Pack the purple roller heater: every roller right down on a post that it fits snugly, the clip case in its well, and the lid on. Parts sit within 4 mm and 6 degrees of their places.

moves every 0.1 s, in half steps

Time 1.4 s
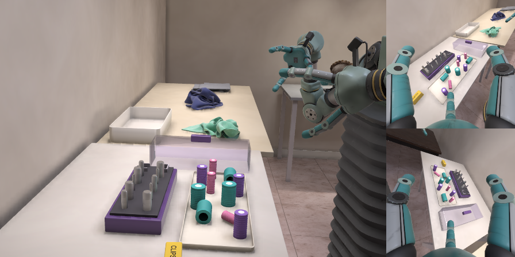C515 R582540596446535423418501557142t500418647i571541647m429541647e632584658 L565538473439528574568470567142t500582647i571459647m429459647e642574407

R502498500 L502498500
R502492500 L502492500
R502480500e500482500 L502480500e498482500
R502464502e502466500 L502462502e498466500
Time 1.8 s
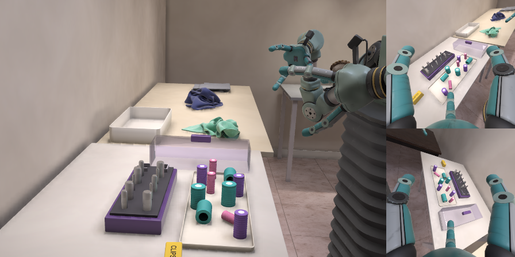C515 R581538596447535423418501557142t500418647i571541647m429541647e632583658 L565536473439528574568470567142t500582647i571459647m429459647e642573407

R504446501e498450500 L502446502e498450500
R504436501e492440503 L504436501e493442497
R504440499e494444503 L504442499e496444499
R502448500e498448500 L502446500e498448500
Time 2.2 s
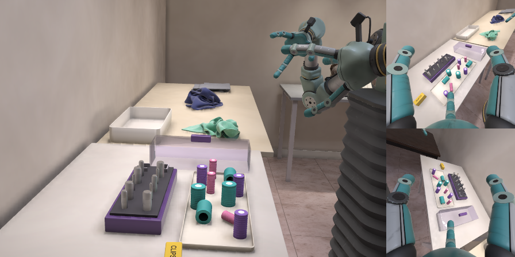C515 R582527596447535423418501557142t500418647i571541647m429541647e631573659 L565526473439528574568470567142t500582647i571459647m429459647e641563407

R502450500e502452500 L502450500e500452500
R502448500e500452500 L502448500e498452500
R502452500e502454498 L504452499e500454502
R502464500e509466492 L502464500e505464505
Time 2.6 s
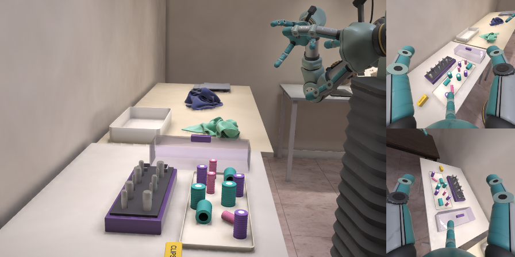C515 R582518596447535423418501557142t500418647i571541647m429541647e631564659 L565517473439528574568470567142t500582647i571459647m429459647e641554407

hold
L502494502
hold
hold
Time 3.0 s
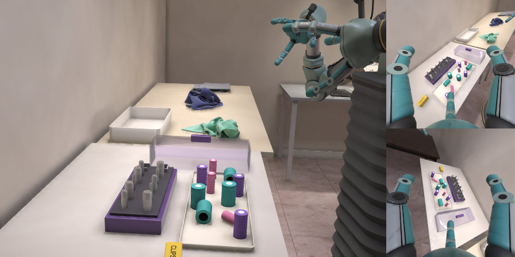C515 R582517596447535423418501557142t500418647i571541647m429541647e632562658 L565516473439528574568470567142t500582647i571459647m429459647e642551407

R502496502
hold
hold
B502505500
B505513499
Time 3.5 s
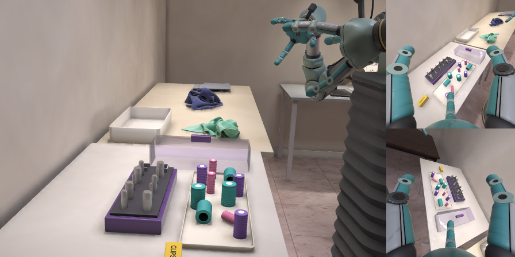C515 R582517596447535423418501557142t500418647i571541647m429541647e632562658 L565515473439528574568470567142t500582647i571459647m429459647e642551407

B508522498
B510530498
B513538498
B516545497
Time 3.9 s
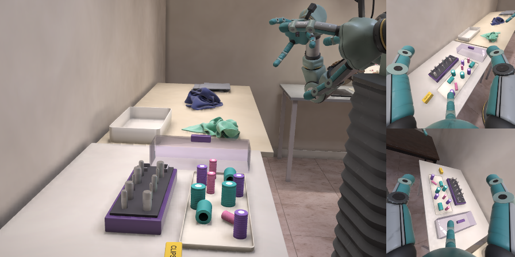C515 R578517584446535423418501558142t500418647i571541647m429541647e628561646 L561516461439528574568470567142t500582647i571459647m429459647e638551395

B518551497
B520557496
B521561496
B522564496
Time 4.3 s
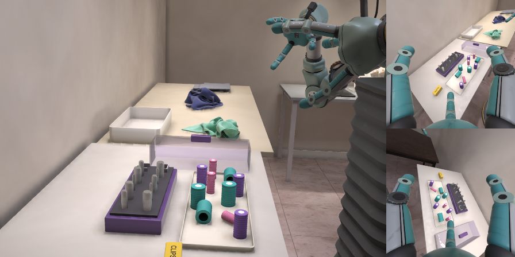C515 R571517561445535424419501559142t500418647i571541647m429541647e623562622 L552516439440528575569470566142t500582647i571459647m429459647e628551371

L503498495 B523566496
B524567495
B523566495
B522564496
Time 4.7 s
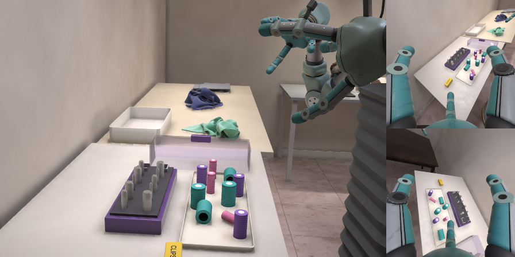C515 R562517533444535425420501560142t500418647i571541647m429541647e615562594 L542516411441528576570470565142t500582647i571459647m429459647e617551343

B522562496
B521558496
B519553497
B516547497
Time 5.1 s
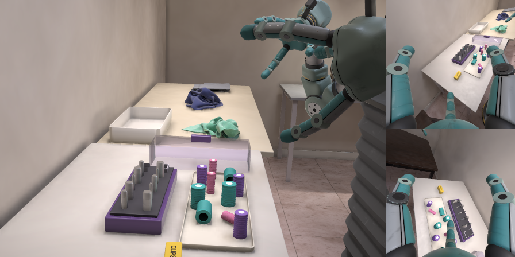C515 R554517508443535425420501561142t500418647i571541647m429541647e608562569 L533516386442528577570470564142t500582647i571459647m429459647e607551318

B514540497
B511533498
B509525499
B506516499
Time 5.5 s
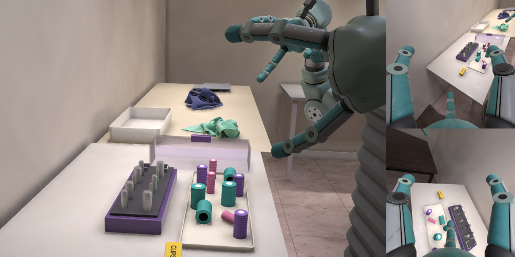C515 R550517494443535426421501561142t500418647i571541647m429541647e604562555 L528516372443528577571470564142t500582647i571459647m429459647e601551303

B503507499
hold
hold
hold
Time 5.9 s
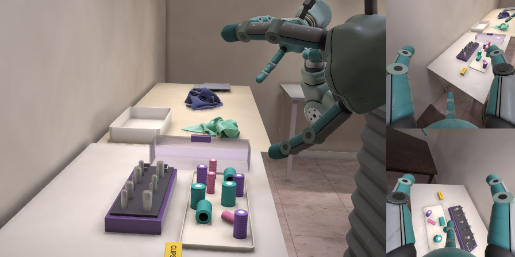C515 R549517493443535426421501561142t500418647i571541647m429541647e603562553 L527516372443528577571470564142t500582647i571459647m429459647e600551302

hold
hold
hold
hold
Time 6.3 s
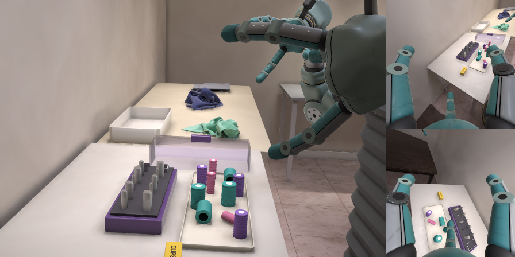C515 R549517493443535426421501561142t500418647i571541647m429541647e603562553 L527516371443528577571470564142t500582647i571459647m429459647e600551302

hold
hold
hold
R502496498 L502498500
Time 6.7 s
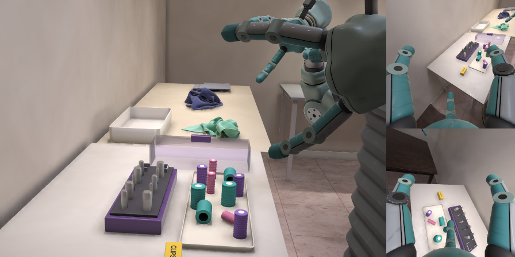C515 R549517494443535426421501561142t500418647i571541647m429541647e603562553 L527516372443528577571470564142t500582647i571459647m429459647e600551302

R503494491498496500500e498496502
R504490485496492499500e497492505
R507488479493490497500e497490507
R509484472491488497500e493484507
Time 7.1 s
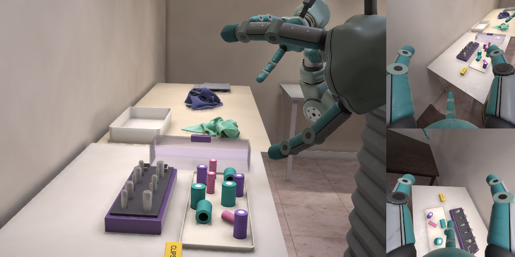C515 R550516491446534423419503558142t500418647i571541647m429541647e602560554 L527516372443528577571470564142t500582647i571459647m429459647e600551302

R510480464489484496500e494484511
R513476457485480492500e492480514
R516472453482478489500e490476514
R518468450479478485500e491474518
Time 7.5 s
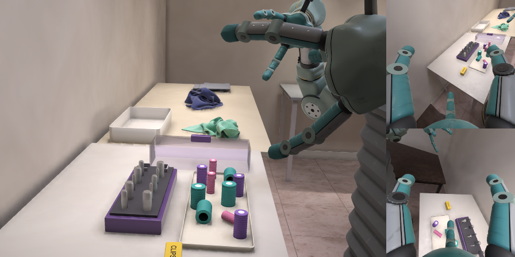C515 R552512483457529414413511548142t500418647i571541647m429541647e601557556 L527516372443528577571470564142t500582647i571459647m429459647e600551302

R522466450475478482500e495472517
R524462449472476476500e495470517
R524458449467476471500e495468517
R520454452463478464500e495464519
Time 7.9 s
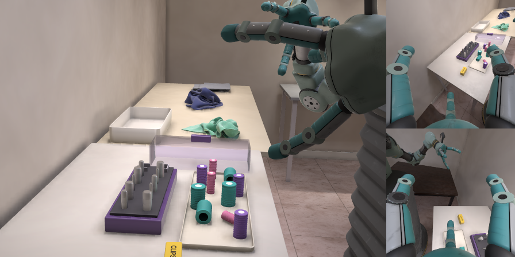C515 R556505473474519405410531531142t500418647i571541647m429541647e600550560 L527515372443528577571470564142t500582647i571459647m429459647e600551302

R513454457460480456500e497464521
R504450465459484448500e497462521
R493450473458488442500e499460518
R481452481457494436500e503460520
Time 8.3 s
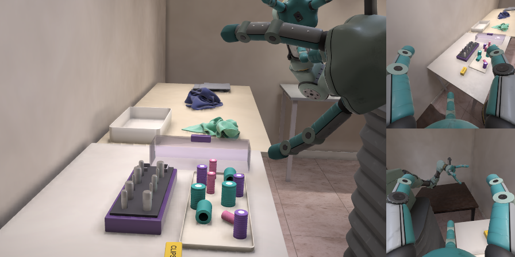C515 R557496466488500401424564509142t500418647i571541647m429541647e599542564 L527516372443528577571470564142t500582647i571459647m429459647e600551302

R462458490456500430500e505460519
R443466499455508424500e507458519
R425480511456514420500e509458519
R411498523455522416500e513456516
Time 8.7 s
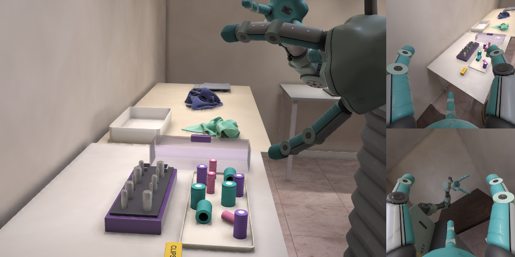C515 R547489465480479404462592488142t500418647i571541647m429541647e601534568 L527516372443528577571470564142t500582647i571459647m429459647e600551302

R397518536457528414500e515456518
R389540549461536413500
R387562566463542413500
R392584581465548415500
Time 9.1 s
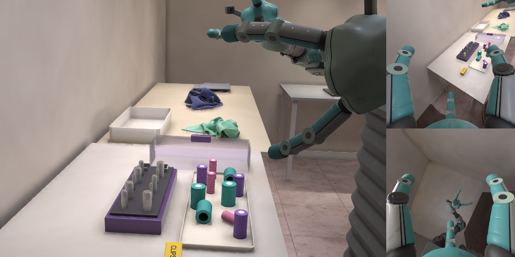C515 R526496474448476418511593466142t500418647i571541647m429541647e604526571 L527516372443528577571470564142t500582647i571459647m429459647e600551302

R403606596470552418500
R419622609474556421500
R437632620477558425500
R461638626480560428500
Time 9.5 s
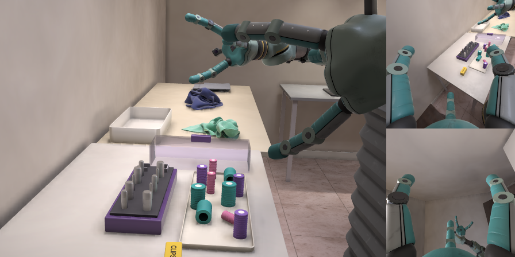C515 R508518494417499445538571441142t500418647i571541647m429541647e609519574 L527516372443528577571470564142t500582647i571459647m429459647e600551302

R482640631485562434500
R504638631490560439500e526472508
R521630626493558444500e524472508
R536616620494554450500
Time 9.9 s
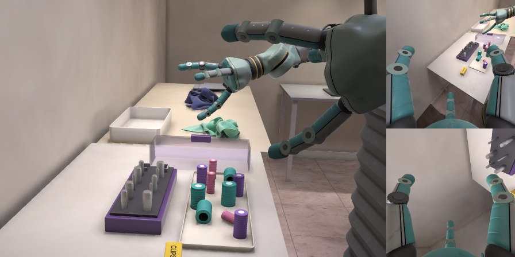C515 R506545519408532477536549421142t500418647i571541647m429541647e615514575 L527516372443528577571470564142t500582647i571459647m429459647e600551302

R547604610496550454500
R553592599497546460500
R555578586500540465500
R553564572501534471500
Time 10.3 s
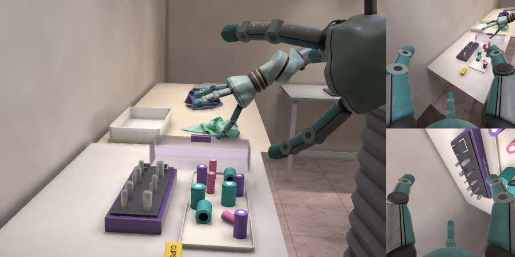C515 R515564539417555503523539411142t500418647i571541647m429541647e619511576 L527516372443528577571470564142t500582647i571459647m429459647e600551302

R548550559502528475500
R540536544501522482500
R530524531500516486500
R519512517
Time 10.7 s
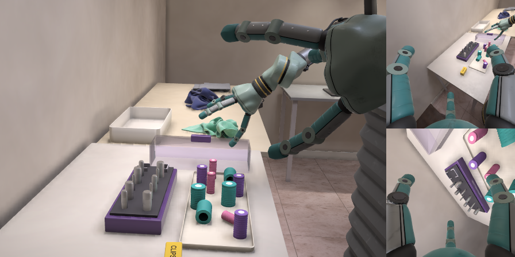C515 R523572548426565515514537408142t500418647i571541647m429541647e621509576 L527516372443528577571470564142t500582647i571459647m429459647e600551302

hold
hold
hold
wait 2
R502494498
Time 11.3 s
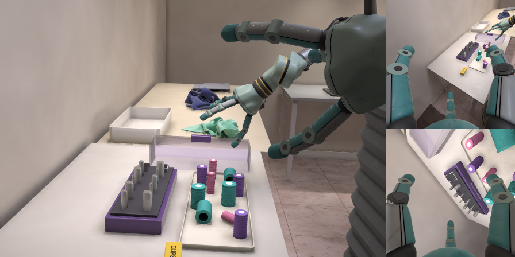C515 R524573549427566516513537408142t500418647i571541647m429541647e622509576 L527516372443528577571470564142t500582647i571459647m429459647e600551302

hold
R504494497
hold
hold
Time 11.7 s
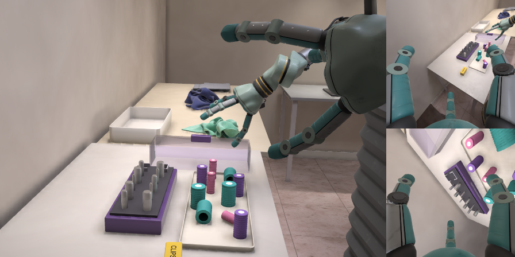C515 R524573549427566516513537408142t500418647i571541647m429541647e622509576 L527516372443528577571470564142t500582647i571459647m429459647e600551302

R502498500502502500500
Rt500501500i499500500m501500500
R504492497500500500500t500509500i492496500m508496500
R509484494t500512500i490494500m510494500
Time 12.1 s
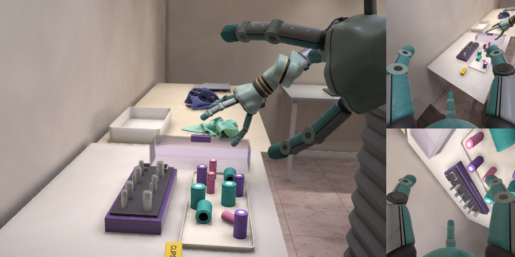C515 R524572549427566517513537408138t500423647i566539647m434539647e622509576 L527516372443528577571470564142t500582647i571459647m429459647e600551302

R524490484t500511500i491494500m509494500
R540510471t500508499i491495499m509495499
R551538463t500506500i491495500m509495500
R556558458500500498500t500505500i491495500m510495500
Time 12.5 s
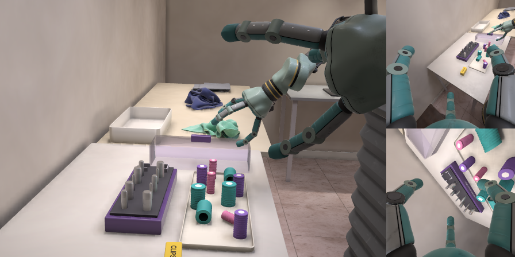C515 R531575544427566517513537408112t500434647i555532647m445532647e623508576 L527516372443528577571470564142t500582647i571459647m429459647e600551302

R554570458t500506500i490494500m510494500
R552574461499500496500t500507500i490494500m510494500
R549578463t500508500i490494500m510494500
R547580464t500508500i490494500m510494500
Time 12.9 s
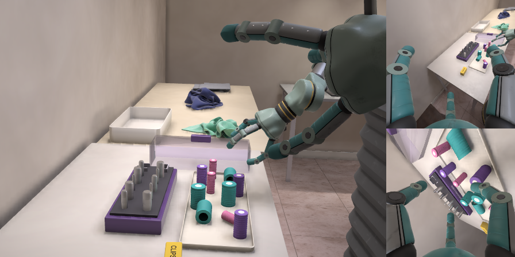C515 R540590537429568516514537408090t500443647i543525647m457525647e620514576 L527516372443528577571470564142t500582647i571459647m429459647e600551302

R541578469502502498500t500508500i490494500m510494500
R532572474t500508500i490494500m510494500
R519558483500500498500t500508500i495497500m504497500
R510544490t500511500i495497500m505497500
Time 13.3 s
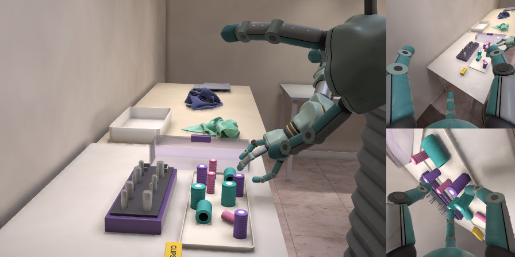C515 R545603532429569517514537408069t500452647i534520647m466520647e618525574 L527516372443528577571470564142t500582647i571459647m429459647e600551302

R505526495t500512500i496498500m504498500
R504514499t500501500i498499500m502499500
Rt500509498i486492496m514492496
Rt500505500i499499500m501500500
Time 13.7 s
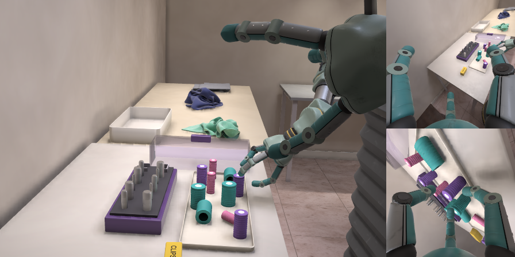C515 R546606532429569517514536408051t500462646i527515646m473515646e617527573 L527516372443528577571470564142t500582647i571459647m429459647e600551302

Rt500511498i489494497m511494497
Rt500501501i506503502m495503502
Ri505503501
Rm493504501
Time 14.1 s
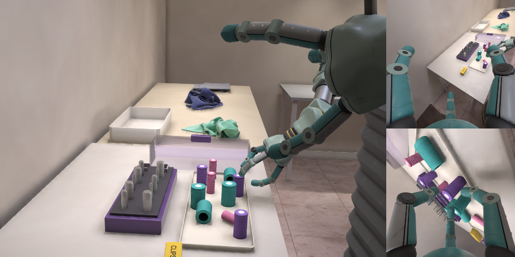C515 R546606532429569517514536408051t500465647i529517647m472516647e617527573 L527516372443528577571470564142t500582647i571459647m429459647e600551302

hold
R502498500
R502498502
hold
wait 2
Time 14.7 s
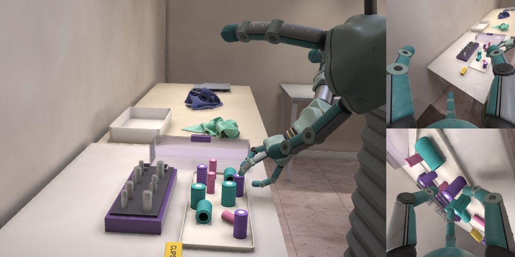C515 R546606532429569517514536408055t500465647i531518647m469518646e617527573 L527516372443528577571470564142t500582647i571459647m429459647e600551302

R492514501t500505500i496497500m504498500
R482528503
R478532504t500506500i496498500
R484524503t500505500i495498500m503498500
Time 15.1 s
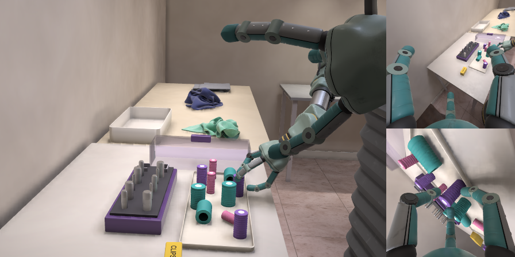C515 R542611533429569517514536408046t500470647i527515647m473516646e616530572 L527516372443528577571470564142t500582647i571459647m429459647e600551302

R492512501t500505500i495498500m503498500
R498504500t500505500m503498500
Rt500505500i496497500m503498500
R502498500t500505500i496497500m503498500
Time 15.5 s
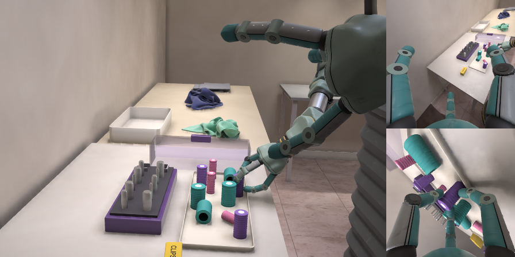C515 R542612533429569517514536408036t500476647i522513647m476514646e615532572 L527516372443528577571470564142t500582647i571459647m429459647e600551302

Rt500506500i496497500m503498501
Rt500503499i497498499m503498499
Rt500507497i491495496m510494496
R502496500t500512494i485492492m516490492
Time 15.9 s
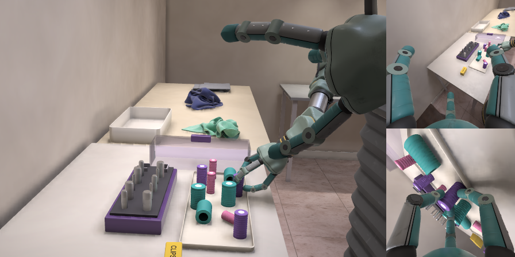C515 R542612533429569517514536408032t500478647i519511646m477514646e615532572 L527516372443528577571470564142t500582647i571459647m429459647e600551302

R502482500t500513494i484491492m517490492
R500464500i488494494
R484434501500502500500t500510495i497499499m512490494
R462412500498506498500t500508496i501502501m509489495
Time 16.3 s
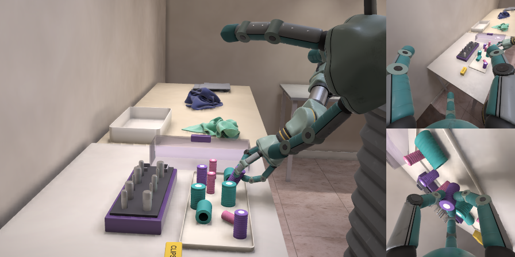C515 R540604533430569517513536408025t500480646i514508643m479515646e615528573 L527516372443528577571470564142t500582647i571459647m429459647e600551302

R436406503497510494500i500501501m509488495
R416414506496512490500i500501501m508488495
R400426507494516489500t500508497i499501500m507488495e437502486
R392436508494520489500m507488495e422508481
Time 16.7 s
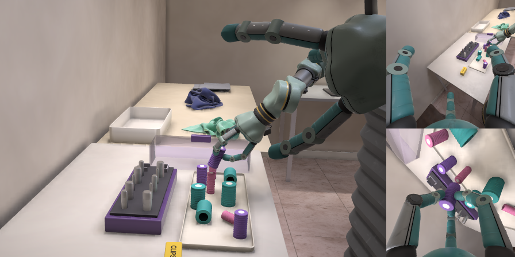C515 R526591534435573520508534406027t500479646i515509644m479514646e609525572 L527516372443528577571470564142t500582647i571459647m429459647e600551302

R386444509494522489500
R386450509494522487500
R384456509494522487500i501501501m509488495
R382464510494522487500
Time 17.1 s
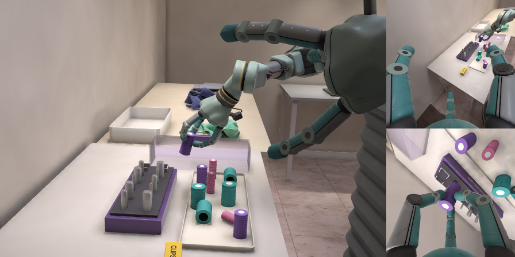C515 R502581537445580526496529404027t500479646i514509644m478513646e592528566 L527516372443528577571470564142t500582647i571459647m429459647e600551302

R380474510496522489500
R380480510496520490500t499511495i499499499m511487493
R384494511497516492500t499512494i497498498m512486492
R394506512499512494500t499513494i495497498m514485492
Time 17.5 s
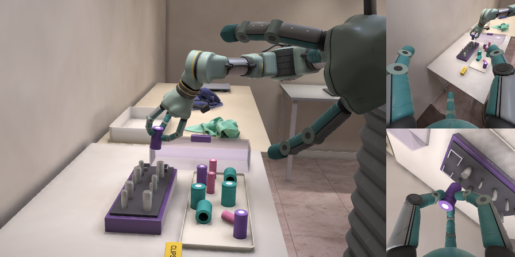C515 R480579539455584530487527405027t500479646i514509644m478513645e572529554 L526516372443528577571470564142t500582647i571459647m429459647e600551302

R420522509500508498500t499513494i496498499
R450528506t499512495i497498499m512485493
R479524506502502502500t499512495
R494516503
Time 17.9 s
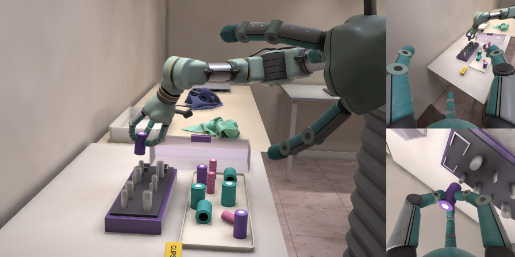C515 R470584540456584531484527405027t500479646i514509644m478513646e563532545 L527516372443528577571470564142t500582647i571459647m429459647e601551302

Rt499508497i503501501m509489495
Rt499508496
Rt499510496m510489494
Ri495496497m511490495
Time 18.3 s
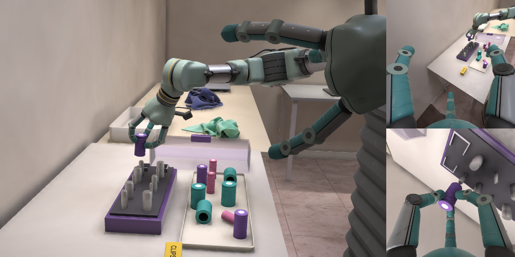C515 R470585540456584532484528405028t500478646i516510645m478513645e563532544 L527516372443528577571470564142t500582647i571459647m429459647e601551302

Rt500506498i498499498m506494497
R502498502498500500500i501500500m505494498
R502500502495500495500t500507497i500501500m507492497
R502504502492498487500t499509497i498499500m508490496
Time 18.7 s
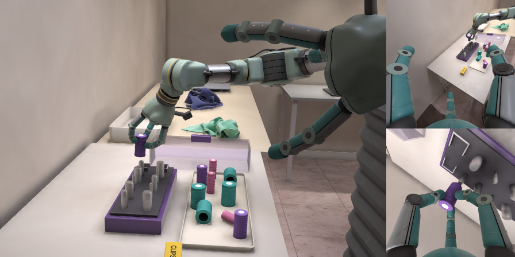C515 R470585540458585530485526405028t500478646i516509644m478513646e563532544 L527516372443528577571470564142t500582647i571459647m429459647e601551302

R502506502489498484500t500507497i497498498m508492496
R502508502489498484500t500505498i501500500m505493497
R504512499492498489500t500507497i500500499m507492496
R504516499t499508497i498499500m509490496
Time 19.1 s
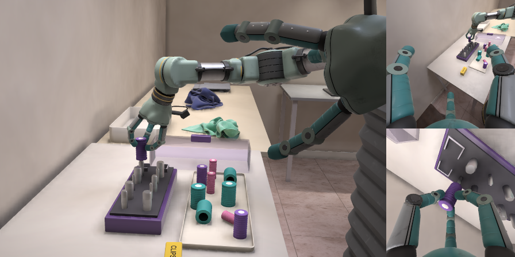C515 R470588540465591524488522403028t500478646i516509644m478513646e560531541 L526516372443528577571470564142t500582647i571459647m429459647e601551302

R504518499t500507497i497499499m508492496
R504518499i500500501m506492497
R502512500i499500499m507491496
R502504500t499509496i497498498m509490495
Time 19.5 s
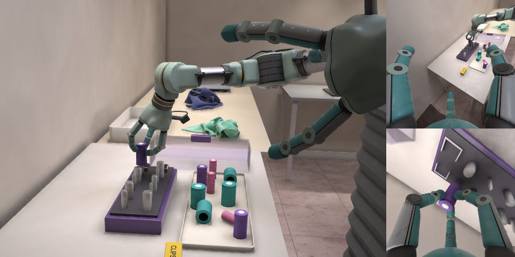C515 R470591540465591524489522403027t500478646i515508644m478513646e560533541 L527516372443528577571470564142t500582647i571459647m429459647e601551302

hold
hold
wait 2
R504524499
R504550499
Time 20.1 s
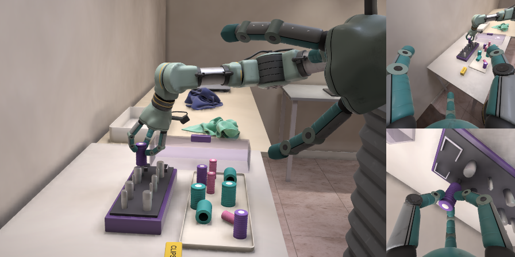C515 R470592540465591524488521403027t500479646i514508643m478513646e560533540 L527516372443528577571470564142t500582647i571459647m429459647e601551302

R504554499
R502534502
hold
R504502499i498500500m509489495
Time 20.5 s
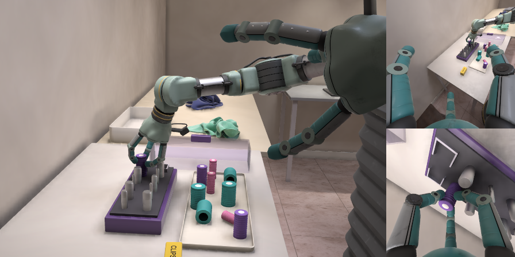C515 R470600540466591524489522403026t500479646i514508643m478513646e560537538 L526516372443528577571470564142t500582647i571459647m429459647e601551302

hold
hold
hold
Rt500506498m507492497
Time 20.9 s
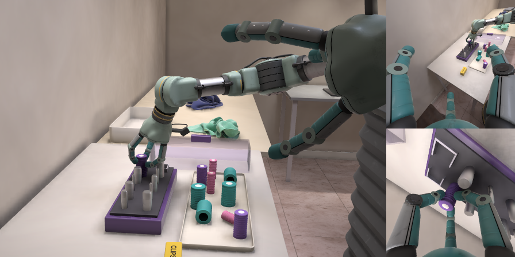C515 R471600540465591524489522403026t500479646i514508644m478513646e560537538 L527516372443528577571470564142t500582647i571459647m429459647e601551302

R502494500t500502499i499500500m502497499
Rt500499500i501500500m499500500
R502490500t500498500i502501500m498501500
R506474499t500497500i504502500m498501500
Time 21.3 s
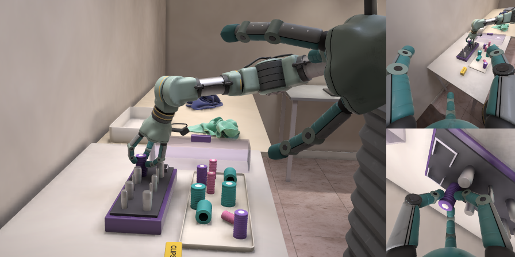C515 R470600540465591524489522403030t500477646i515508644m476514646e560537538 L527516372443528577571470564142t500582647i571459647m429459647e601551302

R512450498t500496500i505503501m497502500
R533426492495506505500t500487500i514508502m489506500
R558416486488514510500t500486500i516509502e546464565
R590430479475526518500i514508502m493504500e573474583
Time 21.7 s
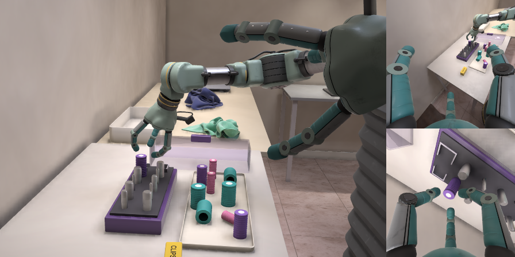C515 R475589538463590523485518403051t500466646i526514645m468519646e565533546 L526516371443528577571470564142t500582647i571459647m429459647e601551302

R609454475463538522500t500495500
R615484472454546526500
R611502473448548527500i502501500
R603516472445548523500i501501500
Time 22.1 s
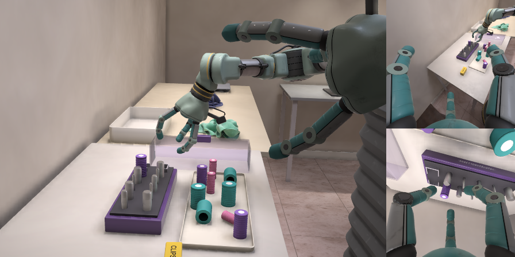C515 R495583533453588511459489410062t500461646i533519646m466520646e584531561 L527516372443528577571470564142t500582647i571459647m429459647e601551302

R597522475443548522500
R595528474440548518500
R595534476440546518500
R599542473440544514500
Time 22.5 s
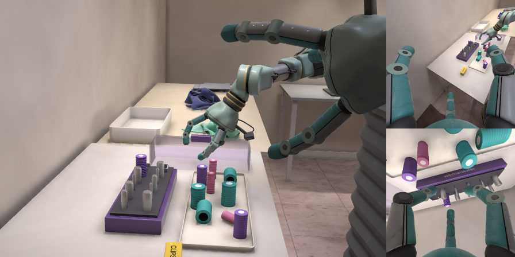C515 R512589528443582495438453437063t500461646i534520646m466520646e603529570 L527516372443528577571470564142t500582647i571459647m429459647e601551302

R603550470439540512500
R600556469447534509500
R594560468456526505500
R572556472472514503500
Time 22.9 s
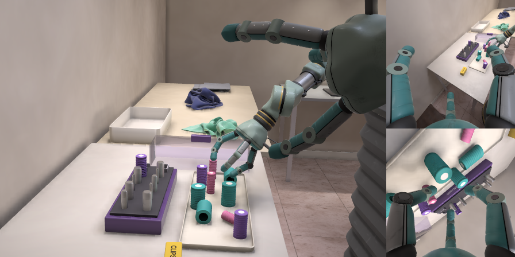C515 R530599522435574483431433472063t500461646i534520646m466520646e617526574 L527516372443528577571470564142t500582647i571459647m429459647e600551302

R547548478486506502500
R522532486
R507518495498500500500
R502506500
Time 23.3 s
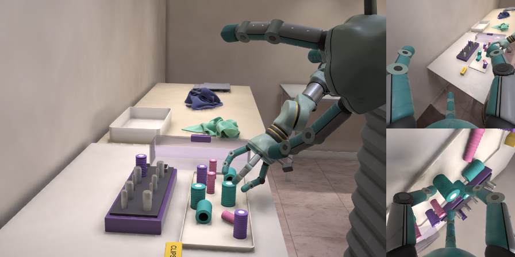C515 R536606519434572479431431478063t500461646i534520646m466520646e620529573 L527516372443528577571470564142t500582647i571459647m429459647e600551302

hold
R502498500
hold
hold
R496514499502502500500t500504500i496498500m504498500
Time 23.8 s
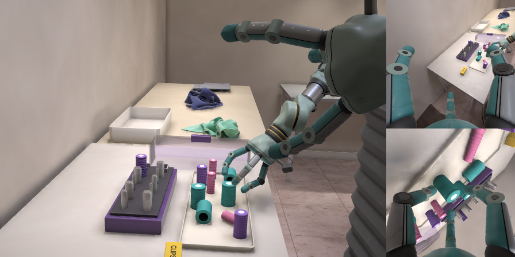C515 R535606519434572479431431478063t500461646i534520646m466520646e620529573 L527516372443528577571470564142t500582647i571459647m429459647e600551302

R491528495
R489532494t500504500i496498500
R491522495t500504500i496498500m504498500
R496512499t500504500i496498500m504498500
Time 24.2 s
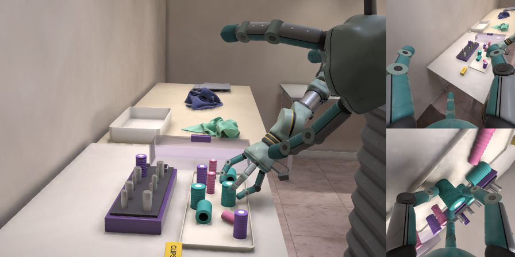C515 R533612519434573480431431478052t500466646i529517646m470517646e618535571 L527516372443528577571470564142t500582647i571459647m429459647e600551302

Rt500504500i496498500m503498500
Rt500504500i496498500m503498500
Rt500504500i496498500m503498500
Rt500504500i496497500m503498500
Rt500504500i501500500m499500500
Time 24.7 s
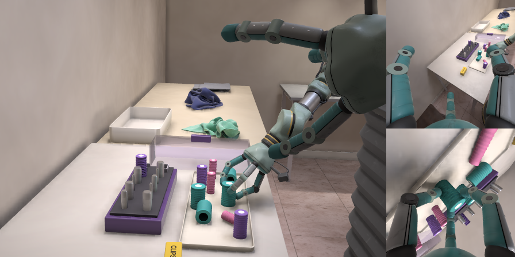C515 R533612519434573480431431478044t500471646i526515647m473516646e618536571 L527516372443528577571470564142t500582647i571459647m429459647e600551302

Rt500504499i495496498m505497498
R502496498t500508497i488493495m512493496
R500482498t500511495i482490492m518490493
R495464495i483492493
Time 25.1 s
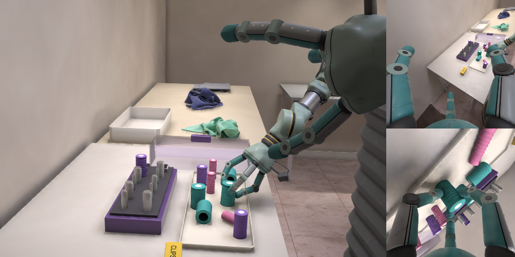C515 R533612518434573480431431478039t500474646i525513646m474514646e618535571 L527516372443528577571470564142t500582647i571459647m429459647e600551302

R482436489500502498500t500507497i483494493m517494493
R463416476501504496500i482495493
R443410465503504493500i482496493m517496493
R427416453502504489500
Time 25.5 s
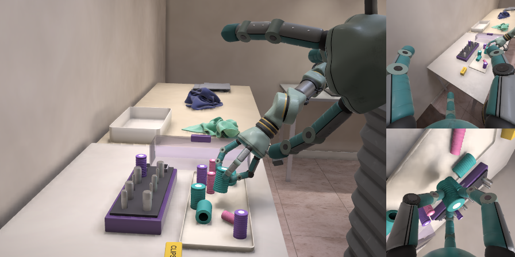C515 R527599515436574482429433479036t500478644i524512646m475512645e613532571 L527516372443528577571470564142t500582647i571459647m429459647e600551302

R414428446502506488500e399532464
R407436441502508486500i482496493m518497493
R404448439503508483500t500504499
R402454437503508483500i481496493
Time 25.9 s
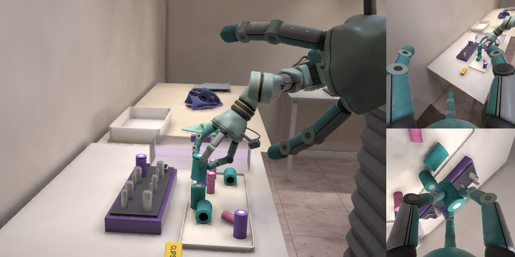C515 R510587505442580486422440482036t500478644i524512646m475513645e593538563 L526516372443528577571470564142t500582647i571459647m429459647e600551302

R400462436506508485500i481497493
R400470436504508487500
R402482437504506489500m518497494
R407492443503504491500t500503499
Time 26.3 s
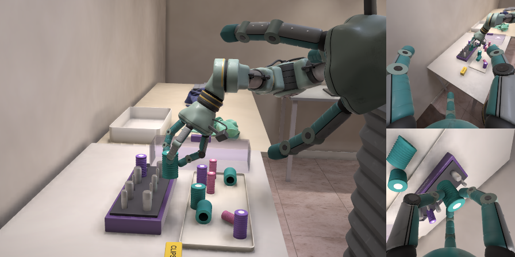C515 R491582493449586491416448484036t500478644i524513646m475513646e571540548 L527516372443528577571470564142t500582647i571459647m429459647e600551302

R427504453501504494500m518498494
R450514468t500502499i481497493m519497493
R475516484
R491510495500500502500m519497493
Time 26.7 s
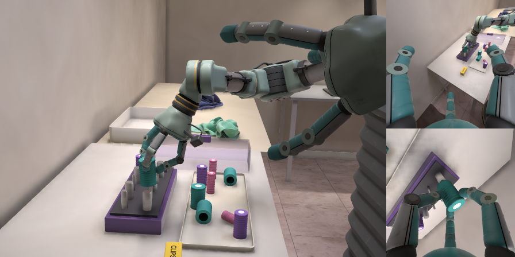C515 R480584486452587492414451485036t500478644i524513646m475513646e561541537 L526516371443528577571470564142t500582647i571459647m429459647e601551302

Rm519498493
Rt500501500i481498493
R502498502
hold
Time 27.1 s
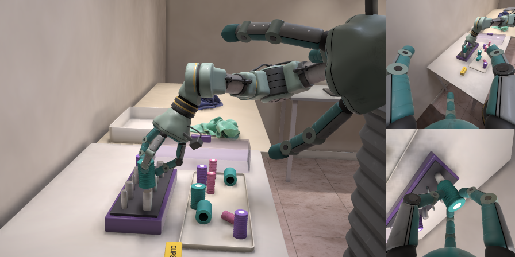C515 R480585486452587492414451485036t500478644i524513646m475513646e561542537 L527516372443528577571470564142t500582647i571459647m429459647e601551302

hold
R506506501499498508500t500501500
R509516503500496514500m519498493
R509526503500496512500
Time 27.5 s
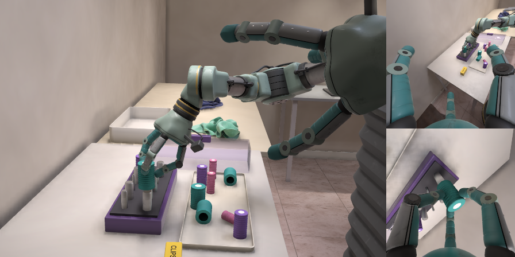C515 R480587486448585491416448484036t500478645i524513646m475513646e563544538 L527516371443528577571470564142t500582647i571459647m429459647e600551302

R505532503499498506500
R504552501
R502568500
R502560502
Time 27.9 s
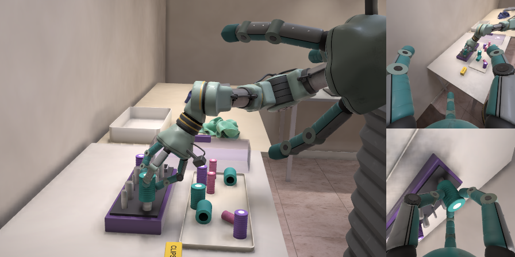C515 R480596486446584491418445483036t500478645i524513646m475514646e566549537 L527516371443528577571470564142t500582647i571459647m429459647e600551302

R502534502
R504512501
hold
hold
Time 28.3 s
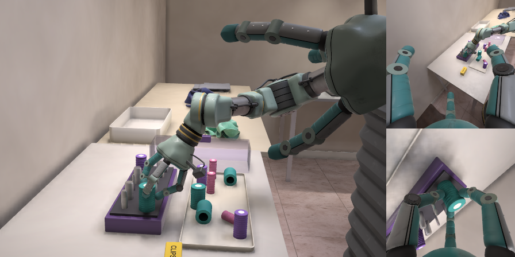C515 R480601486446584491418445483036t500478645i524513646m475514646e567551536 L527516371443528577571470564142t500582647i571459647m429459647e600551302

hold
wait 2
R502496500t500499500i485498495m515498495
Rt500499500i495499499m505499499
Ri501500500m499500500
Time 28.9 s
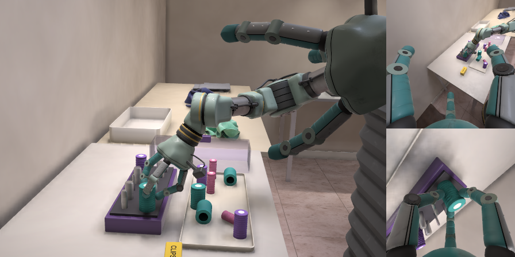C515 R480601486446584491418445483037t500477645i524514646m475514646e567551536 L527516371443528577571470564142t500582647i571459647m429459647e600551302

R502494502t500498500i502501500m498501500
R504480501t500497500i502502500m498502500
R507460505t500495500i503503500m497503500
R521434515500504502500t500491501i505504500m495504500
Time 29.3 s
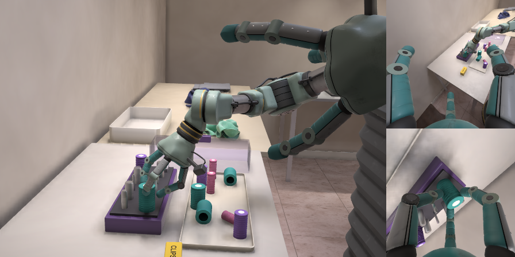C515 R481598486446584491418445483043t500474645i527515646m472516646e567550537 L527516371443528577571470564142t500582647i571459647m429459647e600551302

R537420528500510502500t500491501
R559426549503518504500t500493501m498501500
R573444563503526506500t500496501
R583470573503532508500
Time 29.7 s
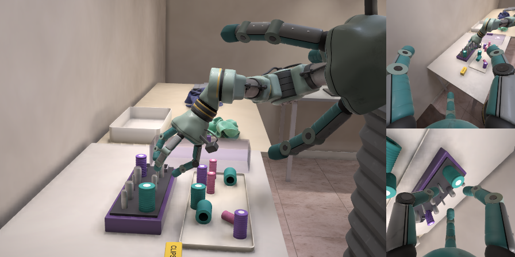C515 R488586492444583496418444489055t500466646i531518646m468518646e572544546 L527516371443528577571470564142t500582647i571459647m429459647e600551302

R584492577502536510500
R582512577502538512500
R577522574502540514500
R575530572503540516500
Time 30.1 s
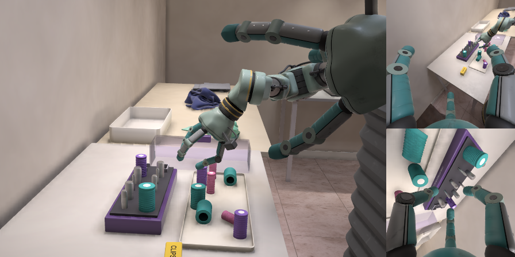C515 R504586508438578512423437509056t500464646i531518646m468518646e585544556 L527516372443528577571470564142t500582647i571459647m429459647e600551302

R573536573503538516500
R572546575503536516500
R570552575501532516500
R565558574500526514500
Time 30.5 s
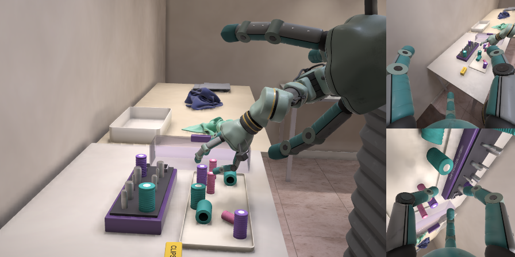C515 R517594522436571528434430526056t500464646i531518646m468518646e598546562 L527516372443528577571470564142t500582647i571459647m429459647e600551302

R556558568502520512500
R537552553501512508500
R520542537501506504500e519494507
R508526521
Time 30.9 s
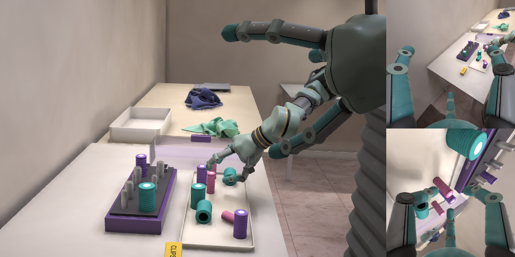C515 R525604533434567534441426531056t500464646i531518646m468518646e607545565 L527516372443528577571470564142t500582647i571459647m429459647e600551302

R502514510
hold
hold
hold
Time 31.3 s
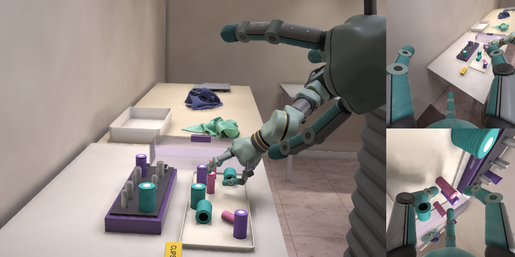C515 R525606535435567535441426531056t500464646i531518646m468518646e607545565 L527516372443528577571470564142t500582647i571459647m429459647e600551302

R496506501t500504500i497498500m503499500
R492514503i496498500m504498500
R489520506t500505500i496498500
R489520506t500504500i496498500m504498500
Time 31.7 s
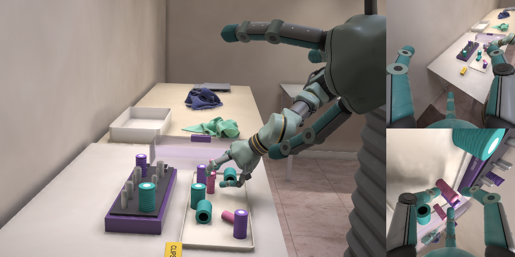C515 R523609535435567535441426532048t500469646i528516646m472516646e607546564 L527516372443528577571470564142t500582647i571459647m429459647e600551302

R491518506t500504500i496498500m504498500
R493516505t500504500i496498500
R496510503t500504500i496498500m504498500
Rt500504500i496498500m504498500
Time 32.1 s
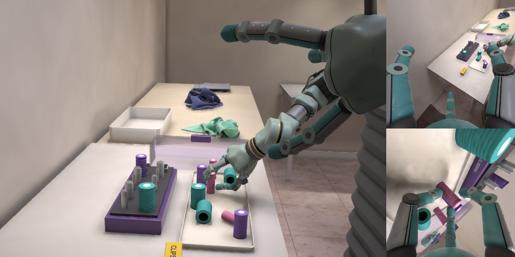C515 R522612536435567535441426531039t500474646i523514646m476514646e606548563 L527516372443528577571470564142t500582647i571459647m429459647e601551302

Rt500504500i496498500
Rt500504500i496497500m503498500
Rt500504500i496497500m503498500
Rt500504500i496497500m503498500
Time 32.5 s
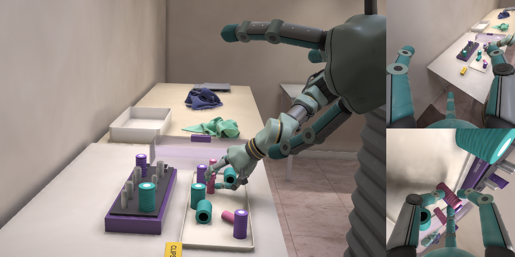C515 R522612536435567535441426531029t500479646i519511646m480512646e606548563 L527516372443528577571470564142t500582647i571459647m429459647e601551302

Rt500504500i496498500m503498500
Rt500504500i496498500m504498500
Rt500501500i499499500m501499500
R500494500t500504498i493496497m507496497
R494476499t500509495i487492492m513492493
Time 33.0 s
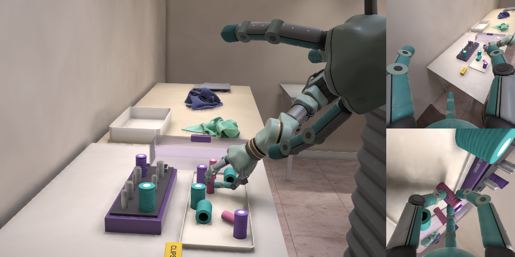C515 R522612536435567535440426531025t500481646i517510647m481511647e606548563 L527516372443528577571470564142t500582647i571459647m429459647e601551302

R485454494500502498500t500512494i483491490m517491491
R461430482497502496500t500508496
R436418470497504494500i484496493m517494492
R416418461494506491500t500505498e415502468
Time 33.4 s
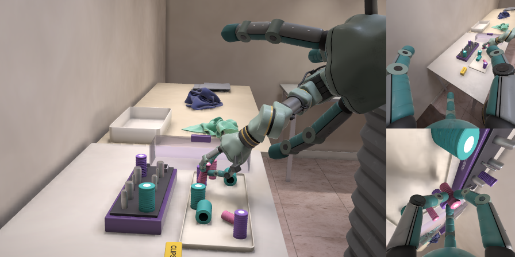C515 R515601533436569535440428533018t500487644i516506645m482508645e601547562 L527516372443528577571470564142t500582647i571459647m429459647e601551302

R406424457492508487500i484497493m517495492e399502454
R397432455491508485500e389500442
R395440453489508486500
R392448451491508485500i483498492
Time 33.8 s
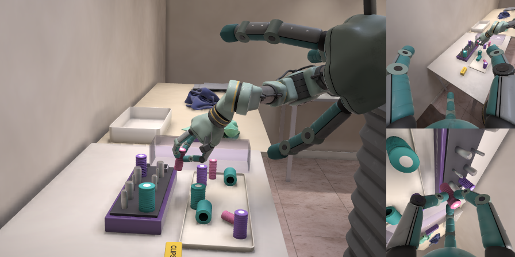C515 R496589525445576534435435540018t500487644i516506645m482509645e582547552 L526516372443528577571470564142t500582647i571459647m429459647e600551302

R392454451491508485500m517495492
R392462449492508487500t500504498
R397474453494506491500i482498492m518495491
R416490461495504495500
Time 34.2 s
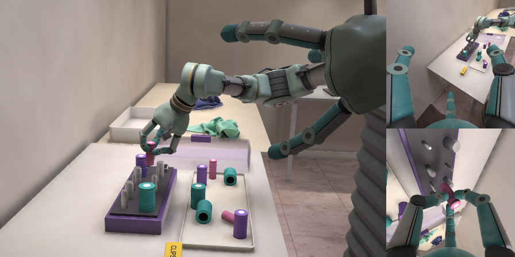C515 R476583516453582532432443546018t500487644i516507645m482509646e562544536 L527516372443528577571470564142t500582647i571459647m429459647e601551302

R443504473i483498492
R471512487500502500500m518496492
R489510496t500503499
Ri482498492m518496491
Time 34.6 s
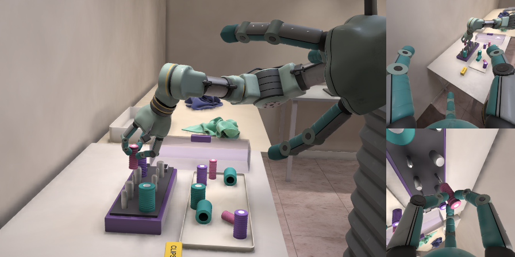C515 R468584512455583532432445548018t500487644i516507645m482509646e556543527 L527516371443528577571470564142t500582647i571459647m429459647e601551302

hold
Rt500502499i482499492
hold
R502498502
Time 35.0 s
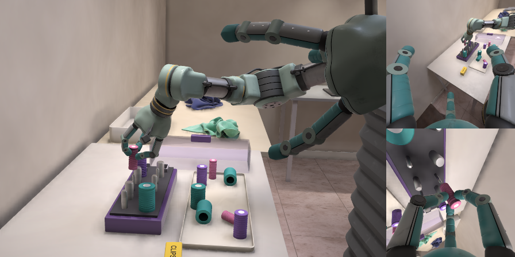C515 R468585512455583532432444548018t500487644i516508645m482509646e556543527 L527516371443528577571470564142t500582647i571459647m429459647e601551302

R502498502498500500500m518496491
R503502504493504497500
R501504506489508494500i482499492
R501506506485510492500t500501499
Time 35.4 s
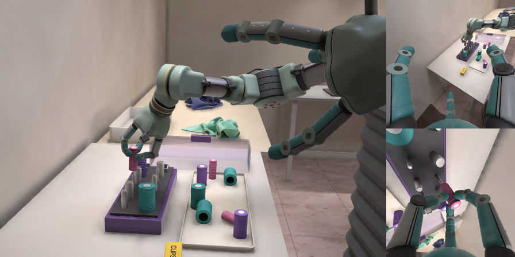C515 R468586512457585531432447551018t500487644i515508645m482509645e556543527 L527516371443528577571470564142t500582647i571459647m429459647e601551302

R501508504485510492500m519497491
R500518502489508494500
R502530502t500501500
R504552501
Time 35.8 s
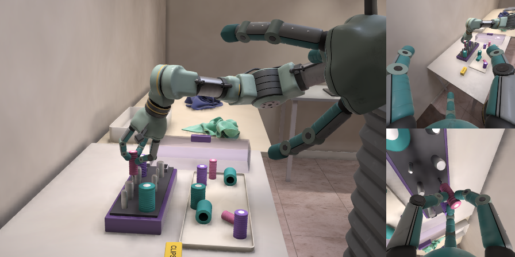C515 R467589513462589526433454558019t500486644i515508645m482510645e555543525 L527516371443528577571470564142t500582647i571459647m429459647e601551302

R504566501
R504558501
R502534502
R502512502
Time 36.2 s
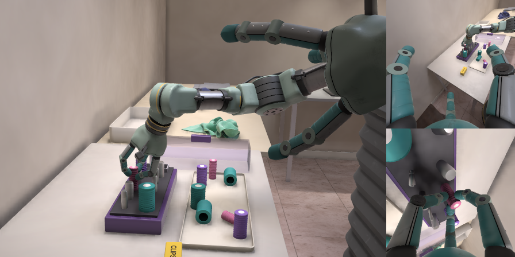C515 R467600513462589526433454558019t500486644i516508645m482510645e556547523 L527516371443528577571470564142t500582647i571459647m429459647e601551302

Rm519497491
hold
hold
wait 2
Rt500501500i491498496m510498496
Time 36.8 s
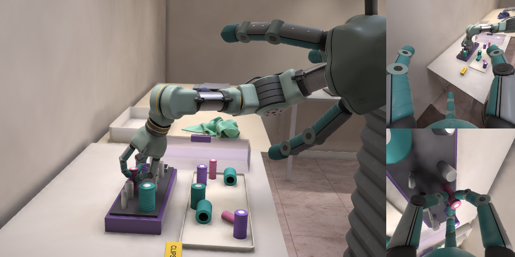C515 R467600512462589526433454558019t500486644i516508645m482510645e556548523 L527516371443528577571470564142t500582647i571459647m429459647e601551302

Rt500499500i499500500m501500500
R503496504t500498500i501501500m499501500
R505494503t500497500i502502500m498501500
R506478501t500496500i502503500m497502500
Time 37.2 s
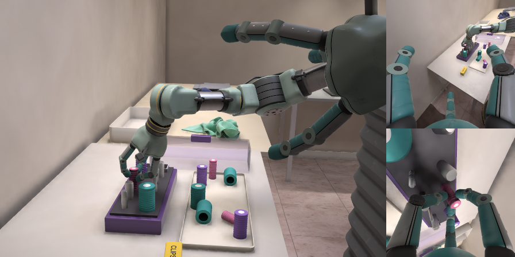C515 R468600513462589526433454558024t500484644i519509646m481511646e556548523 L527516371443528577571470564142t500582647i571459647m429459647e601551302

R514458500500498500500t500490501i506505500m493504500e499484516
R538436496501494504500t500481502i515511500m485509501e515484542
R566430497503488508500t500480502i515510501
R595446498506478511500i511507501m491505501
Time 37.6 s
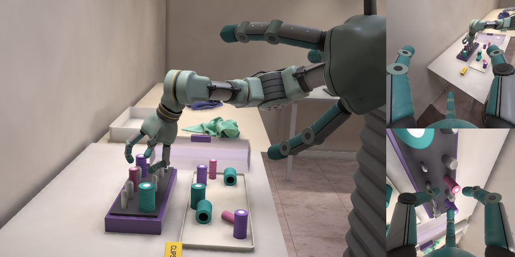C515 R475589512458587526432451554057t500465646i532519646m468519646e559546531 L526516371443528577571470564142t500582647i571459647m429459647e601551302

R613468499509472515500t500493500
R622496500511466516500
R619516498511466518500
R613536499513466518500t500499500
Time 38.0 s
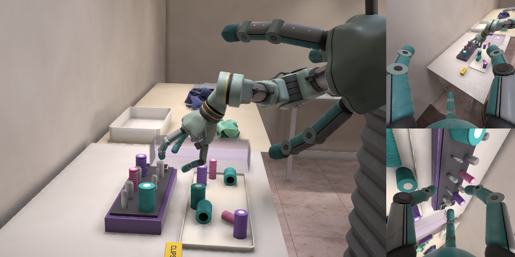C515 R496589512443580521428440535063t500461646i534520647m466519647e576548548 L527516372443528577571470564142t500582647i571459647m429459647e601551302

R609548500515466518500
R600562501513470516500
R585568500510478512500
R559566500506486509500
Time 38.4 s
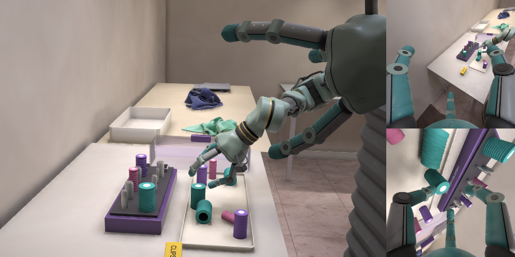C515 R513600512433572517430431518063t500460646i534520647m466519647e595551557 L527516372443528577571470564142t500582647i571459647m429459647e601551302

R533554501503492506500e529512505
R512536502
R504518501
R502506502
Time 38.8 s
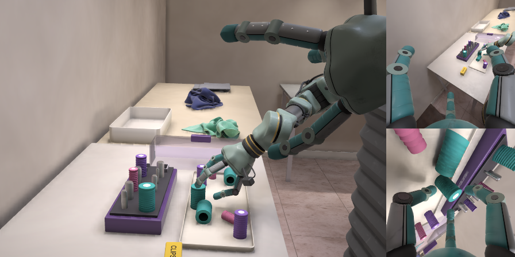C515 R516607512431571515431430516063t500460646i534520647m466519647e599553558 L526516372443528577571470564142t500582647i571459647m429459647e600551302

hold
hold
hold
hold
R490512500502500500500t500504500i496497500m504498500
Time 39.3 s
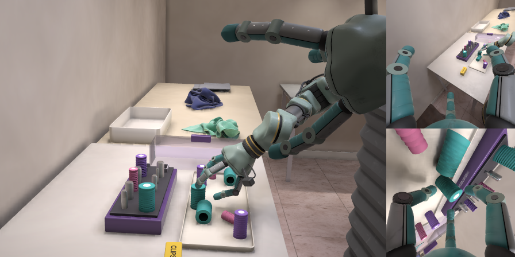C515 R516607512431571515431430516063t500460646i534520647m466519647e599553558 L527516372443528577571470564142t500582647i571459647m429459647e600551302

R480524501502502500500i495497500m505498500
R478528502t500504500m505497500
R486522502t500504500i495497500m505497500
R494512501t500504500i495497500m505497500
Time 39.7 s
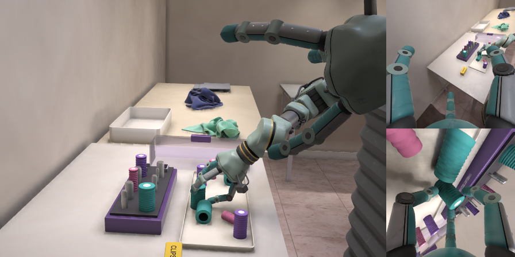C515 R512611512432571517431430516052t500465646i529517647m471517647e597556555 L527516372443528577571470564142t500582647i571459647m429459647e600551302

Rt500504500i495497500m505497500
Rt500504500i495497500m505497500
Rt500504500i495497500m505497500
Rt500499500i498499499m501499499
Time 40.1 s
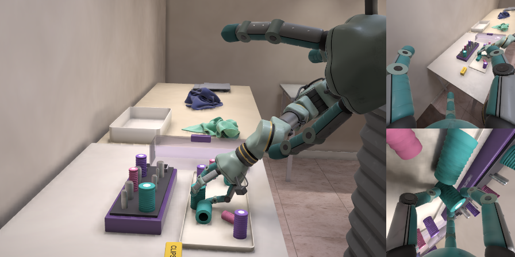C515 R512612512432571517431430516044t500469647i525515648m475514648e597556555 L527516372443528577571470564142t500582647i571459647m429459647e600551302

Rt500504499i492496497m508496497
Rt500509497i486492494m514492494
R502496500t500514495i482490492m518490492
R502482500
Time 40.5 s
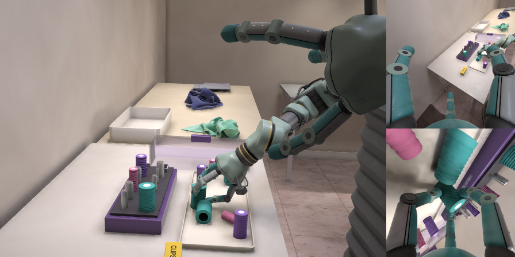C515 R512612512432571517431430516039t500473645i524513646m476513646e597556555 L527516372443528577571470564142t500582647i571459647m429459647e600551302

R498464498500498500500t500510496m518491492
R478438492500494498500t500507498i483493493m519492492
R457418487501488492500i483495493
R434412481502478488500i482496493m519493492e433450499
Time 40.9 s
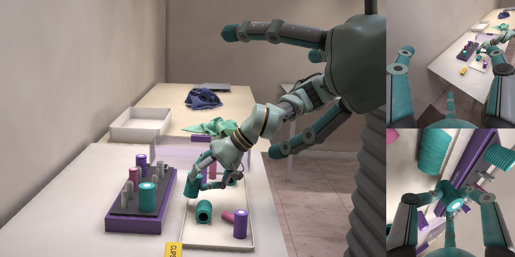C515 R507601510433573513428432512036t500475645i524511646m476512646e593553556 L527516372443528577571470564142t500582647i571459647m429459647e600551302

R422420481501470482500m519494492
R415432480501464480500
R414440482501462480500i482496493
R412446482499460482500i481497493m519495493
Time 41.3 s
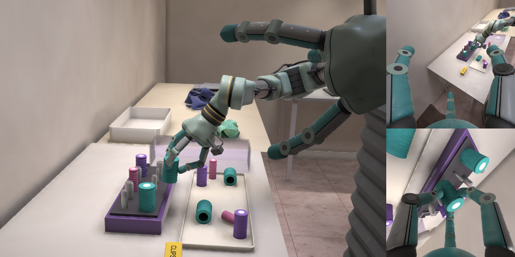C515 R491589506441581500419442494036t500475645i523511646m476512646e580543554 L526516372443528577571470564142t500582647i571459647m429459647e600551302

R408452481497462484500
R401460480498464486500t500505498
R401470478498470490500m519495492
R418488481499478494500
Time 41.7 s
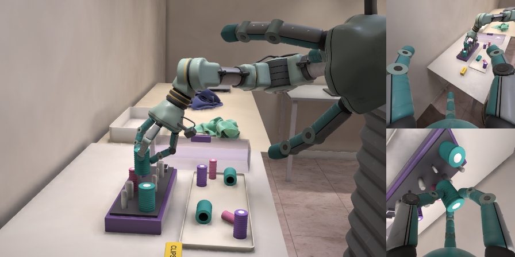C515 R473583502450586487417448477036t500475645i523512646m476512646e566537545 L527516372443528577571470564142t500582647i571459647m429459647e600551302

R443504487i481497492m520495492
R473510494
R490506500t500504499
R500502502i481497493m520495492
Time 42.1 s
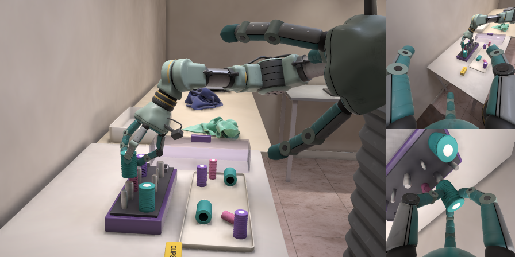C515 R467585501451586485418449474036t500476645i523512646m476512646e560537539 L527516371443528577571470564142t500582647i571459647m429459647e600551302

Rt500503499
Rm520496492
hold
hold
R504506499498498502500i481498493
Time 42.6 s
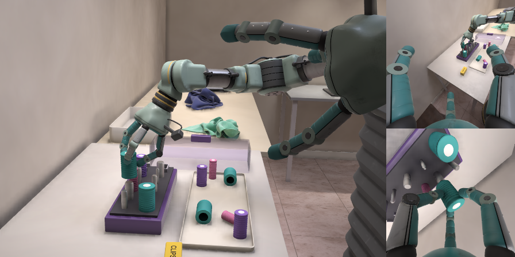C515 R467585501451586485418449475036t500475645i523512646m476513646e560537538 L527516371443528577571470564142t500582647i571459647m429459647e600551302

R504514499499498504500t500502499
R504524499499498504500
R504532499m521496491
R504552499
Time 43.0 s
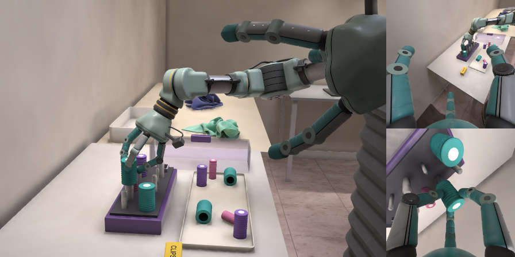C515 R467591500449585484419447474037t500475645i523513646m476513646e562540538 L527516372443528577571470564142t500582647i571459647m429459647e600551302

R502566502i480498492
R502558502
R502536502
Rt500501500
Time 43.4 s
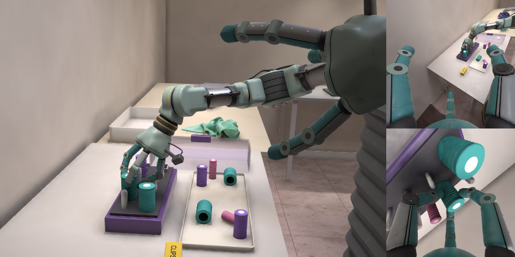C515 R467601501449585484419447474037t500475644i523513646m476513646e562545536 L527516372443528577571470564142t500582647i571459647m429459647e600551302

Rm521497492
hold
Ri481497492
hold
Ri486496495m516497494
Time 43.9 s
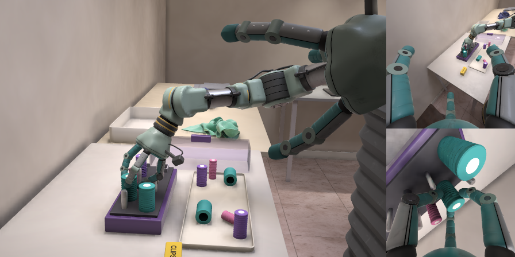C515 R467601501449585484419447474037t500475645i523513646m476513646e563545536 L527516371443528577571470564142t500582647i571459647m429459647e600551302

Rt500501500i495499499m506499499
Rt500499500i500501500m499500500
Rt500498500i501502500m498501500
R504492499t500496500i502502500m497501500
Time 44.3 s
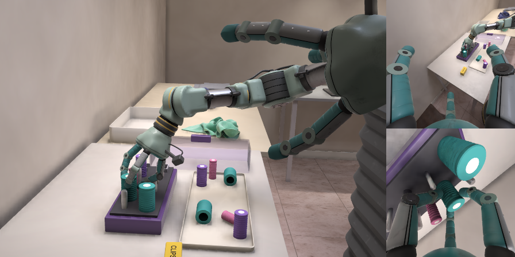C515 R467601501449585484419447474040t500474645i525513647m474514647e563545536 L527516371443528577571470564142t500582647i571459647m429459647e600551302

R506474501t500495500i503502500m497502500
R514452500t500494501i506504500m496503500
R535430494498498502500t500494501i505503500
R561418488497496505500
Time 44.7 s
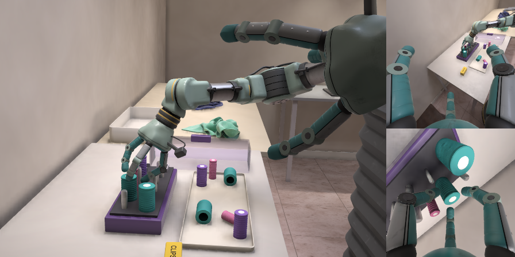C515 R469594500449585484420447474051t500468646i529517647m470516647e564542539 L526516371443528577571470564142t500582647i571459647m429459647e600551302

R586428479497492507500t500497501i501501500
R605450472495490507500m500501500
R618478466493488509500
R622496465493488509500
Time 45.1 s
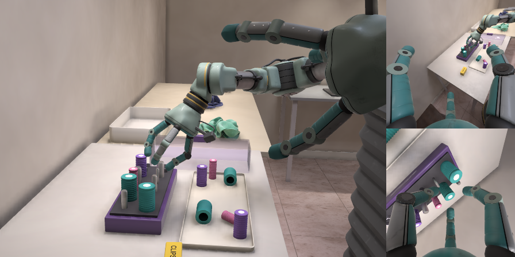C515 R487583495446581479424442471055t500465646i530518647m470518647e574540551 L527516372443528577571470564142t500582647i571459647m429459647e600551302

R622512463494486511500
R620522464494484511500
R617532462494484513500
R615538462494486513500
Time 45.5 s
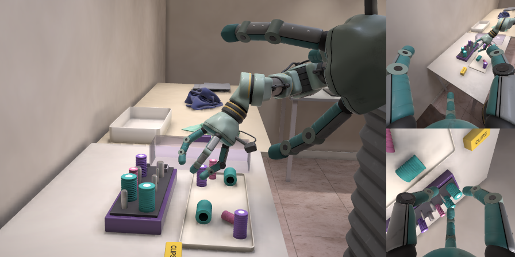C515 R509587488442576471432435467055t500465647i530518647m470518647e589543559 L527516372443528577571470564142t500582647i571459647m429459647e600551302

R613546463494488511500
R610550465494488511500
R602556465495490509500
R592560466495492507500
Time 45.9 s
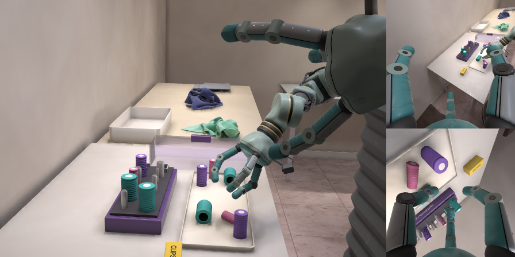C515 R529596482439571464439429464055t500465647i530518647m470518647e602549562 L527516372443528577571470564142t500582647i571459647m429459647e600551302

R570554472497496505500
R548546482
R525530490500498502500
R510518496
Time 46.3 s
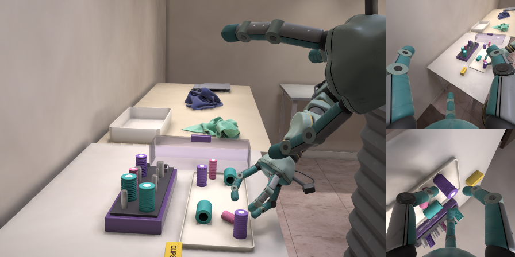C515 R538605477438569462442427464055t500465647i530518647m470518647e610555560 L527516372443528577571470564142t500582647i571459647m429459647e600551302

hold
hold
hold
R493514497t500504500i496498500m504498500
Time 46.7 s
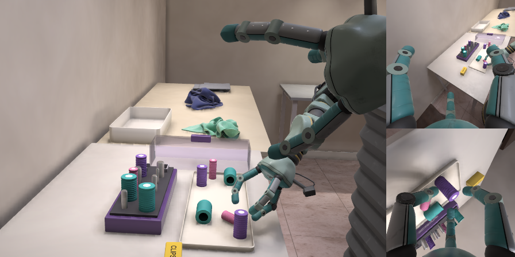C515 R539606477438569462442427464055t500465647i530518647m470518647e610556560 L527516372443528577571470564142t500582647i571459647m429459647e600551302

R486528492t500505500m505497500
R484532491t500505500i496497500
R488524492t500505500i496497500m505497500
R493512497t500505500i496497500m505497500
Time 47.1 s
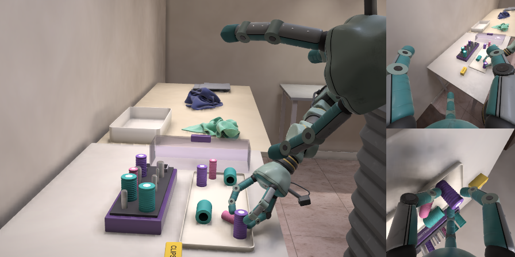C515 R536612476438569462442427464044t500470647i526515647m475515647e609559557 L527516372443528577571470564142t500582647i571459647m429459647e600551302

Rt500505500i496498500
R502498500t500505500i495498500m505497500
Rt500505500i495498500m505497500
Rt500501500i499499500m502499500
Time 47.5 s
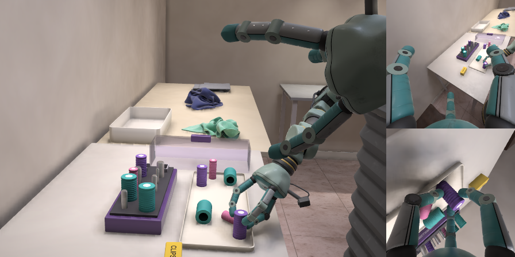C515 R536612475438569462442427464034t500476647i523513647m478513648e609560557 L527516372443528577571470564142t500582647i571459647m429459647e600551302

Rt500504498i493496497m508495496
Rt500509496i487492494m514492493
R498494500t500513494i483490491m517490490
R488476502i483492492m516491492
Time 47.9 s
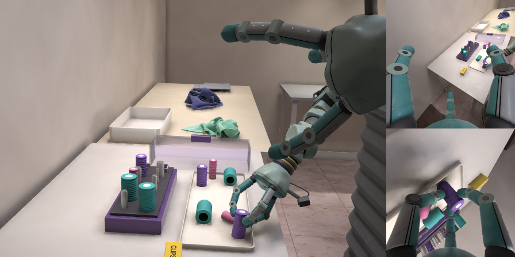C515 R535612475438569462442427464030t500479645i522511646m480511646e609560557 L527516372443528577571470564142t500582647i571459647m429459647e600551302

R474456504500502498500t500509496m516492492e466476506
R449434509499510494500t500506498i483495493m517494493
R425420511500522488500
R407420512499538480500i482496493
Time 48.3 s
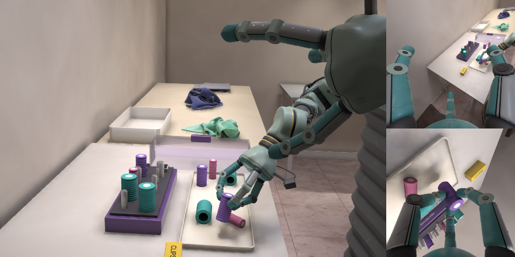C515 R525600477439572467435430469027t500481645i521509646m480510646e600555557 L527516372443528577571470564142t500582647i571459647m429459647e600551302

R400422511498554474500m517494492
R402432508499564472500m518494492
R406436508500570474500e373486420
R412444507502574477500i482496492m518495492
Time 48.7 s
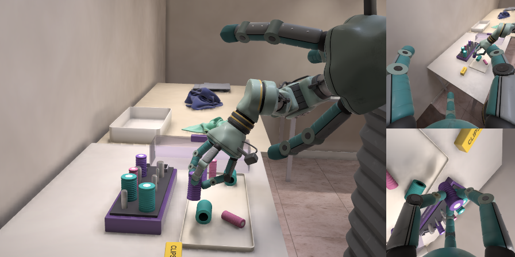C515 R506589479443582490418443501027t500481645i521510646m480510646e579554545 L526516371443528577571470564142t500582647i571459647m429459647e600551302

R412448509503576481500
R412454509506576485500
R409456511506578489500m518496492
R399460513507578495500t500505498
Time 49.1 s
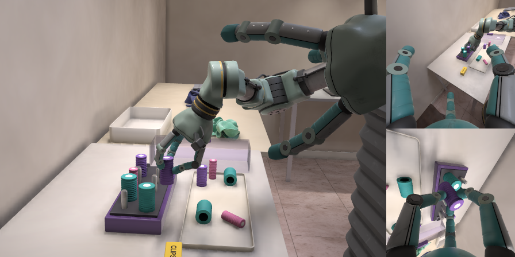C515 R489581482454587519422451539027t500481645i521510646m480511646e559548528 L527516371443528577571470564142t500582647i571459647m429459647e600551302

R393466514508574501500
R393484514509562503500i482497492
R401502513509550503500t500504498
R425524513507532503500
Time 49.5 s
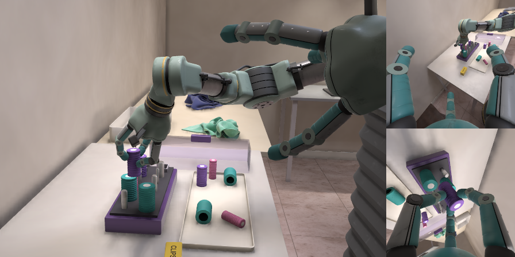C515 R469579484466586539443448563028t500481644i521511646m480511646e546540507 L526516371443528577571470564142t500582647i571459647m429459647e601551302

R455536512505516503500i481497492
R481536509
R495524507m519496492
Rt500503499
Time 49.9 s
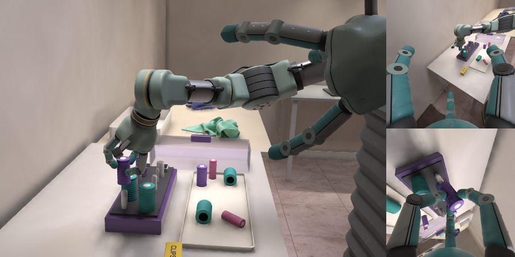C515 R465585485466585541446447565028t500482644i520511646m480511646e544539500 L527516371443528577571470564142t500582647i571459647m429459647e601551302

hold
R502500502
hold
R504498501t500503499
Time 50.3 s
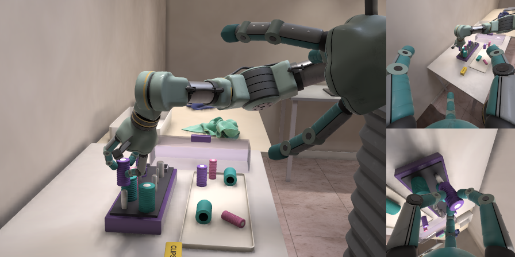C515 R465585485466584541446446565028t500481645i520511646m480511646e544539500 L527516371443528577571470564142t500582647i571459647m429459647e601551302

Rm520497492
Rt500502499
hold
Ri481497492
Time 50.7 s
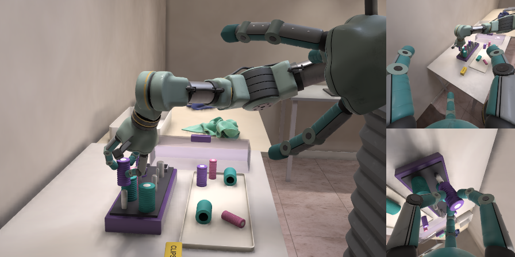C515 R465585485466584541446446565028t500481644i520511646m480511646e544539500 L527516371443528577571470564142t500582647i571459647m429459647e601551302

hold
R505496503
Rm520497491
Rt500501500
hold
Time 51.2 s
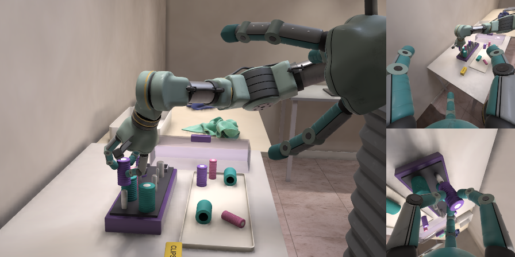C515 R465585485466584541446446565028t500481645i520511646m480512646e544539501 L527516371443528577571470564142t500582647i571459647m429459647e601551302

hold
R504502501500500502500
R504508501500502502500
R504510501501502504500
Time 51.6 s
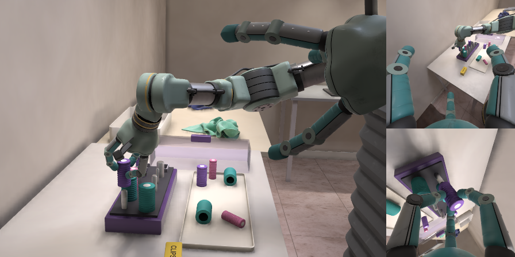C515 R465586485466584542447446565028t500481645i520511646m480511646e544540501 L527516371443528577571470564142t500582647i571459647m429459647e601551302

R504512501
R504520501
R505532503
R504552501
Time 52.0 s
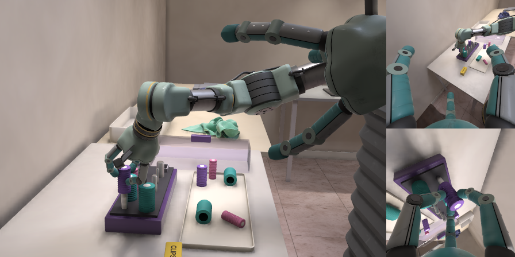C515 R465591485465584542447445565028t500481645i520511646m480511646e545542500 L527516371443528577571470564142t500582647i571459647m429459647e601551302

R504566501
R504556501
R504536501
hold
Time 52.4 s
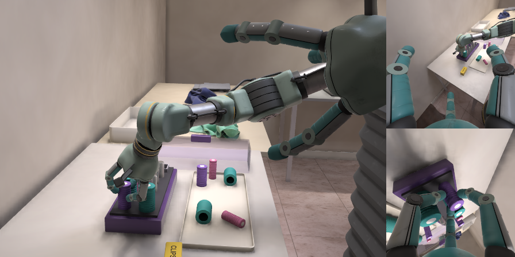C515 R465601485465584542447445565028t500481645i520511646m480512646e546545498 L527516371443528577571470564142t500582647i571459647m429459647e601551302

hold
hold
Rt500501500i490498497m510498497
R503496504t500501500i499500500m501500500
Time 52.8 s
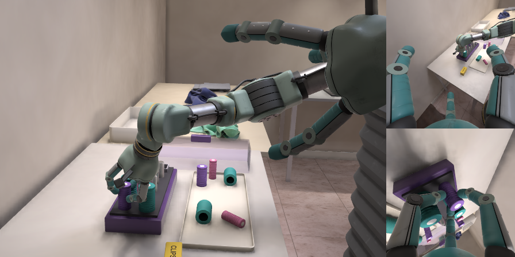C515 R465601485465584542447445565029t500481645i521512646m479512646e546546498 L527516371443528577571470564142t500582647i571459647m429459647e601551302

Rt500498500i501501500m499501500
R502490502t500497500i502501500m498501500
R504470501t500495500i503502499m497502499
R504448501t500490501i507504500m493504500e491478508
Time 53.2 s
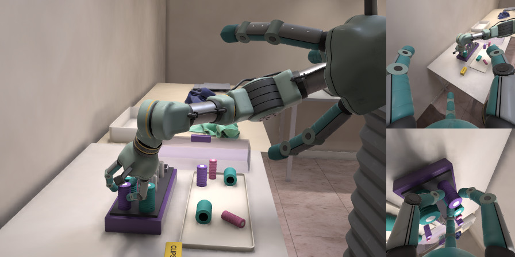C515 R465598485465584542447445565035t500477645i524513646m477513646e546545498 L527516371443528577571470564142t500582647i571459647m429459647e601551302

R506434499t500489501i507505500e490472510
R506434499i505503500
R506456499i502502500
Rt500498500m499501500
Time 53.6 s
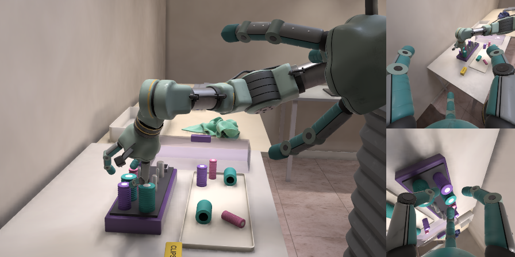C515 R466588485465584542447445565051t500467646i529517646m471516646e545541501 L527516371443528577571470564142t500582647i571459647m429459647e601551302

R502494502
hold
hold
R514480502t500495500i504502500m496503500
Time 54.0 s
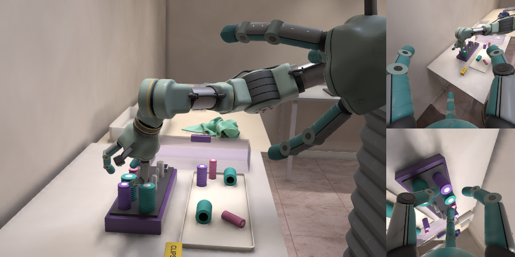C515 R466588485465584542447445565052t500467646i529517646m471517646e545541501 L527516371443528577571470564142t500582647i571459647m429459647e601551302

R531466505498502500500t500490500i508505500m491505500
R562470516488504502500
R586490526474510502500
R591510537456516501500e556540604
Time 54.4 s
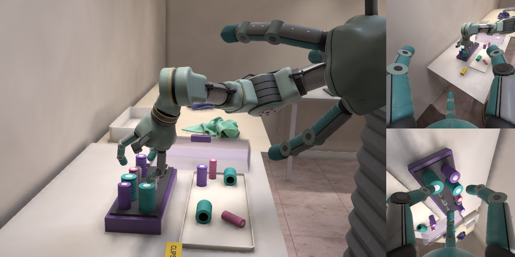C515 R477585487465587534451452572070t500457646i537521646m463521646e549545510 L527516371443528577571470563142t500582647i571459647m429459647e601551302

R584522539441522500500e563532607
R573526534432526495500e567528598
R564528530430530492500
R555528527431530487500
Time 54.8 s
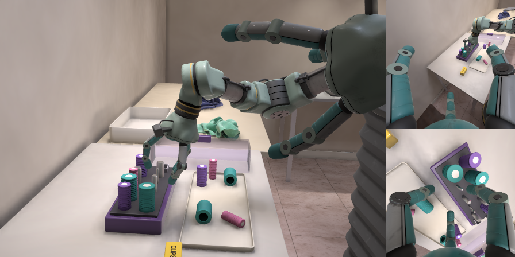C515 R490590492471596501464488592071t500457646i537522646m462522646e562551529 L527516372443528577571470564142t500582647i571459647m429459647e601551302

R551530528432530483500
R549532526434528479500
R549534528433528477500t500500501
R551538528435528473500
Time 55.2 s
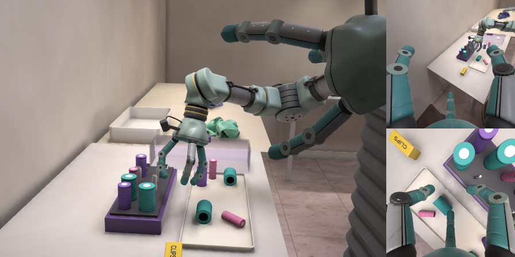C515 R499596496480592465483532593071t500457646i537522646m462522646e574555540 L527516371443528577571470564142t500582647i571459647m429459647e601551302

R554544529438526468500e555530523
R560554528442522467500e549532512
R561562526450518468500e545534504
R552558520468512479500
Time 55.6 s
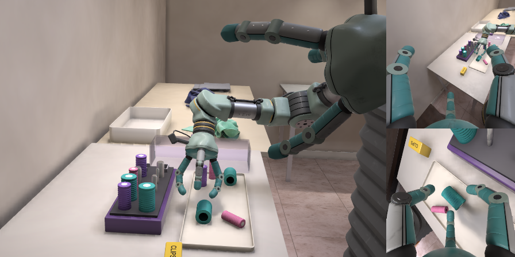C515 R510606500491577437505564577071t500457647i537522646m462522646e585561544 L527516372443528577571470564142t500582647i571459647m429459647e600551302

R537550512484506489500
R521532505
R510518500
hold
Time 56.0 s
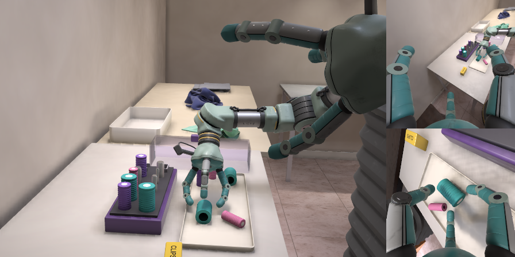C515 R513612501492574433508567574071t500457647i537522646m462522646e588564544 L527516372443528577571470564142t500582647i571459647m429459647e600551302

hold
hold
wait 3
R500498500
hold
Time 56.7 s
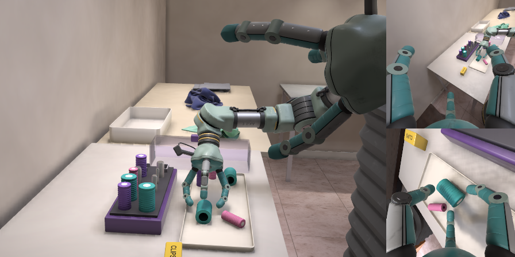C515 R513613501492574434508567574071t500457647i537522646m462522646e588564544 L527516372443528577571470564142t500582647i571459647m429459647e600551302

hold
hold
R501506492500496500500t500505500i497498501m504498500
R501516484500494500500
R501518484500494500500t500506499i496497500m504498500
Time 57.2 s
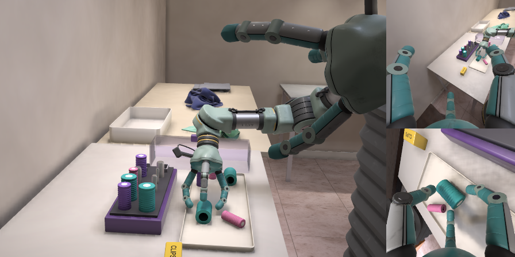C515 R513614500494574433507567574066t500460647i535521647m464521646e587565542 L527516372443528577571470564142t500582647i571459647m429459647e600551302

R500514490t500506500i496497500m504498500
R501506496t500505500i495497500m504498500
Rt500505500m504498500
Rt500505500i496498500m504498500
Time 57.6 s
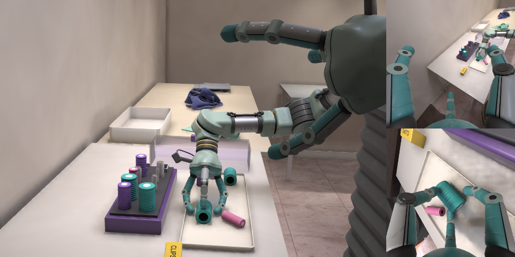C515 R513617498495574433506567574055t500466647i531518647m468518647e586566541 L527516372443528577571470564142t500582647i571459647m429459647e600551302

Rt500505500i495497500m504497500
Rt500502500m504497500
Rt500499500i496497500m504497500
Ri495497500m504498500
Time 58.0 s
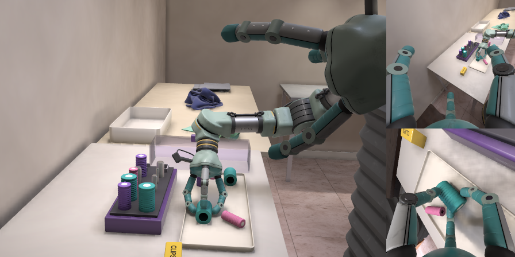C515 R513616498495574433506567574046t500468647i526515647m473515647e586566541 L527516372443528577571470564142t500582647i571459647m429459647e600551302

Rm501500500
Rt500505499i496498499m504498499
R502496500t500511497i489495496m511494496
R500486502t500516494i483491491m519490492
R499470506t500516494i481490490m520489491
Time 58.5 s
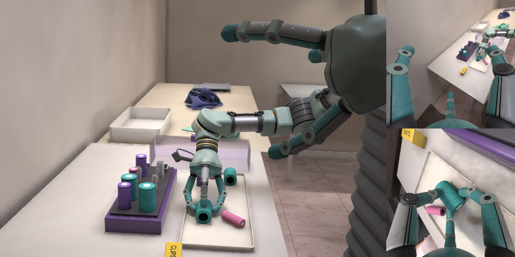C515 R513615499495574433506567574038t500475645i524512646m475512646e586565541 L527516372443528577571470564142t500582647i571459647m429459647e600551302

R489442516505498503500t500512495i481491490
R476418526513496506500t500507498i480493491m521493491
R461408535533492515500t500504499i479495492
R451412535550488520500m522495491e453444512
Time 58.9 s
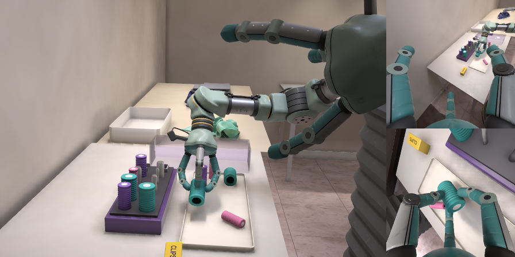C515 R507602504492582444500557582034t500479644i523510645m475511646e583558546 L527516372443528577571470564142t500582647i571459647m429459647e600551302

R446424531563486524500i479496492e447450497
R446436527567484523500
R447448525568482519500i478496491m522496491
R447456525570480517500t500503499i478497491
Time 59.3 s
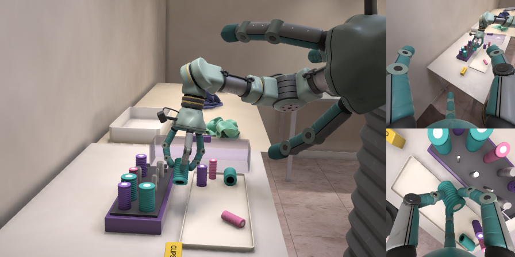C515 R497591510484597481485517597034t500479644i524511646m475512646e574549545 L527516372443528577571470564142t500582647i571459647m429459647e601551302

R445462523571480512500m522497491
R444464526571480510500i479498491
R438466527570480506500t500502499
R432470530569480502500i478498491m522497491
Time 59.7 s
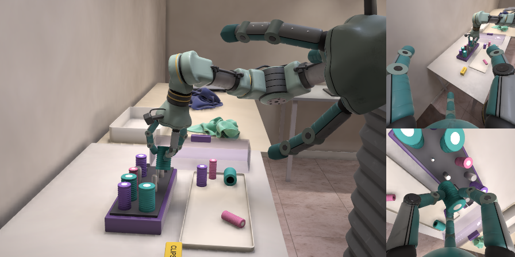C515 R485585516478595522472472592034t500479644i524511646m475512646e562543536 L527516372443528577571470564142t500582647i571459647m429459647e601551302

R422476533567484499500
R419484536557488499500t500501500m522497491
R430496532538492498500i478498491
R452508526518494499500t500500501
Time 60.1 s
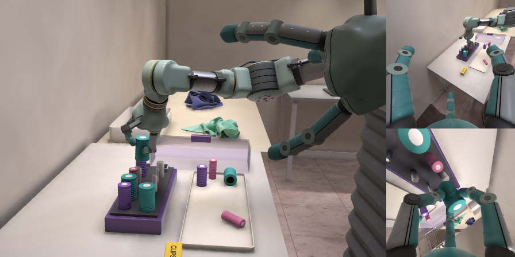C515 R471583523477584550465445576035t500479644i524512646m475512646e551538522 L526516371443528577571470564142t500582647i571459647m429459647e601551302

R476514516m523498491
R493514509i477498491
hold
Rt500499500i477499491
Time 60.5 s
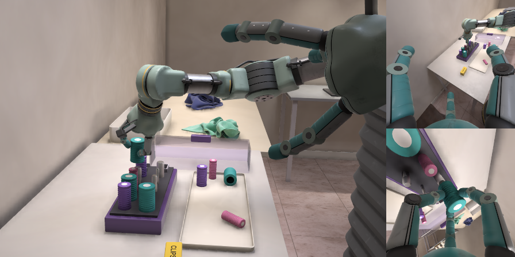C515 R468585525476583551464444575035t500479645i524512646m475513646e549537519 L527516372443528577571470564142t500582647i571459647m429459647e601551302

hold
hold
Ri477498491
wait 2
R506498501
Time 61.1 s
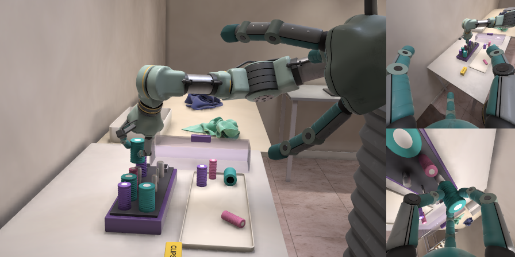C515 R468585524476583550464444575036t500478645i523512646m475513646e549538519 L527516371443528577571470564142t500582647i571459647m429459647e601551302

hold
R504498501
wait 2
R502500502
R503506504498502498500
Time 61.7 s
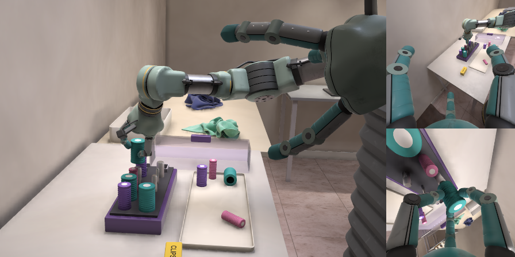C515 R468586525476583550464444575036t500478645i523512646m475513646e549538519 L527516371443528577571470564142t500582647i571459647m429459647e601551302

R503510504495502497500
R501512504493502497500
R500518502
R502530502
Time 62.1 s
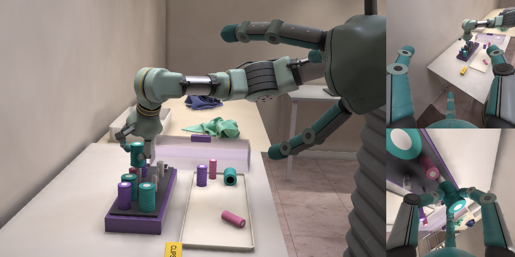C515 R468588525478585548464447577036t500478645i523512646m475513646e549538518 L527516371443528577571470564142t500582647i571459647m429459647e601551302

R504552501
R505566503
R504556501t500499500
R504534501
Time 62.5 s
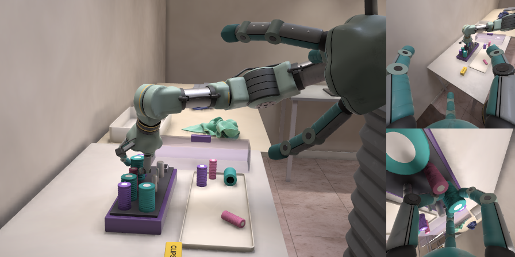C515 R468599525478585548464447577036t500478645i523512646m475513646e549541515 L527516371443528577571470564142t500582647i571459647m429459647e601551302

R504512501
R504502501t500508496i482491492m518491492
hold
Rt500507497
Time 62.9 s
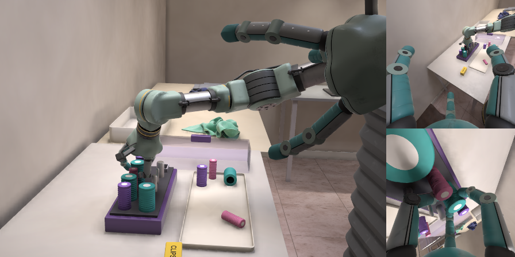C515 R468601525478585548464447577034t500479643i524510646m475512646e549542515 L527516371443528577571470564142t500582647i571459647m429459647e601551302

Ri481493492m519493492
Rt500504499i485495495m515495495
Rt500501500i495498499m505498499
R504496501t500499500i501500500m499500500
Rt500498500i502501500m498501500
R504494501t500497500i503502500m498502500
R504478501t500496500i503502500m497502500
R509458505t500492501i504504500m496504500
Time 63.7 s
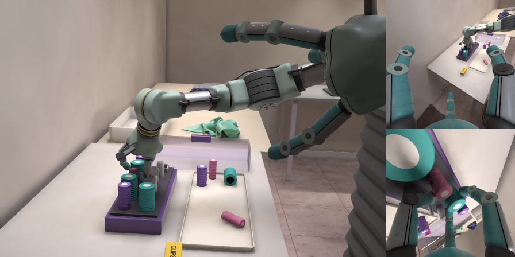C515 R468600525478585548464447577041t500475644i527512646m472513646e549542515 L527516371443528577571470564142t500582647i571459647m429459647e601551302

R522432510502502502500t500492502i503504500m498503500
R539416518504502501500t500493502i502504500m499503500
R564420530507504503500t500495502e532496572
R586438540509506503500e546502581
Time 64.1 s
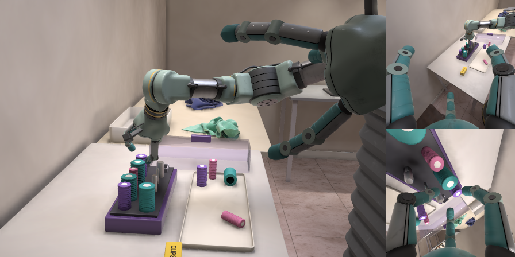C515 R474587528477584550466445576052t500467646i530516646m470517646e553541525 L527516371443528577571470564142t500582647i571459647m429459647e601551302

R604466549512506502500i500501500
R608488553515508504500
R609508555515508506500
R609522555515510506500
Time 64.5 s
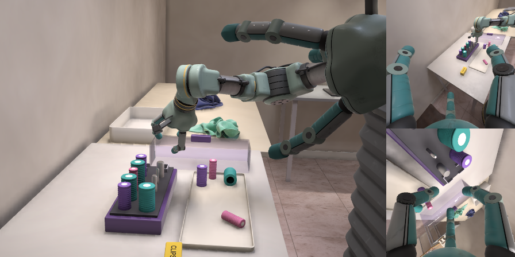C515 R493583537477578558471438573053t500466647i530517646m470517646e566544541 L527516372443528577571470564142t500582647i571459647m429459647e601551302

R607534555517510503500
R603542556517510503500
R597550557515508504500
R591554558513506504500
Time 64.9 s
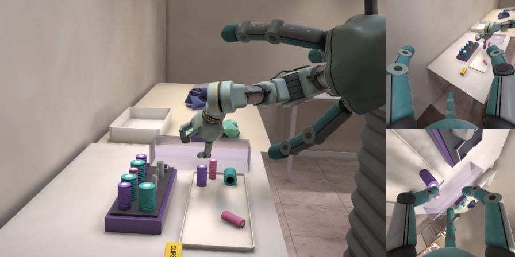C515 R512590548478571567477430567053t500466647i530517646m470517646e581547552 L527516372443528577571470564142t500582647i571459647m429459647e601551302

R580560555511504504500
R566562554509504505500
R544556545
R526544534
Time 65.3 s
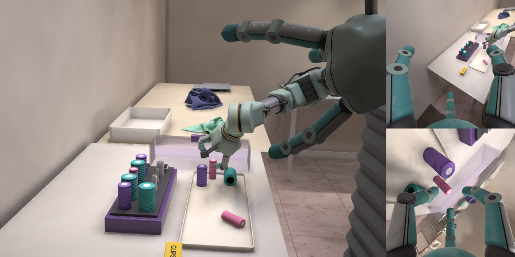C515 R524602558478567571480425564053t500465647i530517646m470517646e592548558 L527516372443528577571470564142t500582647i571459647m429459647e600551302

R511526518
R506514509e498498500
Re494496499
R500498502
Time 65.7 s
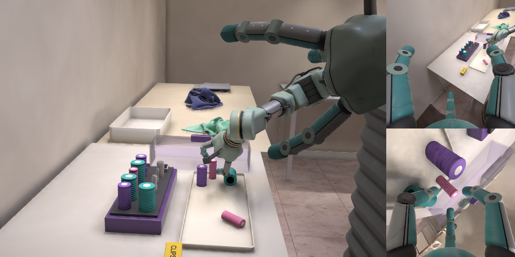C515 R525606560478567571480425564053t500465647i530517646m470517646e593548559 L527516372443528577571470564142t500582647i571459647m429459647e600551302

hold
hold
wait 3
R502498498
hold
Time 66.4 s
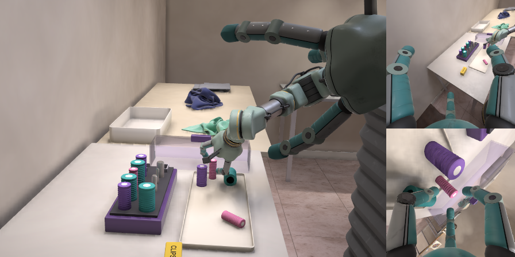C515 R525606560478567571480425564053t500465647i530517646m470517646e593548559 L527516372443528577571470564142t500582647i571459647m429459647e601551302

hold
hold
R499504504t500504500i497498500m503499500
R495512507502502500500t500505500i496498500m504498500
R493518509t500505500
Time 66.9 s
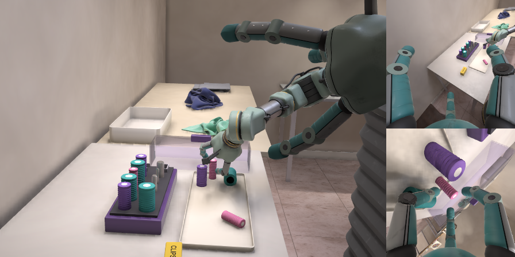C515 R524607561478566572480425563049t500468647i528516646m471516646e593548558 L527516372443528577571470564142t500582647i571459647m429459647e601551302

R495520509t500505500i496498500m504498500
R496518511t500505500i496498500m504498500
R498516511t500505500
Rt500505500i497498500m503498500
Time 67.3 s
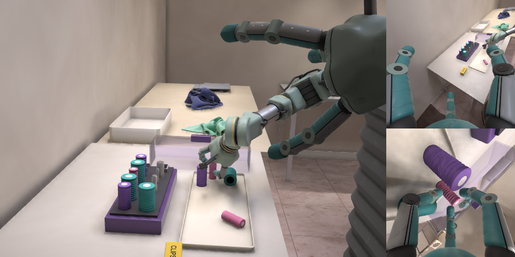C515 R523611563479566572481425563038t500474647i524514646m476514646e592550557 L527516372443528577571470564142t500582647i571459647m429459647e601551302

R501504504t500505500i497498500m503498500
Rt500505500i497498500m503498500
Rt500505500i496498500m503498500
Rt500505500m504498500
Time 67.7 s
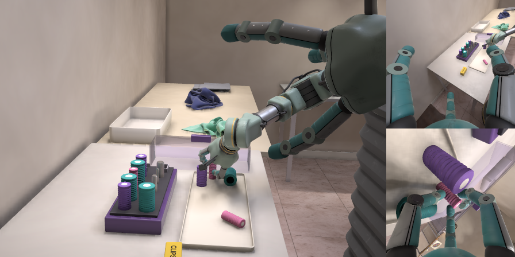C515 R523612563479566572481425563029t500480647i521512646m479512646e592550557 L527516372443528577571470564142t500582647i571459647m429459647e601551302

Rt500505500i496498500
Rt500505500m504498500
R502494500t500505500i496498500m504498500
R502484500t500502499i497498499m504498499
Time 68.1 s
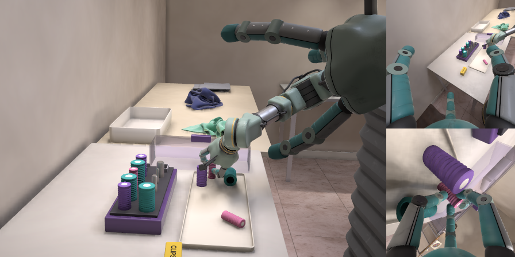C515 R523612563479566572481425563022t500485647i518511647m481511647e592550557 L527516372443528577571470564142t500582647i571459647m429459647e601551302

R499470496t500506496i490494495m510495495
R490444488498496498500t500510494i485492492m515492492
R478420477495490497500t500510494i484492491m515492491
R463410464493480493500t500507496
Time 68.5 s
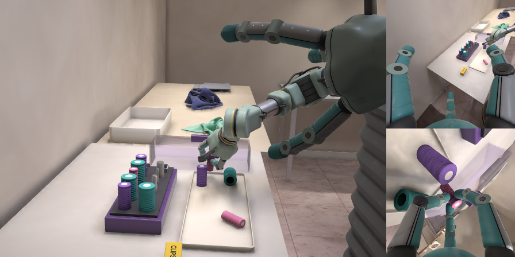C515 R521603561477567570478426564016t500490644i517507645m483508645e592547558 L527516372443528577571470564142t500582647i571459647m429459647e601551302

R452414455490472491500t500506497i485495492m515494492e470466503
R449430450488466490500m515495493e468466501
R449444450488462490500
R449456450488460490500
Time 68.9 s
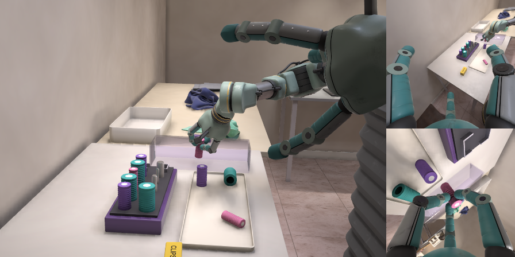C515 R511590552468573560461432562015t500490644i517507645m483507645e587541559 L527516372443528577571470564142t500582647i571459647m429459647e600551302

R449462452488460490500
R449466452488460492500i484496493m516496493
R447468450489460494500
R444474445489458496500
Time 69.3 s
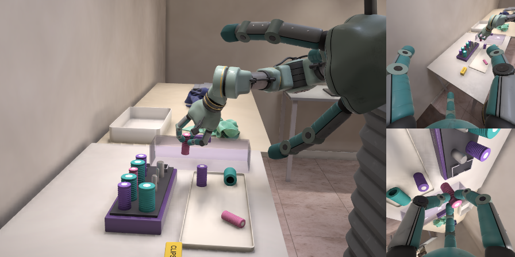C515 R501584543459579545442439554015t500491644i517507645m483508645e582538558 L527516372443528577571470564142t500582647i571459647m429459647e600551302

R439478441491458497500t500505497
R432484434491462497500i484496492m516495492
R430492435494468499500
R442504443496478501500
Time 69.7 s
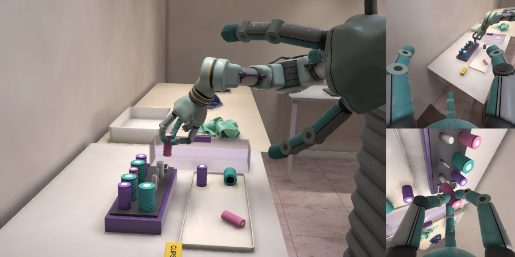C515 R488581531452582530429443542015t500491644i517508645m483508645e575539552 L527516372443528577571470564142t500582647i571459647m429459647e600551302

R461516460t500504498i483496492
R480516479m517496492
R495510493
R502504500
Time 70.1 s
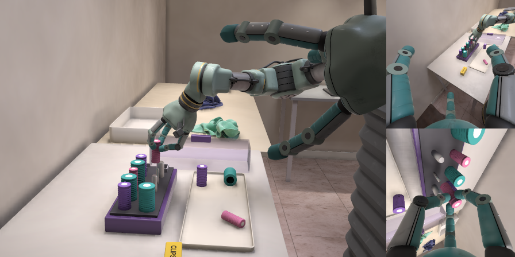C515 R483584525450582527427443538015t500491644i517508645m483508645e571541548 L527516371443528577571470564142t500582647i571459647m429459647e600551302

hold
hold
Ri483497492
hold
hold
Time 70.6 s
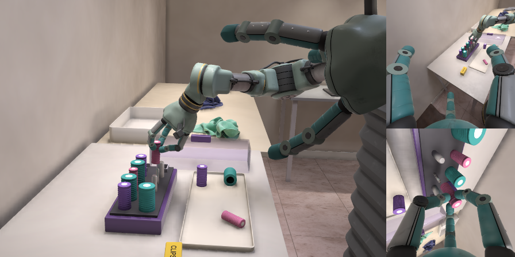C515 R483585525450582527427443538015t500491644i516508645m483508645e571541548 L527516372443528577571470564142t500582647i571459647m429459647e600551302

R506502499495500497500i482496492
R508510497493500493500t500503499
R508522499
R506532499497500496500i482496491m518496491
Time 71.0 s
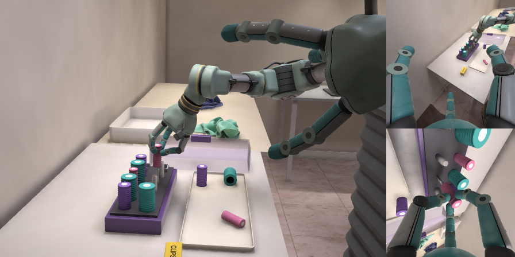C515 R484588525453585525426447540016t500490644i517508645m483508645e571542548 L527516372443528577571470564142t500582647i571459647m429459647e600551302

R504552499
R502566500
R502558500i482497491
R502536502
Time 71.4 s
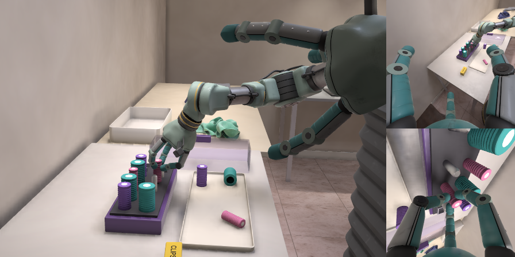C515 R484599525453585524425447540016t500490644i517508645m483508645e572546546 L527516372443528577571470564142t500582647i571459647m429459647e600551302

Rm518497492
hold
R502498500i483497492
Ri482497492
Rt500502499
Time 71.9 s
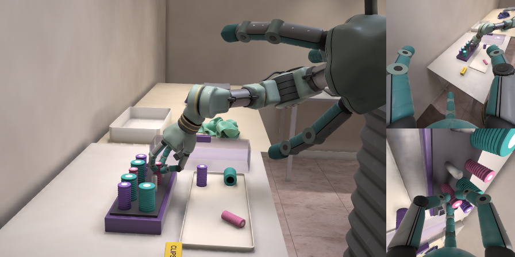C515 R484600525453585525425447540016t500490644i517508645m483509646e573547545 L527516372443528577571470564142t500582647i571459647m429459647e600551302

Ri487496494m513496494
R502496500t500501499i495499498m505499498
Rt500499500i501500500m499500500
Rt500498500i502501500m498501500
R504492501t500496500i503502500m498502500
R508476501t500495500i503503500m497502500
R515458506t500483501i510507500m490507500
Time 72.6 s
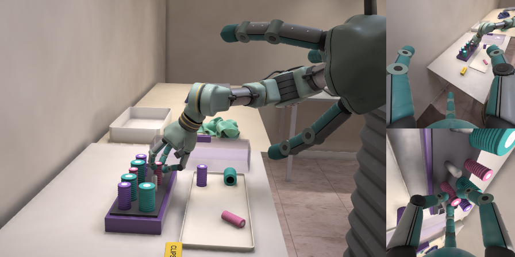C515 R484598525453585524425447540025t500486644i521510646m480511646e573547546 L527516372443528577571470564142t500582647i571459647m429459647e600551302

R539442516500500502500t500475503i516511501m483510501
R566440529503500504500t500478502i513508501m487508501
R592454541503500508500m493505500
R606474549506500509500t500495500i502502500m498502500e587464572
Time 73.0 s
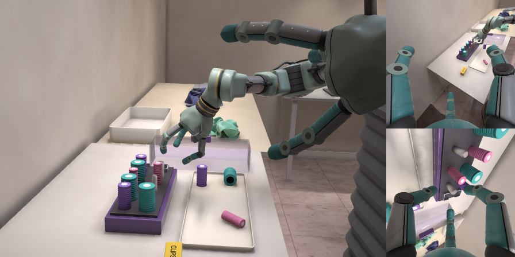C515 R496588530450583526427444539062t500462646i534519647m466519647e581542555 L527516371443528577571470564142t500582647i571459647m429459647e600551302

R611494556506500511500
R611508556506500511500
R609520557506500511500
R607528555508500511500
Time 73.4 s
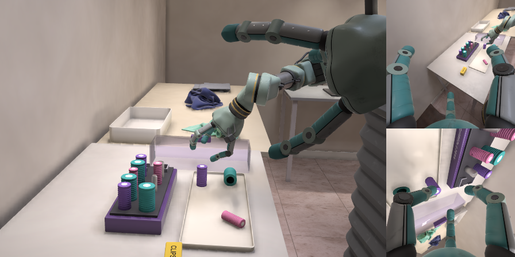C515 R517590541444578529432437537063t500461646i534520647m466520647e600534567 L527516372443528577571470564142t500582647i571459647m429459647e601551302

R605536555508500511500
R602542554506500511500
R596546553506500509500
R587550546503500508500
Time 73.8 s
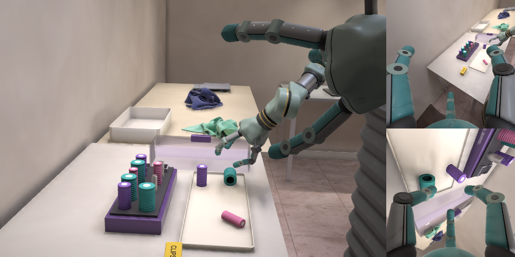C515 R535598551439572532436431534063t500461646i534520647m466520647e616525574 L527516372443528577571470564142t500582647i571459647m429459647e600551302

R565548536503500504500
R543542525
R521528515
R509516507
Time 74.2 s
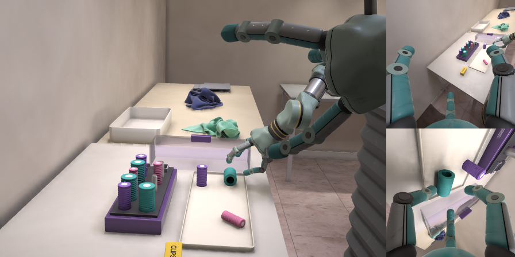C515 R542606555438572533437430534063t500461646i534520647m466520647e620522575 L527516372443528577571470564142t500582647i571459647m429459647e600551302

hold
hold
hold
R495496509492502499500t500496500i504502500m496502500
R489496516482506499500
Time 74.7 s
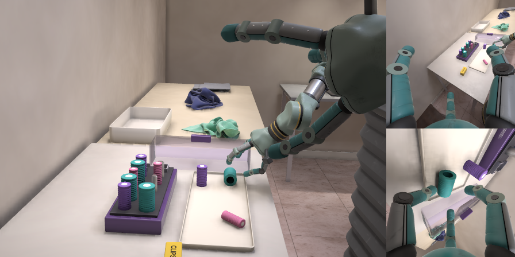C515 R542607556439572532437431535064t500460646i534520647m465520647e620522575 L527516372443528577571470564142t500582647i571459647m429459647e600551302

R485496521463516494500t500496500m497502500
R491500516446524491500
R494498511435530487500
R495498509434534483500
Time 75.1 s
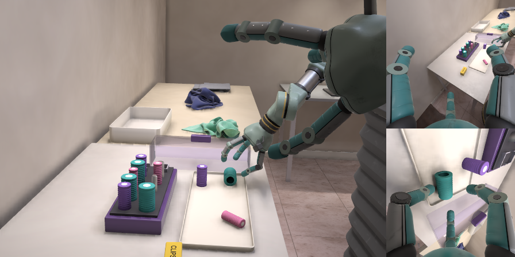C515 R540607559445581519439445557071t500457646i537522647m463522647e621516576 L527516372443528577571470564142t500582647i571459647m429459647e600551302

R493498509438534480500
R493498507443534477500
R495500507445534475500
R497500505446534471500
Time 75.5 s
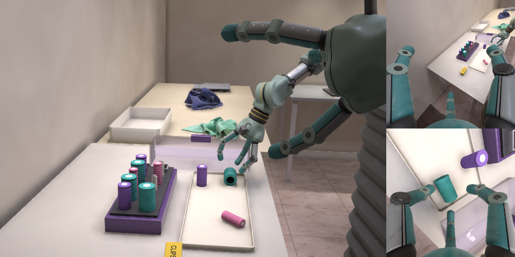C515 R539608560460591494452485586071t500456646i538522647m463522647e620515576 L527516372443528577571470564142t500582647i571459647m429459647e600551302

R496502503448536468500
R494502503449538462500
R494504503448538458500
R494504503450538454500
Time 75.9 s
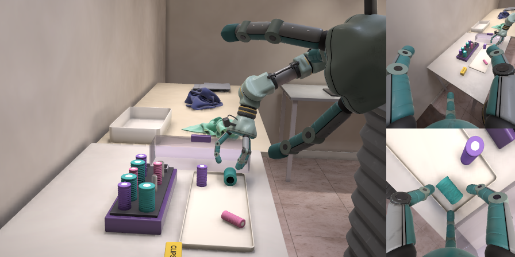C515 R538609561477593471475523594071t500456646i538522647m463522647e614522574 L527516372443528577571470564142t500582647i571459647m429459647e600551302

R492506503456536455500
R491510506464532457500
R493512505476522468500
R498512502489512482500
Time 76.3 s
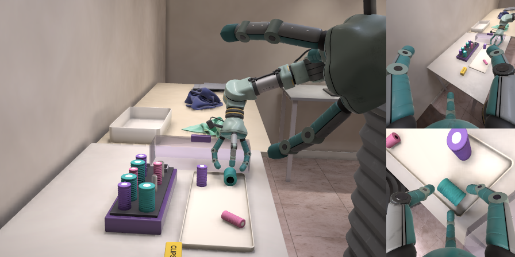C515 R536611562494587451504549587071t500456646i538522647m463522647e602532569 L527516372443528577571470564142t500582647i571459647m429459647e600551302

R502508500
hold
hold
hold
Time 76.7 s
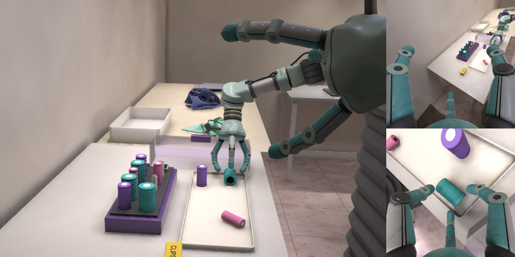C515 R536612562495587450507550586071t500456646i538522647m463522647e600534568 L527515372443528577571470564142t500582647i571459647m429459647e601551302

hold
R501508494t500504500i496498500m504498500
R500518490t500505500m504497500
R502520489500500498500t500505500i496497500m504497500
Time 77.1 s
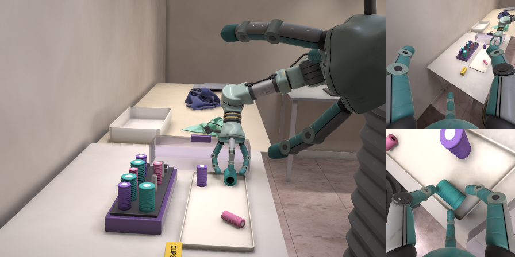C515 R536615561495587450507550586064t500460647i535520647m465520647e600535567 L527516372443528577571470564142t500582647i571459647m429459647e601551302

R503514491t500505500i496497500m504497500
Rt500505500i496497500m504498500
Rt500505500i496498500m505498500
Rt500499500i495498500m504498500
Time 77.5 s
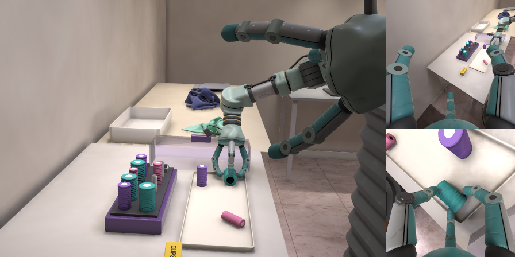C515 R536616560496587450508550586055t500464647i531517647m470517647e599536566 L527516372443528577571470564142t500582647i571459647m429459647e600551302

R502500500t500499500i496498500m504498500
Ri496498500m504497500
R502500500i496497500m504497500
Ri496497500m504497500
Ri499500500m502499500
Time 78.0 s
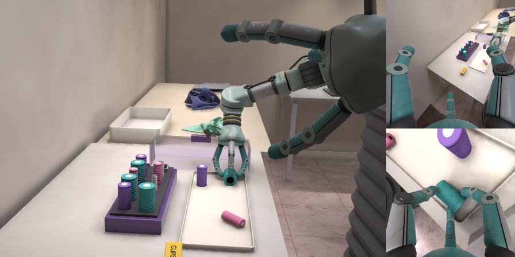C515 R536616560496587450508550586050t500462647i526515647m474514647e599536566 L527516372443528577571470564142t500582647i571459647m429459647e600551302

Rt500507499i493497498m507497498
R502496498i493497497m507497497
R499478496i492496497m508496497
R495454495502500502500
R478426488510496509500t500505498i492496497m508496497
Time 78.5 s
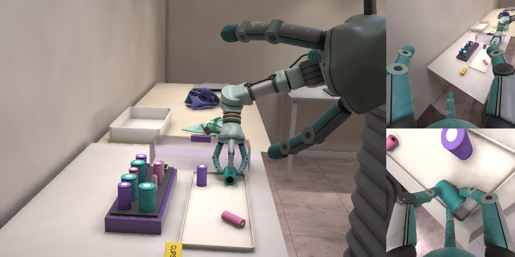C515 R536613560496587450507550586044t500468646i526513646m475512646e600534567 L527516372443528577571470564142t500582647i571459647m429459647e600551302

R460406478519492517500t500503499i491496497m509497497
R446406467535484527500t500503499i490496497m511496497
R439418462548478532500t500503499i489496496m512496496
R438436460557472535500t500504499i487496496m512496496
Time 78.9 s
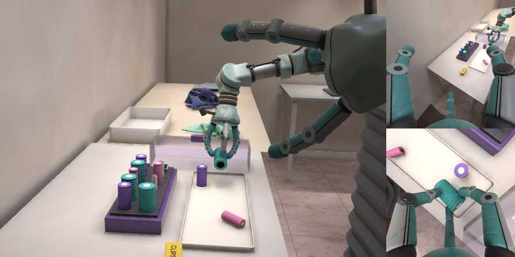C515 R526598555487594468493532595040t500471645i525511646m475511646e603526571 L527515372443528577571470564142t500582647i571459647m429459647e601551302

R439446464561470534500t500504499i486496495m513496495
R441456463564470530500t500504499i485495494m515496494e470498491
R441462465565470527500i484495494m517495494e459508485
R441468465567470523500t500504499i483495493m518495493
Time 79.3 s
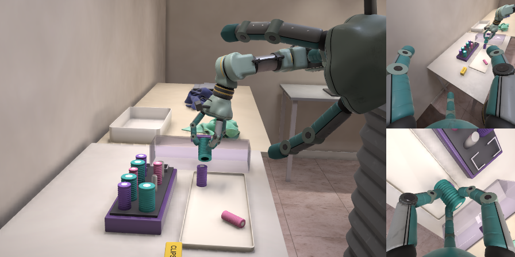C515 R514589550471596502472489595038t500473644i525510645m476510646e599524570 L527516372443528577571470564142t500582647i571459647m429459647e600551302

R439472464568472519500t500504499i481495493m519495493
R434474460571474512500t500505498i480495492m520495492
R428476459573476510500
R415480455568478507500i479495491m520495491
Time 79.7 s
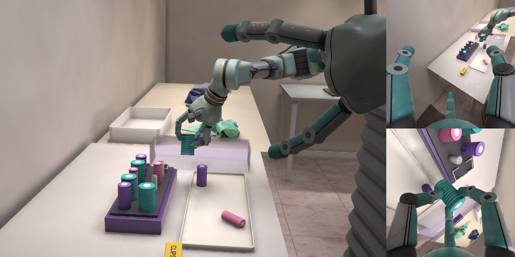C515 R502585544459584536460448575036t500475644i525510645m476510646e585531562 L527516372443528577571470564142t500582647i571459647m429459647e600551302

R411488452559482502500t500503499m521495491
R424500458541490501500
R446510471m521496491
R471514487i478496491
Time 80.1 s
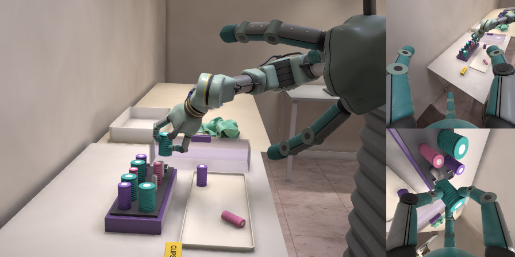C515 R487584536454570555455428554036t500475643i525510645m476510646e570537548 L526516371443528577571470564142t500582647i571459647m429459647e601551302

R489512496502500500500
hold
Ri478497491m522497491
hold
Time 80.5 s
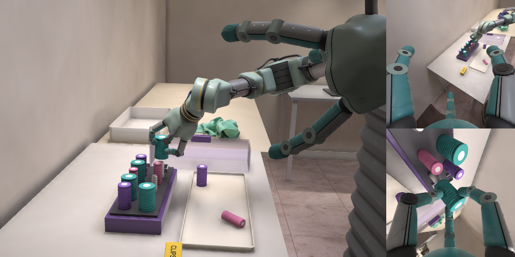C515 R485586536454569555455428553036t500475643i525510645m476510646e568538546 L527516372443528577571470564142t500582647i571459647m429459647e601551302

hold
R501500504496500499500t500502500i479497492m521498492
R499504508494502499500
R498506512493502497500
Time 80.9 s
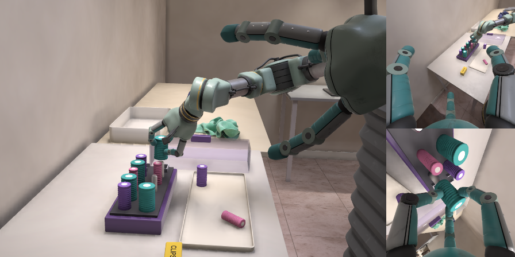C515 R485587537455571554455430555036t500475644i525510645m476510646e568538547 L527516371443528577571470564142t500582647i571459647m429459647e601551302

R500508510493502497500i478497491m522498491
R501512506t500501499e496496499
R501516504i478498491
R502520502i478498492
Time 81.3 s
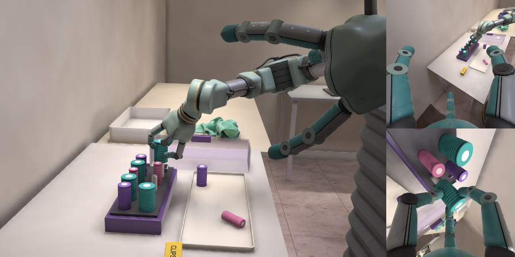C515 R484590538456573553455431557036t500475643i525511645m476510646e568538547 L527516372443528577571470564142t500582647i571459647m429459647e600551302

R502518500t500501500
hold
R502504500
Rt500500501
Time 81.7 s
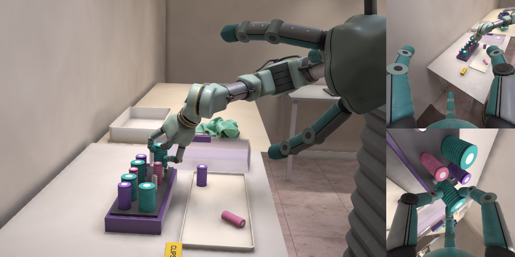C515 R484592538456573553455431557036t500475644i525511646m476510646e568539546 L527516372443528577571470564142t500582647i571459647m429459647e600551302

Ri477498491m522498491
hold
R502500500
R502524502
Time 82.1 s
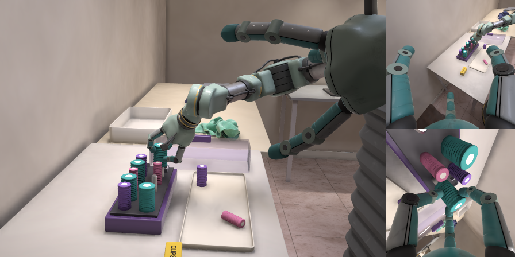C515 R484592538456573553455431557036t500475644i525511646m476511646e568539546 L527516372443528577571470564142t500582647i571459647m429459647e600551302

R504550501
R504550501t500499500m523499491
R502532500
R502512502500502502500
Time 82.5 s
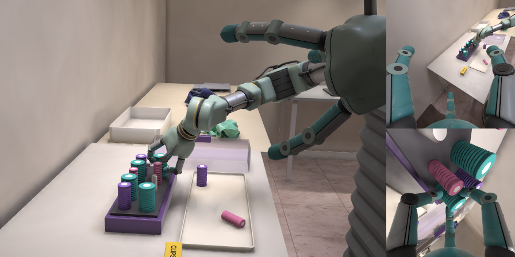C515 R484601538456573553455431557037t500474644i525512646m476511646e568543544 L527516371443528577571470564142t500582647i571459647m429459647e600551302

hold
hold
hold
R502476502i477498491
R502456502
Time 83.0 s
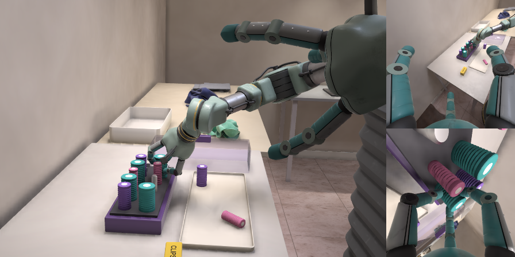C515 R484600538456572553455431557037t500474644i525512646m476511646e568543544 L527516371443528577571470564142t500582647i571459647m429459647e600551302

R502440502
R504438499
R502438500t500499500e493472507
R502442500e491468508
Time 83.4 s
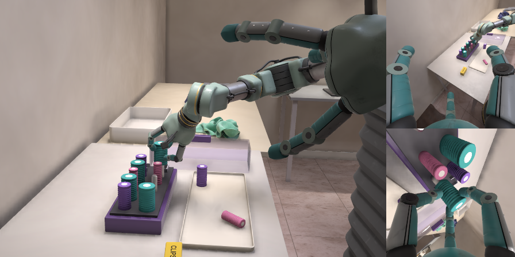C515 R484590538456572553455431557037t500474644i525512646m476511646e568539546 L527516372443528577571470564142t500582647i571459647m429459647e601551302

R500460500t500505498i481492492m518492492e492478503
R502482500e496494499
hold
Rm519495492
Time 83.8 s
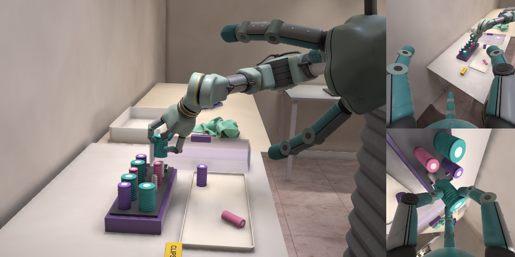C515 R484585538456572553455431557036t500475644i525510646m476509646e568536547 L527516372443528577571470564142t500582647i571459647m429459647e601551302

Ri481495492m520496492
hold
R502502500
R502508500500498500500
R504512499502498500500m520497492
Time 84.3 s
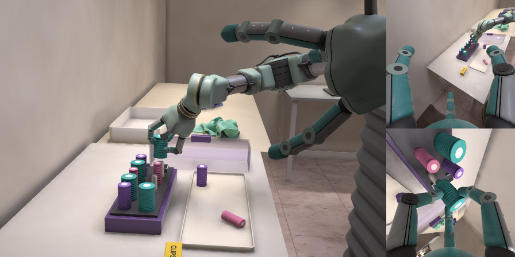C515 R484586538456572553455431557036t500475644i525510645m476509646e568536547 L527516372443528577571470564142t500582647i571459647m429459647e601551302

R504514499i480496492
R502514500
R502516500
R502518500m521497492
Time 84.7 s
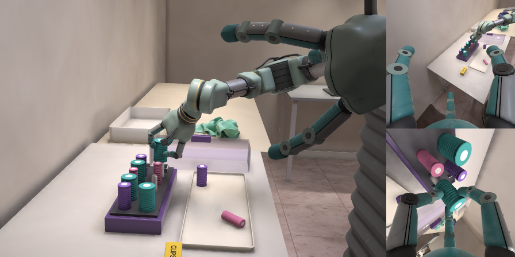C515 R484589538456572553455431556036t500476644i525510646m476509646e568538546 L527516372443528577571470564142t500582647i571459647m429459647e601551302

R504520499
hold
R502504502t500503499
Ri479497492
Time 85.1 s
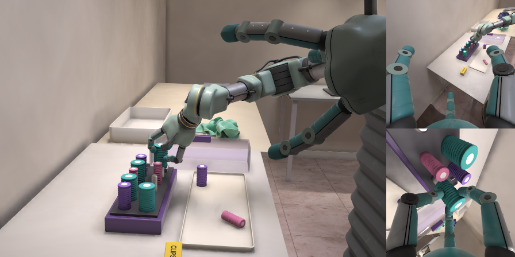C515 R484592538456572553455431556036t500476644i525510646m476509646e568539546 L527516372443528577571470564142t500582647i571459647m429459647e601551302

hold
hold
R504526499502498502500m521497491
R504552499
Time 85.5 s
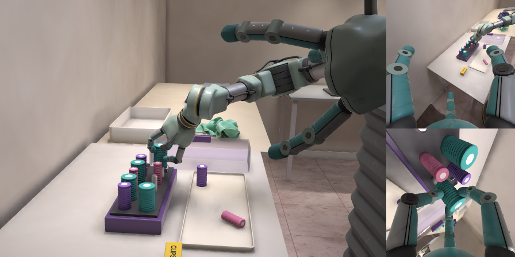C515 R484592538455572553455431556036t500476644i525510646m476509646e568540546 L527516372443528577571470564142t500582647i571459647m429459647e601551302

R504556499502500502500t500502499m522497491
R502534502
hold
hold
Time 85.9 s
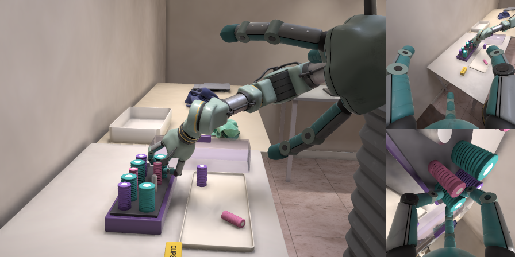C515 R484601538455571554455430555036t500476643i525511646m476510646e569544544 L527516372443528577571470564142t500582647i571459647m429459647e601551302

Rm521497491
Rt500501500
Rm522497491
Ri483497494m517497494
Ri494499499m506499499
R502496502t500499500i501500500m499500500
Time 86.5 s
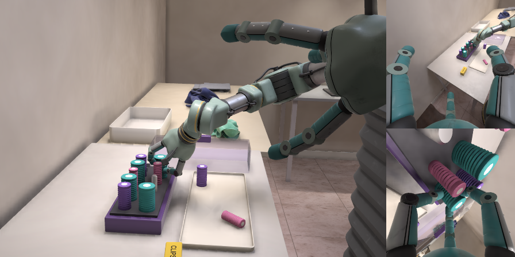C515 R484601538455571554455430555037t500476643i526511646m476511646e569544544 L527516371443528577571470564142t500582647i571459647m429459647e601551302

Rt500498500i502501500m498501500
R502494500t500496500i502501499m497502499
R504480499t500495500i503502499m497502499
R510462498t500497500i502502500m497502500
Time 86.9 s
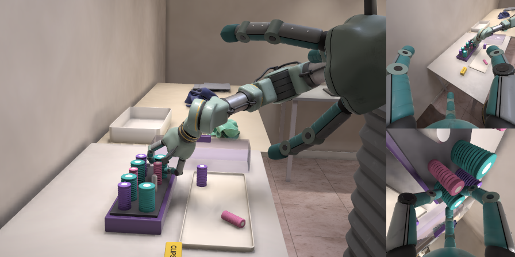C515 R485599538455571554455430555044t500471643i529512646m473512645e569543544 L527516372443528577571470564142t500582647i571459647m429459647e601551302

R529442501500498502500i503503500m496503500e513476526
R549434504502494502500t500498502i501503501m497503501e527468542
R577452513502492502500t500496503i501503501m498504501e550472556
R597480522504490501500t500495503i500503501e567482562
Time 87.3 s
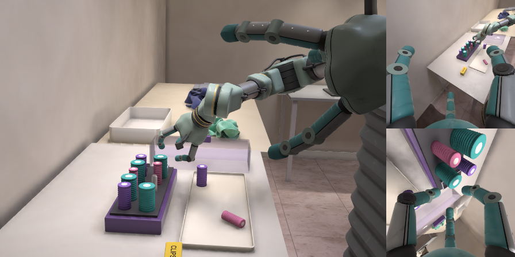C515 R494590539452570553454428553051t500468646i531516647m470516646e574538552 L527516371443528577571470564142t500582647i571459647m429459647e601551302

R607516531505488503500i500502500e579490560
R605540533505488503500t500498500m499501500
R592558531505490503500t500498500i500501500
R578566527504492501500m500501500
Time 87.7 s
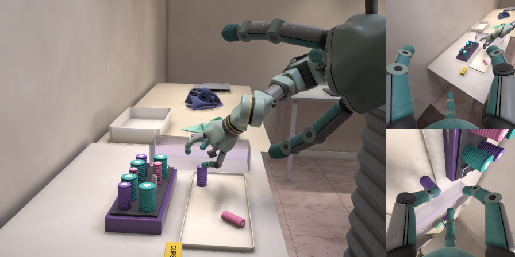C515 R512598545447567552452426547054t500465646i531517647m469517647e589537562 L527515372443528577571470564142t500582647i571459647m429459647e600551302

R554562519502494502500m500501500
R531548515
R514530508
R505516505
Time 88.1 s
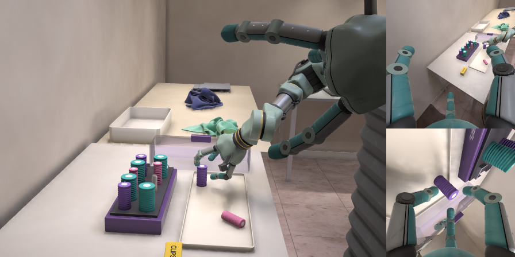C515 R518606547445567551451425546055t500465647i531518647m469518647e595539564 L527516372443528577571470564142t500582647i571459647m429459647e600551302

hold
hold
hold
R495512505502500500500t500504500i496498500m504498500
R490524510t500505500
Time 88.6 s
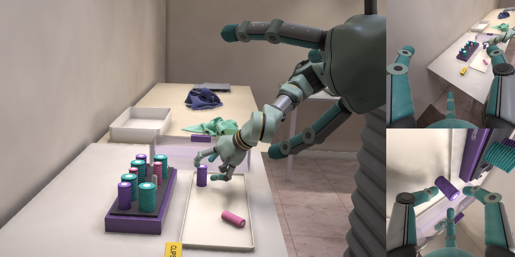C515 R518607548445566551452425545054t500465647i530517647m470517647e595540563 L527516372443528577571470564142t500582647i571459647m429459647e600551302

R488530512i495497500m504498500
R490520510t500505500i496497500m504497500
R495510507t500505500i496497500m504497500
Rt500505500i495497500m504498500
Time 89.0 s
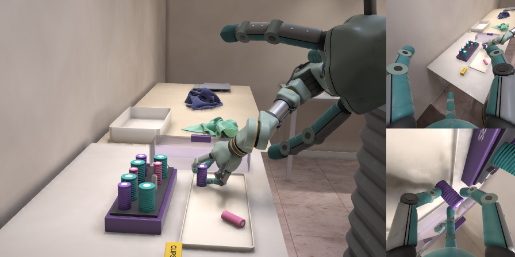C515 R515612549446566552451425545042t500472646i525514647m475514647e594542562 L527516372443528577571470564142t500582647i571459647m429459647e600551302

R502500500t500505500i495498500m504498500
Rt500505500i495498500m504498500
R502498500t500505500i499500500m502499500
Rt500503498i494496497m506496497
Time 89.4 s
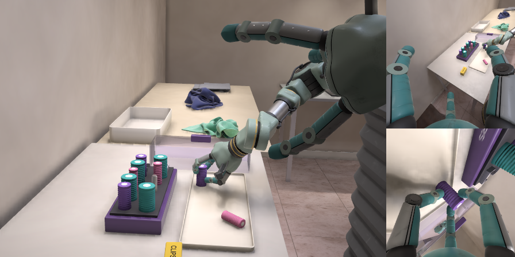C515 R515612549445566551451425545034t500477647i522513647m477513647e594542562 L527516372443528577571470564142t500582647i571459647m429459647e600551302

Rt500507496i487492493m513493494
R502494500t500510494i482489490m518490491
R501484494t500510496i483491492m517492492
R496468487t500508498i483493493
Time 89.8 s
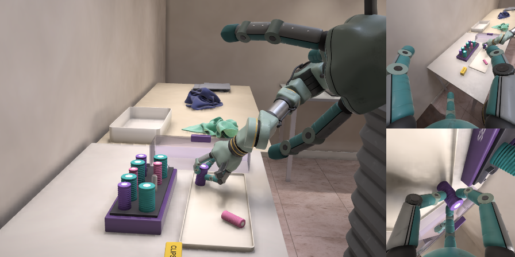C515 R515611549446566551451425545026t500482643i520508645m479510646e594542562 L527516372443528577571470564142t500582647i571459647m429459647e600551302

R483444470498498498500t500505498i483496493m517495492e477482498
R468426453497496496500t500504498m518495492
R453416437495494493500t500504498i482497493
R441418429492492489500
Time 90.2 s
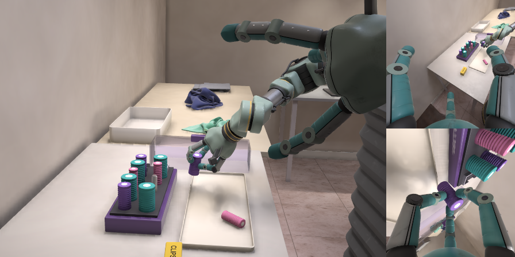C515 R509598540446569548448428545026t500482644i520508645m479510645e589539561 L527516372443528577571470564142t500582647i571459647m429459647e600551302

R435422426489492486500i482498493
R432428424487490484500i481498492m519496492
R430434421487490484500
R427440419487490486500t500503499m518497493e418476445
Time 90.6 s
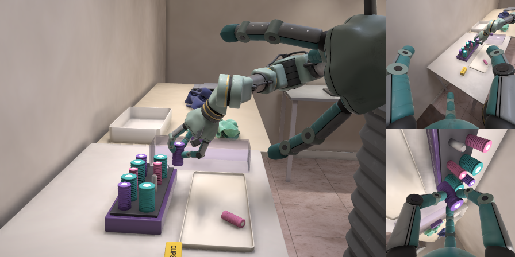C515 R496586525451578539438437547026t500483644i520509646m479510646e576536554 L527516372443528577571470564142t500582647i571459647m429459647e600551302

R427454419490490490500i482498493
R430470425492492491500
R448496442495494495500t500502499m519496492
R465514463i481498492
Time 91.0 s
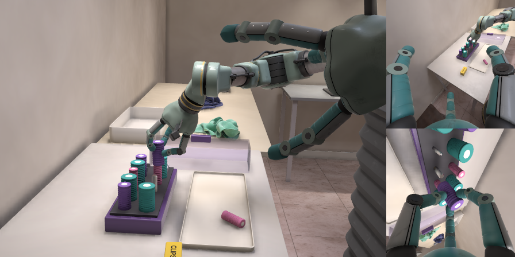C515 R483582512454582534433443547027t500483644i520510646m479511646e562534543 L526516371443528577571470564142t500582647i571459647m429459647e601551302

R485520484498500500500
R497514494498500500500t500501500m519497492
R502506500
Ri481498492
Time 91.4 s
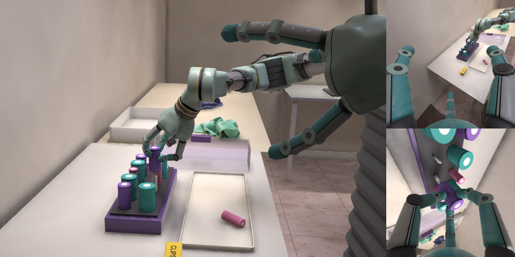C515 R482585511454582533432443547027t500482644i520510646m479511646e561535540 L527516372443528577571470564142t500582647i571459647m429459647e601551302

Ri481499492
Rt500501500
hold
Rm520497492
hold
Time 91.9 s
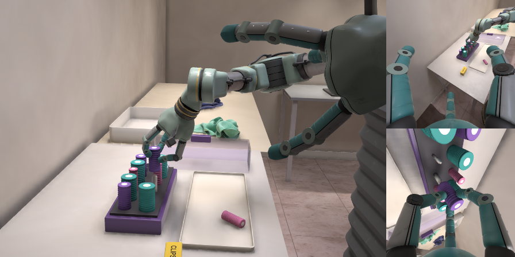C515 R482585511454582533432443547027t500482644i520510646m479511646e561536540 L527516371443528577571470564142t500582647i571459647m429459647e601551302

R504496501t500500499m520498492
R505496503t500499500
hold
Rm520497491
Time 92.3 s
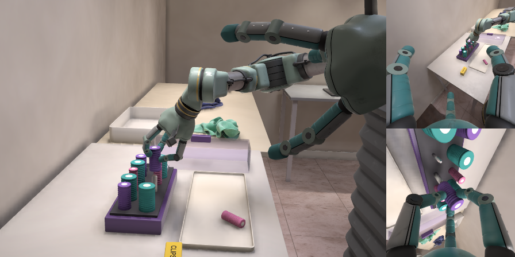C515 R482585511454582533432443547028t500482644i520510646m479512646e561535540 L527516371443528577571470564142t500582647i571459647m429459647e601551302

hold
hold
R500502500500500502500
R500506500503502504500
R500510500503502506500
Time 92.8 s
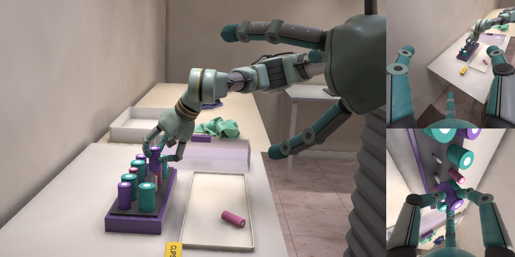C515 R482586511453582533433442547028t500481644i520510646m479512646e561536540 L527516371443528577571470564142t500582647i571459647m429459647e601551302

R500512500503502508500
R502514502
R502518502
R502518502
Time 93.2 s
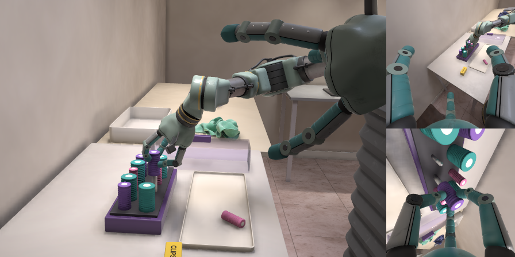C515 R482589511451580535435440547028t500481644i520510646m479512646e562538539 L527516371443528577571470564142t500582647i571459647m429459647e601551302

R502518502
R502512500
R502504502
hold
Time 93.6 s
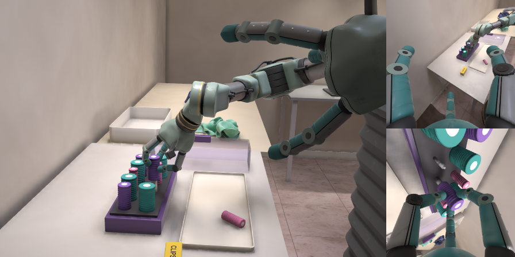C515 R482592511451580535435440547028t500481644i520510646m479512646e562540539 L527516371443528577571470564142t500582647i571459647m429459647e601551302

hold
R502526502
R504552501i480498492
R504554501
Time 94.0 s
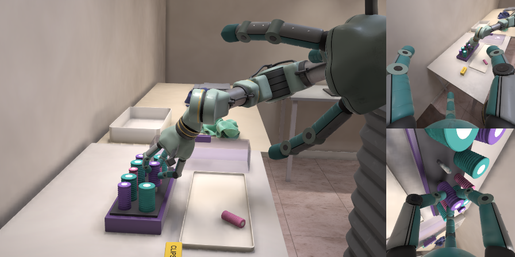C515 R482598511451580535435440547028t500481644i520510646m479512646e563542538 L527516371443528577571470564142t500582647i571459647m429459647e601551302

R502532502
R502512500
hold
hold
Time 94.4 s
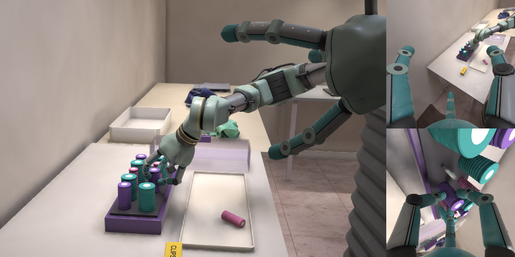C515 R482601511451580535435439547028t500481644i520510646m479512646e563544537 L527516371443528577571470564142t500582647i571459647m429459647e601551302

R502498502
hold
Ri485498494m514495494
Ri495500498m505499498
R502496502t500499500i501500500m499500500
Rt500498500i502501500m499502500
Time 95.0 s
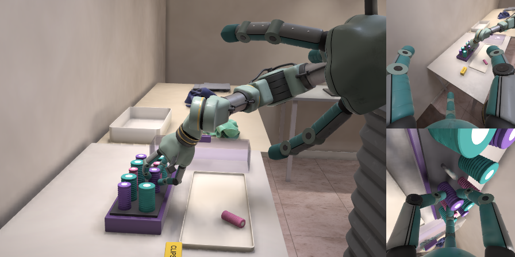C515 R482601511451580535435440547029t500481644i521510646m477511646e563544537 L527516371443528577571470564142t500582647i571459647m429459647e601551302

R504492501t500496500i503502500m498502500
R511478496t500495500i503503500m497503500
R525462490t500489501i508506500m493505500
R553460475504494497500t500490502i506505501m495504501e505484517
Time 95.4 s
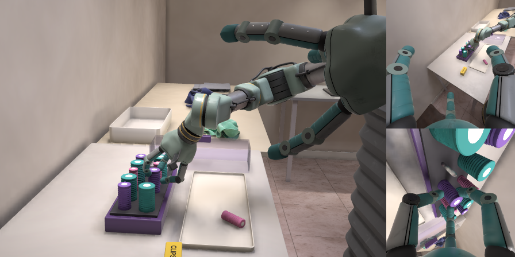C515 R484598510451580535435439547039t500475645i525513646m474514646e564543538 L527516371443528577571470564142t500582647i571459647m429459647e601551302

R579470462507486493500t500491502
R581484462519470483500
R568496468528456475500i501501500
R551502477535444470500
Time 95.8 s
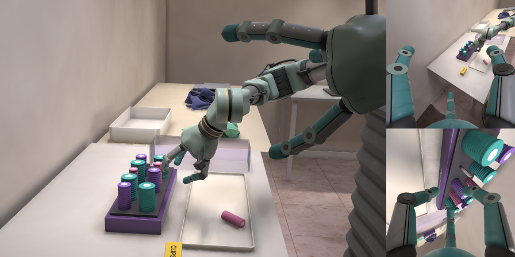C515 R497594504452580535424442529052t500466646i529517647m471517647e565541541 L527516371443528577571470564142t500582647i571459647m429459647e601551302

R541506481535442468500
R536506484535440468500
R534506484535440468500
R532506486533440470500
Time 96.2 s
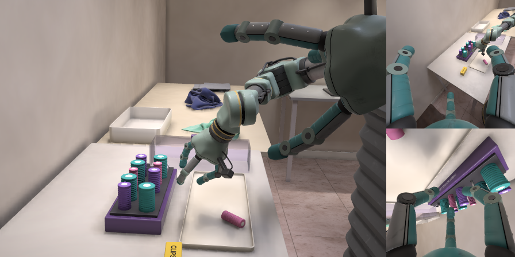C515 R504596500454582536411457484052t500466646i530517647m471517647e564539541 L527516371443528577571470564142t500582647i571459647m429459647e601551302

R530506487533440468500
R529506489533440468500
R528504487533440468500
R529506489531440468500
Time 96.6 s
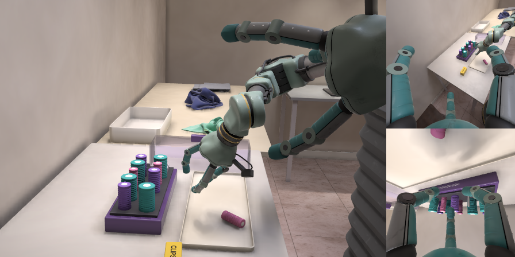C515 R509597498457583536419483444052t500466646i530517647m471517647e562538541 L527516371443528577571470564142t500582647i571459647m429459647e601551302

R528506487531440468500
R527508489531438468500
R526508487529438469500
R527508489529438467500
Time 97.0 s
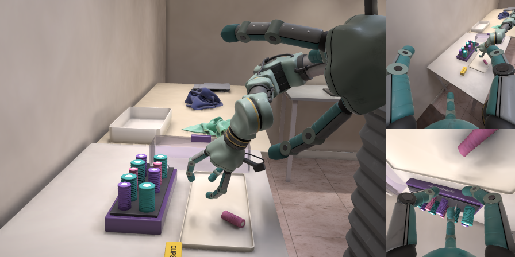C515 R514599496460584536447511416052t500466646i530517647m471517647e561537540 L527516371443528577571470564142t500582647i571459647m429459647e601551302

R527508489529438469500
R529508489529438469500
R530510487529438469500
R530510487527438467500
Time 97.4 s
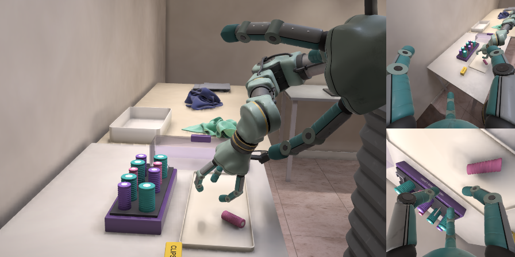C515 R519601493462585537488535407052t500466646i530517647m471517647e560536538 L527516371443528577571470564142t500582647i571459647m429459647e601551302

R532514486527438467500
R532516486527438467500
R538520485527438467500
R545526480523442470500
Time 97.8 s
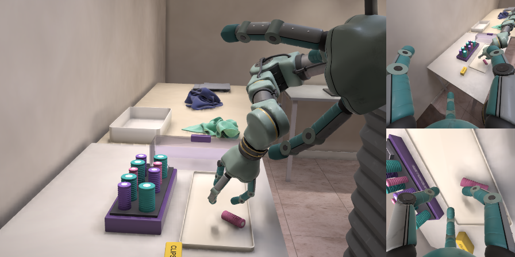C515 R525604491466586537533548419052t500466646i530517647m471517647e558536536 L527516371443528577571470564142t500582647i571459647m429459647e601551302

R553534477520448474500
R549540479513466484500
R538540485
R523530492
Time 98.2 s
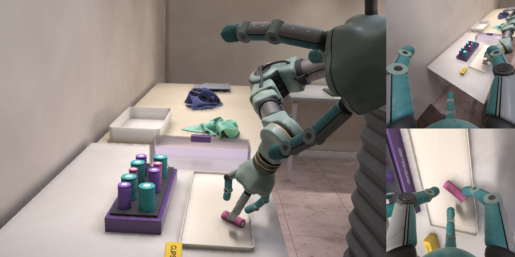C515 R533612487467587538557550435052t500466646i530517647m471517647e558541532 L527516371443528577571470564142t500582647i571459647m429459647e601551302

R512518498
R504506501
hold
hold
hold
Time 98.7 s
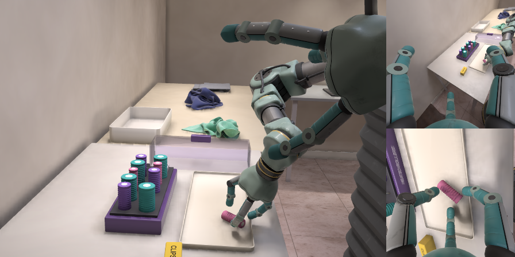C515 R534614486467587538557550435052t500466646i530517647m471517647e558543531 L527516371443528577571470564142t500582647i571459647m429459647e601551302

R501510504507502507500t500505500i496498500m505497500
R499520506512502512500
R499522506512502510500i496498500m505497500
R499516506t500505500i496498500m505497499
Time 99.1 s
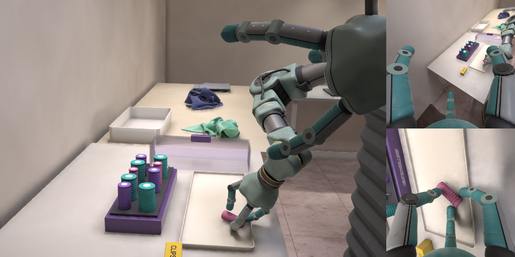C515 R533617487463582543554557438041t500471646i525513646m475514647e558546529 L527516371443528577571470564142t500582647i571459647m429459647e601551302

Rt500505500i496499500m505497499
R503506504i496500501m505497500
Rt500505500i497501501m504498500
Rt500505500i497501501m504498500
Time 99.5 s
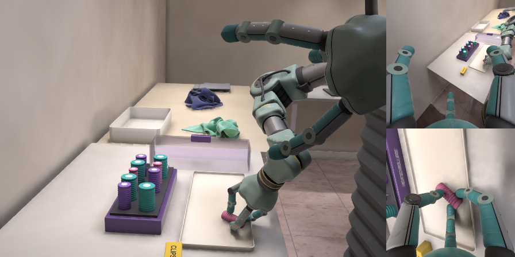C515 R533618488463582544554557438029t500477647i520509646m481511647e558546528 L527516371443528577571470564142t500582647i571459647m429459647e600551302

Ri496501501m504497500
Rt500499500i496500501m504497500
Ri498501501m499500500
Rt500507498i493498497m507496497
Rt500509497i493498496m508497496
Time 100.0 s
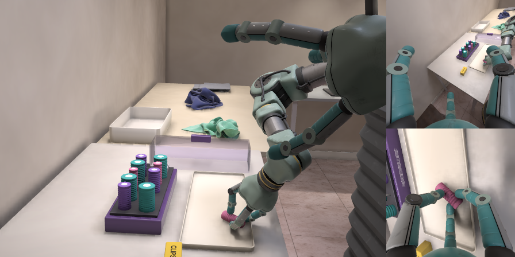C515 R533618488463582544553557438026t500478647i517508646m482510647e558546528 L527516371443528577571470564142t500582647i571459647m429459647e600551302

R502498502t500510497i492497496m510496496
R498486502t500506498i495498498m508497497
R490472504i494497497
R469448509494504503500i493497497
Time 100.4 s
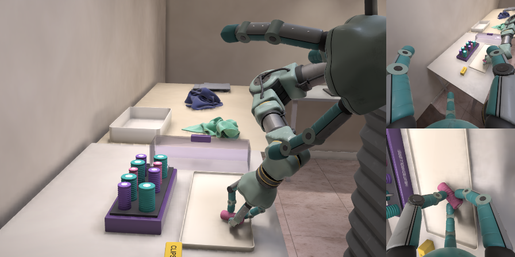C515 R532615488463582543553557438021t500483645i518507646m483509646e558545529 L527516371443528577571470564142t500582647i571459647m429459647e600551302

R448430515487508506500i491497496m509496496
R437426521472518513500t500502499i489497495m511496495
R437434523455528520500t500503499i488497495m512496494
R443446522445536523500t500504499i487497495m513496494
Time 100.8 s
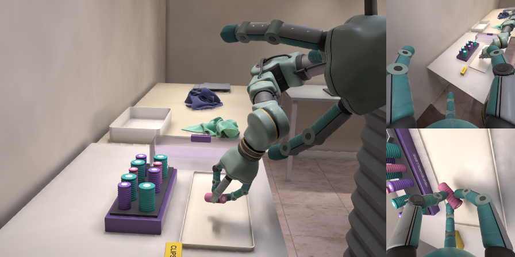C515 R520603491460586531539547421020t500484645i518507645m483508646e559537537 L527516371443528577571470564142t500582647i571459647m429459647e601551302

R451456521441540522500t500504498i486497494m514496493
R456462518440540518500t500504498i485496493m515496493
R458466517440542514500t500504498i483496492m517495492
R458468515439542510500t500504498i482496491m518495491
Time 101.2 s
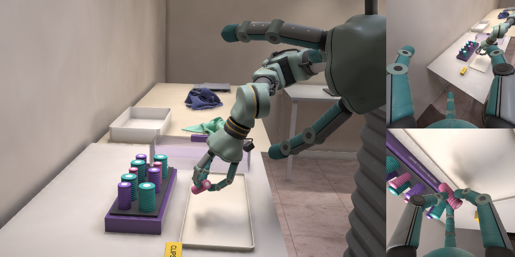C515 R512597493456590509511515402018t500486644i517506645m484508646e568534549 L527516372443528577571470564142t500582647i571459647m429459647e601551302

R460470517439542508500t500505498i481496491m519495491
R460470517438540504500i480495490m520494490
R460472517437540500500t500506498i479495490m522494489
R458472515437538497500t500505498i478495489
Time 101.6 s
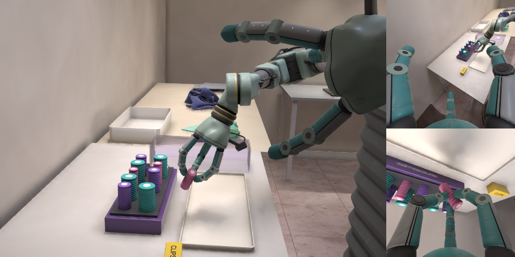C515 R503592495454588485485476404017t500487644i517506645m484508646e576532556 L527516372443528577571470564142t500582647i571459647m429459647e601551302

R456472516436538493500i478496489m522495489
R450470517437538488500i479496490
R444470520438538484500t500504498i479497490m521495489
R435470521442534481500m521495489
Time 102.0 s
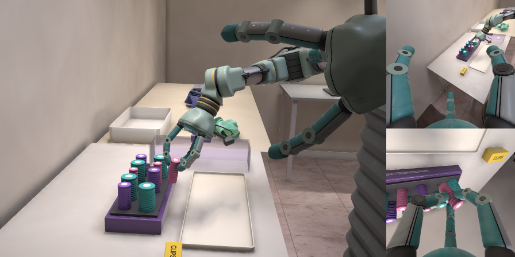C515 R494587498455581462460444427017t500487644i517506645m484509646e580531558 L527516372443528577571470564142t500582647i571459647m429459647e601551302

R427470523448528482500t500503498
R430480520466518490500
R446492515483508495500i478498490
R471504507t500502499
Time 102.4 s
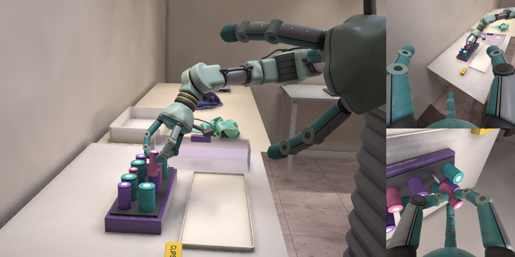C515 R481584501456576451449434445017t500487644i517507645m484509646e574533554 L526516372443528577571470564142t500582647i571459647m429459647e601551302

R488504502m521496489
Ri478498489m522496489
hold
Rt500501500
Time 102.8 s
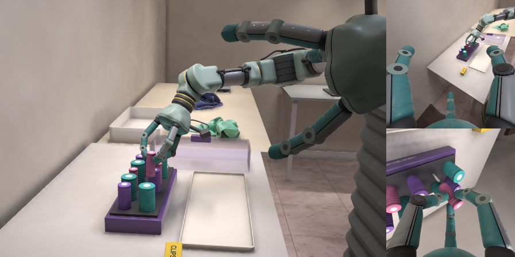C515 R481585501456575451449434444018t500487644i517507645m484509646e573533553 L527516372443528577571470564142t500582647i571459647m429459647e601551302

Ri477498489
hold
Rt500501500
hold
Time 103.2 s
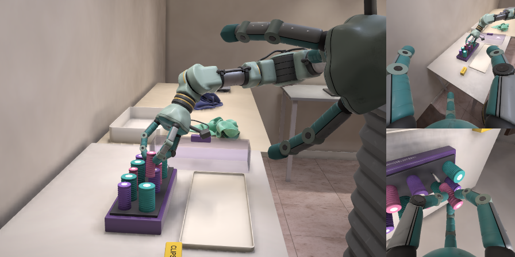C515 R480585501456576451449435444018t500486644i517507645m484509646e573533553 L527516372443528577571470564142t500582647i571459647m429459647e601551302

R504498499
hold
R502498500
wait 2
R502500498502502498500
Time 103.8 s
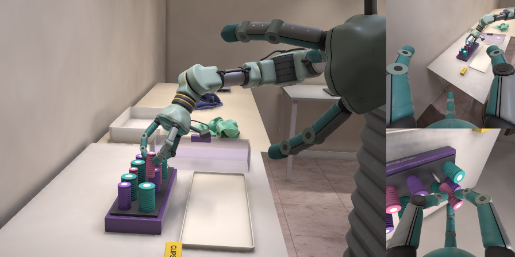C515 R480585501456576451449435444018t500486644i517507645m484509646e573533553 L527516372443528577571470564142t500582647i571459647m429459647e601551302

R502506498505504495500t500500499
R500510498507506491500
R500512498507506491500t501500500
R502520498505504493500
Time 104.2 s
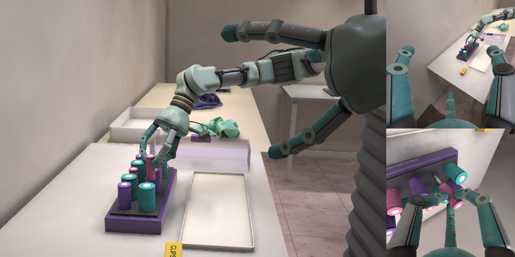C515 R480587501458579455444439444018t500486644i517507645m484509646e571533552 L527516372443528577571470564142t500582647i571459647m429459647e601551302

R502530498m523496488
R502552500
R502566502
R504558501
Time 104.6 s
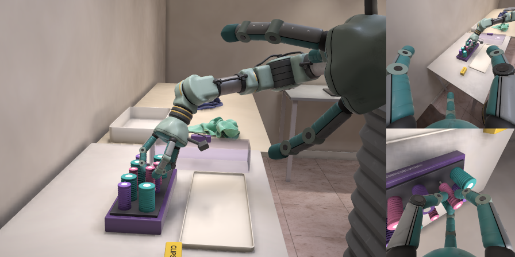C515 R480596501459580456443440444018t500486644i517507645m484509646e570537549 L527516372443528577571470564142t500582647i571459647m429459647e601551302

R502534500
R502512500t500498501i483500493m516498493
hold
hold
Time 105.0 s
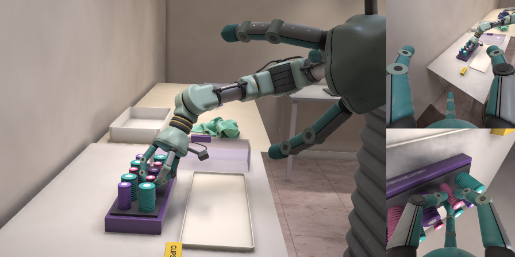C515 R480601501459580456443440444019t500484645i517507645m484509646e570539548 L527516372443528577571470564142t500582647i571459647m429459647e601551302

Ri486499494m513496494
R500496500t500501499i495500498m505499498
Rt500500499i501500500m499500500
R502490500t500498500i502501500m498502500
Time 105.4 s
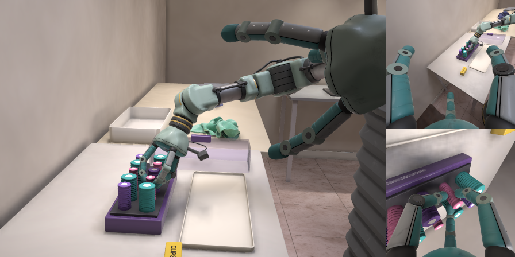C515 R480601501459580456443440444021t500484645i519507646m483509646e570539548 L527516372443528577571470564142t500582647i571459647m429459647e601551302

R502472502t500497500i502502500m497502500
R504450501t500495500i503503500m497503500e498470512
R505434503t500491501i506506500m494504500
R507434503t500491502i504505501
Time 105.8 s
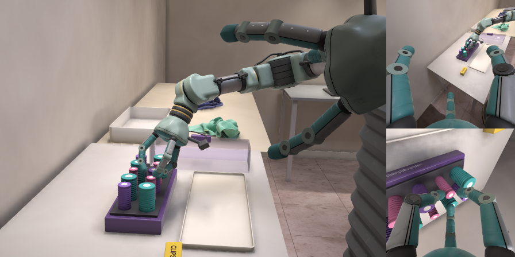C515 R480592501459580457443440444033t500477645i523511646m478512646e571535550 L527516372443528577571470564142t500582647i571459647m429459647e601551302

R504454501i503504501m496503501
Rt500496501i501502501
hold
R502498500i500501500
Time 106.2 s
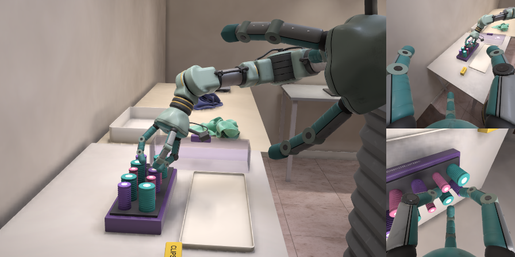C515 R480588501459580456443440444041t500472647i525513647m476514647e571532551 L527516372443528577571470564142t500582647i571459647m429459647e601551302

hold
R504496497t500496500i503503500m497502500
R508486486t500488500i511507500m489506500
R511478468t500488500
R518482436506492499500
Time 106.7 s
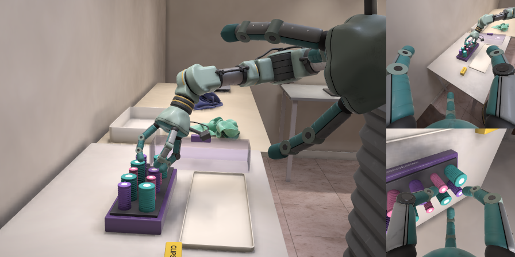C515 R481587499459580456443440444059t500462647i532519647m468518647e570532552 L527516372443528577571470564142t500582647i571459647m429459647e601551302

R525496407514482498500
R528514388525468494500
R529526384533458492500
R527532386537448490500
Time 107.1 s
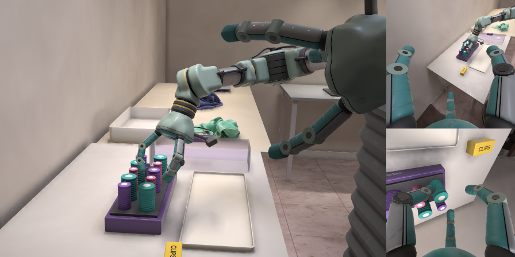C515 R486589480469587461453451427066t500459647i535521647m465520647e562531543 L527516372443528577571470564142t500582647i571459647m429459647e601551302

R528536390538442487500
R527542394536440484500
R527546394532442484500
R526552400526450485500
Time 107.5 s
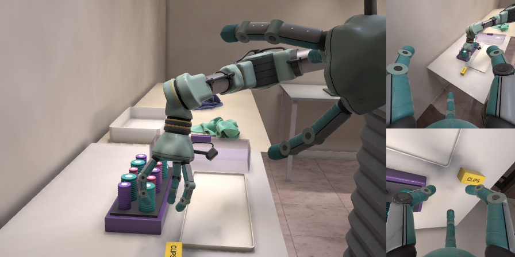C515 R491597460489596475481473405066t500459647i536521647m465520647e549531523 L527516371443528577571470564142t500582647i571459647m429459647e601551302

R523554411518462487500
R517550434511476492500
R513542457
R509526480502496500500
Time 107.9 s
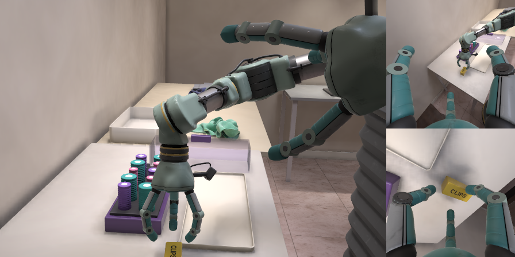C515 R494607447499598483498483402066t500459647i536521647m465520647e544536507 L527516371443528577571470564142t500582647i571459647m429459647e601551302

R505514493
R502504500
hold
hold
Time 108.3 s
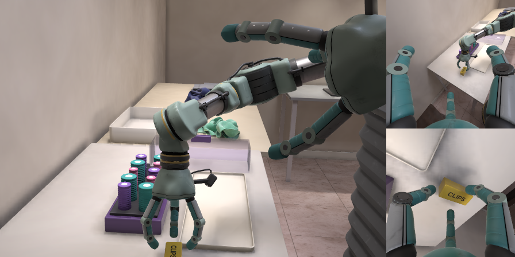C515 R495609446500599483499483401066t500459647i536521647m465520647e544537505 L527516371443528577571470564142t500582647i571459647m429459647e601551302

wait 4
R503496504
hold
R503496504
hold
R503498504
hold
hold
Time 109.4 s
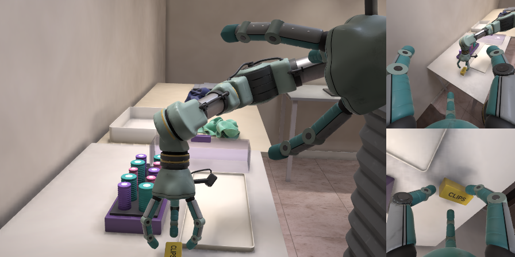C515 R495609446499599483498483401066t500459647i536521647m465520647e544537505 L527516371443528577571470564142t500582647i571459647m429459647e601551302

R502514502t500505500i496497500m505497500
R504530501
R504536499498498500500t500505500i496497500
R504526499t500505500i496498500m505497500
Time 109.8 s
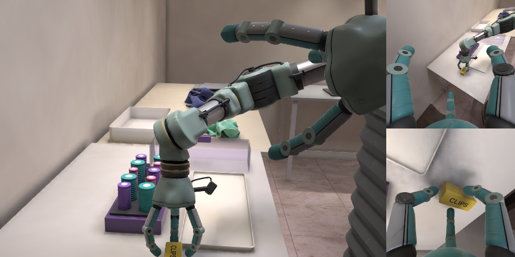C515 R495615446500598482499482402057t500464647i532518647m469518647e545540504 L527516371443528577571470564142t500582647i571459647m429459647e601551302

R502512500t500505500i495498500m505497500
R504504501500500500500t500505500i495498500m505497500
Rt500505500i496498500m505497500
Rt500505500i496497500m505497500
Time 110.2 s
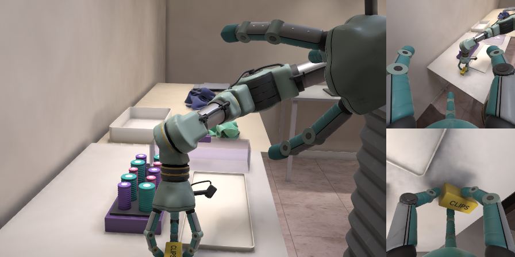C515 R495616446500598482499482402044t500470647i527516647m475514647e545541504 L527516371443528577571470564142t500582647i571459647m429459647e601551302

Rt500505500i496497500m505497500
Rt500505500i496497500m505497500
Rt500501499i499499499m502499499
Rt500508497i490495496m511494495
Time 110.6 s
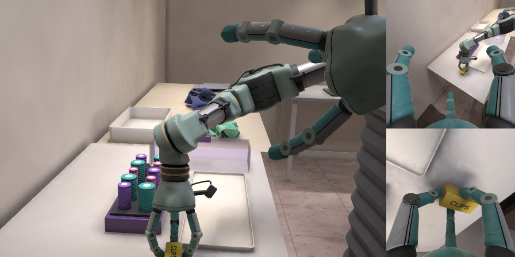C515 R495616446500598482499482402040t500473647i525514647m477513647e545541504 L527516371443528577571470564142t500582647i571459647m429459647e601551302

Rt500515494i481489491m520489490
R502494502t500520492i475486487m525486486
R503482504t500518492
R501464508
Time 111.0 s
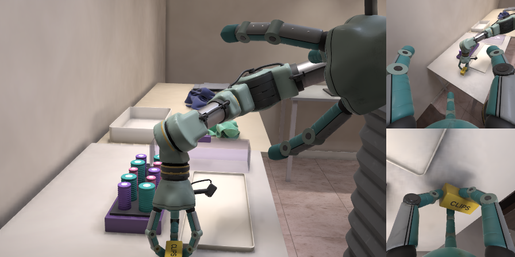C515 R495615446500598482499482402035t500476646i524513646m479512646e545541504 L527516371443528577571470564142t500582647i571459647m429459647e601551302

R500436522i476488488
R496412539500504500500e491446540
R495402564500510500500e496436560
R493406580500520500500
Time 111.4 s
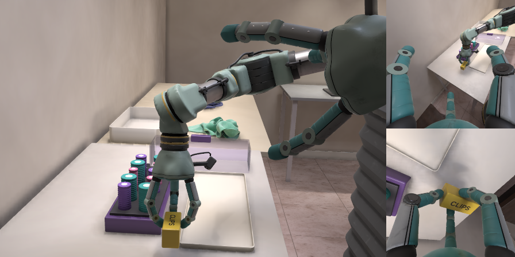C515 R494600454499598483495482402035t500476646i524513646m479512646e544532512 L527516371443528577571470564142t500582647i571459647m429459647e601551302

R494418596498530498500
R493426605498538498500
R492436611498546498500
R491444613498552498500
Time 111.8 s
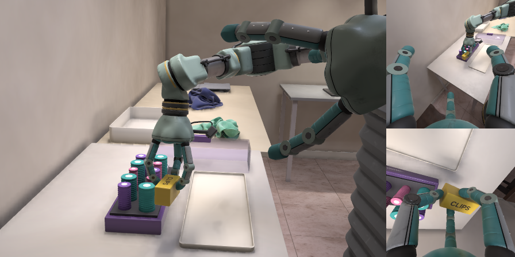C515 R492587473495598482470481406035t500476646i524513646m479512646e548522527 L527516371443528577571470564142t500582647i571459647m429459647e601551302

R489452617496558499500
R490458621494562499500
R490464621492566499500
R490470621492568499500
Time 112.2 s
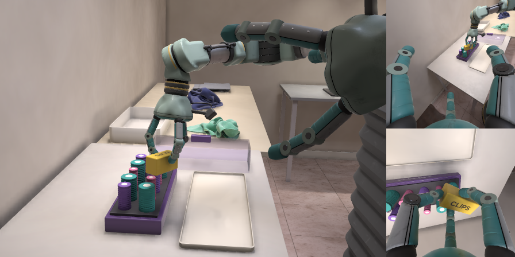C515 R489580495488598482436478426035t500476646i524513646m479512646e556517541 L527516371443528577571470564142t500582647i571459647m429459647e601551302

R488476624490568500500
R491482625490568500500
R491488625488566500500i475488488m524488487
R491494625488564500500
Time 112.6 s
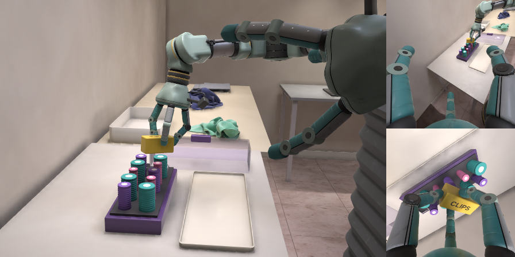C515 R487577518480596482411474462035t500476646i524513646m479512646e565515551 L527516372443528577571470564142t500582647i571459647m429459647e601551302

R489504626488560500500
R488512624488556500500
R490526619488548500500
R491540615490542500500
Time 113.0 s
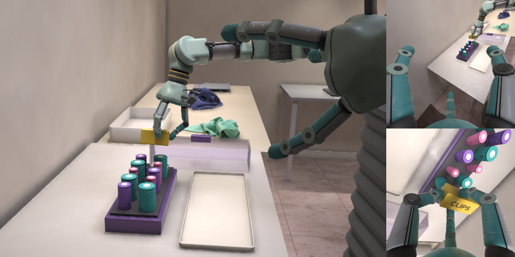C515 R484581541475595482404474497035t500476646i523513646m479512646e569517555 L527516372443528577571470564142t500582647i571459647m429459647e601551302

R492558599492534499500
R493570578494526501500
R498570551496516501500
R500558526m525489487
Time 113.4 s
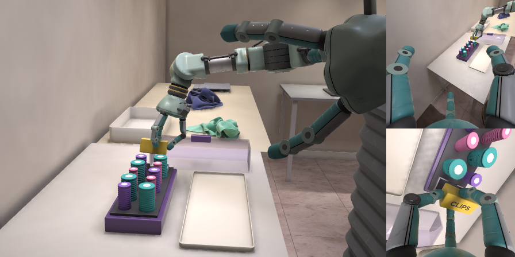C515 R482593555472594481404474513035t500476646i523513646m479512646e567523552 L527516372443528577571470564142t500582647i571459647m429459647e600551302

R501536508500502502500
R502518500
hold
hold
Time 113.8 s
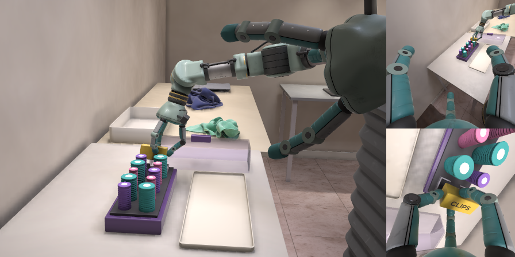C515 R482597555472594482404474513035t500476646i524513646m479512646e566526550 L527516372443528577571470564142t500582647i571459647m429459647e601551302

hold
Rt500516493i475489487
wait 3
R504496497e493494495
R505496495
hold
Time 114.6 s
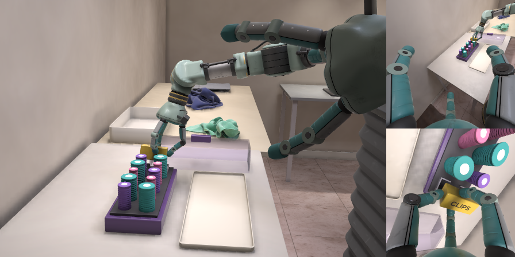C515 R482597555472594482404474513035t500476646i524514646m479512646e566525550 L527516372443528577571470564142t500582647i571459647m429459647e600551302

R504494497
hold
hold
hold
R504504499498500500500i474489487m526490486
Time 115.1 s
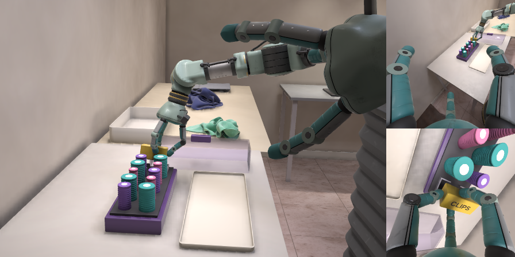C515 R482597555472594482404474513035t500476646i524514646m479512646e567525550 L527516372443528577571470564142t500582647i571459647m429459647e600551302

R506512501496500501500
R506518501
R504518501
R508512499
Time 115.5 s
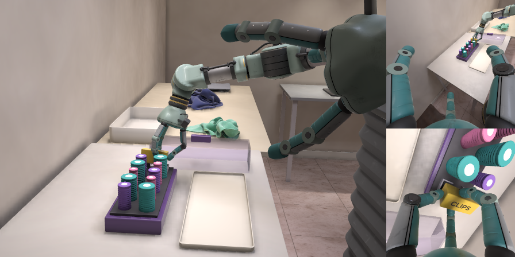C515 R483601555472594480404474514035t500476646i524514646m479513646e566527549 L527516372443528577571470564142t500582647i571459647m429459647e600551302

R510504498500500498500
R506498499499500492500
R500496502498498488500
R496498501500498486500
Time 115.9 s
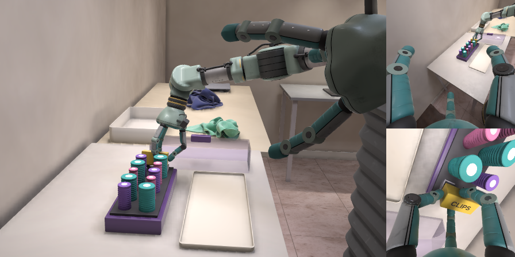C515 R483601556476595479403479513035t500477646i524514646m479513646e563528546 L527516372443528577571470564142t500582647i571459647m429459647e601551302

R500498500502498489500
R502498498507500493500
R502496500511500496500
R504498497516500497500
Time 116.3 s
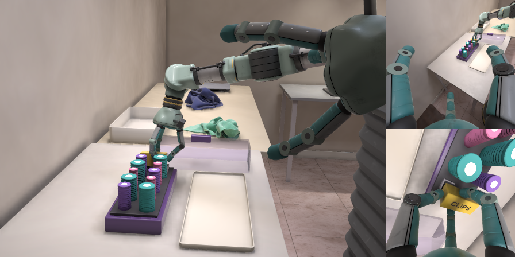C515 R482602556481597483402483512035t500477646i524514646m479513646e556528538 L527516371443528577571470564142t500582647i571459647m429459647e600551302

R505500495518500499500
R505502493520500499500
R505506493518500499500
R505510493512500500500
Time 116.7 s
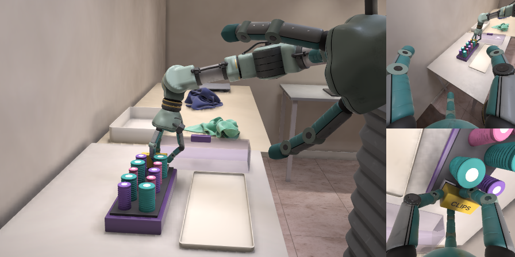C515 R482603555482598494402483510035t500477645i524514646m479513646e559527542 L527516372443528577571470564142t500582647i571459647m429459647e601551302

R503508495506500501500
R504504497
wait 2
Rt500514494i473490487
Ri475489487m524489487
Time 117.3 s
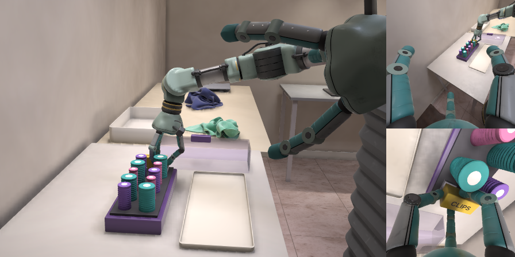C515 R482604554482598496402482509035t500477646i524514646m479513646e560527543 L527516372443528577571470564142t500582647i571459647m429459647e600551302

R504496499t500507497i487495495m513495495
R504494499t500499500i500500501m501500500
Rt500498500i501501500m499501500
Rt500497500i502501500m498501500
Rt500497500i502502499m497502500
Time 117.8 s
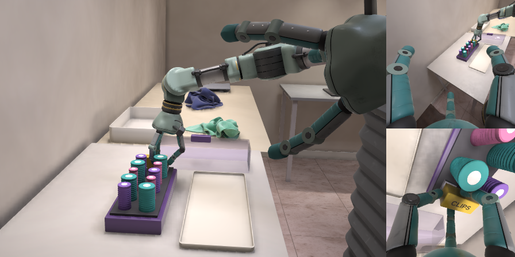C515 R482604554482598496402482509040t500474646i526515647m477514647e560527543 L527516372443528577571470564142t500582647i571459647m429459647e600551302

Rt500492500i506504499m492505499
R506482501t500492501i507504500m493504500
R509460505t500493501i505503500
R522436521502500498500i501500500
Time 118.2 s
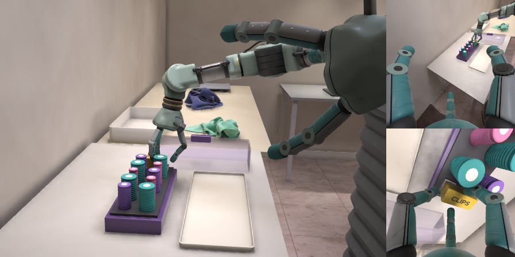C515 R483600555482598496402482509056t500465647i532519646m470518647e561525545 L526516372443528577571470564142t500582647i571459647m429459647e600551302

R539420540i499499500
R557422563501502494500t500499500m499500500e539452548
R570434579501502494500
R576454591503502491500
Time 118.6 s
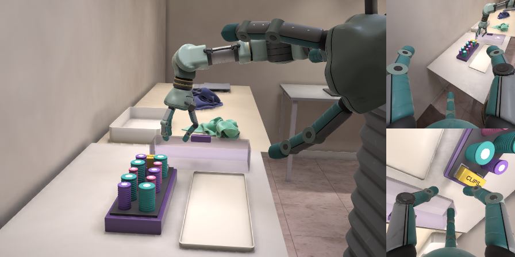C515 R493587567485599497402485510056t500464647i531518646m469518647e569517555 L527515372443528577571470564142t500582647i571459647m429459647e601551302

R581472596504500489500
R581488596504500489500
R581498598502500489500
R579510596503502491500
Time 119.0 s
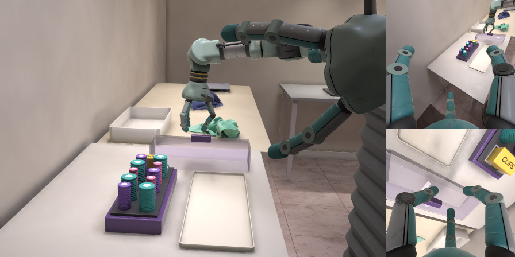C515 R508586586491600499401492510056t500464647i531518646m469518647e578515561 L527516372443528577571470564142t500582647i571459647m429459647e601551302

R576518591503502493500
R565526574503500493500
R548530555
R527528530
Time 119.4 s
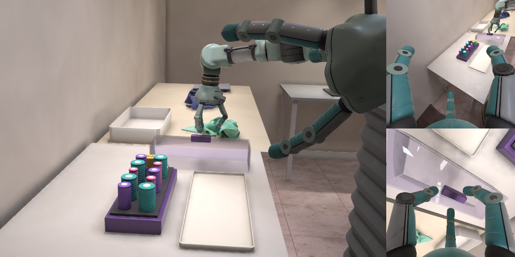C515 R518591599495600500401495510056t500464647i531518646m469518647e581518563 L527515372443528577571470564142t500582647i571459647m429459647e601551302

R512518512
R506508501
hold
hold
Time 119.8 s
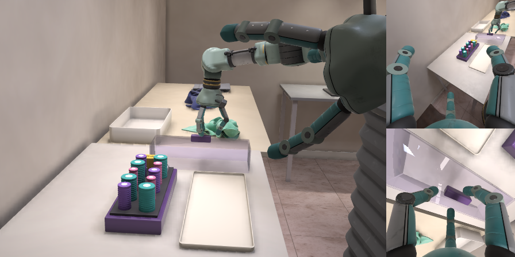C515 R519593600495600501401495510056t500464647i531518646m469518647e581519562 L527516372443528577571470564142t500582647i571459647m429459647e601551302

hold
R502496500
hold
hold
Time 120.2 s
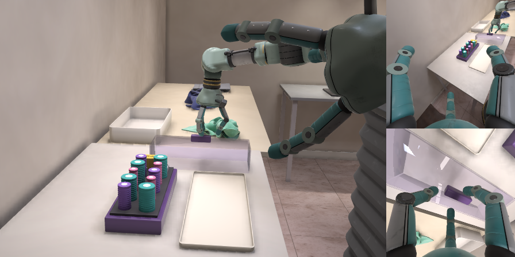C515 R519593600495600501401495510056t500464647i531518646m469518647e580519562 L527516372443528577571470564142t500582647i571459647m429459647e601551302

hold
hold
R499514494t500505500i496498500m504497500
R495530495
R495534493t500505500m504497500
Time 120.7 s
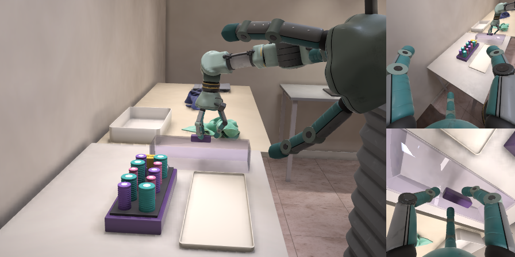C515 R518597600495600500401495510049t500468647i528516646m472516647e578521561 L527515372443528577571470564142t500582647i571459647m429459647e601551302

R499524496t500505500i496498500m504498500
R502512498t500505500i497498500m504498500
Rt500505500i497498500m504498500
Rt500505500i497498500m504498500
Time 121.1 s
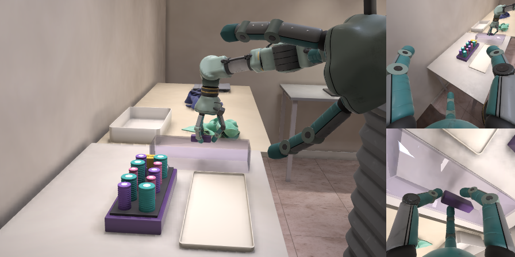C515 R518600600495600501401495510039t500474647i525514646m476514647e576524558 L527516372443528577571470564142t500582647i571459647m429459647e601551302

Rt500505500i497498500m504498500
Rt500501500i497498501m504498500
Ri497498501m504497500
Rt500499500i496498500m504497500
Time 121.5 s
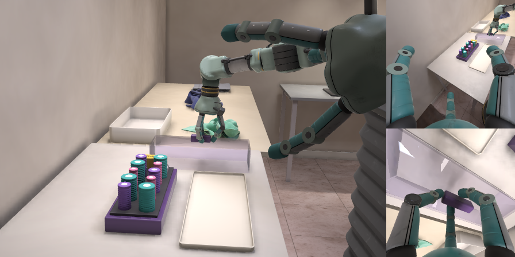C515 R518600600495600501401495510032t500475647i522512647m480511647e576524558 L527516372443528577571470564142t500582647i571459647m429459647e601551302

Ri495497500m504497500
Ri495497500m505498500
Ri495497500m505498500
Ri495497500m501500500
Rt500502499i498499499m502499499
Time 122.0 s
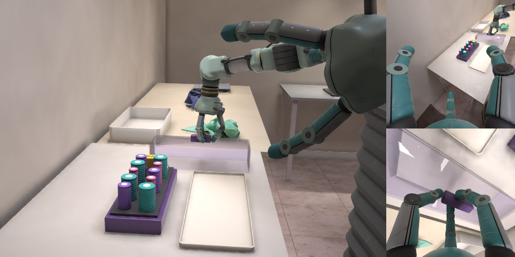C515 R518600600495600501401495510027t500475647i517509648m483509647e576524558 L527516372443528577571470564142t500582647i571459647m429459647e601551302

Rt500512495i486492492m514492492
R504494497t500520491i478487485m524487485
R503478493t500520491i477487485m525487484
R500456486t500519491i476487484m525486483
R489432469t500521490i473486482m527485481
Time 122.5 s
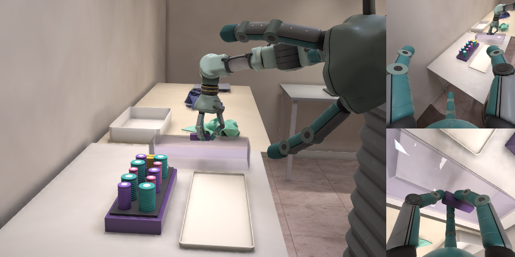C515 R517597599495600501401495510022t500478646i515508646m485508646e578522560 L526516372443528577571470564142t500582647i571459647m429459647e601551302

R479418449500504502500t500523488i470484478m530483477e518452521
R468416428500514502500t500524487i469484477m531482476
R464424417498528500500
R458436410498542500500
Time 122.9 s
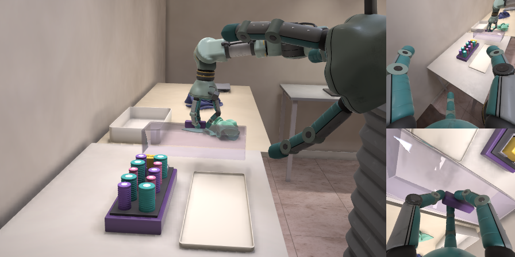C515 R512583588494600501402494518021t500479645i515508646m485508646e581513564 L527515372443528577571470564142t500582647i571459647m429459647e601551302

R454444406498552500500
R453450404498560502500
R453452404496568503500
R455458404496574503500
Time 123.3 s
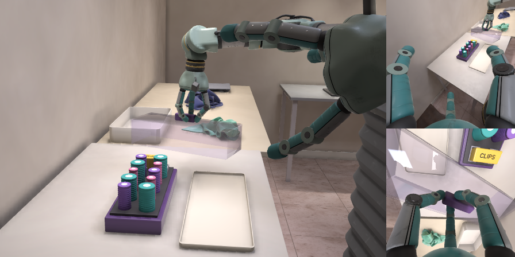C515 R503574571494600502415494552021t500479645i515509646m485508646e577509561 L526516372443528577571470564142t500582647i571459647m429459647e600551302

R453462400496576503500
R453466400496578503500e446472458 Le498500500
R453468400496578503500e443472453
R453470400496576503500t500522488m532483475e440474447
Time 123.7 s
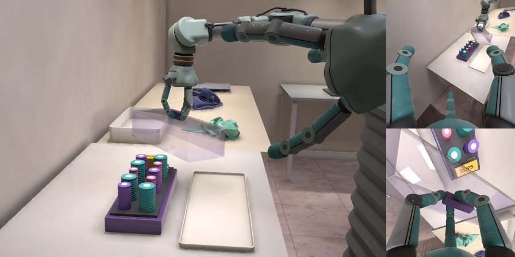C515 R494569553494600503450495586021t500480645i514509646m485508646e568504555 L527516372443528577571470564142t500582647i571459647m429459647e601551302

R452474399496572503500e437474440
R450478399496566503500
R450482399496560503500
R450486399498548502500
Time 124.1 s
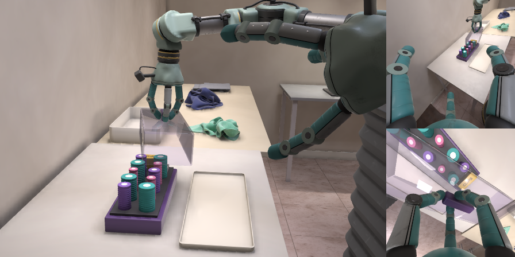C515 R484565534494600503491497600020t500480645i515509646m485508646e558499544 L527516372443528577571470564142t500582647i571459647m429459647e601551302

R453492402498538502500
R462502421500522502500
R474510442500510502500
R488512467m533484475
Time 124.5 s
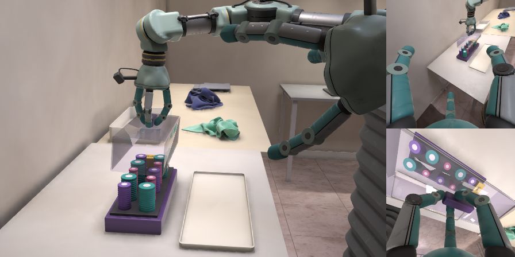C515 R476566519494600504509497600020t500480645i515509646m485508646e549499532 L526516371443528577571470564142t500582647i571459647m429459647e601551302

R498508486
hold
hold
hold
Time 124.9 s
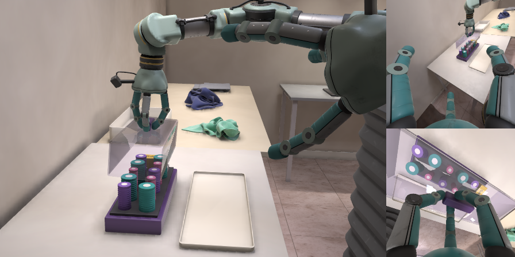C515 R476568517494600504509497600020t500480645i515509646m485508646e548500530 L527516372443528577571470564142t500582647i571459647m429459647e601551302

R502496500500502500500
hold
hold
R506512499503496493500
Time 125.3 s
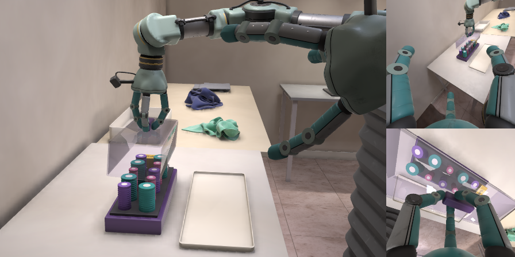C515 R475568517494600503510497600020t500480645i515509646m485508646e548500530 L527516371443528577571470564142t500582647i571459647m429459647e601551302

R506530497506492489500
R506548497506492489500
R504554497
R504558499
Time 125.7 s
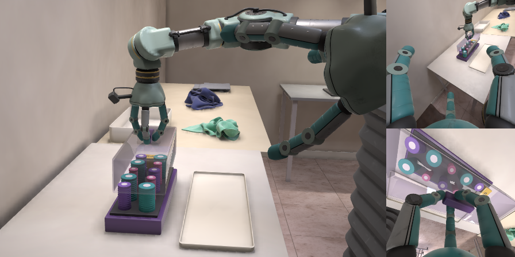C515 R476577516500600506505494600020t500480645i515509646m485508646e545505525 L526516371443528577571470564142t500582647i571459647m429459647e601551302

R504556501t500521489i469484477m533485475
R504546501
R504532499
R503516493
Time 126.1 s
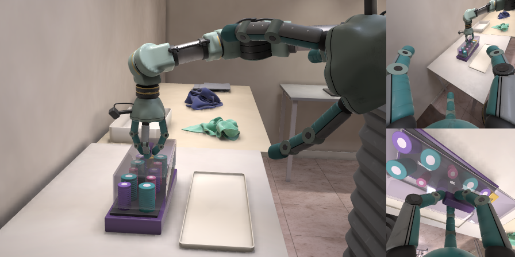C515 R476585516500600506505494600021t500480645i515509646m485508646e545511523 L527516372443528577571470564142t500582647i571459647m429459647e601551302

R502504489502500502500
R502502489504502501500
R501504494506500499500
R498504498
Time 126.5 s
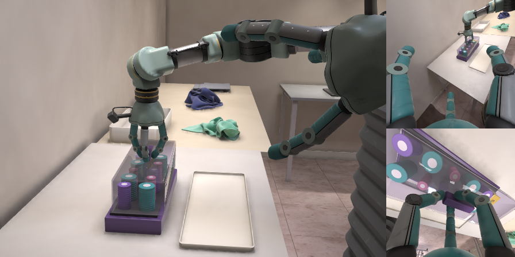C515 R475587515500600509505491599021t500480645i515509646m485508646e544512521 L527516371443528577571470564142t500582647i571459647m429459647e601551302

R492500503504500497500
R490500504501500494500i468485476
R494502503501500492500
R502506500499500492500
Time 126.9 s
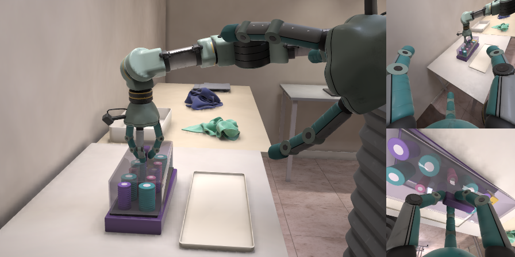C515 R473588515504600509505491599020t500480645i515509646m485509646e541515512 L527516371443528577571470564142t500582647i571459647m429459647e601551302

R508510501
R508512501
R508510501502500498500
hold
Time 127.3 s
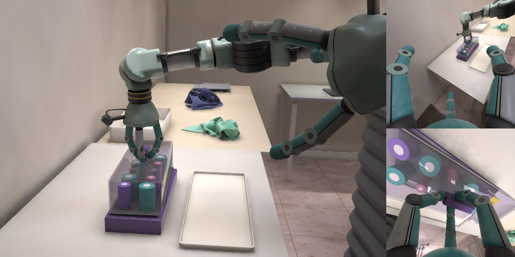C515 R473588515505599509505491599020t500481644i514510646m485509646e539517506 L527516371443528577571470564142t500582647i571459647m429459647e601551302

hold
Rt499519490m534485474
hold
R510500500
R510488500
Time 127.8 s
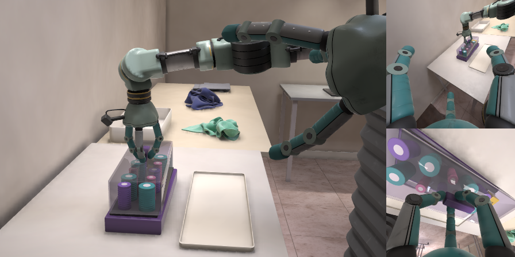C515 R473588515506599509505491599020t500481644i514510646m485509646e539518504 L527516371443528577571470564142t500582647i571459647m429459647e601551302

R509476503
R509466503
R508470501t499519491m535484473
hold
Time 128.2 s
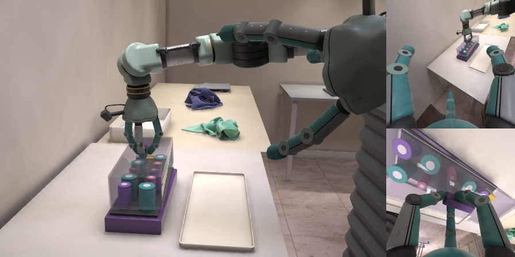C515 R473584515506599509505491599020t500480644i515509646m485509646e540514509 L526516372443528577571470564142t500582647i571459647m429459647e601551302

hold
hold
hold
R508496501
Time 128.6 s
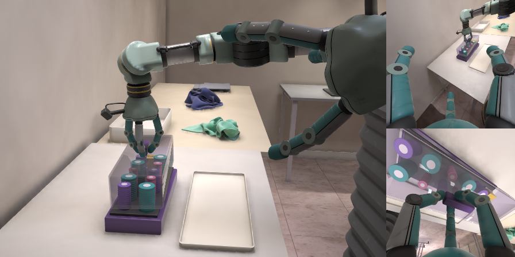C515 R473584515506599509505491599020t500480645i515509646m485509646e540514509 L527516371443528577571470564142t500582647i571459647m429459647e601551302

hold
R511494504499502504500
R519492505497504509500
R526494510496506513500
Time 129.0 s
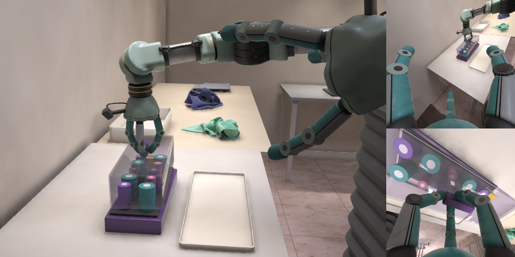C515 R474584515504600508506491599020t500480645i515509646m485509646e542513515 L526516371443528577571470564142t500582647i571459647m429459647e601551302

R526502508e522484557
R517512503
R505512495
R502508488
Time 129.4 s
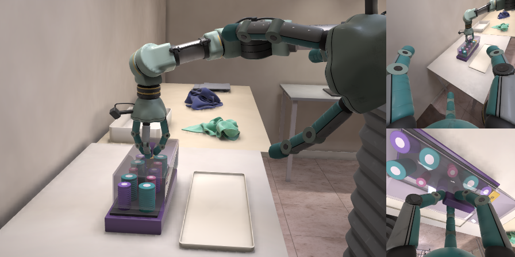C515 R476586516500600507508493599020t500480645i515509646m485509646e545511523 L527515372443528577571470564142t500582647i571459647m429459647e601551302

R500504488502500500500
R500502490506500501500t499519491i467485475m536485472
R498502498
R494500503502500500500
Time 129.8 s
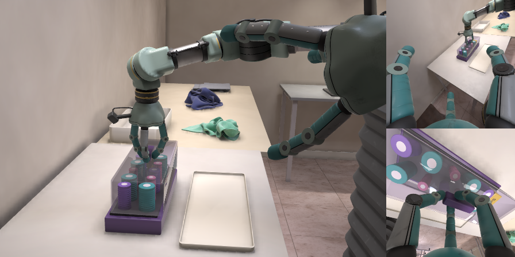C515 R475588514500600509508491599020t500480645i515509646m485509646e544512521 L527516371443528577571470564142t500582647i571459647m429459647e601551302

R491500506501500494500
R492504503500500490500
R500508500501500492500
R508508499499500494500t499518491m535485473
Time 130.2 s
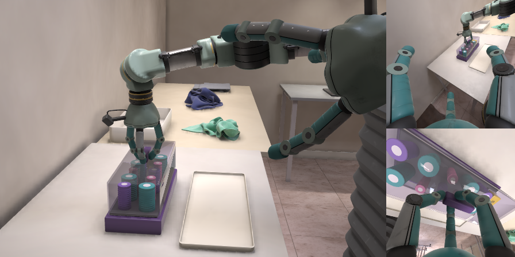C515 R473589515505599509508491599020t500480645i515509646m485509646e540516510 L527516372443528577571470564142t500582647i571459647m429459647e601551302

R510504500
hold
R511496502502500500500
hold
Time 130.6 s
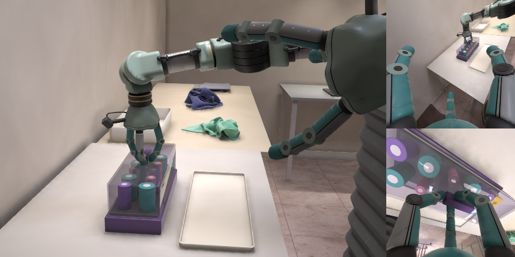C515 R473590515506599508508491599020t500480645i514509646m485509646e540517508 L527516371443528577571470564142t500582647i571459647m429459647e601551302

hold
Rt499515493i471486480m531485477
Rt500507498i487494494m515494493
Rt500499500i501500500m500501500
R508496501t500498500i501501500m499501500
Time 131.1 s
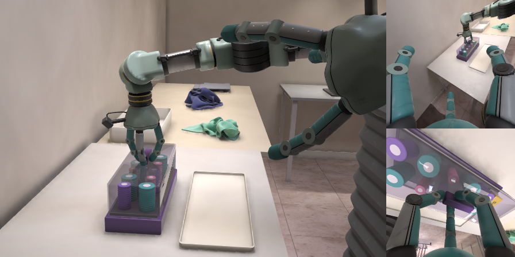C515 R474590515506599509508491599022t500479646i516510646m484509647e540517509 L527516371443528577571470564142t500582647i571459647m429459647e601551302

Rt500497499i502502499m498502499
R508494501t500497499i502502499m497502499
R508482501t500488501i512507500m488507500
R510466500t500480501i520512500m481511500
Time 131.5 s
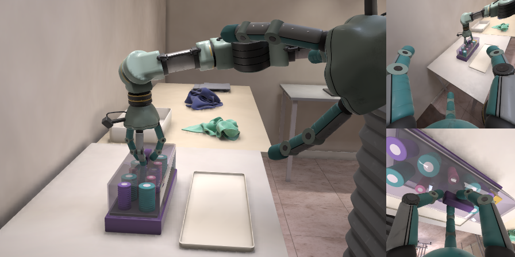C515 R474589515506599509508490599032t500474645i519512646m480511646e540517509 L527516371443528577571470564142t500582647i571459647m429459647e601551302

R520444499t500485501i517509500m484509500
R534428494t500492501i510505500
R549422492
R569428488m499501500
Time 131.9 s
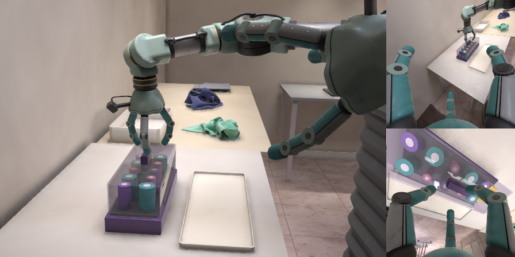C515 R478578514506599510508490599066t500459647i535521646m465520646e544507522 L527516371443528577571470564142t500582647i571459647m429459647e601551302

R583438486
R593450484e547444573
R590462483
R577474485
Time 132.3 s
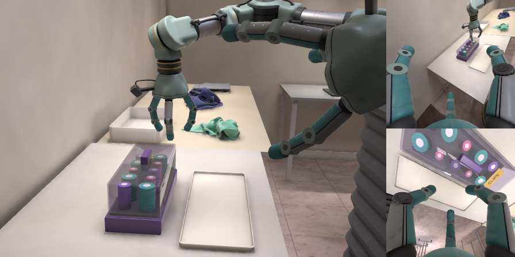C515 R494568511505599510508490599066t500459647i536521646m464521646e553496537 L527515372443528577571470564142t500582647i571459647m429459647e601551302

R555484489
R532492495
R516496497
hold
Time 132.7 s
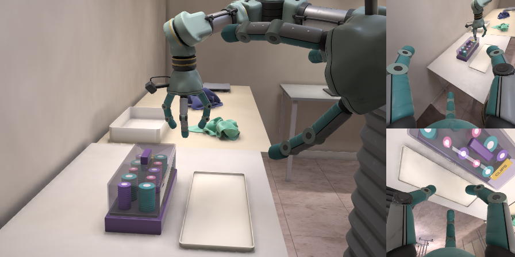C515 R501566510506599509508490599066t500459647i536521646m464521646e556493541 L527516372443528577571470564142t500582647i571459647m429459647e601551302

hold
hold
hold
hold
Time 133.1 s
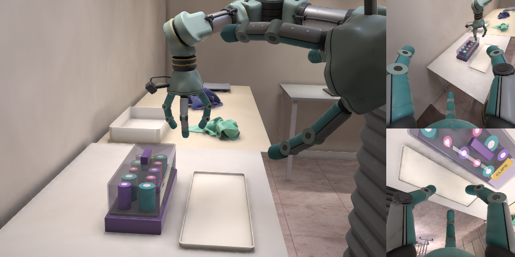C515 R501566510506599509508490599066t500459647i536521646m464521646e556493541 L527516372443528577571470564142t500582647i571459647m429459647e601551302

hold
R502498502
hold
hold
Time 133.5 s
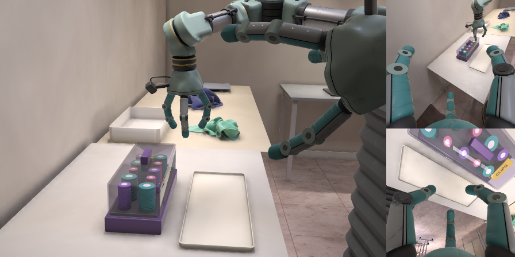C515 R501566510506599509508490599066t500459647i536521646m464521646e556493541 L527516372443528577571470564142t500582647i571459647m429459647e601551302

R502498502
done
